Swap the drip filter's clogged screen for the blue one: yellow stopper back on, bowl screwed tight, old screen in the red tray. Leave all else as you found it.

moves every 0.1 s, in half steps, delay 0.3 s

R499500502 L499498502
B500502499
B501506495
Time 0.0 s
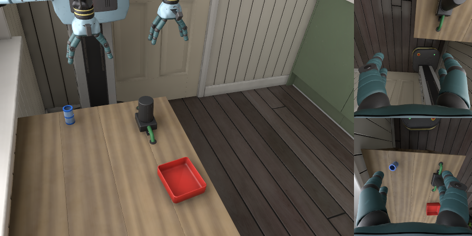C540 R436624476500600500592500539112t519434631i519566631m481566631r481434631e361581485 L502621514500600500408500461112t519566631i519434631m481434631r481566631e536577582

B503513489
R501498502 B505520483
B507527478
B508533473
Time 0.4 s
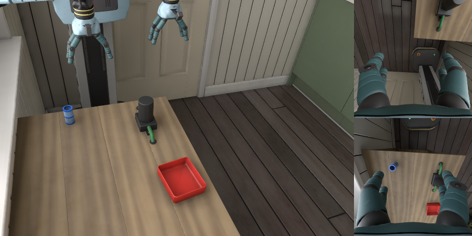C540 R436624476500600500592500539112t519434631i519566631m481566631r481434631e361581485 L502621514500600500408500461112t519566631i519434631m481434631r481566631e537577581

B510539468
L501500502 B511545463
B513550459
B514554455
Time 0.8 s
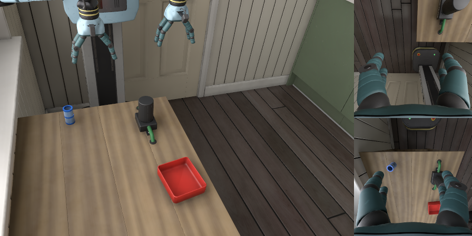C540 R440624476500600500595500532112t519434631i519566631m481566631r481434631e365581490 L509621509500600500405500468112t519566631i519434631m481434631r481566631e547577575

B516558452
B517561449
B518565446
B518567444
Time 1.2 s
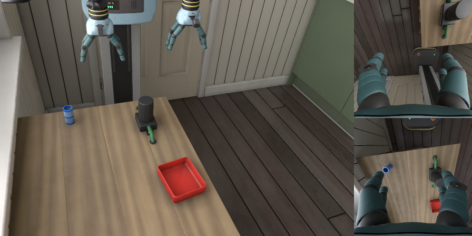C540 R448624476500600500598500520112t519434631i519566631m481566631r481434631e375581499 L520621501500600500402500480112t519566631i519434631m481434631r481566631e565577562

B519569442
B519570441
B520571441
B520571441
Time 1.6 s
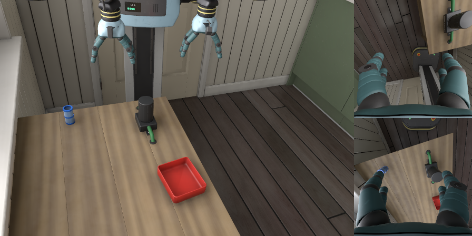C540 R457624475500600500600500504112t519434631i519566631m481566631r481434631e389581509 L533621487500600500400500496112t519566631i519434631m481434631r481566631e586577541

B520570441
B519569442
B518567445
B517564447
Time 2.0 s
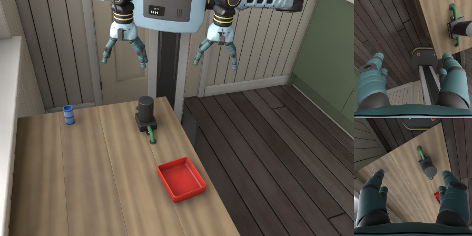C540 R467624472500600500599500487112t519434631i519566631m481566631r481434631e405581517 L544621471500600500401500513112t519566631i519434631m481434631r481566631e605577515

B516560449
B515557452
B514553456
B513548460
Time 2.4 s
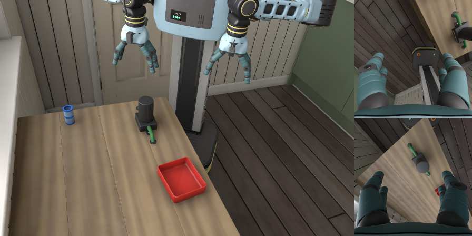C540 R476624467500600500596500471112t519434631i519566631m481566631r481434631e423581522 L551621454500600500404500529112t519566631i519434631m481434631r481566631e619577487

B511543464
B509538469
B508532474
B506525480
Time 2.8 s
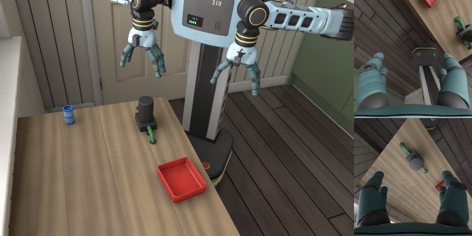C540 R482624463500600500591500459112t519434631i519566631m481566631r481434631e437581524 L555621440500600500409500541112t519566631i519434631m481434631r481566631e627577463

B504518485
B503511490
B502506495
B504507496
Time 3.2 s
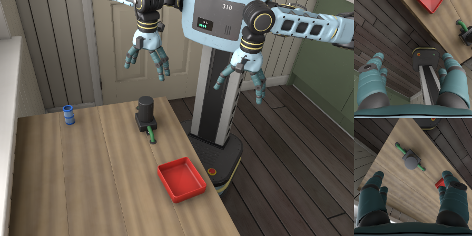C540 R486624460500600500588500453112t519434631i519566631m481566631r481434631e445581524 L557621432500600500412500547112t519566631i519434631m481434631r481566631e630577448

B511517491
B521530483
B529540477
B533546474
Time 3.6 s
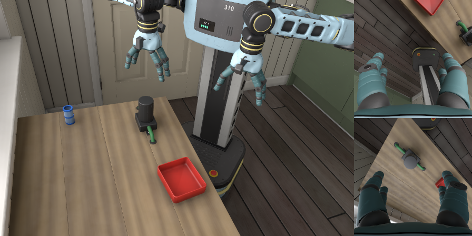C540 R486624459500600500587499451112t519434631i519566631m481566631r481434631e447581524 L556621430500600500413500549112t519566631i519434631m481434631r481566631e631577444

B534548473
B531544475
B526536479
B518525486
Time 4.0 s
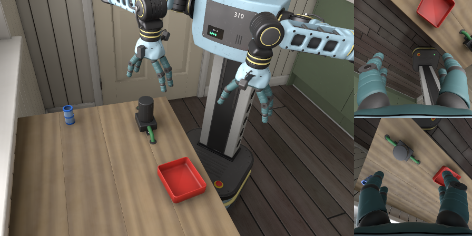C540 R489624444500600500584500445112t519434631i519566631m481566631r481434631e454581514 L557622410500600501416500555112t519566631i519434631m481434631r481566631e632577423

B508512493
hold
hold
hold
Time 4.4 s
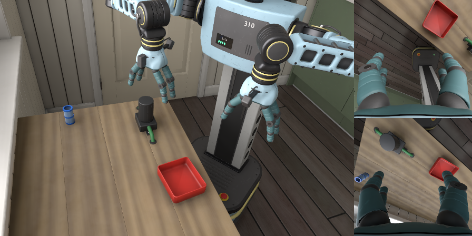C540 R491624432500600500581500441112t519434631i519566631m481566631r481434631e460581503 L557622395500600501419500559112t519566631i519434631m481434631r481566631e632577401

hold
hold
hold
hold
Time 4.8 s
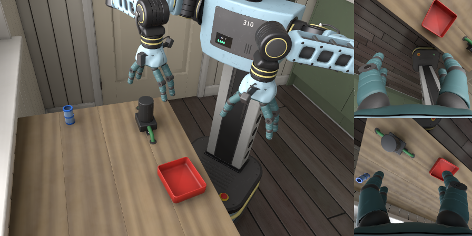C540 R490624434500600500580500441112t519434631i519566631m481566631r481434631e460581503 L557621397500600500420500559112t519566631i519434631m481434631r481566631e632577401

hold
hold
hold
R498504509500522500500t500503500i500497500m500497500r500503500
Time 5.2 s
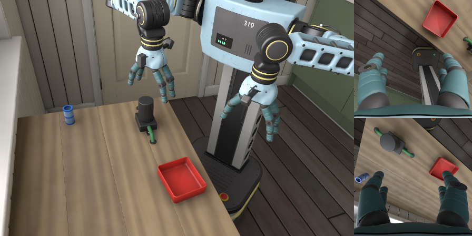C540 R490624434500600500580500441112t519434631i519566631m481566631r481434631e460581503 L557621396500600500420500559112t519566631i519434631m481434631r481566631e632577401

R495510520500548500500t500512500i500488500m500488500r500512500
R491518534500584500500
R487524543500612500500t500511500i500489500m500489500r500511500e480502541
R485528550500630500500t500511499i500490499m500490499r500510499
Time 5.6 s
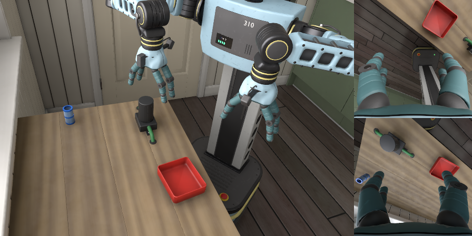C540 R490624434500600500578500437112t519436631i519564631m481564631r481436631e460581503 L557621396500600500420500559112t519566631i519434631m481434631r481566631e632577401

R484528554500640500500t500504501i500495501m500495501r500505501
R484530554500646500500t500520500i500469499m500469499r500531499
R484530554500648500500t500503500i500496500m500496500r500504500e481504553
R484532554500648500500i500500499m500500499r500500499e483504552
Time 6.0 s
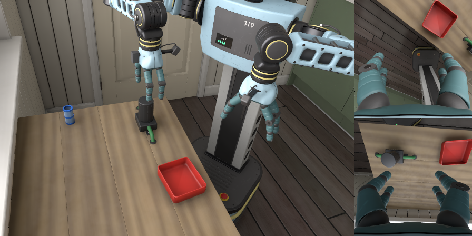C540 R488628440500600500531500405083t519451631i519550631m481550631r481450631e458582508 L557621396500600500420500559112t519566631i519434631m481434631r481566631e632577401

R484530554500648500500t500495499i500508499m500508499r500492499e485504552
R484530556500648500500t500497499i500505499m500505499r500495499e486504556
R484532556500648500500t500499500
R484532556500648500500
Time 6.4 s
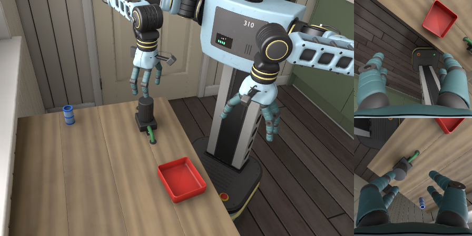C540 R486633448500600500454500411069t519457631i519542632m481542632r481458632e455583517 L557621396500600500420500559112t519566631i519434631m481434631r481566631e632577401

R484532554500648500500i500501500m500501500r500499500
R486530554500646500500
R485530552500642500500e495510551
R488526547500622500500
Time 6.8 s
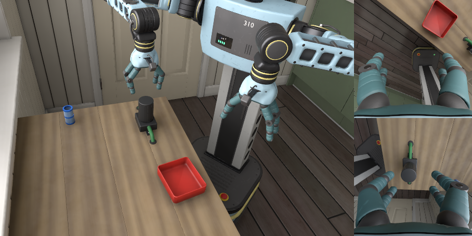C540 R483638457500600500405500470073t519455631i519545631m481545631r481455631e453584526 L557621396500600500420500559112t519566631i519434631m481434631r481566631e632577401

R491520536500598500500
R494512524500564500500
hold
R500502506500516500500
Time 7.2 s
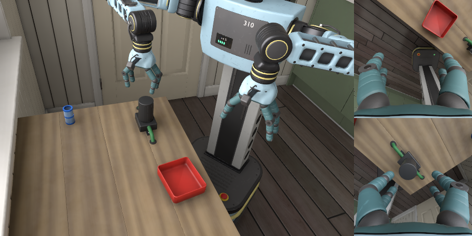C540 R481643464500600500409500541074t519455631i519545631m481545631r481455631e452586534 L557621396500600500420500559112t519566631i519434631m481434631r481566631e632577401

hold
hold
hold
hold
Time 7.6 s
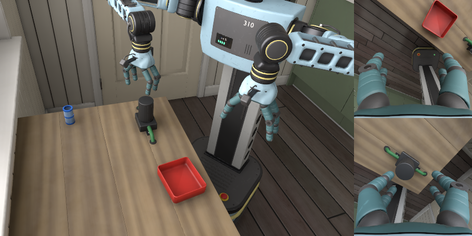C540 R480644466500600500420500560074t519455631i519545631m481545631r481455631e452586537 L557621396500600500420500559112t519566631i519434631m481434631r481566631e632577401

hold
hold
R501498504
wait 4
R509512495500510500500t500505500i500495500m500495500r500505500
R515528487500520500500
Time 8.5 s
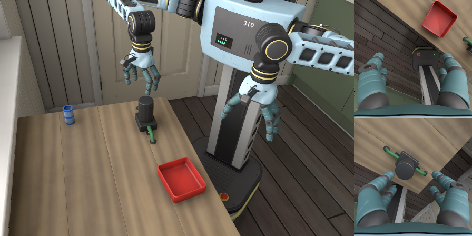C540 R480644467500600500420500560074t519455631i519545631m481545631r481455631e452587537 L557621396500600500420500559112t519566631i519434631m481434631r481566631e632577401

R522550481500530500500
R525566479500534500500t500505500i500495500m500495500r500505500
R522572481500528500500t500505500i500495500m500495500r500505500
R515570487500520500500t500505500i500495500m500495500r500505500
R507562496t500505500i500495500m500495500r500505500e500516479
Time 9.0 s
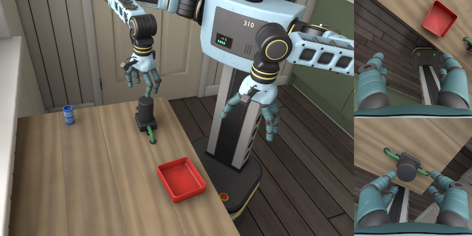C540 R482647465500600500425500566065t519459631i519541631m481541631r481459631e451587535 L557621396500600500420500559112t519566631i519434631m481434631r481566631e632577401

R504552501t500505500i500495500m500495500r500505500
R502536501t500505500i500495500m500495500r500505500
Rt500505500i500495500m500495500r500505500
R501508502498498501500t500505500i500495500m500495500r500505500
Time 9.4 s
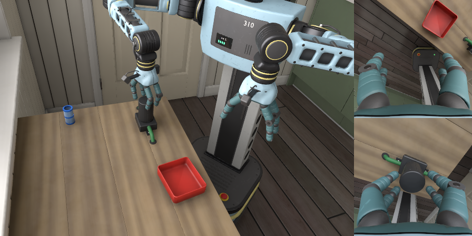C540 R485658462500600501434499575055t519465631i519536631m481536631r481464631e451591530 L557621396500600500420500559112t519566631i519434631m481434631r481566631e632577401

Rt500505500i500495500m500495500r500505500
R501500502t500502500i500495500m500495500r500505500
Rt500500499i500495500m500495500r500505500
R501498502500498500500t500509498i500488497m500488497r500512497
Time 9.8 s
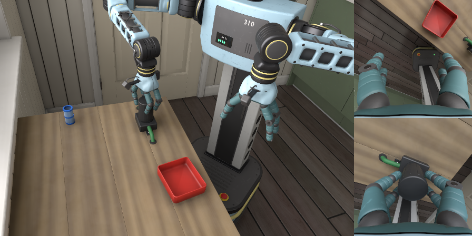C540 R485663462500600500435500576044t519471631i519531631m481531631r481469631e451592529 L557621396500600500420500559112t519566631i519434631m481434631r481566631e632577401

R501498502500494500500t500525491i500465485m500465485r500535485
R501498502500486500500t500534485i500454473m500454473r500547473
R501498502500476500500i500455474
R501498502500454500500t499535483i500451468m500452468r500549468
R501496502500430500500t499537480i500448462m500449463r500552462
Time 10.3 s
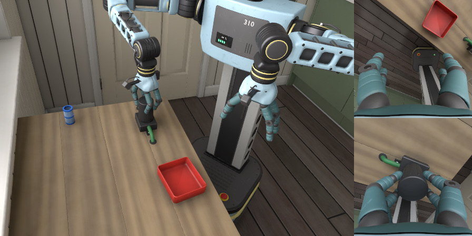C540 R485663462500600500433500575037t519473631i519526631m481526631r481473631e451592529 L557621396500600500420500559112t519566631i519434631m481434631r481566631e632577401

R501496502500398500500t498540476i500445455m500446456r500555455
R501496502500372500500e500494500
R501496502500354500500
R501496502500346500500
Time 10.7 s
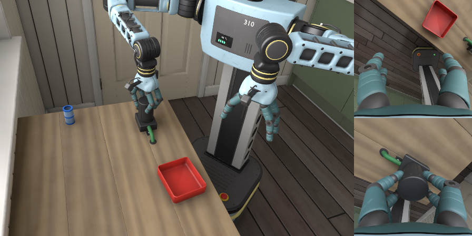C540 R485663462500600500420500560034t520475630i519526631m481525631r481475631e451592529 L557621396500600500420500559112t519566631i519434631m481434631r481566631e632577401

R501496502499344498500
R501496502499342498500e501494498
R501496502499342498500
R501496502500342500500
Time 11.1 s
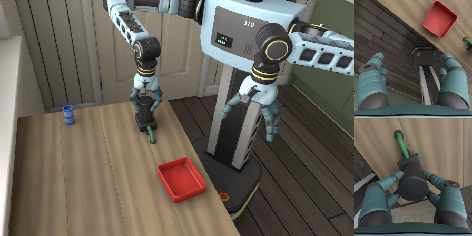C540 R485663462500600500400500494034t519475630i519525631m481525631r481475631e451592529 L557621396500600500420500559112t519566631i519434631m481434631r481566631e632577401

R501496502500342500500
R501496502500342500500e501496498
R501496502502342499500
R501496502502344499500
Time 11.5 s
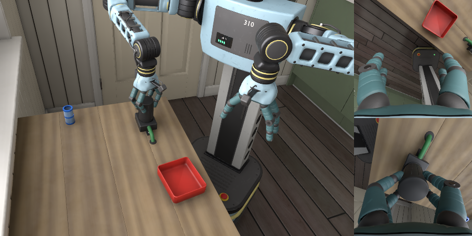C540 R485663462500600500438500421034t519475630i519525631m481525631r481475631e451591529 L557621396500600500420500559112t519566631i519434631m481434631r481566631e632577401

R501496502502344499500
R501496502502342499500e501496496
R501496502500342500500
R501496502501342502500
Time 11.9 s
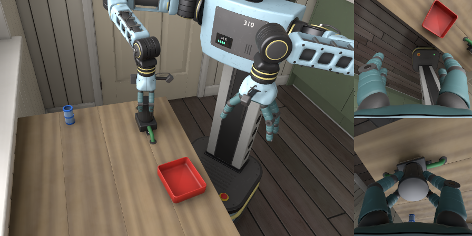C540 R485663462500600500517500402034t519475630i519525631m481525631r481475631e451591529 L557621396500600500420500559112t519566631i519434631m481434631r481566631e632577401

R501496502501342502500e501492496
R501496502501342502500
R501496502502342501500
R501496502501342502500
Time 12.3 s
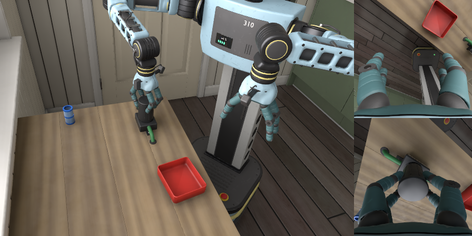C540 R485663462501600499585499447034t519475630i519525631m481525631r481475631e451591529 L557621396500600500420500559112t519566631i519434631m481434631r481566631e632577401

R501496502501342502500e501496496
R501496502501342502500
R501496502501342502500
R501496502501344502500
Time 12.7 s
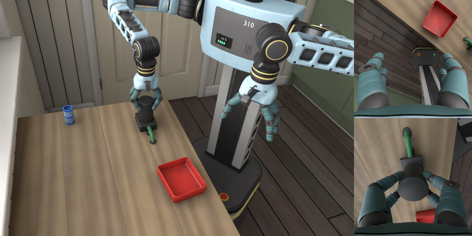C540 R485663462501600500596500528034t519475630i519525631m481525631r481475631e451591529 L557621396500600500420500559112t519566631i519434631m481434631r481566631e632577401

R501496502500344500500e501494496
R501496502500350500500
R501496502498388501500t499540477m500446455
hold
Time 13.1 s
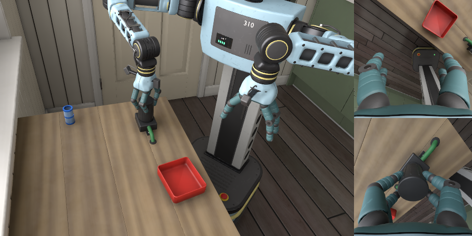C540 R485663462500600500543500590034t519475630i519525631m481525631r481475631e451590529 L557621396500600500420500559112t519566631i519434631m481434631r481566631e632577401

hold
Rt499538480i501447459m501447459r501553459
Rt499533484i501451467m501452467r501548467
Rt499529488i501456474m501456474r501544474
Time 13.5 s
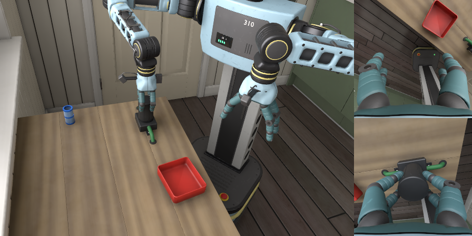C540 R485663462500600500479500598034t519475630i519525631m481525631r481475631e451590529 L557621396500600500420500559112t519566631i519434631m481434631r481566631e632577401

Rt499524491i501462481m501463481r501537481
R501498502500504500500t500509498i500486496m500486496r500514496
R501498502500508500500t500499500i500501500m500501500r500499500
R501498502500522500500t500497500i500503500m500503500r500497500
R501498502500538500500t500496500i500504500m500504500r500496500
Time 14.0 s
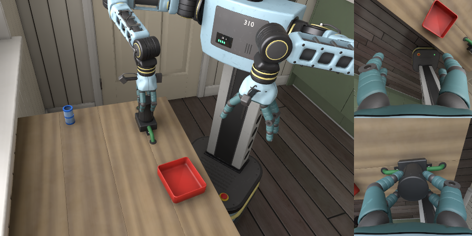C540 R485663462500600500475500597035t520475630i519526631m481525631r481475631e451590529 L557621396500600500420500559112t519566631i519434631m481434631r481566631e632577401

R501498502500564500500t499493500i500507500m500507500r500493500
R501498502498590501500t499493501i500507500m500507500r500493500e501498498
R501498502498618501500t499496501i500504500m500504500r500495500
R501498502498640501500i500501500r500498500
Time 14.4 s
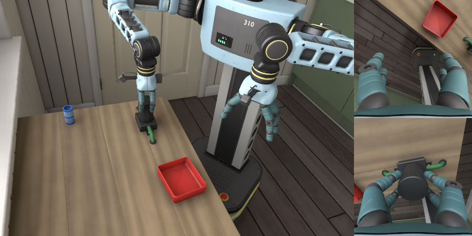C540 R485662462500600500487500599043t520471630i519530631m481529631r481471631e451590529 L557621396500600500420500559112t519566631i519434631m481434631r481566631e632577401

R501500504500654500500e501500498
R503500503500660500500
R502500501500662500500
R502498501500664500500
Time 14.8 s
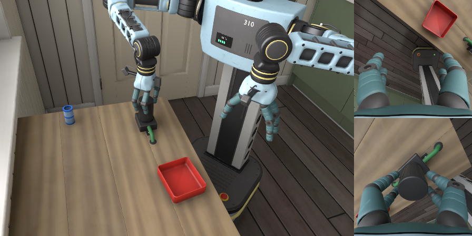C540 R485662462500600499547500588053t519466631i519534631m481534631r481465631e451590529 L557621396500600500420500559112t519566631i519434631m481434631r481566631e632577401

R502498501500664500500e499500498
R501498502500664500500
R501500502500664500500
R500500500500664500500e499500498
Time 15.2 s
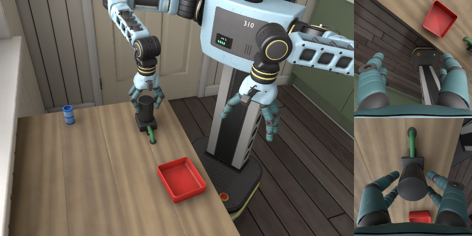C540 R485662462500600500598500521052t519466631i519534631m481534631r481465631e451590529 L557621396500600500420500559112t519566631i519434631m481434631r481566631e632577401

R500500500498664501500
R501500502498664501500
R501498502498664501500e500500500
R501498502500664500500
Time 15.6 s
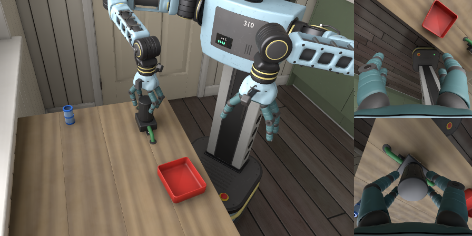C540 R485662462500600500579500438052t519466631i519534631m481534631r481465631e451591529 L557621396500600500420500559112t519566631i519434631m481434631r481566631e632577401

R501498502500664500500
R502500501498664501500e501500496
R501500502498664501500
R501500502498664501500
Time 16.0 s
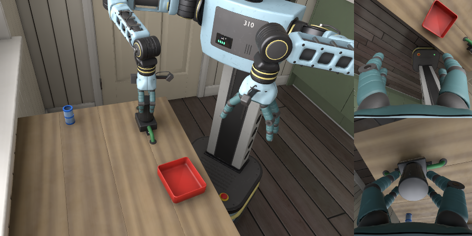C540 R485662462500600500503500400052t519466631i519534631m481534631r481465631e451591529 L557621396500600500420500559112t519566631i519434631m481434631r481566631e632577401

R501500502498664501500e500500500
R501498502498664501500
R502498501498664501500
R502498501500664500500e499500498
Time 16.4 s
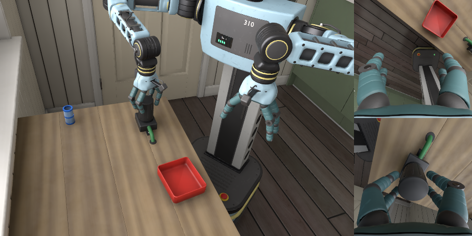C540 R485662462500600500425500434052t519466631i519534631m481534631r481465631e451591529 L557621396500600500420500559112t519566631i519434631m481434631r481566631e632577401

R501500502500664500500
R501500502500656500500
R501500502498614501500
R501498502498568501500
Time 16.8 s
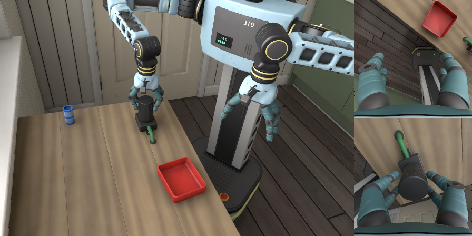C540 R485662462500600500401500516052t519466631i519534631m481534631r481465631e451591529 L557621396500600500420500559112t519566631i519434631m481434631r481566631e632577401

hold
R502498501500510500500
hold
hold
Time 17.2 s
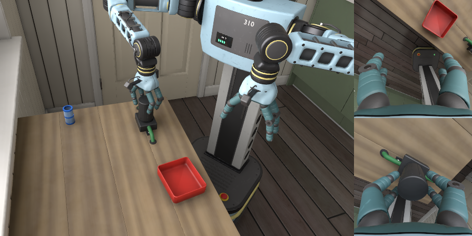C540 R485662462500600500427500568052t519466631i519534631m481534631r481465631e451592529 L557621396500600500420500559112t519566631i519434631m481434631r481566631e632577401

R501500502500498500500t500505500i500495500m500495500r500505500
R501500502500496500500
R501500502500490500500t500505500i500495500r500505500
R501500502500484500500t500505500i500495500m500495500r500505500
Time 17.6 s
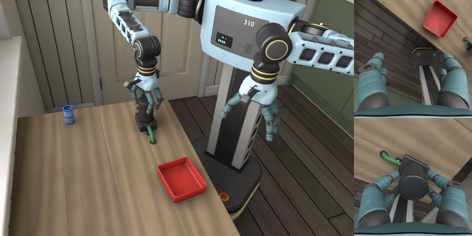C540 R485662462500600500428500570052t519466631i519534631m481534631r481466631e451592529 L557621396500600500420500559112t519566631i519434631m481434631r481566631e632577401

R501498502500472500500t500501500i500495500m500495500r500505500e500494500
R501498502500458500500i500501500r500505500
R501498502500434500500t500508498i500489498m500489498r500511498
R501498502500410500500t500526491i500463485m500465485r500536485
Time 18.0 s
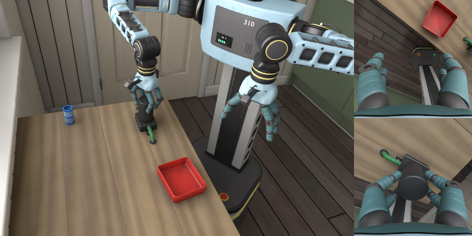C540 R485662462500600500425500566042t519471631i519530631m481529631r481471631e451592529 L557621396500600500420500559112t519566631i519434631m481434631r481566631e632577401

R500498500500382500500t500540479i500446463m500448464r500552464e501496496
R500498500500360500500t499539478i500446461m500448462r500552462
R500498500500346500500t499541476i500445455m500446456r500553456
R500496500500338500500e500496500
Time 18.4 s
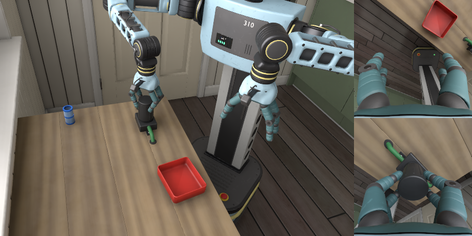C540 R485662462500600500406500535037t519474631i519527631m481526631r481475631e451592529 L557621396500600500420500559112t519566631i519434631m481434631r481566631e632577401

R500496500500336500500r500553457
R502496499499334498500
R502496499501334498500e501494496
R502496499502334499500
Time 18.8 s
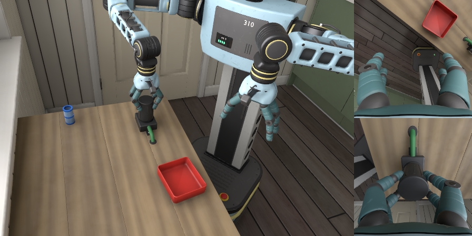C540 R485662463499600500410500457035t520475630i519526631m481525630r481476630e451591529 L557621396500600500420500559112t519566631i519434631m481434631r481566631e632577401

R502496499500334500500
R504496501500334500500
R504496501502334499500e501498496
R504496501502334499500
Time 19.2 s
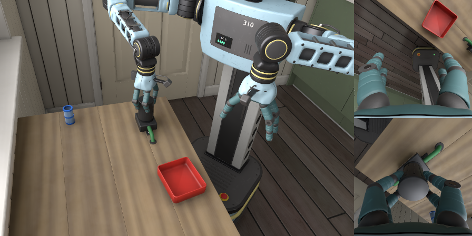C540 R484662462500600500477500403035t520475630i519526631m481525630r481476630e451591529 L556621396500600500420500559112t519566631i519434631m481434631r481566631e632577401

R504496501502334499500e501490496
R504496501502334499500
R505496503502334501500
R503496503501334502500
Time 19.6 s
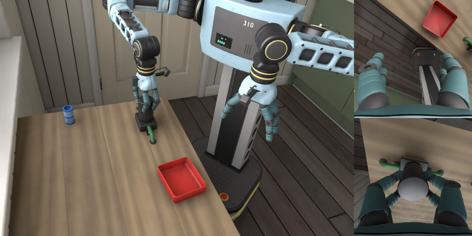C540 R484662462500600499560500420035t520475630i519526631m481525630r481476630e451591529 L556621396500600500419500559112t519566631i519434631m481434631r481566631e632577401

R503496503501334502500e501496496
R503496503500336500500
R503496503501336502500
R503496503501334502500
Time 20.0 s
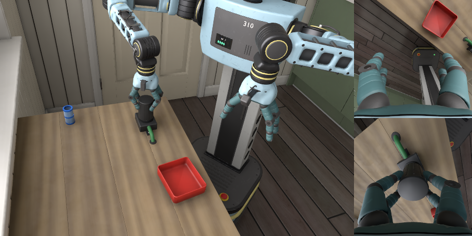C540 R485662462500600500600500496035t520475630i519526631m481525630r481476630e451590529 L557621396500600500419500559112t519566631i519434631m481434631r481566631e632578401

R501496504501334502500e501496496
R501496504501334502500
R501496504501334502500
R501496504500342500500e500494500
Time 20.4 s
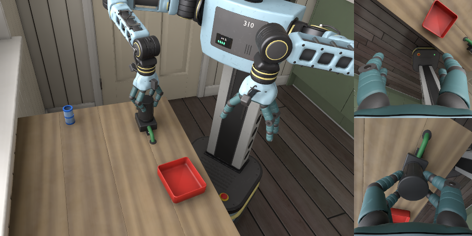C540 R485662462500600500566500575035t520475630i519526631m481525630r481476630e451590529 L557621396500600500420500559112t519566631i519434631m481434631r481566631e632577401

R501496502500384500500
R501498502498432501500
R501498502498470501500t498539477i501445455m501446456r501553457
Rt498538479i501446458m501448459r501551460
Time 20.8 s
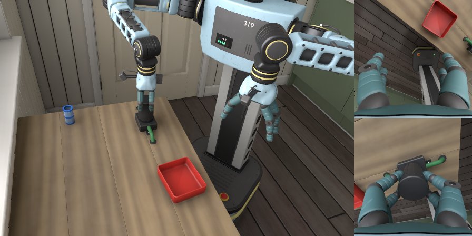C540 R485662462500600500486500599035t520475630i519526631m481525630r481476630e451590529 L557621396500600500419500559112t519566631i519434631m481434631r481566631e632577401

Rt498533484i501451467m501452468r501547469
Rt498529488i501455474m501457475r501542476
Rt498531486i501453471m501455471r501544472
Rt499526490i501460479m501461479r501538480
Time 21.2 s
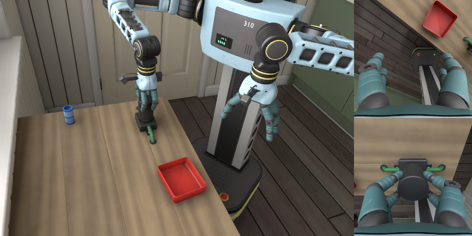C540 R485662462500600500467500594035t520475630i519526631m481525630r481476630e451589529 L557621396500600500420500559112t519566631i519434631m481434631r481566631e632577401

R501498502500504500500t500509498i500485496m500485496r500514496
R501498502500510500500t500499500i500501500m500501500r500499500
R501498502500522500500t500497500i500503500m500503500r500497500
R501498502498538501500t500496500i500505500m500505500r500496500
R501498502498564501500t499494500i500506500m500507500r500492500
R501498502498590501500t499493500i500506500m500507500r500492500
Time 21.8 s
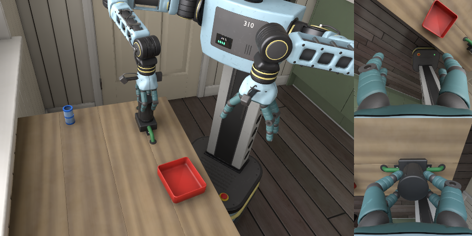C540 R485662462500600500468500595038t520473630i519528631m481526631r481474631e451589529 L557621396500600500420500559112t519566631i519434631m481434631r481566631e632577401

R501500502500616500500t499496500i500503500m500504500e501498496
R500500500500634500500i500501500r500498500
R500500500500646500500
R501498502500650500500
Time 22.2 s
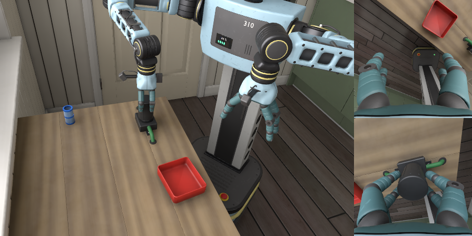C540 R485662462500600500496500600050t519467630i519533631m481533631r481468631e451590529 L557621396500600500420500559112t519566631i519434631m481434631r481566631e632577401

R501498502500652500500e501500496
R501498502500654500500
R501500502500654500500t500501500
R501500502500654500500t500501500e500500500
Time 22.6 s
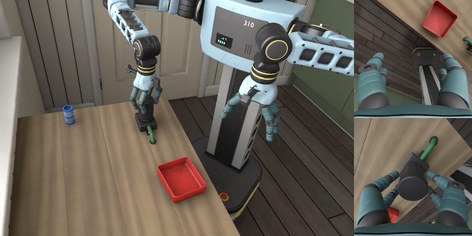C540 R485662462500600500564500577053t519465630i519535631m481534631r481465631e451590529 L557621396500600500420500559112t519566631i519434631m481434631r481566631e632577401

R501500502500654500500t500501500
R501498502500654500500t500500501
R502498501500654500500e501500496
R501498502500654500500
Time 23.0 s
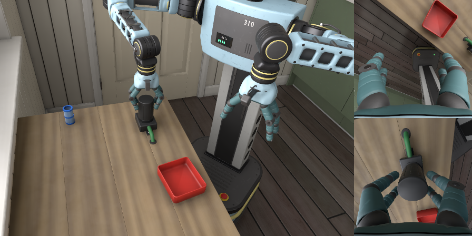C540 R485662462500600500600500505053t519466630i519535631m481534631r481465631e451590529 L557621396500600500420500559112t519566631i519434631m481434631r481566631e632577401

R501500502498654501500
R501500502498654501500e500500500
R501500502498654501500
R501498502500652500500
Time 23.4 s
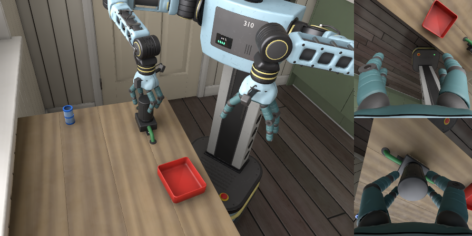C540 R485662462500600500572500430053t519466631i519535631m481534631r481465631e451590529 L557621396500600500420500559112t519566631i519434631m481434631r481566631e632577401

R501500502500652500500e501500496
R501498502500654500500
R501498502498654501500
R501498502498654501500e501500498
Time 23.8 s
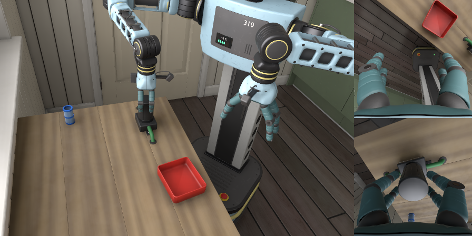C540 R485662462500600500498500400053t519466631i519535631m481534631r481465631e451591529 L557621396500600500420500559112t519566631i519434631m481434631r481566631e632577401

R501500502498654501500
R501500502500654500500
R502500501500654500500
R502498501500654500500e501500496
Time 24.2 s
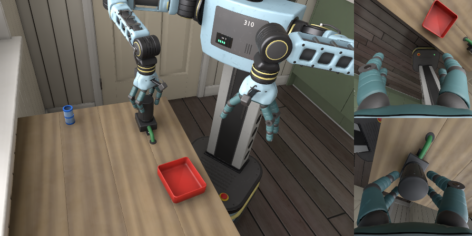C540 R485662462500600500426500433053t519466631i519535631m481534631r481465631e451591529 L557621396500600500420500559112t519566631i519434631m481434631r481566631e632577401

R501500502498654501500
R501498502498646501500
R501500502500608500500
R501498502500564500500
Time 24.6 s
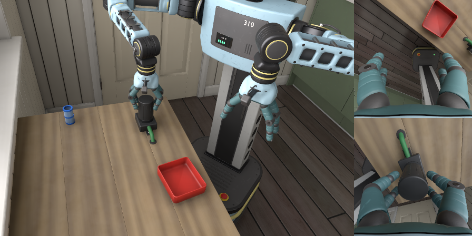C540 R485662462500600500400500509053t519466631i519535631m481534631r481465631e451591529 L557621396500600500420500559112t519566631i519434631m481434631r481566631e632577401

hold
hold
hold
hold
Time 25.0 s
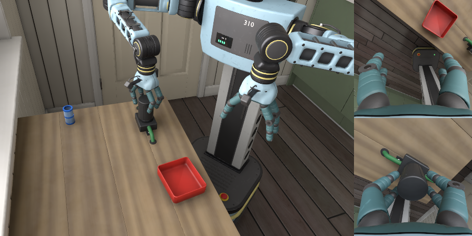C540 R485662462500600500426500567053t519466631i519535631m481534631r481465631e451592530 L557621396500600500420500559112t519566631i519434631m481434631r481566631e632577401

R502500501500498500500t500505500i500495500m500495500r500505500
R502500501500494500500
R502500501500490500500t500505499i500495500r500505500
R500500500500484500500t500505500i500495500m500495500r500505500
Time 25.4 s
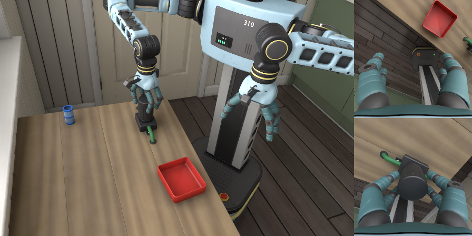C540 R485662462500600500429500570053t519466631i519535631m481534631r481465631e451592530 L557621396500600500420500559112t519566631i519434631m481434631r481566631e632577401

R500498500500474500500t500505500i500495500m500495500r500505500e501494496
R501498502500460500500t500499500i500495500r500505500
R501498502500434500500t500501500i500498500m500499500r500501500
R501500502500408500500t500518494i500474491m500474491r500526491
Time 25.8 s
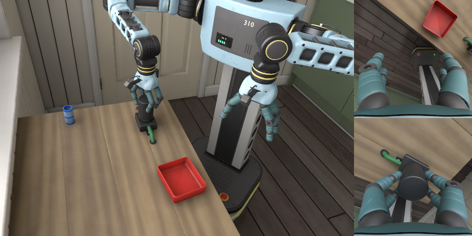C540 R485662462500600500425500566042t519472631i519529631m481529631r481471631e451592529 L557621396500600500420500559112t519566631i519434631m481434631r481566631e632577401

R501498502500380500500t500535484i500453473m500453473r500547473e500496500
R501498502500360500500t500543474i500444455m500444455r500556455
R501498502500346500500t499541476m500445456r500555456
R500496500500338500500e501496496
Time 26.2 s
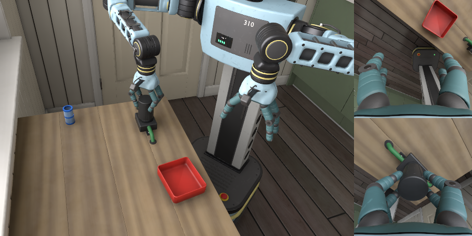C540 R485662462500600500406500535037t519474631i519527631m481526631r481474631e451591529 L557621396500600500420500559112t519566631i519434631m481434631r481566631e632577401

R500496500500336500500t498538477
R502496499500334500500
R502496499499334498500
R502496499501334498500e500494500
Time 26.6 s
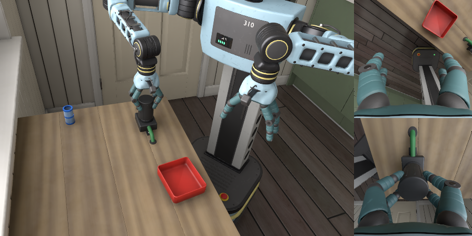C540 R485662462500600500410500457034t520476629i519526630m481525630r481475630e451591529 L557621396500600500420500559112t519566631i519434631m481434631r481566631e632577401

R502496499501334498500
R502496499502334499500
R502496501500336500500
R502496501500336500500e500496500
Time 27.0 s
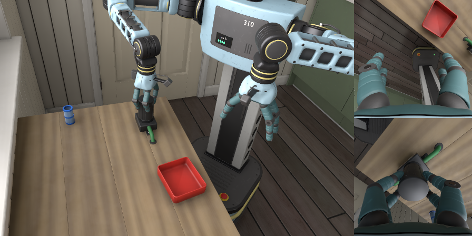C540 R485662462500600500476500403034t520476629i519526630m481525630r481475630e451591529 L556621396500600500420500559112t519566631i519434631m481434631r481566631e632577401

R502496501502336499500
R502496501502334499500
R502496501502334501500e502494491
R502496501502334501500
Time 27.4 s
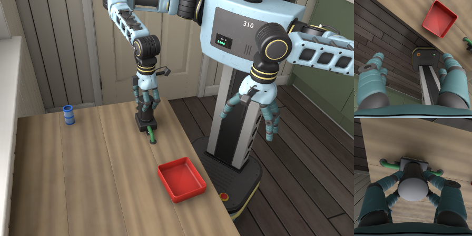C540 R485662462500600499560499420034t520476629i519526630m481525630r481475630e451591529 L556621396500600500420500559112t519566631i519434631m481434631r481566631e632578401

R502496501501334502500
R503496503501334502500
R503496503500334500500e501494498
R503496503501334502500
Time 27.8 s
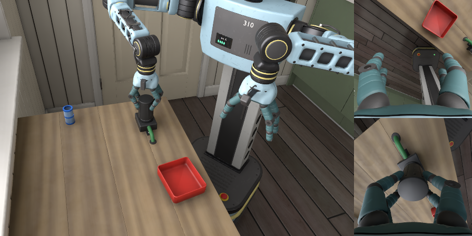C540 R485661462500600500600500496034t520476629i519526630m481525630r481475630e451590529 L556621396500600500420500559112t519566631i519434631m481434631r481566631e632577401

R503496503501334502500
R503496503501334502500
R501496504501334502500e501494496
R501496504501342502500
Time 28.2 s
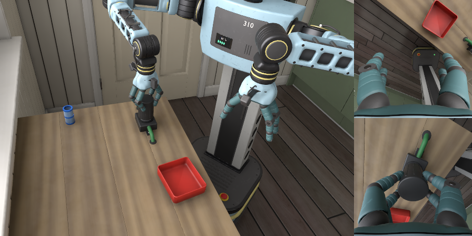C540 R485661462501600500567500575034t520476629i519526630m481525630r481475630e451590529 L557621396500600500419500559112t519566631i519434631m481434631r481566631e632577401

R501496502499384502500t498538479i501445456m501446456r501554456
R501498502498432501500
hold
hold
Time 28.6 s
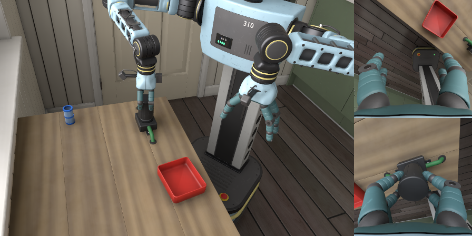C540 R485661462500600500487500599034t520476629i519526630m481525630r481475630e451589529 L557621396500600500420500559112t519566631i519434631m481434631r481566631e632577401

hold
hold
R501498504501504502500t499531486i501453471m501454471r501546471
R501498504501508502500t500511497i500481494m500482494r500518494
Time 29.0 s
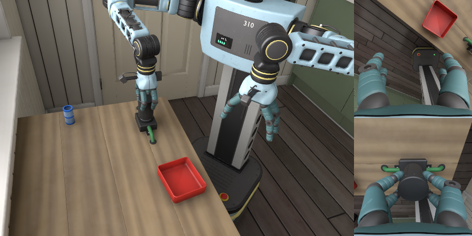C540 R485661462501600500467500594034t519476629i519526630m481525630r481475630e451589529 L557621396500600500420500559112t519566631i519434631m481434631r481566631e632577401

R501498504498522501500t500499500i500501500m500501500r500499500
R501498502498538501500t500497500i500503500m500503500r500497500
R501498502498564501500t499496500i500505500m500505500r500496500
R501498502500590500500t499494500i500506500m500507500r500494500
R501498502500612500500t499493501i500506500r500493500e501498496
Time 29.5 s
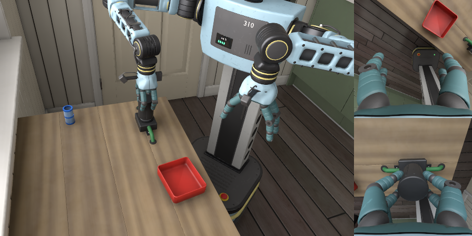C540 R485661462500600500471500596037t520474630i519527631m481526630r481473630e451589529 L557621396500600500420500559112t519566631i519434631m481434631r481566631e632577401

R502500501500626500500t499495501i500504500r500495500
R502500501500634500500t500498501r500498501
R502500501500640500500
R501498502500642500500t500501500e500498500
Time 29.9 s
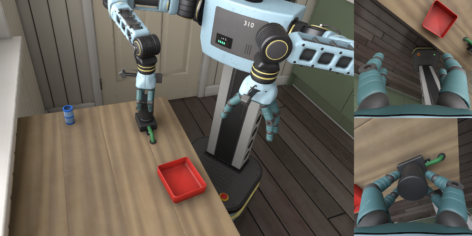C540 R485661462500600500511500599049t519468630i519532631m481532630r481468631e451590529 L557621396500600500420500559112t519566631i519434631m481434631r481566631e632577401

R501498502500642500500m500500501
R501498502500640500500
R501500502500640500500
R500500500500640500500e501498496
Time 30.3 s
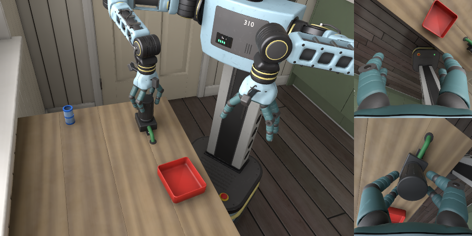C540 R485661462500600500575500566053t519465631i519534631m481534630r481465631e451590529 L557621396500600500420500559112t519566631i519434631m481434631r481566631e632577401

R501500502500634500500
R501498502500600500500
hold
hold
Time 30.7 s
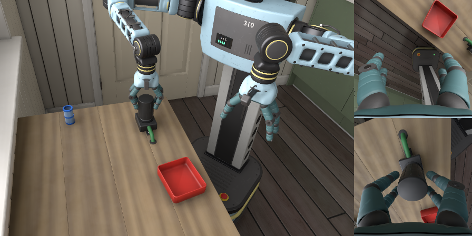C540 R485661462500600500600500497052t519466631i519534631m481534631r481466631e451590529 L557621396500600500420500559112t519566631i519434631m481434631r481566631e632577401

hold
hold
hold
Rt500505501i500495501m500495500r500505500
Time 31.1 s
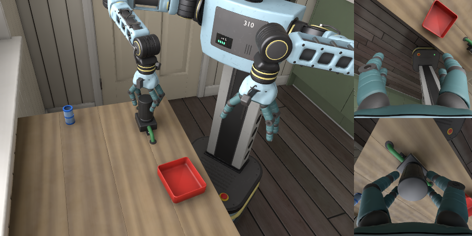C540 R485661462500600500590500456052t519466631i519534631m481534631r481466631e451590529 L557621396500600500420500559112t519566631i519434631m481434631r481566631e632577401

R502500501500496500500t500505501
R502500501500490500500t500505500m500495499r500505499
R502500501500484500500t500506500i500495500m500494500r500506500
R500498500500474500500t500506500i500494500m500495500r500506500
R500498500500460500500t500501500m500499500r500501500
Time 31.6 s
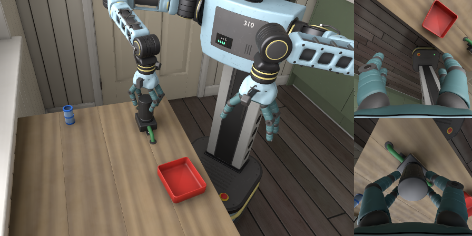C540 R485661462500600500590500456046t519469632i519532631m481531631r481468632e451590529 L557621396500600500420500559112t519566631i519434631m481434631r481566631e632577401

R500498500500434500500t500509497i500488497m500488497r500512497
R500498500498410501500t500526489i500463483m500462483r500537483
R500496500498388501500t500539479i500448464m500447464r500554464e501496498
R502496499500376500500t499540476i500446457m500445457r500555458
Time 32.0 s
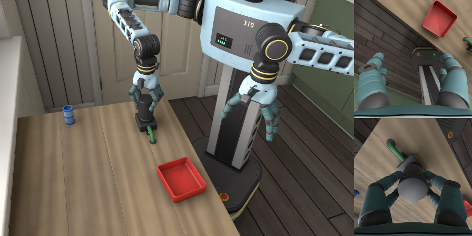C540 R485661462500600500594500467039t519472632i519528632m481529632r481471632e451590529 L557621396500600500420500559112t519566631i519434631m481434631r481566631e632577401

R502494499501368502500t498540476i500445455m500444454r500555456
R502492499501364502500
R502492499501362502500t498538477e499496498
R502492499500362500500m500445455e500492500
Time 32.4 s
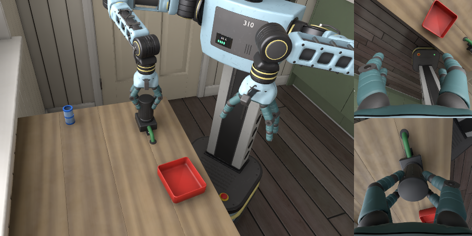C540 R485661462501600500598499519032t520477629i519525631m481526631r481474631e451590529 L556621396500600500420500559112t519566631i519434631m481434631r481566631e632577401

R502490499500362500500e500492500
R502490501500362500500e500494500
R504490501499362502500e501496496
R504490501499368502500e501494496
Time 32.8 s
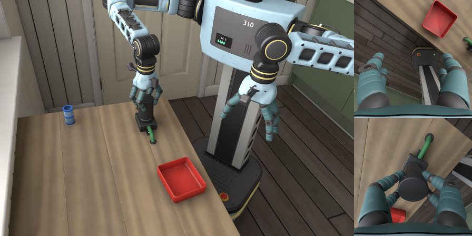C540 R485661462501600500561500580031t520477629i519525631m481526631r481474631e451590529 L556621396500600500420500559112t519566631i519434631m481434631r481566631e632577401

R502492501499402502500
R501498502500442500500
hold
hold
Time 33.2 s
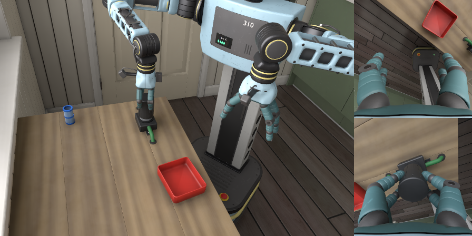C540 R485660462500600500492500600031t520477629i519525631m481526631r481474631e451589529 L557621396500600500420500559112t519566631i519434631m481434631r481566631e632577401

hold
hold
R501476502500510500500
R501448502500522500500
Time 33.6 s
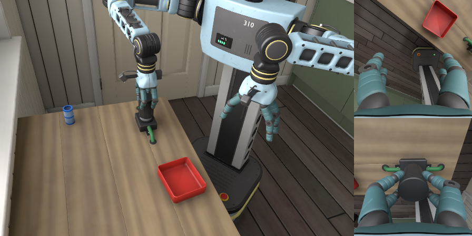C540 R485660462500600500467500594031t520477629i519525631m481526631r481474631e451589529 L557621396500600500420500559112t519566631i519434631m481434631r481566631e632577401

R501414502500536500500
R498390501500546500500t497536480m501444455
R480384495500558500500
R455394488500568500500e507462509
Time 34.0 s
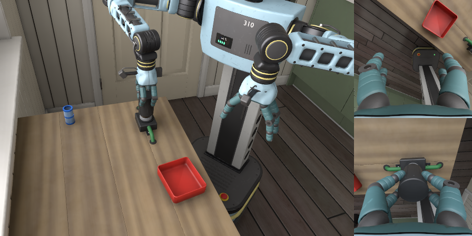C540 R485656462500600500473500596029t521479629i519524630m481526631r481474631e452588530 L557621396500600500420500559112t519566631i519434631m481434631r481566631e632577401

R419424477500576500500
R390460468500580500500
R383510468500580500500
R394552471501578502500i501447455m501444454r501555455
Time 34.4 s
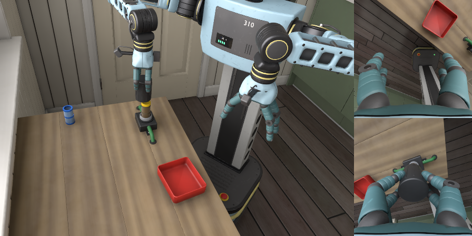C540 R481639461500600500504500600029t521478629i519524630m481526631r481474631e452583532 L557621396500600500420500559112t519566631i519434631m481434631r481566631e632577401

R428590480501566502500
R462616490501556502500e496534485
R485630498499546502500e496536487
R496634501499542502500e497540482
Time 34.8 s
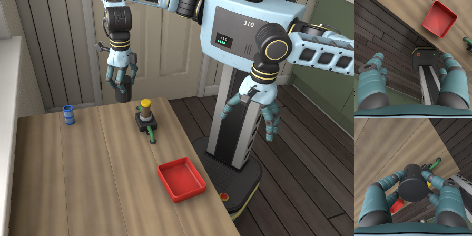C540 R464640456501600500545500590029t521478629i519524630m481526631r481474631e452583532 L556621396500600500420500559112t519566631i519434631m481434631r481566631e632577401

R501620502499534502500i501447455m501445454r501555455e499536480
R501600504498528501500i501447455m501445454r501555455
R503574503i501447455m501445454r501555455
R503550503i501447455m501445454r501555455
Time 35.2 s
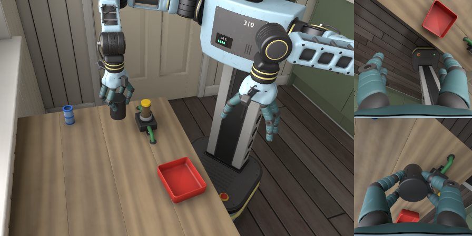C540 R460659455500600500566500575029t521478629i519524630m481526631r481474631e451588530 L557621396500600500420500559112t519566631i519434631m481434631r481566631e632577401

R503528503i501447455m501445454r501555455
Rt497535481i501447455m501445454r501555455
Ri502447455m501445454r502555455
Ri502447455m502445454r502555455
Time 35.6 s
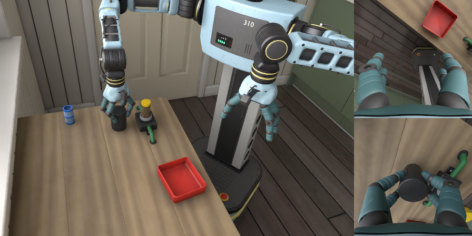C540 R461671455500600500573500568029t521478629i519524630m481526631r481474631e451592528 L557621396500600500420500559112t519566631i519434631m481434631r481566631e632577401

Ri502447455m502445454r502555455
Ri502447455m502445454r502555455
Rt498528487i502455470m502452469r502547470
Rt499510497i501482494m501481494r501519494
Rt500499500i500501500m500501500r500499500
Rt500497500i500503500m500503500r500497500
R502496499t499496500i500505500m500505500r500496500
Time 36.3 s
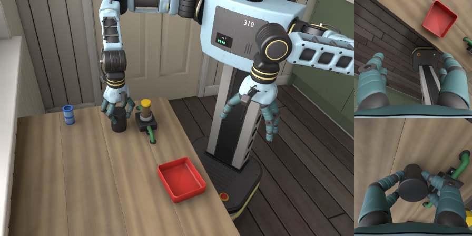C540 R461672455500600499573500568030t521478629i519524630m481527631r481474631e451593528 L557621396500600500420500559112t519566631i519434631m481434631r481566631e632577401

R502478499t499491501i500508500m500507500r500494500
R500452500t499490501i500509500m500507500r500494500
R501416502t498493501i500506500m500503500r500497500
R507388504i500502500
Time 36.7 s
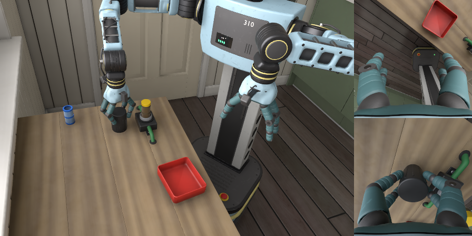C540 R461672455500600500573500568038t521474629i519528631m481531631r481469631e451593528 L557621396500600500420500559112t519566631i519434631m481434631r481566631e632577401

R534384511502498499500t499500501m500499500e503458512
R564396520502496501500
R595426530502492501500
R616456536502490499500
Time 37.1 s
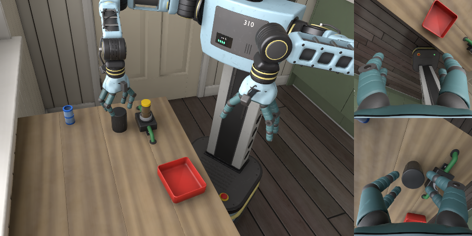C540 R461659455500600499573501568053t519466630i519534631m481535631r481465631e451590530 L557621396500600500420500559112t519566631i519434631m481434631r481566631e632577401

R610478536502490499500
R592490531499492498500
R562496520
hold
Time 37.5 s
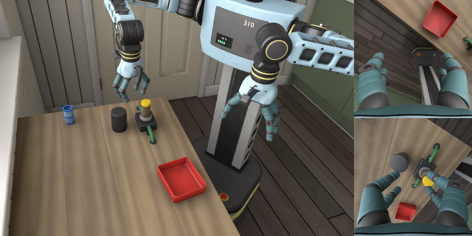C540 R475648459499600500570501571052t519466631i519534631m481535631r481465631e452585532 L557621396500600500420500559112t519566631i519434631m481434631r481566631e632577401

R516498506
hold
R505498503
hold
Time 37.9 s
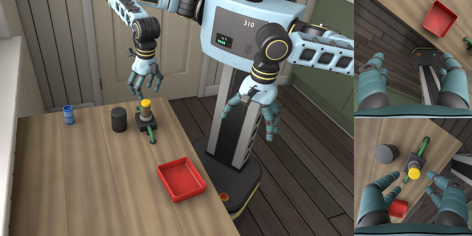C540 R484647462500600499569501573052t519466631i519534631m481535631r481465631e452584531 L557621396500600500420500559112t519566631i519434631m481434631r481566631e632577401

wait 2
R501508502t500505500i500495500m500495500r500505500 L496502507501504504500t500494500i500506500m500506500r500494500
R501516502 L489506513501508510500t500488500i500512500m500512500r500488500
R501526502t500505500m500495500r500505500 L481510520503514518500t500488500i500512500m500512500r500488500
R501530502t500505500i500496500m500495500r500505500 L472516526503518526500t500489500i500511500m500511500r500489500
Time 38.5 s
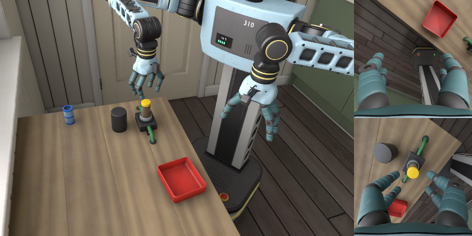C540 R485647462500600499568500573052t519466631i519534631m481535631r481465631e452584531 L557621396500600500420500559112t519566631i519434631m481434631r481566631e632577401

R502532501t500505500i500496500m500495500r500505500e500502494 L464520535505524532500t500489500i500511500m500511500r500489500
R501534502t500505500i500496500m500495500r500505500e500504494 L457524541504526538500t500489500i500511500m500511500r500489500
R501534502t500505500i500496500m500495500r500505500 L452526544504530543500t500489500i500511500m500511500r500489500
R501532502t500505500i500496500m500495500r500505500 L451530547502530545500t500489500i500511500m500511500r500489500
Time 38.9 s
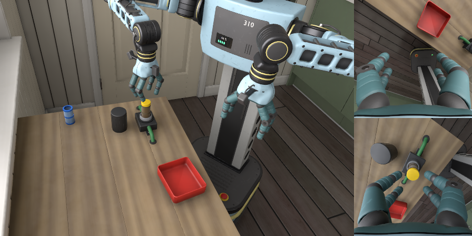C540 R485650462500600500568500573042t519472631i519530631m481530631r481470631e452586531 L554623398493600502423494564091t519553631i519446631m481446631r481554631e634579401

R501530502t500505500i500496500m500495500r500504500 L449530547499530548500t500499500i500502500m500502500r500498500
R501528502t500505500i500496500m500495500r500504500 L449530547497530549500t500493499i500510499m500510499r500489499
Rt500505500i500496500m500495500r500504500 L449530547495530549500t500497500i500504500m500504500r500496500
R502510501t500505500i500496500m500496500r500504500 L449530547494530547500i500504500m500504500r500496500
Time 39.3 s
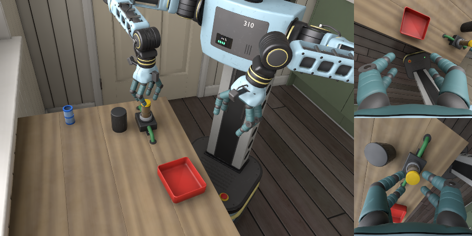C540 R485656462500600500568500573031t519478631i519525631m481524631r481476631e452586530 L546627405473596506437478574065t519540631i519458631m481458631r481542631e637583401

Rt500505500i500496500m500495500r500504500 L447530550492528548500t500494499i500509499m500509499r500492499
R502502501500498500500t500505500i500502500m500496500r500504500 L447530550491528548500t500501500i500501500m500501500r500499500e509524502
R501500502t500500499m500496500r500504500 L447532550489526549500t500501500e508526500
Rm500501500r500504500 L449532547489524551500r500503500
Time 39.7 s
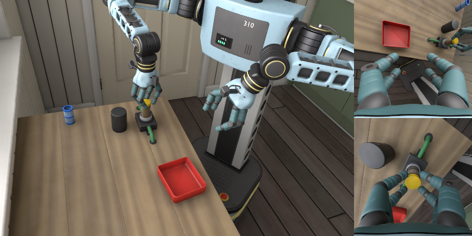C540 R485659462500600500569500573020t519484631i519521631m481518631r481480631e452588529 L538631412451587510457466583055t519535631i519464631m481464631r481536631e641588401

Rt500498500m500501500r500504500 L449532547487524551500
Rm500501500r500504500 L449532547485522552500
Rr500505500 L447532550483520550500
R501496502t500504499i500494499m500493498r500505498 L448532552483520550500
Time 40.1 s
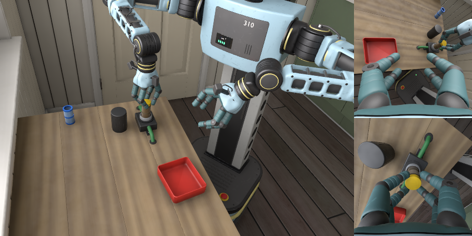C540 R485659462500600500568500573020t519486631i519522631m481516631r481485631e452588529 L529636419433573514478462590052t519535631i519466631m481466631r481534631e642592401

R501482502t500507497i500489497m500488496r500509496 L448532554483518550500
R502462501 L448532554481516551500
R502440501t500506497i500490497m500489496r500509496 L448532554481514551500
R502426499t499507497i500490497m500488495r500509496 L448532552479512551500e478648539
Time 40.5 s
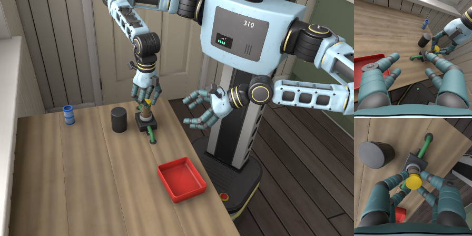C540 R485659462500600500568500573020t519485631i519522631m481516631r481488631e452588529 L520641426418554517498467594053t519535631i519466631m481466631r481535631e639599401

R501418489t499509496i500488496m500487494r500511495 L447532550479510551500e479660560
R502424477t499510495i500486494m500485492r500512494 L448534545479508551500e480660576
R502436454t499511495i500484493m500484492r500513493 L453532540480504547500
R502450433t499512495i500483493m500484492 L458530535483500542500
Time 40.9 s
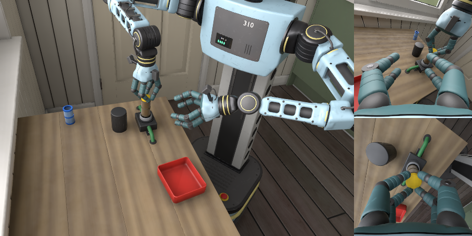C540 R485652462500600499568500573012t519488630i519516629m481511630r481493629e452586530 L511645434408533521514478597053t519535631i519466631m481466631r481535631e635615402

R503464427i500483492 L466524528485498535500
R502476431t499509496i500486494m500488494r500508496 L475520521489498526500
R502486454t499511495i500484493m500486493r500511495 L485512514
Ri500483492m500485492r500512494
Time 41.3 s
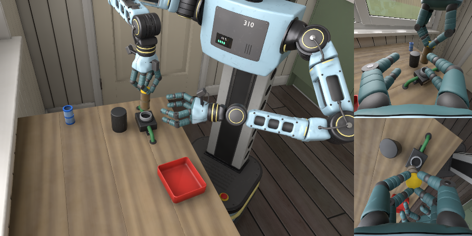C540 R485642457500600500568500573011t519489629i519516629m481509629r481495628e453581526 L503649441403511523522493597053t519535631i519466631m481466631r481535631e631637413

Rt499509496i500486494m500488494r500508496 L497500505499500504500
Rt499507497i500490496m500492496r500505498
L501500502
Rr500505498
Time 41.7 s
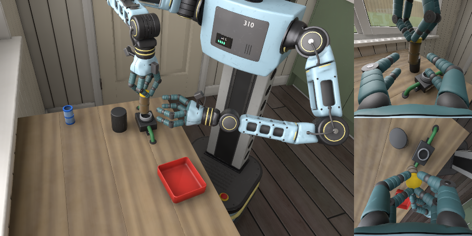C540 R485639448500600500568500574010t519489629i519516629m481509629r481495628e455580518 L500651444402501522522500598053t519535631i519466631m481466631r481535631e629645420

L499500502t500495500i500505500m500505500r500495500
L485498506
L468498511t500495500i500505500m500505500r500495500
L450498516t500495500i500505500m500505500r500495500
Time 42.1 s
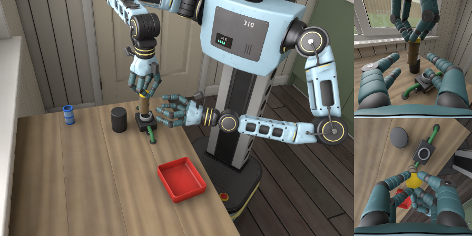C540 R485639447500600500568500573011t519489629i519516629m481509629r481494628e455580518 L500652444402500522522500598053t519535631i519466631m481466631r481535631e629646420

L441498518t500495500i500505500m500505500r500495500
L439498519t500495500i500505500m500505500r500495500
L445498517t500495500i500506500m500506500r500495500
L462498513t500495500i500506500m500506500r500495500
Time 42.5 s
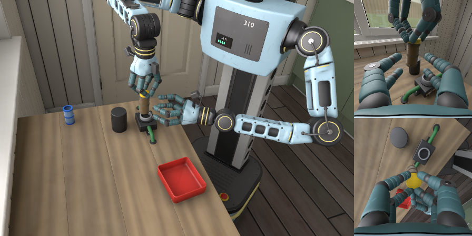C540 R485639447500600500568500573011t519489629i519516629m481509629r481494628e455580518 L496652445402500522522500598043t519529631i519470631m481470631r481530631e625647421

L479498508t500495500i500506500m500501500r500495500
Lt500497500i500501500r500495500e490506509
Ri500490496m500493497r500507496 Lt500500499r500495500
Lr500495500
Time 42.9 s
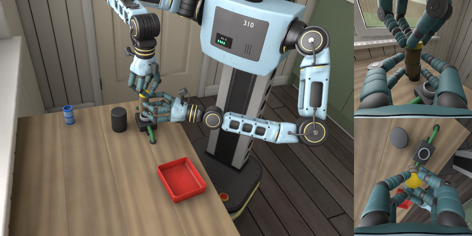C540 R485639447500600500568500573011t519489629i519516629m481509629r481494628e455580518 L487651447402500522522500598030t519523631i519477631m481476631r481524631e616649422

Lr500495500
R502494501t500508497i500489496m500492497r500508496 L501502502t500499500i500503499m500502499r500499499
R502488501 L501506502t500493499i500512497m500512497r500491497
R502482501 L502512501t500487496i500521492m500520493r500482492
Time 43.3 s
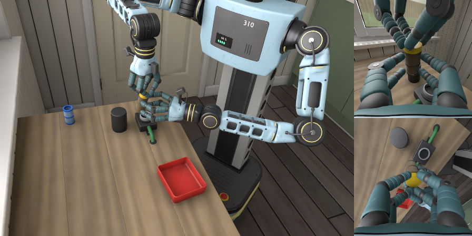C540 R485639447500600500568500573009t519490629i519515629m481508628r481495628e455580518 L486651448402500522522500598030t519523631i519477632m481476631r481519631e615650423

R502478501t500502500i500496499r500505498 L502518501t500484494i500526489m500524490r500478490
R502474501t500502500i500496499m500490496r500508497 L502522499m500517492r500484492
R500470500500502500500t500496504i500504505m500501503r500497504e506482498 L504524499t500484494i500526489m500510495r500490495
R498476501t500498503r500498503e504486499 Lt500484495m500509496r500491496
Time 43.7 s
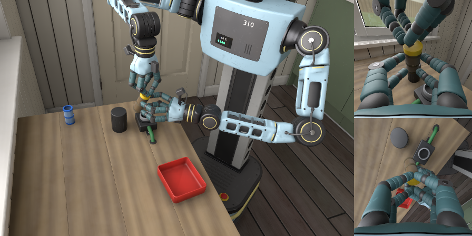C540 R485637447500600500568500573000t519495627i519508627m481508628r481496627e455580518 L486652448402500522522500598027t519521631i519478631m481485629r481512629e615650423

Rt500499503i500502503m500499502r500500502 L506508500
Rt500503501i500498501m500496500r500503501 L504502501
Ri500496500
Rt500499500i500499500m500501500r500498500
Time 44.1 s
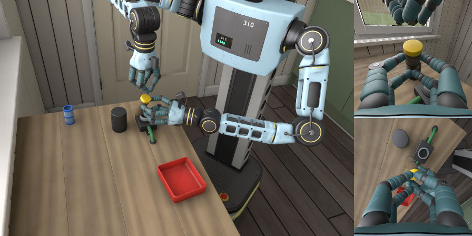C540 R484633447500600499568500573002t519493630i519510630m481509631r481493630e455578518 L486656448402500522522500598025t519520630i519479631m481493626r481504626e615650424

R496500493t500484500i500512500m500514499r500484499 L495502489498500494500
R487500483t500475500i500522500m500523499r500475499 L484506471498500484500
R472502466 L472510452495500474500
R458502454m500514500 L464512437492500465500
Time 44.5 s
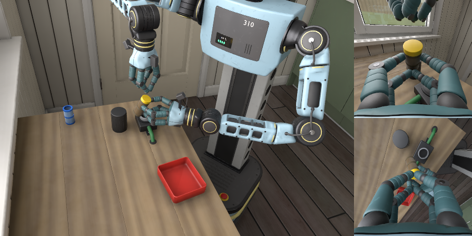C540 R484633447500600500568500573000t519494631i519509631m481508632r481494632e455577518 L486656448402500522522500598025t519520630i519479631m481492626r481504626e616650424

R449502442 L460514430491500461500e443420429
R445502436r500498500 L456514425493500458500e435404429
R443504435 L456518425492500457500e427392433
R443506435 L457520427492500457500e419380441
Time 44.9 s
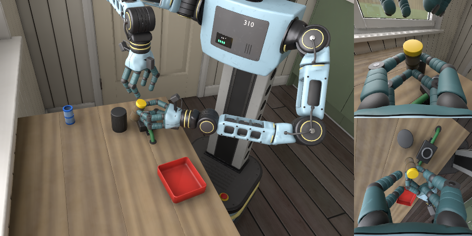C540 R481633443501600500568500573042t519471631i519529631m481528631r481471631e456578516 L483658442403511522522500598025t519520630i519479631m481492626r481504626e611645417

R444516439499500502500 L465532433492500463500e422388457
R448532446 L472544445492498471500e429408476
R458552460 L483554461495498481500e444442493
R470566475 L492558477e460478505
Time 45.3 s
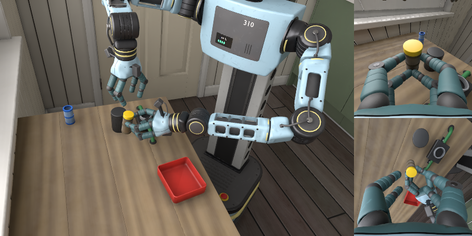C540 R472634433501600500568499573046t519469631i519531631m481531631r481469631e458579508 L476662431408533521522499597025t519520630i519479631m481492626r481504626e601630407

R482568488 L497552490e476504511
R491560496 L501542498e487516512
R496542501 L502528501e494516510
R499526502 Le496512507
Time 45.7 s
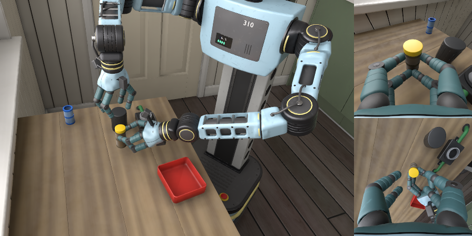C540 R464640426501600500568499573046t519469631i519531631m481531631r481469631e460583502 L472670424413545520522499598025t519520630i519479631m481492626r481504626e591619404

L503506503
hold
hold
hold
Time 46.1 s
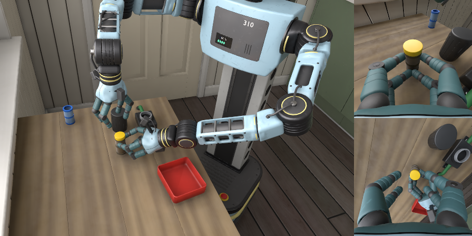C540 R463648425500600500569500573046t519469631i519531631m481531631r481469631e460586502 L471676423413546520522499598025t519520630i519479631m481492626r481504626e590621406

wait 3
L503498503
L503500503
L503502503
L503504503
L503504503
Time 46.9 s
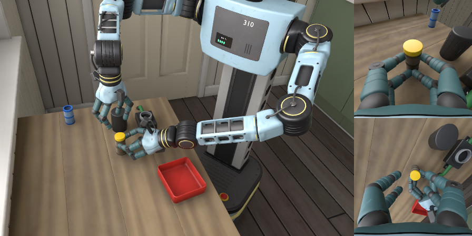C540 R462649425500600500569500573046t519469631i519531631m481531631r481469631e460586502 L472676423413546520522499598025t519520630i519479631m481492626r481504626e590621406

L503504503
hold
L502504506
L501504504
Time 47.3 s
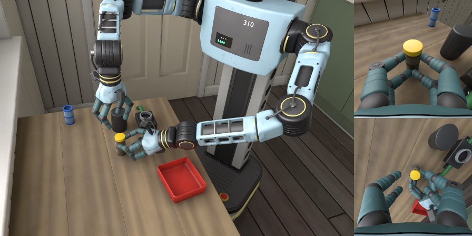C540 R462649425500600500569500573046t519469631i519531631m481531631r481469631e460586502 L472677423413546520522499598025t519520630i519479631m481492626r481504626e590622407

hold
L503498503
hold
hold
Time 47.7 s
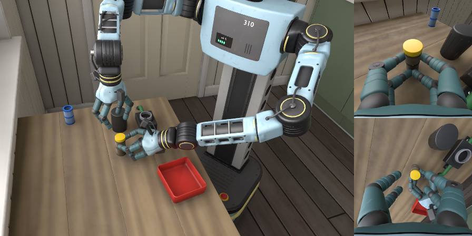C540 R463649425500600500569500573046t519469631i519531631m481531631r481469631e460586502 L471677423413545520522499598025t519520630i519479631m481492626r481504626e590623407

hold
hold
hold
Lt500489496i500517494m500506497r500494497
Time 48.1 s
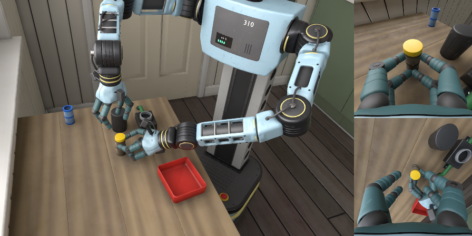C540 R462649425500600500569500573046t519469631i519531631m481531631r481469631e460586502 L472677423413545520522499598025t519520630i519479631m481492626r481504626e590623407

Lt500497499i500504499m500502499r500499499
Lt500502500i500498500m500498500r500502500
Lt500504500i500497500m500497500r500504500
L503498503t500507500i500494500m500491501r500509501
L507494502t500516500i500485500m500480504r500524504
L521486500t500511500i500489500m500479504r500524504e518494491
R502500501 L536478496i500493500m500483503r500520503e539498485
R508510500 L552468492501500502500m500489502r500512502
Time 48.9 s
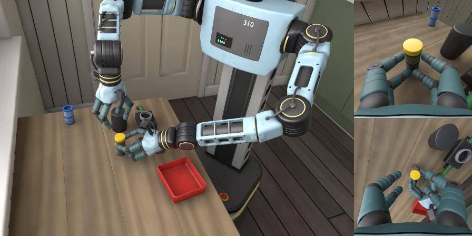C540 R462649425500600500569500573046t519469631i519531631m481531631r481469631e460586502 L472677423413546520522499598033t519524630i519475631m481489627r481508626e590623407

R514520498 L562460491500500508500t500500501m500494501
R517532495 L564448491503500520500e571474472
R521538494 L564436493505500532500r500502500e562450468
R519538495 L564422491509500549500e558440469
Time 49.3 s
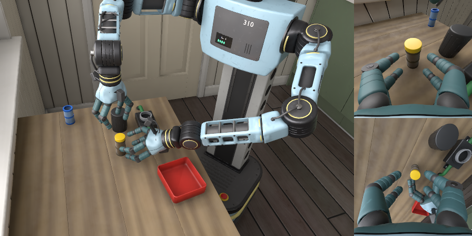C540 R463649425500600500569500573046t519469631i519531631m481531631r481469631e460586502 L476675422413546520522499598054t519535631i519465631m481469631r481531630e595622405

R518534497 L566412492513500561500e558452478
R514524498 L561416496513502561500
R508514500 L549428499512502553500
R504506501 L533452499508502535500
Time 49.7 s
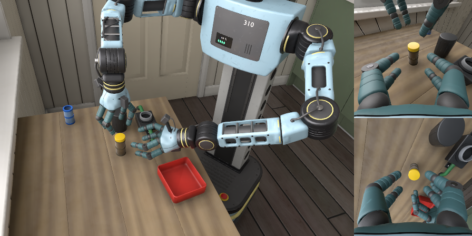C540 R465655424500600500569500573046t519469631i519531631m481531631r481469631e461589500 L485666419408533520521500598054t519535631i519465631m481466631r481535631e606618400

hold
hold
hold
hold
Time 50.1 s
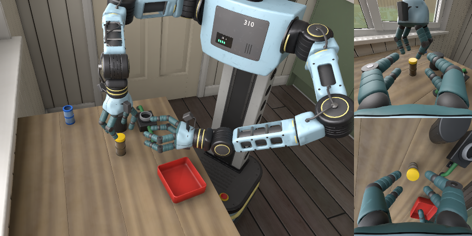C540 R467658424500600500569500573046t519469631i519531631m481531631r481469631e461590499 L493654418402505521521500598054t519535631i519465631m481466631r481535631e613614399

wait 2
L501498502
L501498504
hold
L501498504
hold
L501498502
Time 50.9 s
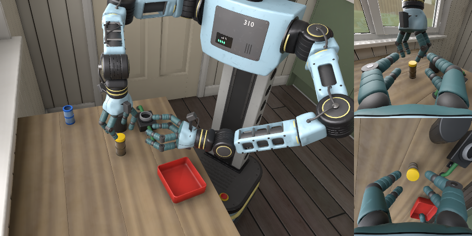C540 R467658424500600500569500573046t519469631i519531631m481531631r481469631e461590499 L494653418402501522522500598054t519535631i519465631m481466631r481535631e614614399

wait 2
R502508501t500505500i500495500m500495500r500505500
R502516501
R501524502t500505500i500495500m500495500r500505500
R501528502t500506500i500495500m500495500r500505500
R501530502t500506500i500495500m500495500r500505500
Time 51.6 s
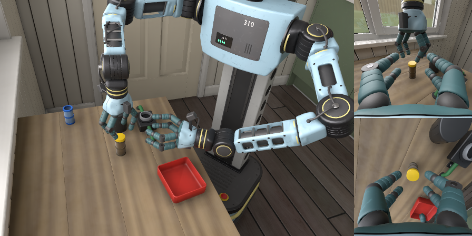C540 R467659424500600500569500573042t519471631i519530631m481529631r481471631e461590499 L494652418402501522522500598054t519535631i519465631m481466631r481535631e614614399

R501532502t500506500i500495500m500495500r500505500
R501530502t500506500i500495500m500495500r500505500
R501528502t500506500i500495500m500495500r500505500
Rt500506500i500495500m500495500r500505500
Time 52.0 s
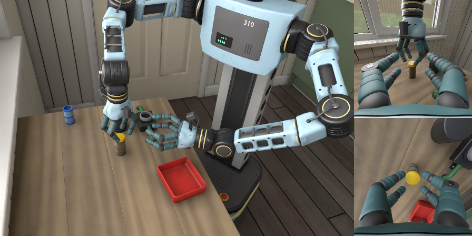C540 R467663424500600500569500573029t519478631i519524631m481524631r481476631e461592499 L494652418402501522522500598054t519535631i519465631m481466631r481535631e614614399

Rt500506500i500495500m500495500r500505500
Rt500506500i500495500m500495500r500505500
Rt500506500i500495500m500495500r500505500
Rt500500499i500495500m500500499r500505500
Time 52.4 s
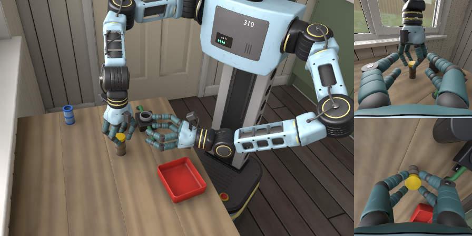C540 R467667424500600500569500573017t519485631i519518631m481518631r481482631e461594498 L494653418402501522522500598054t519535631i519465631m481466631r481535631e614614399

Ri500500499r500505500
Rt499506498i500494498m500493498r500505498
Rt499513495i500485493m500482493r500514493
Rt500515495i500481492m500478492r500517492
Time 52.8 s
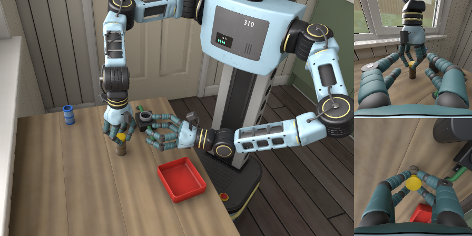C540 R467667424500600500569500573011t519488632i519515632m481516631r481486631e461594498 L494652418402501522522500598054t519535631i519465631m481466631r481535631e614614399

R501496502i500481492r500516492
R501476502
R501452502m500482492 L499498502
R501426502i500485493e499464504 L489498505
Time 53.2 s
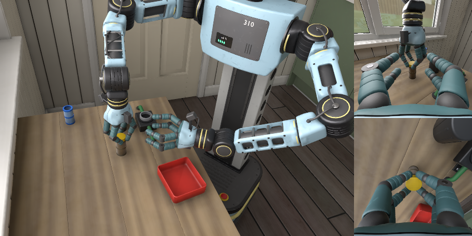C540 R467667424500600500569500573004t519492630i519512630m481514631r481489630e461595498 L494652418402501522522500598054t519535631i519465631m481466631r481535631e614614399

R501406502 L475496507
R501396502 L458494512
R502392501 L445492513
R501402502t498510495i500483492m500480491r500519491 L445492513
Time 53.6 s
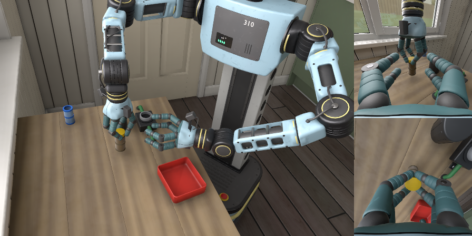C540 R467660424500600499569501573000t520495630i519511630m481513631r481487631e461592499 L493652419402501522522500598054t519535631i519465631m481466631r481535631e613615399

R502416501t498511494i500480490m500478489r500522489 L454494513
R501442504t498513493i500478488m500476487r500524487 L469494509
R503466503t498512493
R502484501t498510495i500482491m500479490r500520490
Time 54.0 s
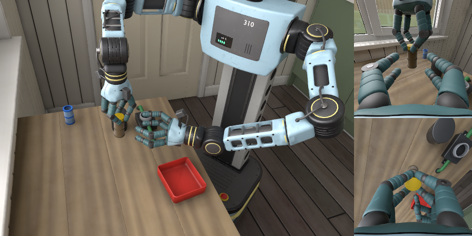C540 R467645424500600499569501573000t520495630i519511630m481513631r481488631e461585500 L485652420402501522522500598054t519535631i519465631m481466631r481535631e607616400

Rt498507496i500486493m500483492r500517492
L501500502
hold
hold
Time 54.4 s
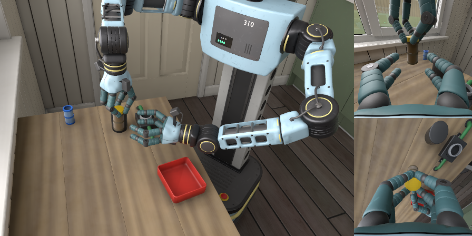C540 R467639424500600500569500573000t520496629i519510630m481512631r481488631e461583501 L482651421402501522522500598054t519535631i519465631m481466631r481535631e604617400

hold
L485498506t500495500i500505500m500505500r500495500
L465498510
R501498502 L447498512t500495500i500505500m500505500r500495500
L437498513t500494500i500505500m500505500r500495500
L435498514t500494500i500505500m500505500r500495500
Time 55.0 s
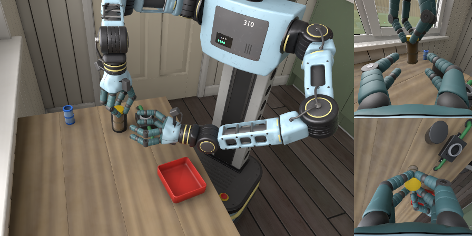C540 R467639424500600500569500573000t520495629i519510630m481513631r481487631e461583500 L481651421402501522522500598053t519534632i519466631m481466631r481534631e603617401

L441498512t500494500i500505500m500506500r500495500
L459498509t500494500i500505500m500506500r500495500
Lt500494500i500505500m500506500r500495500
Lt500494500i500506500m500506500r500495500
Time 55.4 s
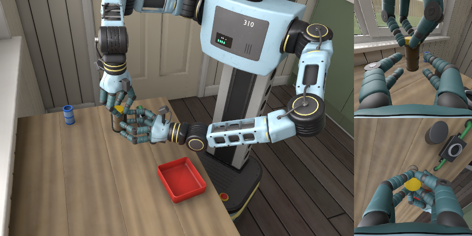C540 R467639424500600500569500573000t520495629i519510630m481513631r481487631e461583500 L472651423402501522522500598039t519527632i519472631m481472631r481529631e595618403

Lt500500499i500501500m500501500r500495500
Lt500494498i500508498m500509497r500493498
Lt500485494i500521492m500522491r500480492
Lt500477490i500533484m500534483r500469485
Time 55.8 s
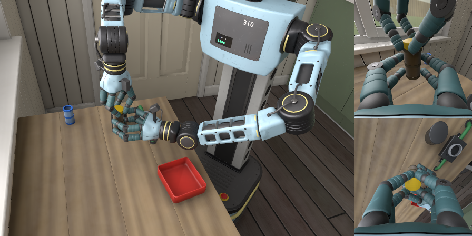C540 R466639424500600500569500573000t520495629i519510630m481513631r481487631e461583500 L467651424402501522522500598030t519522632i519476632m481476632r481524631e590618405

Lt500476489i500535483m500536482r500467483
Li500534483m500535482
Lr500468484
hold
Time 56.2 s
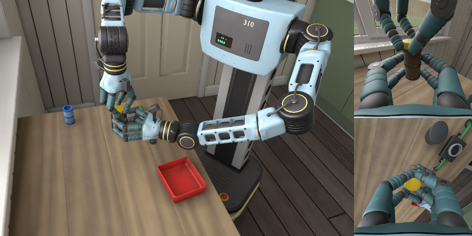C540 R467639424500600500568500573000t520495629i519510630m481513631r481487631e461583500 L467651424402501522522500598025t519520630i519478631m481478631r481521630e590618405

hold
R501496504 L504502501
R501494504t498508496i500485492m500482491r500519491
R501490502t498510495i500483491m500479490r500521490 L504506501
R502486501t498512494i500480489m500477488r500523488 L504508501
R502482501m500476487r500524487 L504512501
R502480501e505486496 L502516501
R501478502i500480489 L502516501
R501480502t498507496i500487493m500483492r500517492 L501514504
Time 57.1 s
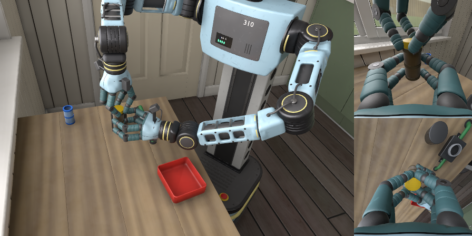C540 R467638424500600500569500573000t520495629i519510630m481512631r481487631e461583500 L467651424402501522522500598025t519520630i519478631m481479631r481521630e590619405

R502478501 L502514501
R501476504 L506514500
R491476511500506500500 L524504496
R473478522500516500500 L549492489502500493500
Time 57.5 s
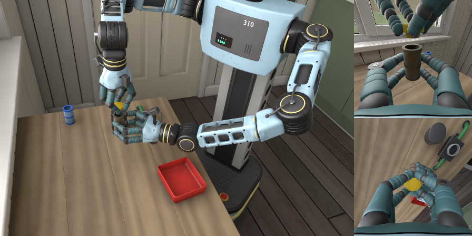C540 R467635424500600499569500573000t520496629i519510629m481512631r481487631e462580501 L467654424402501522522500598025t519519630i519478631m481479631r481521630e589620406

R445494542500530500500 L584482473506498469500e579448455
R421510559500544500500 L611478457511496443500
R405524570500550500500 L622482445517490412500e613402452
R400530575500554500500 L622490439519484389500e584396466
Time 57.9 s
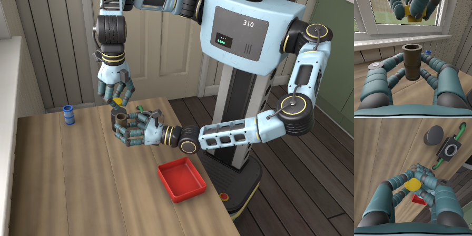C540 R465632425500600500570500571000t520495629i519510629m481512631r481487631e461579502 L470656423402501522522500598025t519519630i519478631m481479631r481521630e592620405

R397534576500556500500 L619496436521476372500e544386479
R393536579501558502500 L621500435517468360500
R388538583501560502500 L623502433511458354500
R387538585500560500500e484514556 L621502427503450354500
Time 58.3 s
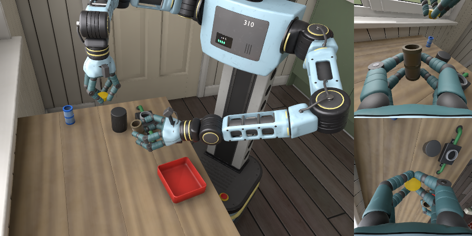C540 R452634434500600499585500552000t520495629i519510629m481512631r481487631e457581511 L486654414409536518514486598025t519519630i519478631m481479631r481521630e608608397

R388538583500560500500 L608498435495450371500t500478491
R390534582500558500500i500486494r500518492 L587496447492456394500
R406530572501552502500 L561494465490470428500
R425524558501542502500r500517492 L534494480493482458500
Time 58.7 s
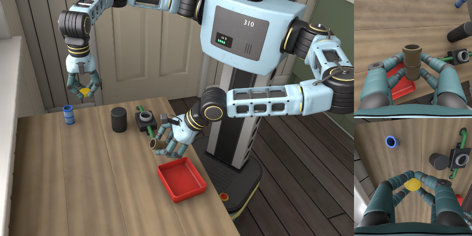C540 R435640447500600499597500523000t520495629i519510629m481512631r481487631e453584522 L505657403454588509481480596025t519519630i519478631m481479631r481521630e605591397

R451516539501528502500t498509496i500484493m500481491r500519491
R473508522502516501500t498508497i500486494m500483492r500517492
hold
R497500505
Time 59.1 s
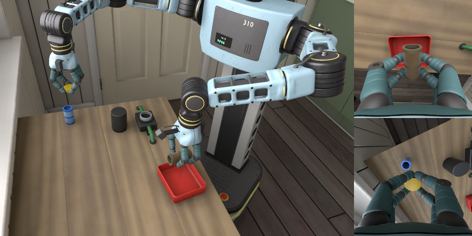C540 R419646458500600499600500494000t520495629i519510629m481512631r481487631e452586528 L516657396497600501458498591025t519519630i519478631m481479631r481521630e593584400

R501498502500502500500
hold
hold
hold
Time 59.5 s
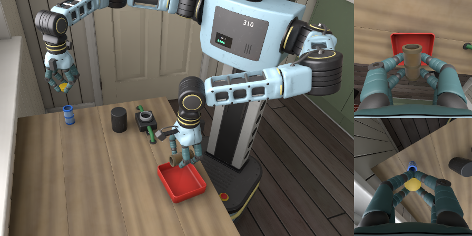C540 R415647461500600500599500487000t520495629i519510630m481512631r481487631e452587528 L517657395500600500456500590025t519519630i519478631m481479631r481521630e592584401

hold
R504498501 L504498501
L506498500
hold
R504496501
hold
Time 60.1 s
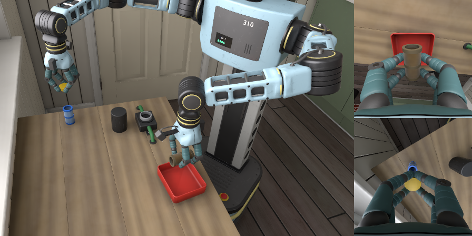C540 R415647461500600500599500486000t520495629i519510630m481512631r481487631e452587529 L517657395500600500456501590025t519519630i519478631m481479631r481521630e592584401

hold
hold
R502518499
R501538498
R501562498
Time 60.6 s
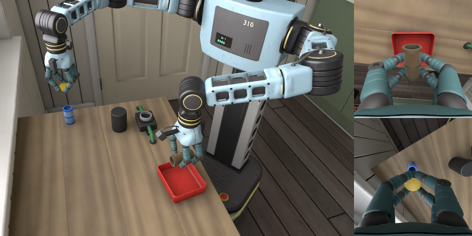C540 R416647461500600500599500487000t520495629i519510630m481512631r481487631e452587529 L517657395500600500456501590025t519519630i519478631m481479631r481521630e592584401

R501576496
R501576498
R501568498e502522483
R502546499t498509495i500484492m500481491r500520491
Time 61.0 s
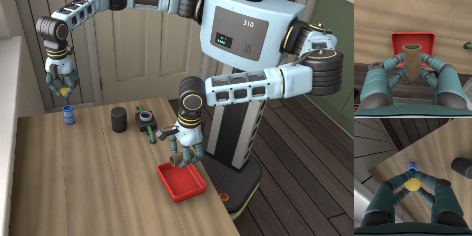C540 R415653460500600500599500486000t520495629i519510630m481512631r481487631e452589528 L517657395500600500456501590025t519519630i519478631m481479631r481521630e592584401

Rt498511494i500481490m500478489r500522489
R504510501t498508496i500486493m500483492r500517492
hold
hold
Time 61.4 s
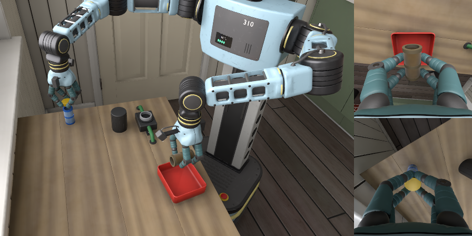C540 R415663460500600500599500486000t520496629i519510630m481512631r481487631e452593526 L517657395500600499456501590025t519519630i519478631m481479631r481521630e592584401

hold
Lt499479492i500534482
hold
hold
R502498499
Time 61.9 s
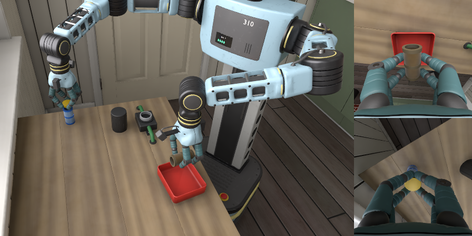C540 R415664460500600500599500486000t520496629i519510630m481512631r481487631e452593526 L517657395500600500456501590025t519519630i519478631m481479631r481521630e592584401

R500500500
R500504500
R500508500
R502512501
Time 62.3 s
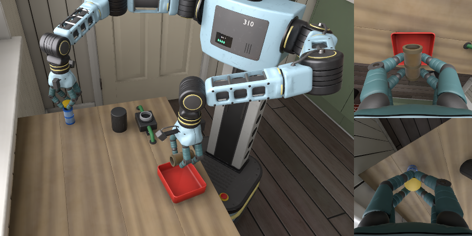C540 R415664460500600500599500486000t520496629i519510630m481512631r481487631e452593526 L517657395500600500456501590025t518520630i519479630m481479631r481521630e592584401

R502514501
R502514501
R502514501
R502516501t498509496i500484492m500481491r500520491
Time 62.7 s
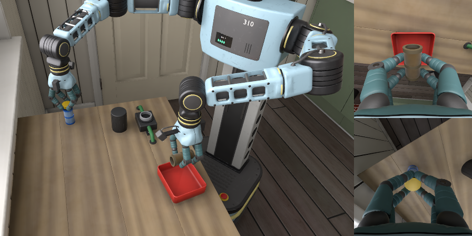C540 R415666460500600500599500486000t520496629i519510630m481512631r481487631e452594525 L517657395500600500456501590025t518520630i519479630m481479631r481521630e592584401

R502520501t498510494i500482490m500478489r500522489
R502522501t498512493i500479488m500476487r500524487
R501524502i500480489
R501528502
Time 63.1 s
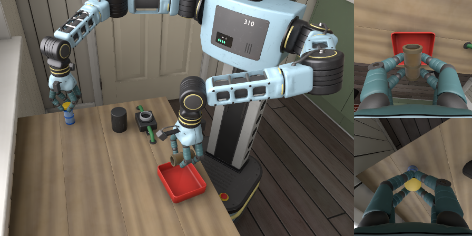C540 R415667460500600500599500486000t520496629i519510629m481512630r481487631e452594525 L518657395500600499456501590025t518520630i519479630m481479631r481521630e592584401

R501530502m500477488r500524488
R501532502
R501500502
hold
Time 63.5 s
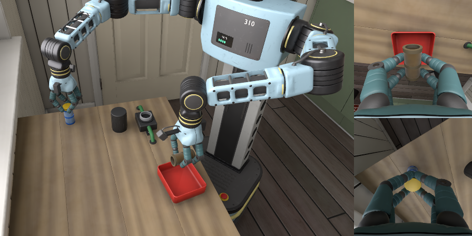C540 R415668460500600499599500486000t520496628i519509629m481512630r481487630e452595525 L518657395500600499456500590025t518520630i519479630m481479631r481521630e592584401

hold
R501500502500500500500
hold
hold
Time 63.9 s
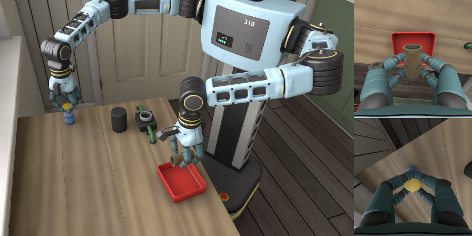C540 R415668459500600499599500487000t521496628i519509629m481511630r481487630e452595524 L518657395500600500456500590025t518520630i519479630m481479631r481521630e592584401

R503480503
R503458503
R502426501t498509496i500484492m500481491r500521490
R505404503t498506497i500487494m500484493r500517492
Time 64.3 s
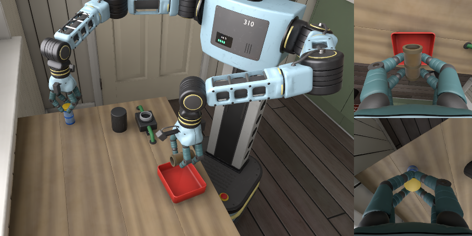C540 R415668459500600499599500487000t521496628i519509629m481511630r481487630e452595525 L518657395500600500456501590025t518520630i519479630m481479631r481521630e592584401

R513390501502496501500
R525390501502490501500t498509496i500485493m500482491r500520491e503456510
R555408503502476501500t498510495i500482491m500479489r500522489
R585432506502462499500t498512494i500480489m500477488r500524488
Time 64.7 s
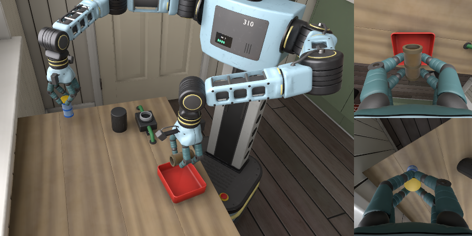C540 R415657460500600499599500487000t521496629i519509629m481512630r481487630e451592527 L517657395500600500456501590025t518520630i519479630m481479631r481521630e592584401

R614458508502450499500
R635478508502440499500
R648492509501434498500
R652498510499432498500
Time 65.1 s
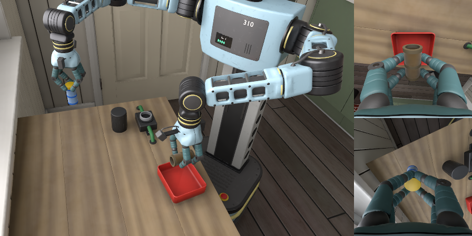C540 R423644460499600500600501500000t521496629i519509629m481512630r481487630e452586531 L517657395500600500456500590025t518520630i519479630m481479631r481521630e592584401

R654500509499430498500e500496516
R654500509501430498500e501492502
R656500509501430498500
R654504509501430498500
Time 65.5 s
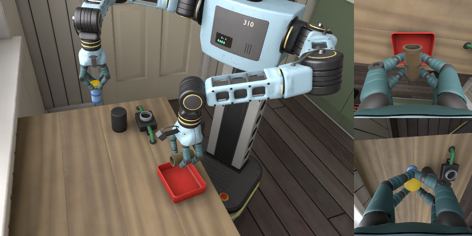C540 R445642461499600500594501533000t521496629i519509629m481511630r481487630e452586537 L517657395500600500456501590025t518520630i519479630m481479631r481521630e592584401

R646518509501434498500
R631536509501438498500
R604550509501450498500
R576554506501464498500
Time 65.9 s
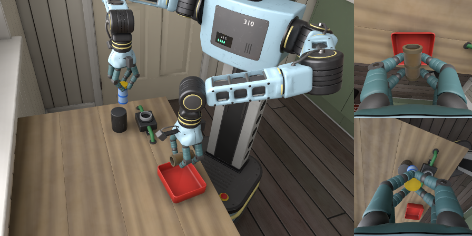C540 R468642462498600500576501565000t521496629i519509629m481511630r481487630e452585537 L518657395500600500456501590025t518520630i519479630m481479631r481521630e592584401

R547542504499478498500
hold
R511510501499496498500t498509495i500483491m500481490r500521490
Rt498506497i500487494m500484493r500517493
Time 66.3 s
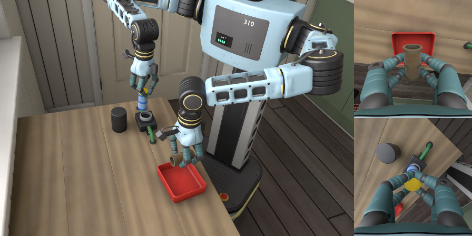C540 R483649463499600500557500582000t521496629i519509629m481511630r481487630e452586532 L518657395500600500456501590025t518520630i519479630m481479631r481521630e592584401

hold
R502498501
Rr500518492
hold
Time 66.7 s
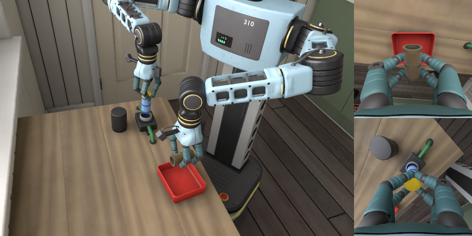C540 R485652463500600500555500584000t521496629i519509629m481512630r481487631e451587530 L518657395500600500456501590025t518520630i519479630m481479631r481521630e592584401

R501498502
hold
R501500502
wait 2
R502514499e498500501
R502530499498500499500e499504498
R502536499
R502534499
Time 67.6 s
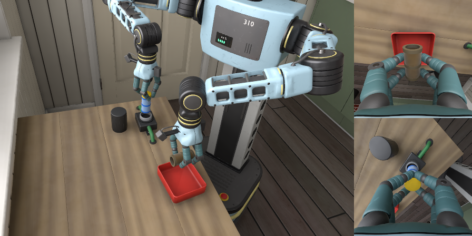C540 R485652463500600500555500584000t521496629i519509629m481512630r481487631e451587531 L518657395500600500456501590025t518520630i519479630m481479631r481521630e592584401

R502530501
R502528501 Lt501479492i499534482m499535481r499468483
R502528501
R501528502t498509496i500484493m500481491r500520491
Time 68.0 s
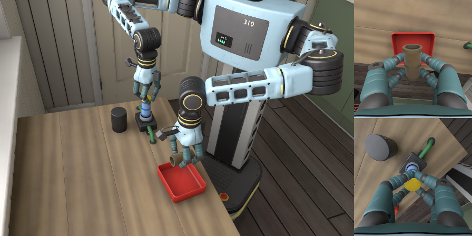C540 R485656463500600499555500584000t521496629i519509629m481512630r481487631e451588530 L518657395500600500456501590025t518520630i519479630m481479631r481521630e592584401

R501522502t498510495i500482491m500479489r500523489 Li499534482m499535482r499468483
Rt498512494i500480489m500477488r500525487 Li499534482m499534482r499467483
Rt498511494
hold
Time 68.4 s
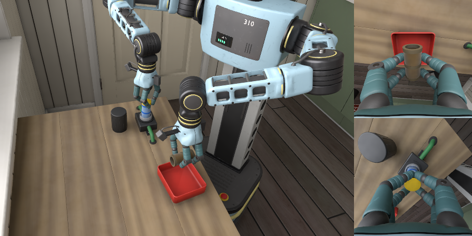C540 R485660463500600499555500584000t521496629i519509629m481512630r481487631e451590530 L518657395500600500456501590025t519520630i519479630m481479630r481521630e592584401

R502512501
hold
Rt499510495i500481490m500478489r500524488
R502508501t499499499i500492496m500490495r500512494
R502504501t498478503i500515502m500513501r500489500
Rt498463503i500532502m500530501r500472501
R502500501t498461502i500536502m500534501r500469501
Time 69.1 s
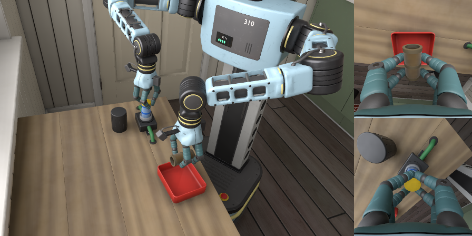C540 R485661463500600499555501584000t521497628i519509629m481511630r481487630e451590530 L518657395500600500456501590025t519520630i519479630m481479631r481521630e592584401

R502484501r500475500
R501464502t499491499i500512499m500512499r500489499
R489446497501500502500t500499500i500503500m500503500
R470438490
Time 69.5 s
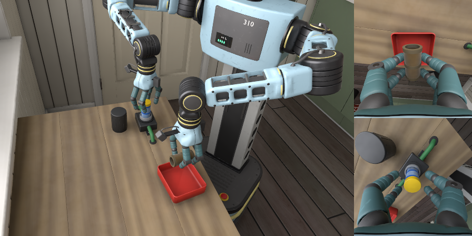C540 R485661463501600499555500584060t519461631i519537631m481537631r481463632e451590530 L517657395500600500456500590025t519520630i519479630m481479631r481521630e592584401

R443452481502498501500
R420472474
R405492470
R403502471e500500494
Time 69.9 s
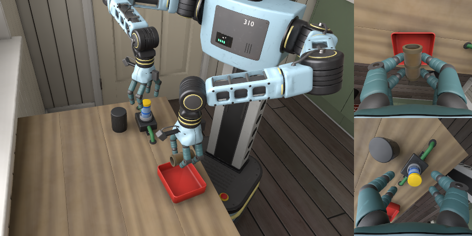C540 R482654462500600499555501584071t519456631i519543631m481543631r481456631e451588531 L518657395500600500456501590025t519520630i519479630m481479631r481521630e592584401

R416504475
R434504481
R459502488499498502500
hold
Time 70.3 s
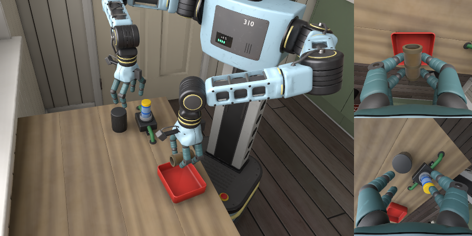C540 R468652457501600501554499584070t519457631i519543631m481543631r481456631e451588531 L517657395500600500456501590025t519520630i519479630m481479631r481521630e592584401

R493500498
hold
hold
hold
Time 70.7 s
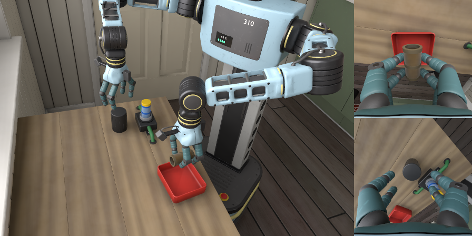C540 R461652455500600500553500585070t519457631i519543631m481543631r481456631e451588531 L518657395500600500456501590025t519520630i519479630m481479631r481521630e592584401

hold
R500524500t500505500i500495500m500495500r500506500
R500550500
R500574500t500505500m500495500
R500586500t500505500i500495500m500495500r500505500
R501584502t500505500i500495500m500495500r500505500
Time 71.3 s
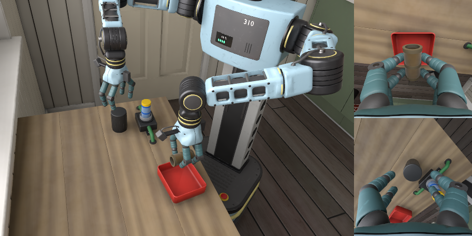C540 R461654455500600500553500585066t519459631i519541631m481542631r481459631e451588530 L518657395500600500456501590025t519520630i519479630m481479631r481521630e592584401

R501576502t500505500i500495500m500495500r500505500e500524485
R502552501t500505500i500495500m500495500r500505500e499514488
R502528501t500505500i500495500m500495500r500505500
Rt500505500i500495500m500495500r500505500
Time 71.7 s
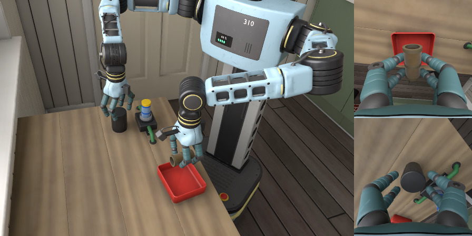C540 R461667455500600500553500585055t519465631i519536631m481536631r481464631e451592529 L517657395500600500456501590025t519520630i519479630m481479631r481521630e592584401

Rt500505500i500495500m500495500r500505500
Rt500505500i500495500m500495500r500505500
Rt500505500i500495500m500498500r500500501
Rt499500500i500495500m500500499r500499500
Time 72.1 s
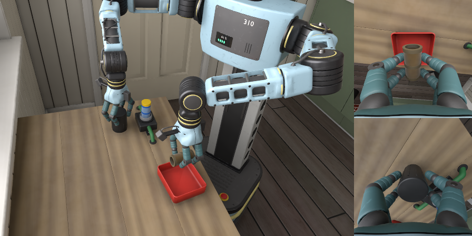C540 R461672455500600500553500585044t519471631i519531631m481531631r481470631e451594527 L518657395500600500456501590025t519520630i519479630m481479631r481521630e592584401

Rt500508498i500486497m500485497r500514497
Rt500525490i500463483m500462483r500538483
R502494499t500533484i500455473m500453474r500548473
R502476501500494500500t500531485i500456474
R502452501500488500500t499529486r500546474
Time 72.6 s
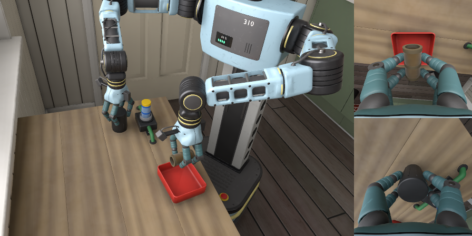C540 R461672455500600500553500585038t518473631i519527632m481529631r481471631e451594528 L518657395500600500456501590025t519520630i519479630m481479631r481521630e592584401

R502416501500478500500t499528487m500454474
R502388499500470500500
R502368499500466500500t499531484i500453468m500450468r500549468e503454510
R507360502502462499500t499535481i500449462m500447462r500553462
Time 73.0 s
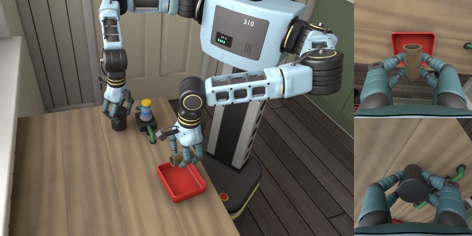C540 R461669455500600500551500586031t520477629i519524631m481527631r481473630e451593528 L517657395500600500456501590025t519520630i519479630m481479631r481521630e592584401

R525366508502456499500t499538477i500446455m500444455r500556455
R552382517502450499500t499538478i500447456
R584418527502446499500m500444456
R610456536502444499500
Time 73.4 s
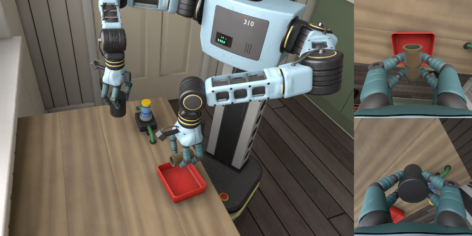C540 R461651455499600499536501593031t520477629i519524631m481527631r481473630e451587531 L518657395500600500456501590025t519520630i519479630m481479631r481521630e592584401

R615498539502446499500e501492498
R605528535500450500500
R575556525502458499500
R545572514501468498500
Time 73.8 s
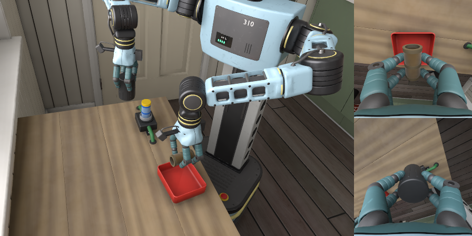C540 R471637458499600500510500600030t520478629i519524630m481527631r481474630e452583532 L518657395500600500456501590025t519520630i519479630m481479631r481521630e592584401

R521582509501474498500
R509586504499480498500
R505582503500482500500
R503572503500484500500
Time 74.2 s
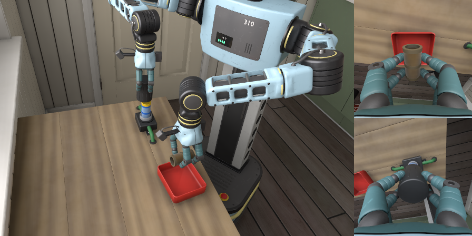C540 R484643462499600500486500599030t520478629i519524630m481527631r481474630e452584531 L518657395500600500456501590025t519520630i519479630m481479631r481521630e592584401

R503548503
Rt498536479
hold
R502502501
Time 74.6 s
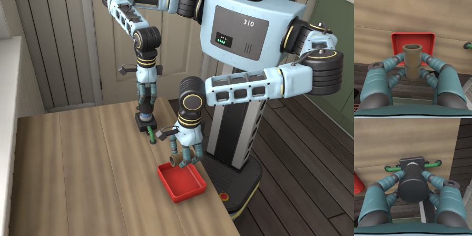C540 R485656462500600501476499597030t520478629i519524630m481527631r481474630e451589530 L517657395500600500456501590025t519520630i519479630m481479631r481521630e592584401

hold
hold
hold
hold
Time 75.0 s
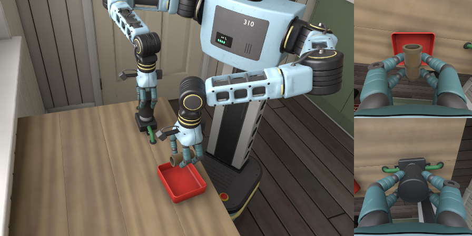C540 R485659463500600500473499596030t520478629i519524630m481527631r481474630e451590529 L518657395500600500456501590025t519520630i519479630m481479631r481521630e592584401

R499502498500492500500e499494498
R497506497500484500500 Lt499480493
R497510497
R499512498
R500510500
R502508501
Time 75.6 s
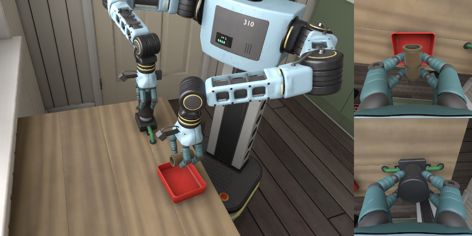C540 R484660462500600500469499595030t520478629i519524630m481527631r481474630e451590529 L518657395500600500456501590025t519520631i519479630m481479630r481521630e592584401

R500506500
hold
Rt498536480i501447456m501444455r501555455
hold
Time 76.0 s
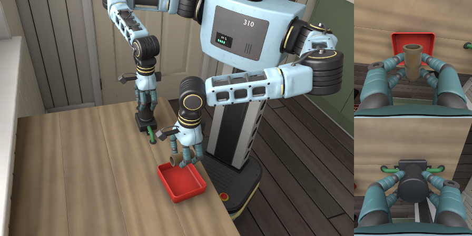C540 R484662462500600501467499594030t520478629i519524630m481527631r481474630e451590529 L518657395500600500456501590025t518520631i519479630m481479630r481521630e592584401

hold
R502504501498510501500
R502504501498526501500
R501504502499550502500
R501504502499574502500
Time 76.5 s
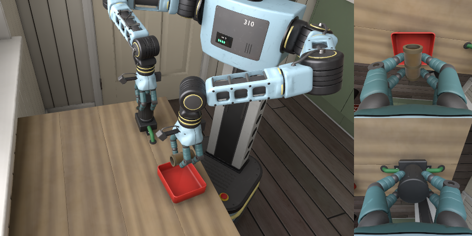C540 R484662462500600501467499594030t520478629i519524630m481527631r481474630e451590529 L518657395500600500456501590025t518520631i519479630m481479630r481521630e592584401

R501504504499604502500e500500500
R501504504499630502500
R501504504499646502500
R501504504499654502500
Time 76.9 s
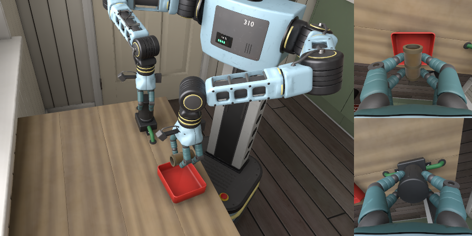C540 R484662462500600501493499600030t520478629i519524630m481527631r481474630e451591529 L518657395500600500456501590025t518520631i519479630m481479630r481521630e592584401

R504504505499658502500i501447455m501444455r501555455e500500500
R504504505499660502500i501447455m501444455r501555455
R503504503499660502500i501447456m501444455r501555455
R503502503501660502500i501447456m501445455r501555455
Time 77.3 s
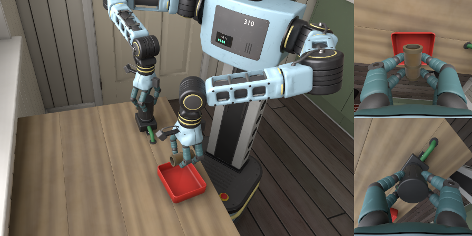C540 R484662463500600500563500578030t520478629i519524630m481527631r481474630e451591529 L518657395500600500456501590025t518520631i519479630m481479630r481521630e592584401

R505502503501658502500i501447456m501444455r501555455
R505502503501658502500i501447456m501444455r501555455e502502491
R505502503501658502500i501447456m501444455r501555455
R504502501501660502500t498536481i501447456m501445455r501555455
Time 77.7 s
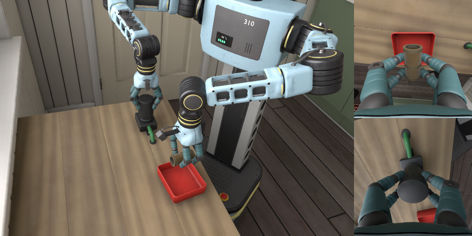C540 R485662463500600500600500505030t520478629i519524630m481527631r481473630e451591530 L518657395500600500456501590025t518520631i519479630m481479630r481521630e592584401

R504502501500660500500i501447456m501445455r501555455e502502491
R504502501500660500500i501447456m501445455r501555455
R504502501500660500500i501447456m501445455r501555455
R504502501500658500500i502447456m501444455r501555455
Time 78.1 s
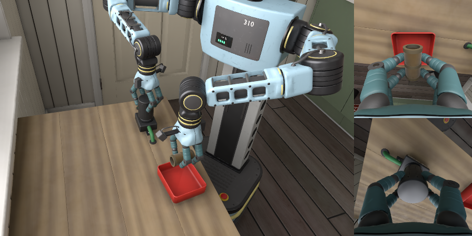C540 R485662463500600499570500429030t520478629i519524630m481527631r481473630e451592530 L518657395500600500456500590025t518520631i519479630m481479630r481521630e592584401

R502502499500658500500i502447456m502444455r501555455e502502491
R502502499500658500500i502447456m502444455r502555455
R502502499499660498500i502447456m502444455r502555455
R502502499499660498500i502447456m502444455r502555455
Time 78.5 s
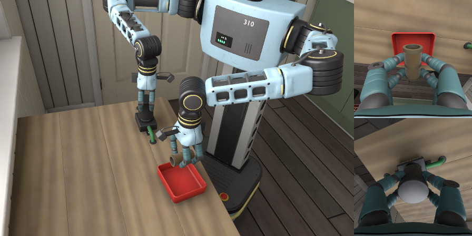C540 R485662462499600499493499400030t520478629i519524630m481527631r481474630e451593529 L518657395500600500456500590025t518520631i519479630m481479630r481521630e592584401

R502502499499660498500i502447456m502444455r502555455e501504496
R500502500500658500500i502447456m502444455r502555455
R500502500500658500500i502447456m502444455r502555455
R501502502498658501500i502447456m502444455r502555455e498504501
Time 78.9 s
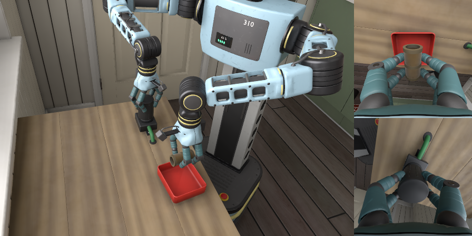C540 R485662462499600500421500439030t520478629i519524630m481527631r481474630e451593529 L518657395500600500456501590025t518520631i519479630m481479630r481521630e592584401

R501502502498660501500i502447456m502444455r502555455
R501502502498652501500i502447456m502445455r502555455
R501502502498612501500i502447455m502444454r502555454
R502500501498566501500i502447455m502445454r502555454
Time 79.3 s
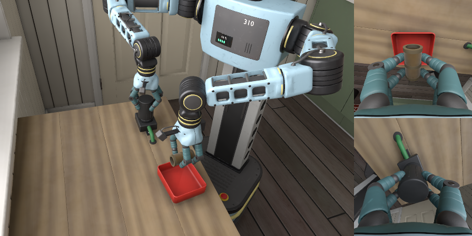C540 R485662462499600500402499518030t520478629i519524630m481527631r481474630e451594528 L518657395500600500456501590025t518520631i519479630m481479630r481521630e592584401

R502500501498530501500i502447455m502445454r502555454
Ri502447455m502445454r502555454
Ri502447455m502445454r502555454
Ri502447455m502445454r502555454
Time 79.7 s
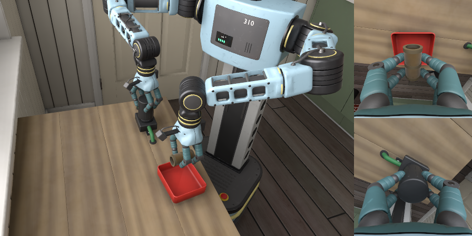C540 R484662462500600500427499568030t520478629i519524630m481527631r481474630e451594529 L518657395500600500456501590025t518520631i519479630m481479630r481521630e592583401

Rt499528488i502455471m502452470r502547470
R502502501500496500500t499510497i501482494m501481494r501519494
R502502501500490500500t500499500i500501500m500501500r500499500e499494496
R504502501500478500500t500497500i500503500m500503500r500497500
R504502501500462500500t500495500i500504500m500504500r500496500
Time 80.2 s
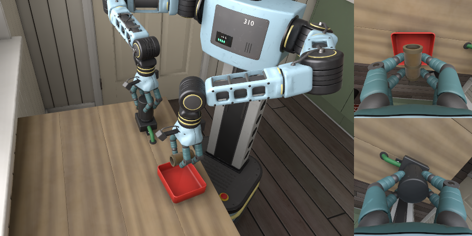C540 R484662462500600500429500570030t520478629i519524630m481527631r481473630e451595529 L517657395500600500456501590025t518520631i519479630m481479630r481521630e592583401

R504500501500436500500t499491501i500508500m500506500r500493500
R504500501500410500500t499490501i500508500m500506500 Lt501479492i499533482m499534482r499467482
R502498501500380500500t499494501m500503500r500497500
R502498501500358500500i500502501m500500501r500500501e499494498 Le498504501
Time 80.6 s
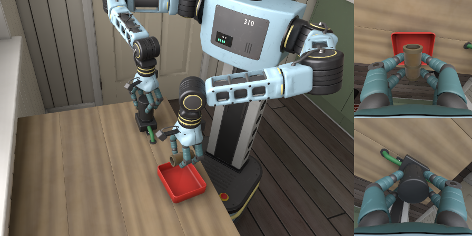C540 R485663462500600501421500561039t520473629i519529631m481531631r481469630e451594529 L518657395500600500456501590025t518520631i519479630m481479630r481521630e592583401

R503498503500344500500
R503498503500338500500i500499500m500499500
R503500503500336500500e501496498
R501500502500334500500
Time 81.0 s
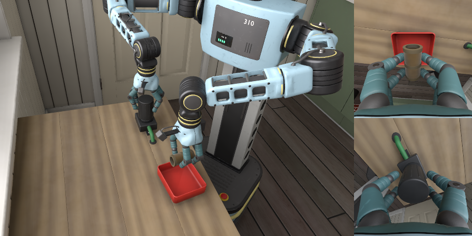C540 R485663462500600500400500502053t519466631i519535631m481535631r481465631e451594529 L518657395500600500456501590025t519520631i519479630m481479630r481521630e592583401

R501500502502334499500
R501498502502334499500e499494498 Le496502501
R501498502502334499500
R501498502500334500500
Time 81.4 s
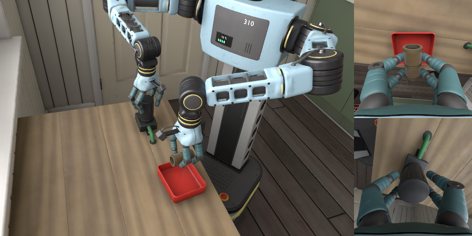C540 R485663462500600500434500425052t519466631i519534631m481534631r481466631e451593529 L518657395500600500456501590025t519520631i519479630m481479630r481521630e592584401

R501500502500332500500e501496498
R502500501500332500500
R502498501502334499500
R502498499502334501500e500496494
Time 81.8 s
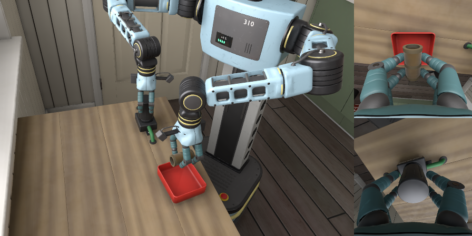C540 R485663462500600500517500401052t519466631i519534631m481534631r481466631e451593529 L518657395500600500456500590025t519520631i519479630m481479630r481521630e592584401

R502498499502334501500
R502500499500334500500
R502500501500334500500e500494500
R501500502500334500500
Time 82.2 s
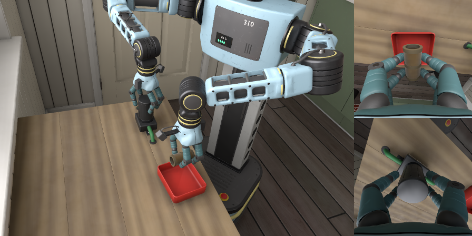C540 R485663462500600500587500451052t519466631i519534631m481534631r481466631e451592529 L518657395500600500456500590025t519520631i519479630m481479630r481521630e592584401

R501498502502334499500
R501498502502334499500
R502498501502334499500e499494498
R502498501500332500500
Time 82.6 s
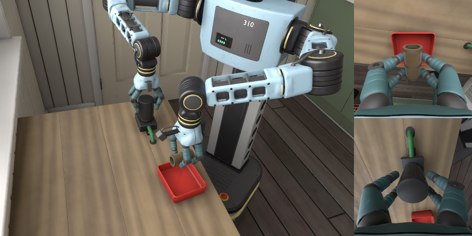C540 R485663462500600500593500537052t519466631i519534631m481534631r481466631e451592529 L518657395500600500456501590025t519520631i519479630m481479630r481521630e592584401

R502498501500332500500
R502498501500342500500e501496496
R502500501500384500500
R500500500500432500500
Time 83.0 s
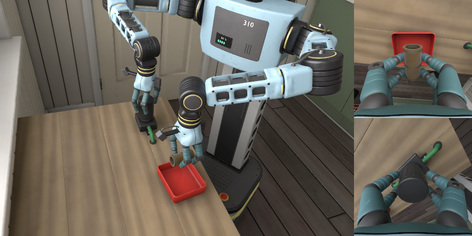C540 R485663462500600500530500596052t519466631i519534631m481534631r481466631e451591529 L518657395500600500456501590025t519520631i519479630m481479630r481521630e592584401

hold
hold
R502498501
hold
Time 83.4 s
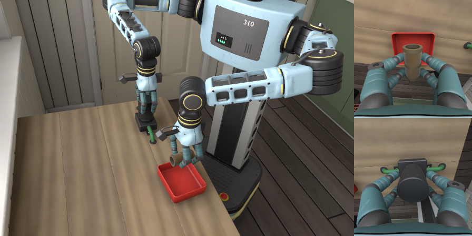C540 R485663462500600500470500595052t519466631i519534631m481534631r481466631e451591529 L518657395500600500456501590025t519520631i519479630m481479630r481521630e592584401

Rt500505500i500495500m500495500r500505499
hold
R502500501500504500500r500505499
R502500501500508500500t500504500i500495500m500495500r500505500
R502500501500516500500t500504500i500495500m500495500
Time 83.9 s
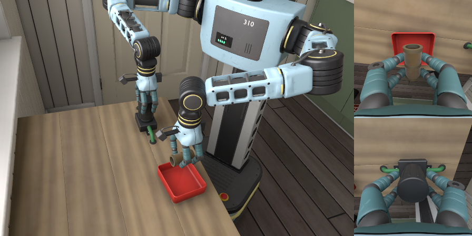C540 R485663462500600500468500595051t519466631i519533631m481533631r481467631e451591529 L518657395500600500456501590025t519520631i519479630m481479630r481521630e592584401

R502500501498526501500t500504500r500504500
R501498502498542501500t500507499i500489498m500489498r500511498
R501500502500566500500t500524491i500464484m500464484r500536484
R501500502500590500500t500538481i500447464m500448464r500552465e502500493
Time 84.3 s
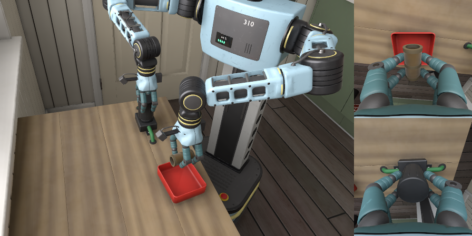C540 R485663462500600500471500596041t519471631i519528631m481528631r481472631e451591529 L518657395500600500456501590025t519520631i519479630m481479630r481521630e592584401

R502498501500618500500t499541475i500445455m500445455r500555455
R501498502499640502500t499536480i500448462m500449462r500552462
R501498502499656502500t498539477i500446455m500447456r500554456
R501498502499662502500t499539478i500446456e501500496
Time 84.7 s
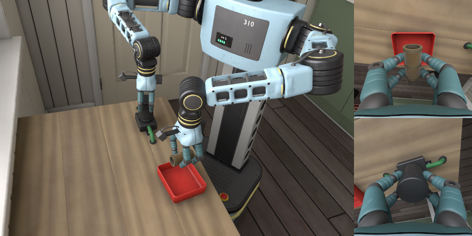C540 R485663462500600500501500600035t520474630i519526631m481525630r481474630e451591529 L518657395500600500456500590025t519520631i519479630m481479630r481521630e592584401

R501498502498664501500
R501498502498664501500
R501498504498666501500e501498498
R501498504501666502500
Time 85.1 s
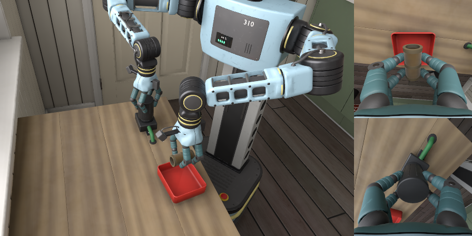C540 R485663462500600500571500571034t520475629i519525630m481525630r481475630e451592529 L518657395500600500456500590025t519520631i519479630m481479630r481521630e592584401

R503498503501666502500
R503498503501664502500
R503498503501664502500
R503498503500664500500e500504500
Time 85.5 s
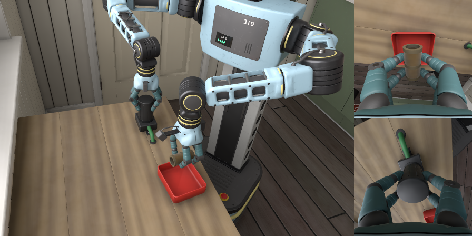C540 R485663462500600500600500491034t520475629i519525630m481524630r481475630e451592529 L518657395500600500456500590025t519520631i519479630m481479630r481521630e592583401

R503498503500666500500
R503498503500666500500
R505498503501666502500e500502494
R505498503501666502500
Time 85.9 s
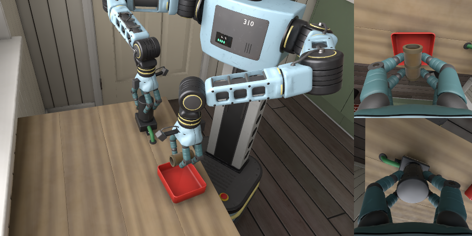C540 R485663462500600500556500417034t520475629i519525630m481524630r481475630e451593529 L517657395500600500456501590025t519520631i519479630m481479630r481521630e592583401

R504498501500664500500
R504498501500664500500e501500498 Le496502501
R504498501500664500500
R504498501500666500500
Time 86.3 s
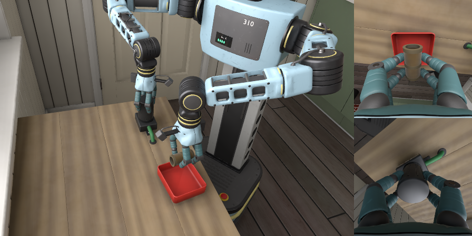C540 R485663462500600500472500404034t520475629i519525630m481524630r481475630e451593529 L517657395500600500456501590025t519520631i519479630m481479630r481521630e592583401

R504498501498666501500e499504498
R502498501498666501500
R502498501498664501500
R502498499500656500500e499502496
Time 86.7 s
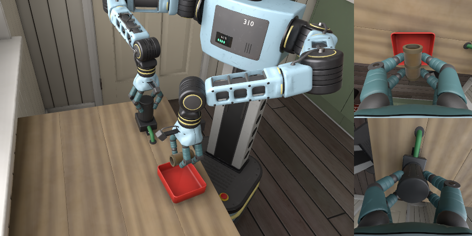C540 R485663462500600500408500460034t520475629i519525630m481524630r481475630e451594529 L517657395500600500456501590025t519520631i519479630m481479630r481521630e592583401

R502498499500616500500
R502496499500570500500
hold
Rt498536481i501447459m501448460r501552460
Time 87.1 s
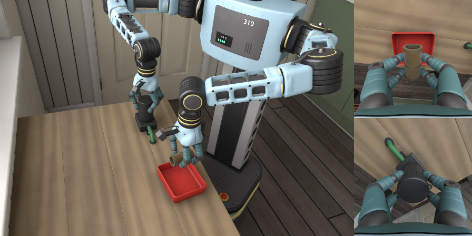C540 R485663462500600500411500545034t520475629i519525630m481524630r481475630e451595529 L518657395500600500456501590025t519520631i519479630m481479630r481521630e592583401

Rt498532485i501451467m501453468r501548468
Rt498531485i501452468m501453469r501548469
Rt499526489i501458477m501459478r501541478
R502498501498496501500t500510497i500484495m500484495r500516495
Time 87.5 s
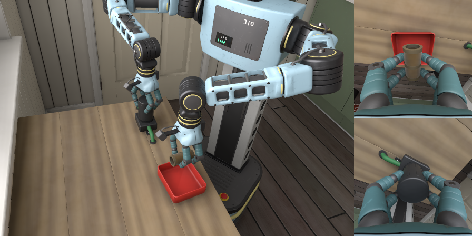C540 R485663462500600501428500570034t520475629i519525630m481524630r481475630e451594529 L518657395500600500456501590025t519520631i519479630m481479630r481521630e592583401

R502498501498490501500t500499500i500501500m500501500r500499500
R502498499500476500500t500497500i500503500m500503500r500497500
R502498499500460500500t500495500i500504500m500504500r500495500
R502498499500436500500t499493501i500506500m500507500r500493500
R502498501500410500500t499493501i500506500m500507500r500493500
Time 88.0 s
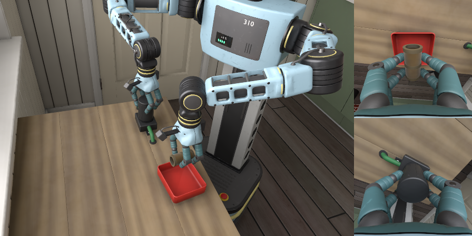C540 R485663462500600500427500568038t520473630i519528631m481527631r481473630e451594529 L518657395500600500456501590025t519520631i519479630m481479630r481521630e592583401

R502498501500382500500t499497501i500504500m500507500r500496500e499494496
R501498502500358500500m500503500
R501498502500344500500m500500501
R501500502502338499500m500499500
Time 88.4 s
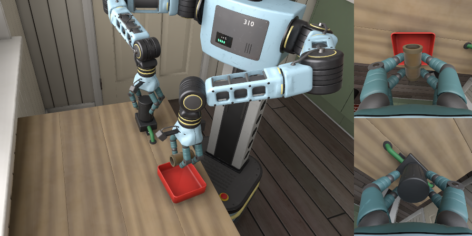C540 R485663462500600500408500538051t519466631i519533631m481533631r481466630e451595529 L518657395500600500456501590025t519520631i519479630m481479630r481521630e592583401

R502500501502336499500e501494496 Le498504501
R502500499502334499500m500499500
R502498499500334500500
R502498499500334500500e502494493
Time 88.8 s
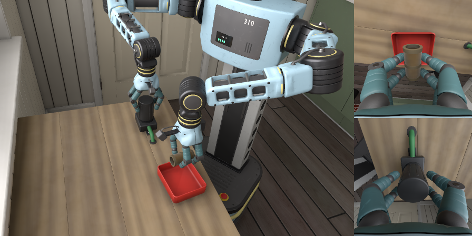C540 R485663462500600500409500459052t519466631i519534631m481535631r481466630e451594529 L518657395500600500456501590025t519520631i519479630m481479630r481521630e592583401

R502498501500334500500
R502498501500334500500
R502500501502334499500
R501500502502334499500e501494496
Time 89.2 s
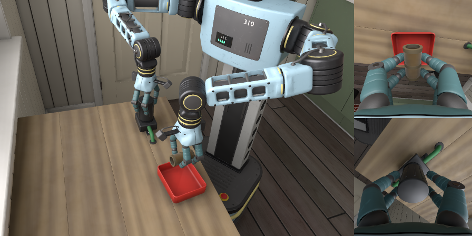C540 R485663462500600500474500403052t519466631i519534631m481534631r481466630e451593529 L518657395500600500456500590025t519520631i519479630m481479630r481521630e592583401

R501500502502332499500
R501498502500332500500
R502498499500332500500
R502498499500334500500e501494496
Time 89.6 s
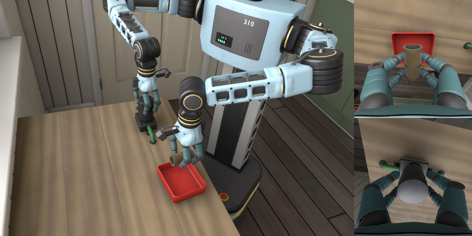C540 R485663462500600500559500419052t519466631i519534631m481534631r481466630e451593529 L518657395500600500456501590025t519520631i519479630m481479630r481521630e592583401

R502498499501334502500
R502498501501334502500
R502498501500334500500
R502500501502334499500e499494498 Lt499479492m500534483r500466481
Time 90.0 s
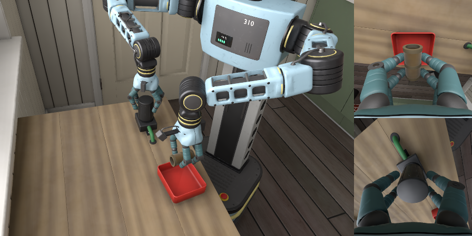C540 R485663462500600500600500495052t519466631i519534631m481534631r481466630e451592529 L518657395500600500456501590025t519520631i519479630m481479630r481521630e592583401

R501500502502334499500
R501500502500334500500
R502498499500334500500
R502498501500342500500e502494493
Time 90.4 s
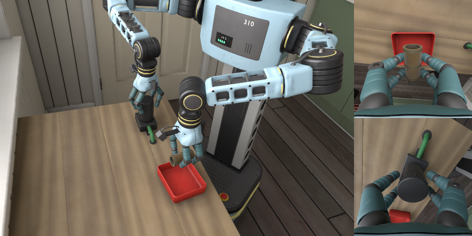C540 R485663462500600500567500574052t519466631i519534631m481534631r481466630e451592529 L518657395500600500456501590025t519520631i519479630m481479630r481521630e592583401

R502498501500382500500
R502498501500430500500
hold
hold
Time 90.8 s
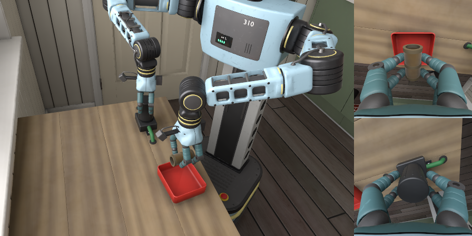C540 R485663462500600500487500599052t519466631i519534631m481534631r481466630e451591529 L518657395500600500456501590025t518520631i519479630m481479630r481521630e592583401

hold
hold
R500498500500502500500t499505500i500495500m500495500r500505500
R500500500500506500500
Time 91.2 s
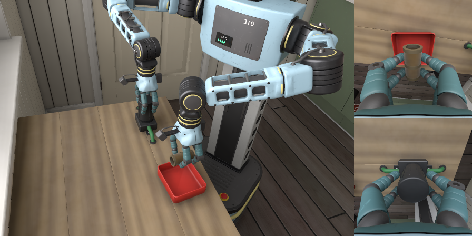C540 R485663462500600500466500594052t519466631i519534631m481534631r481466630e451590528 L518657395500600500456501590025t518520631i519479630m481479630r481521630e592583401

R501500502500510500500m500495500
R502500501500516500500t500505500i500495500m500495500r500505500
R502498501500526500500i500495500m500495500
R502498501501540502500t500499500m500499500r500504500
R502498501501566502500t500508498i500487497m500486497r500512498
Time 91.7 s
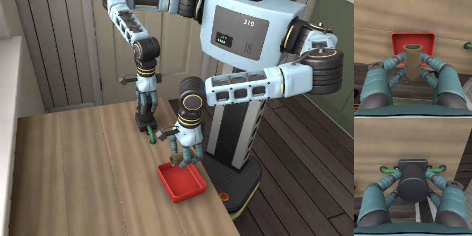C540 R485663462500600500468500595044t518471631i519530631m481530631r481470631e451591528 L518657395500600500456501590025t518520631i519479630m481479630r481521630e592583401

R502500501498590501500t500526490i500463484m500462483r500537484
R502500501498620501500t500540479i500447464m500446462r500553464e500500500
R502498499498640501500t500542475i500445456m500445455r500555456
R502498499498656501500t499540477i500446457r500554457
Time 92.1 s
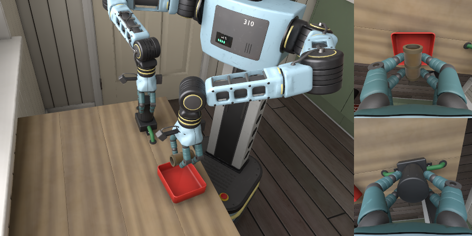C540 R485663462500600500487499599040t518471631i519528631m481528631r481472631e451591528 L518657395500600500456501590025t518520631i519479630m481479630r481521630e592583401

R502498501498662501500
R501498502499664502500m500446456r500553458e501502496
R502498501501664502500
R502498501501666502500
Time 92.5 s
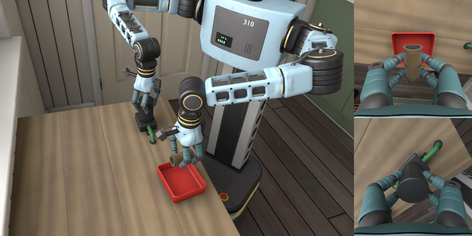C540 R485664462500600500553500585035t520475629i519526630m481525630r481475630e451591529 L518657395500600500456500590025t518520631i519479630m481479630r481521630e592583401

R502498501498666501500e501500498
R502498501499666502500
R502498501499666502500
R502498501501666502500
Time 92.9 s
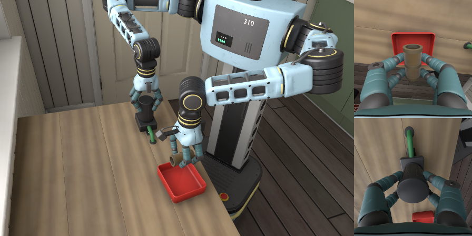C540 R485664462500600500599500514035t519475629i519525630m481525630r481475630e451592529 L518657395500600500456501590025t518520631i519479630m481479630r481521630e592583401

R502498501500666500500e500504500
R502498501500666500500
R502498501500664500500
R502498501501664502500e500502494
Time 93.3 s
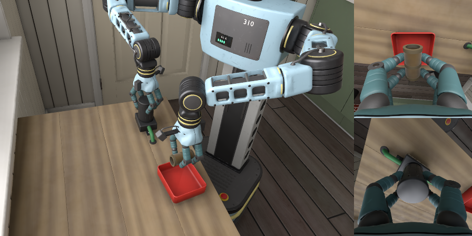C540 R485664462500600500573500432035t519475629i519525630m481525630r481475630e451593529 L517657395500600500456501590025t518520631i519479630m481479630r481521630e592583401

R502498501501664502500
R502498501500666500500
R502498501500666500500e499502496
R502498501500666500500
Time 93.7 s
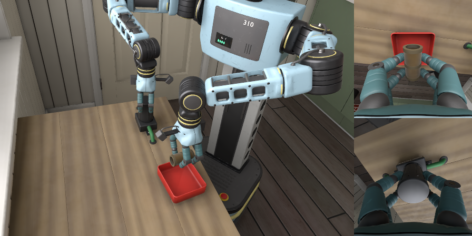C540 R485664462500600500494500400035t519475629i519526630m481525630r481475630e451594529 L517657395500600500456501590025t518520631i519479630m481479630r481521630e592583401

R502498501500666500500
R502498501498666501500e499502496
R502498501498666501500
R502498501498666501500
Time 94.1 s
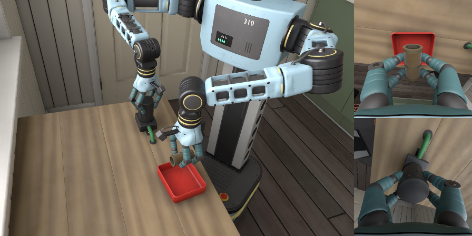C540 R485664462500600500419500441035t519475629i519526630m481525631r481475630e451594529 L518657395500600500456501590025t518520631i519479630m481479630r481521630e592583401

R502498499500658500500
R502498499500616500500e499500496
R502496501500568500500
hold
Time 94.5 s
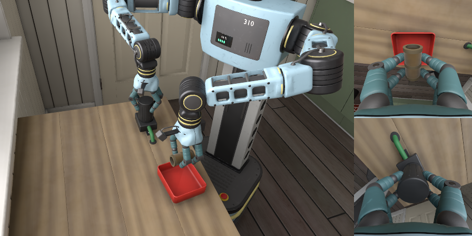C540 R485664462500600500403500525035t519475629i519526630m481525631r481475630e451595529 L518657395500600500456501590025t518520631i519479630m481479630r481521630e592583401

Rt499537480i501448460m501447459r501551460
Rt499533485i501452469m501452468r501547469
Rt499531487i501455473m501454472r501544473
Rt499525490i501461480m501461479r501538480
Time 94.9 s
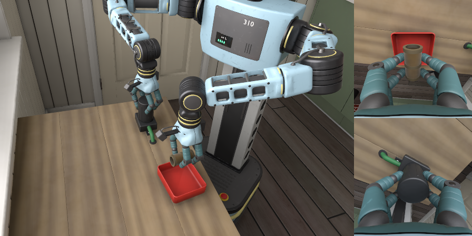C540 R485664462500600500427500569035t519475629i519526630m481525631r481475630e451595529 L517657395500600500456501590025t518520631i519479630m481479630r481521630e592583401

R502496501500496500500t500509498i500485496m500485496r500514496
R502496501500492500500t500499500i500501500m500501500r500499500
R502498499500478500500t500497500i500503500m500503500r500497500
R502498499500462500500t500496500i500504500m500505500r500496500
R502498501500436500500t499494500i500506500m500507500r500494500
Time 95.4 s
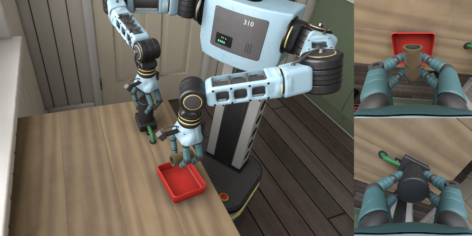C540 R485664462500600500427500569037t520474630i519527631m481526631r481474630e451595529 L517657395500600500456501590025t518520631i519479630m481479630r481521630e592583401

R501498502500412500500t499494501i500506500m500507500r500494500
R501500502500388500500t499496501i500504500m500504500r500496500
R501500502500374500500i500501500m500501500e498496499
R502500501500366500500
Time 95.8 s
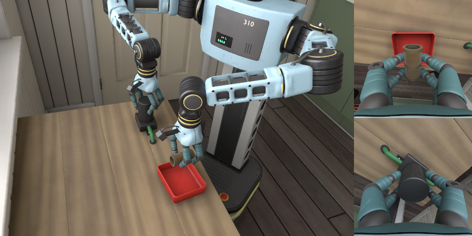C540 R485664462500600500414500551047t519469630i519532631m481532631r481469631e451595529 L518657395500600500456501590025t518520631i519479630m481479630r481521630e592583401

R502498499500362500500
R502498499500360500500e499496496
R502498499502360499500
R501498502502360499500
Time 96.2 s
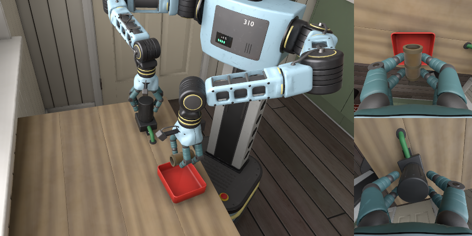C540 R485664462500600500401500487052t519466631i519534631m481534631r481466630e451594529 L518657395500600500456501590025t518520631i519479630m481479630r481521630e592583401

R501500502502360499500e501494496 Le496502501
R502500501500360500500
R502498501500360500500
R502498501500360500500
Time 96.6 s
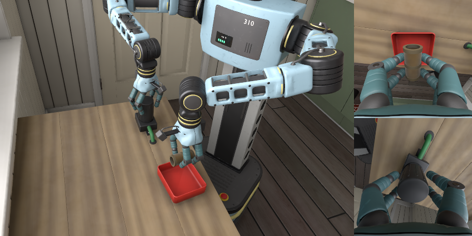C540 R485664462500600500436500423052t519466631i519534631m481534631r481466630e451594529 L518657395500600500456501590025t518520631i519479630m481479630r481521630e592583401

R502498501502368499500e501494496
R502500501502402499500
hold
R500498500 Lt501479492i499533483m499534483r499466481
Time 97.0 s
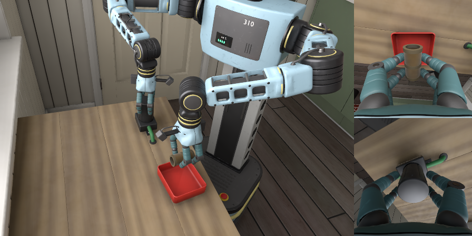C540 R485664462500600500505500400052t519466631i519534631m481534631r481466630e451593529 L518657395500600500456501590025t518520631i519479630m481479630r481521630e592583401

hold
hold
hold
Rt500505500i500495500m500495500r500505500
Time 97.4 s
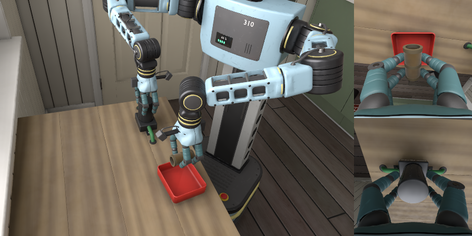C540 R485664462500600500538500407052t519466631i519534631m481534631r481466630e451593529 L518657395500600500456501590025t519520631i519479630m481479630r481521630e592583401

R502500501498504501500
R502500501498510501500t500505500m500495500
R502500501500516500500t500505500i500495500m500495500r500504500
R502498501500526500500t500505500i500495500m500495500r500504500
R502498501500540500500t500500501i500500501m500499500r500500501
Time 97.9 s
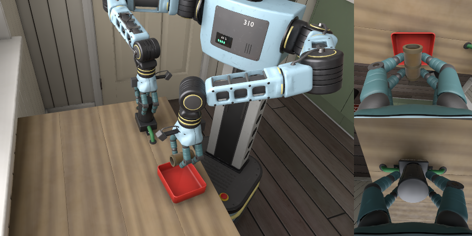C540 R485664462500600500538500407046t519469631i519531631m481532631r481469631e451593529 L518657395500600500456501590025t519520631i519479630m481479630r481521630e592583401

R502498501500566500500t500516495i500475492m500474492r500525492
R502498501500590500500t500533485i500453474m500453474r500546475
R502500501498610501500t500542474i500444455m500443455r500556455e500500500
R502498501498620501500t499540476i500445456r500555456
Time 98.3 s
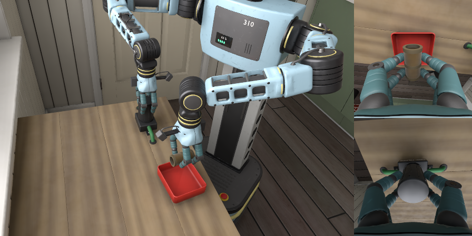C540 R485664462500600500526500403041t519472631i519529631m481529631r481471631e451593529 L518657395500600500456501590025t519520631i519479630m481479630r481521630e592583401

R502498501498628501500t499538478r500554457
R502498499500630500500m500446456
R502498499500632500500e499502496
R502498501500628500500
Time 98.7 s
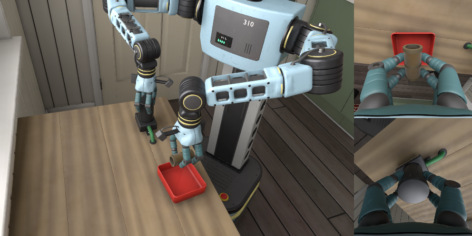C540 R485664462500600500475500403033t520476629i519526630m481526631r481475630e451593529 L517657395500600500456501590025t519520631i519479630m481479630r481521630e592583401

R502498501500604500500
R502498501500578500500
R502498501500556500500
R502498501498546501500
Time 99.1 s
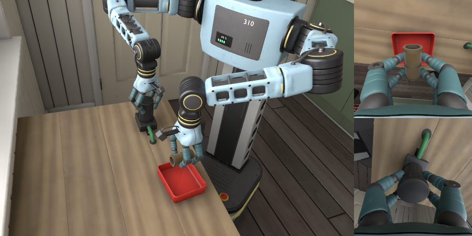C540 R485664462499600500419500442033t521477629i519526630m481526630r481475630e451594529 L518657395500600500456501590025t519520631i519479630m481479630r481521630e592583401

R502498501500490500500t497536480m500445456
hold
hold
hold
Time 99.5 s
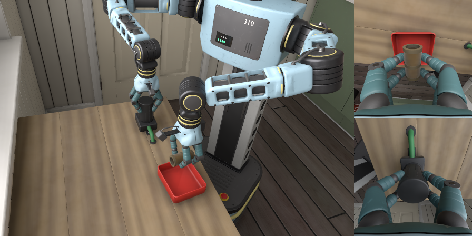C540 R485664462499600500404500473032t521477629i519525630m481526630r481475630e451595529 L518657395500600500456501590025t519520631i519479630m481479630r481521630e592583401

hold
R502498501500504500500 L505518503
R501498502498510499500 L505538503500498500500
L507566504
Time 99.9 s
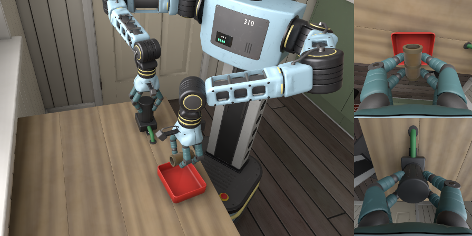C540 R485664462499600501406500465032t520477629i519525630m481526630r481475630e451595529 L518657395500600500456501590025t519520631i519479630m481479630r481521630e592583401

L507586504
L507592502
L505586503
L504568501
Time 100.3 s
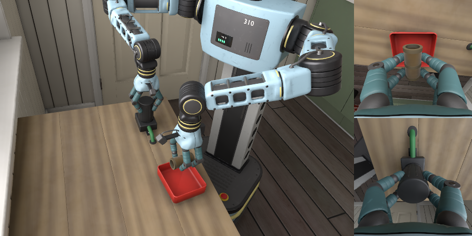C540 R485664462500600500405500468032t520477629i519525630m481526630r481475630e451595529 L518662395500600500456501590025t519520631i519479630m481479630r481521630e591585401

L502550501
L502536501
L501526502
L502516501
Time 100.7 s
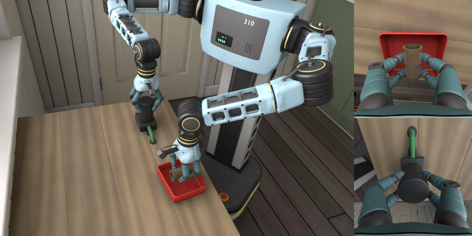C540 R485664462500600500405500469032t520477629i519525630m481526630r481475630e451595529 L519675396501600500456500590025t519520631i519479630m481479630r481521630e589592401

hold
hold
hold
Rt498536481i501446456m501446456r501553457
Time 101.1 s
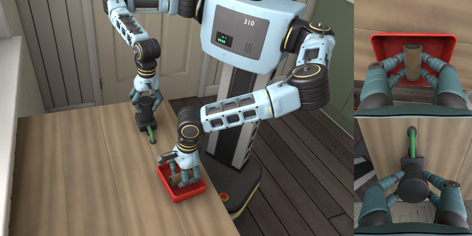C540 R485664462500600500405500469032t520477629i519525630m481526630r481475630e451595529 L519680396501600500456500590025t519520631i519479630m481479630r481521630e589595401

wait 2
Ri501446456m501446456r501553457
R502498501500508500500i501446456m501446456r501553457
R502498501500514500500i501446456m501446456r501553457
R502498501500518500500i501446456m501446456r501553457
Ri501446456m501446456r501553457
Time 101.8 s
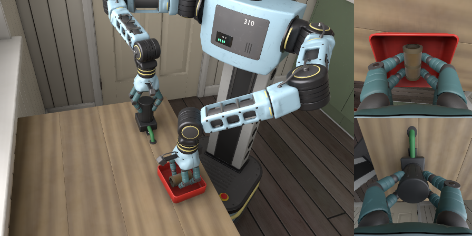C540 R485664462500600500405500469032t520477629i519525630m481526630r481475630e451595529 L519681395500600500456500590025t519520631i519479630m481479630r481521630e589595401

Ri501446456m501446456r501553457
Ri501446456m501446456r501553457
Ri501446456m501446456r501553457
Ri501446456m501446456r502553457
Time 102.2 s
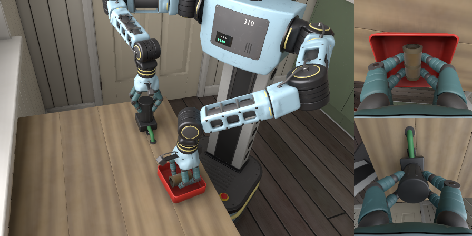C540 R485664462500600500403500474032t520477629i519525630m481526630r481475630e451595529 L519681395500600500456501590025t519520631i519479630m481479630r481521630e589595401

Ri502446456m502446456r502553457
R501498502500504500500t499520493i501466484m501466484r501533484 Lt500489497i500518494m500518494r500481493
R501498502500500500500t500499500i500499500m500500501r500501500 Lt500499500i500499500m500499500r500501500
R501498502500498500500t500498500i500502500m500502500r500498500 Lt500502500i500498500m500498500r500502500
Rt500496500i500504500m500504500r500496500 L501500502t500504500i500496500m500496500r500504500
R502488501t499490501i500510500m500510500r500490500 L501488502t500511500i500491500m500491500r500509500
R502464501t499474501i500524499m500524499r500476500 L501464502t500511500i500490500m500490500r500510500
R503432503t499475501i500523500m500522500 L503430503t500507500i500494500m500494500r500506500
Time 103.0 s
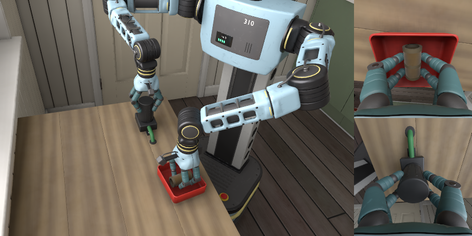C540 R485664462500600500404500473037t520475629i519528631m481528631r481473630e451595529 L519681395500600500456500590029t519521631i519476631m481477631r481523631e589595401

R504396507t499485500i500515500m500514500r500485500e501460510 L508396506
R513378523e501450520 L523378516t499500500
R524376547i500501500 L544376531
R533392566 L560392544e564434493
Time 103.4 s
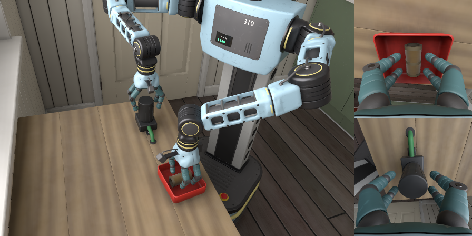C540 R485660462500600500404500473076t519453631i519545631m481546631r481455631e451594530 L518677396500600500456500590048t519532631i519468631m481468631r481531631e589593401

R534416570 L563416547
R526444557 L552442538
R516470535 L534468524
R507486517
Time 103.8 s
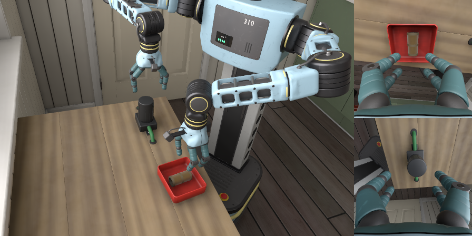C540 R487642468500600499404500473086t519449631i519551631m481551631r481449631e451587535 L523659399500600499456501590048t518532631i519468631m481468631r481532631e597582399

hold
hold
hold
hold
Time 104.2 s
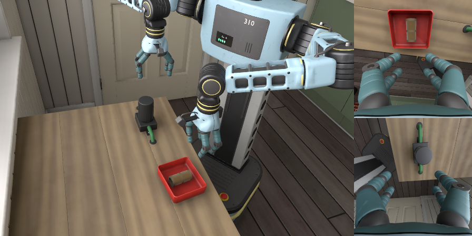C540 R491635474500600499404500473086t519449631i519551631m481551631r481449631e452585540 L530652404500600499456501590048t518532631i519468631m481468631r481532631e604578399

hold
R502500501
hold
hold
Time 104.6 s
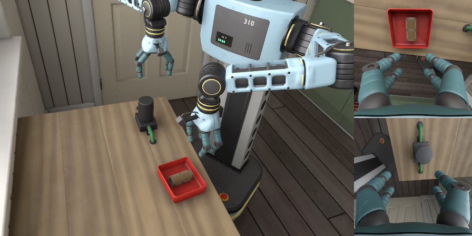C540 R490635475500600500404500473086t519449631i519551631m481551631r481449631e452585540 L530651404500600500456501590048t518532631i519468631m481468631r481532631e604578399

hold
hold
hold
hold
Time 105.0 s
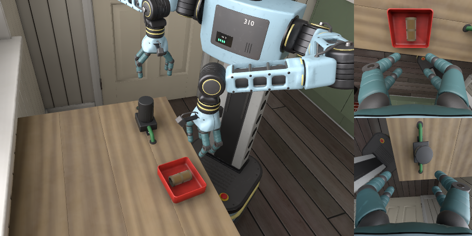C540 R491635475500600500404500473086t519449631i519551631m481551631r481449631e452585540 L530651404500600500456501590048t518532631i519468631m481468631r481532631e604578399

done
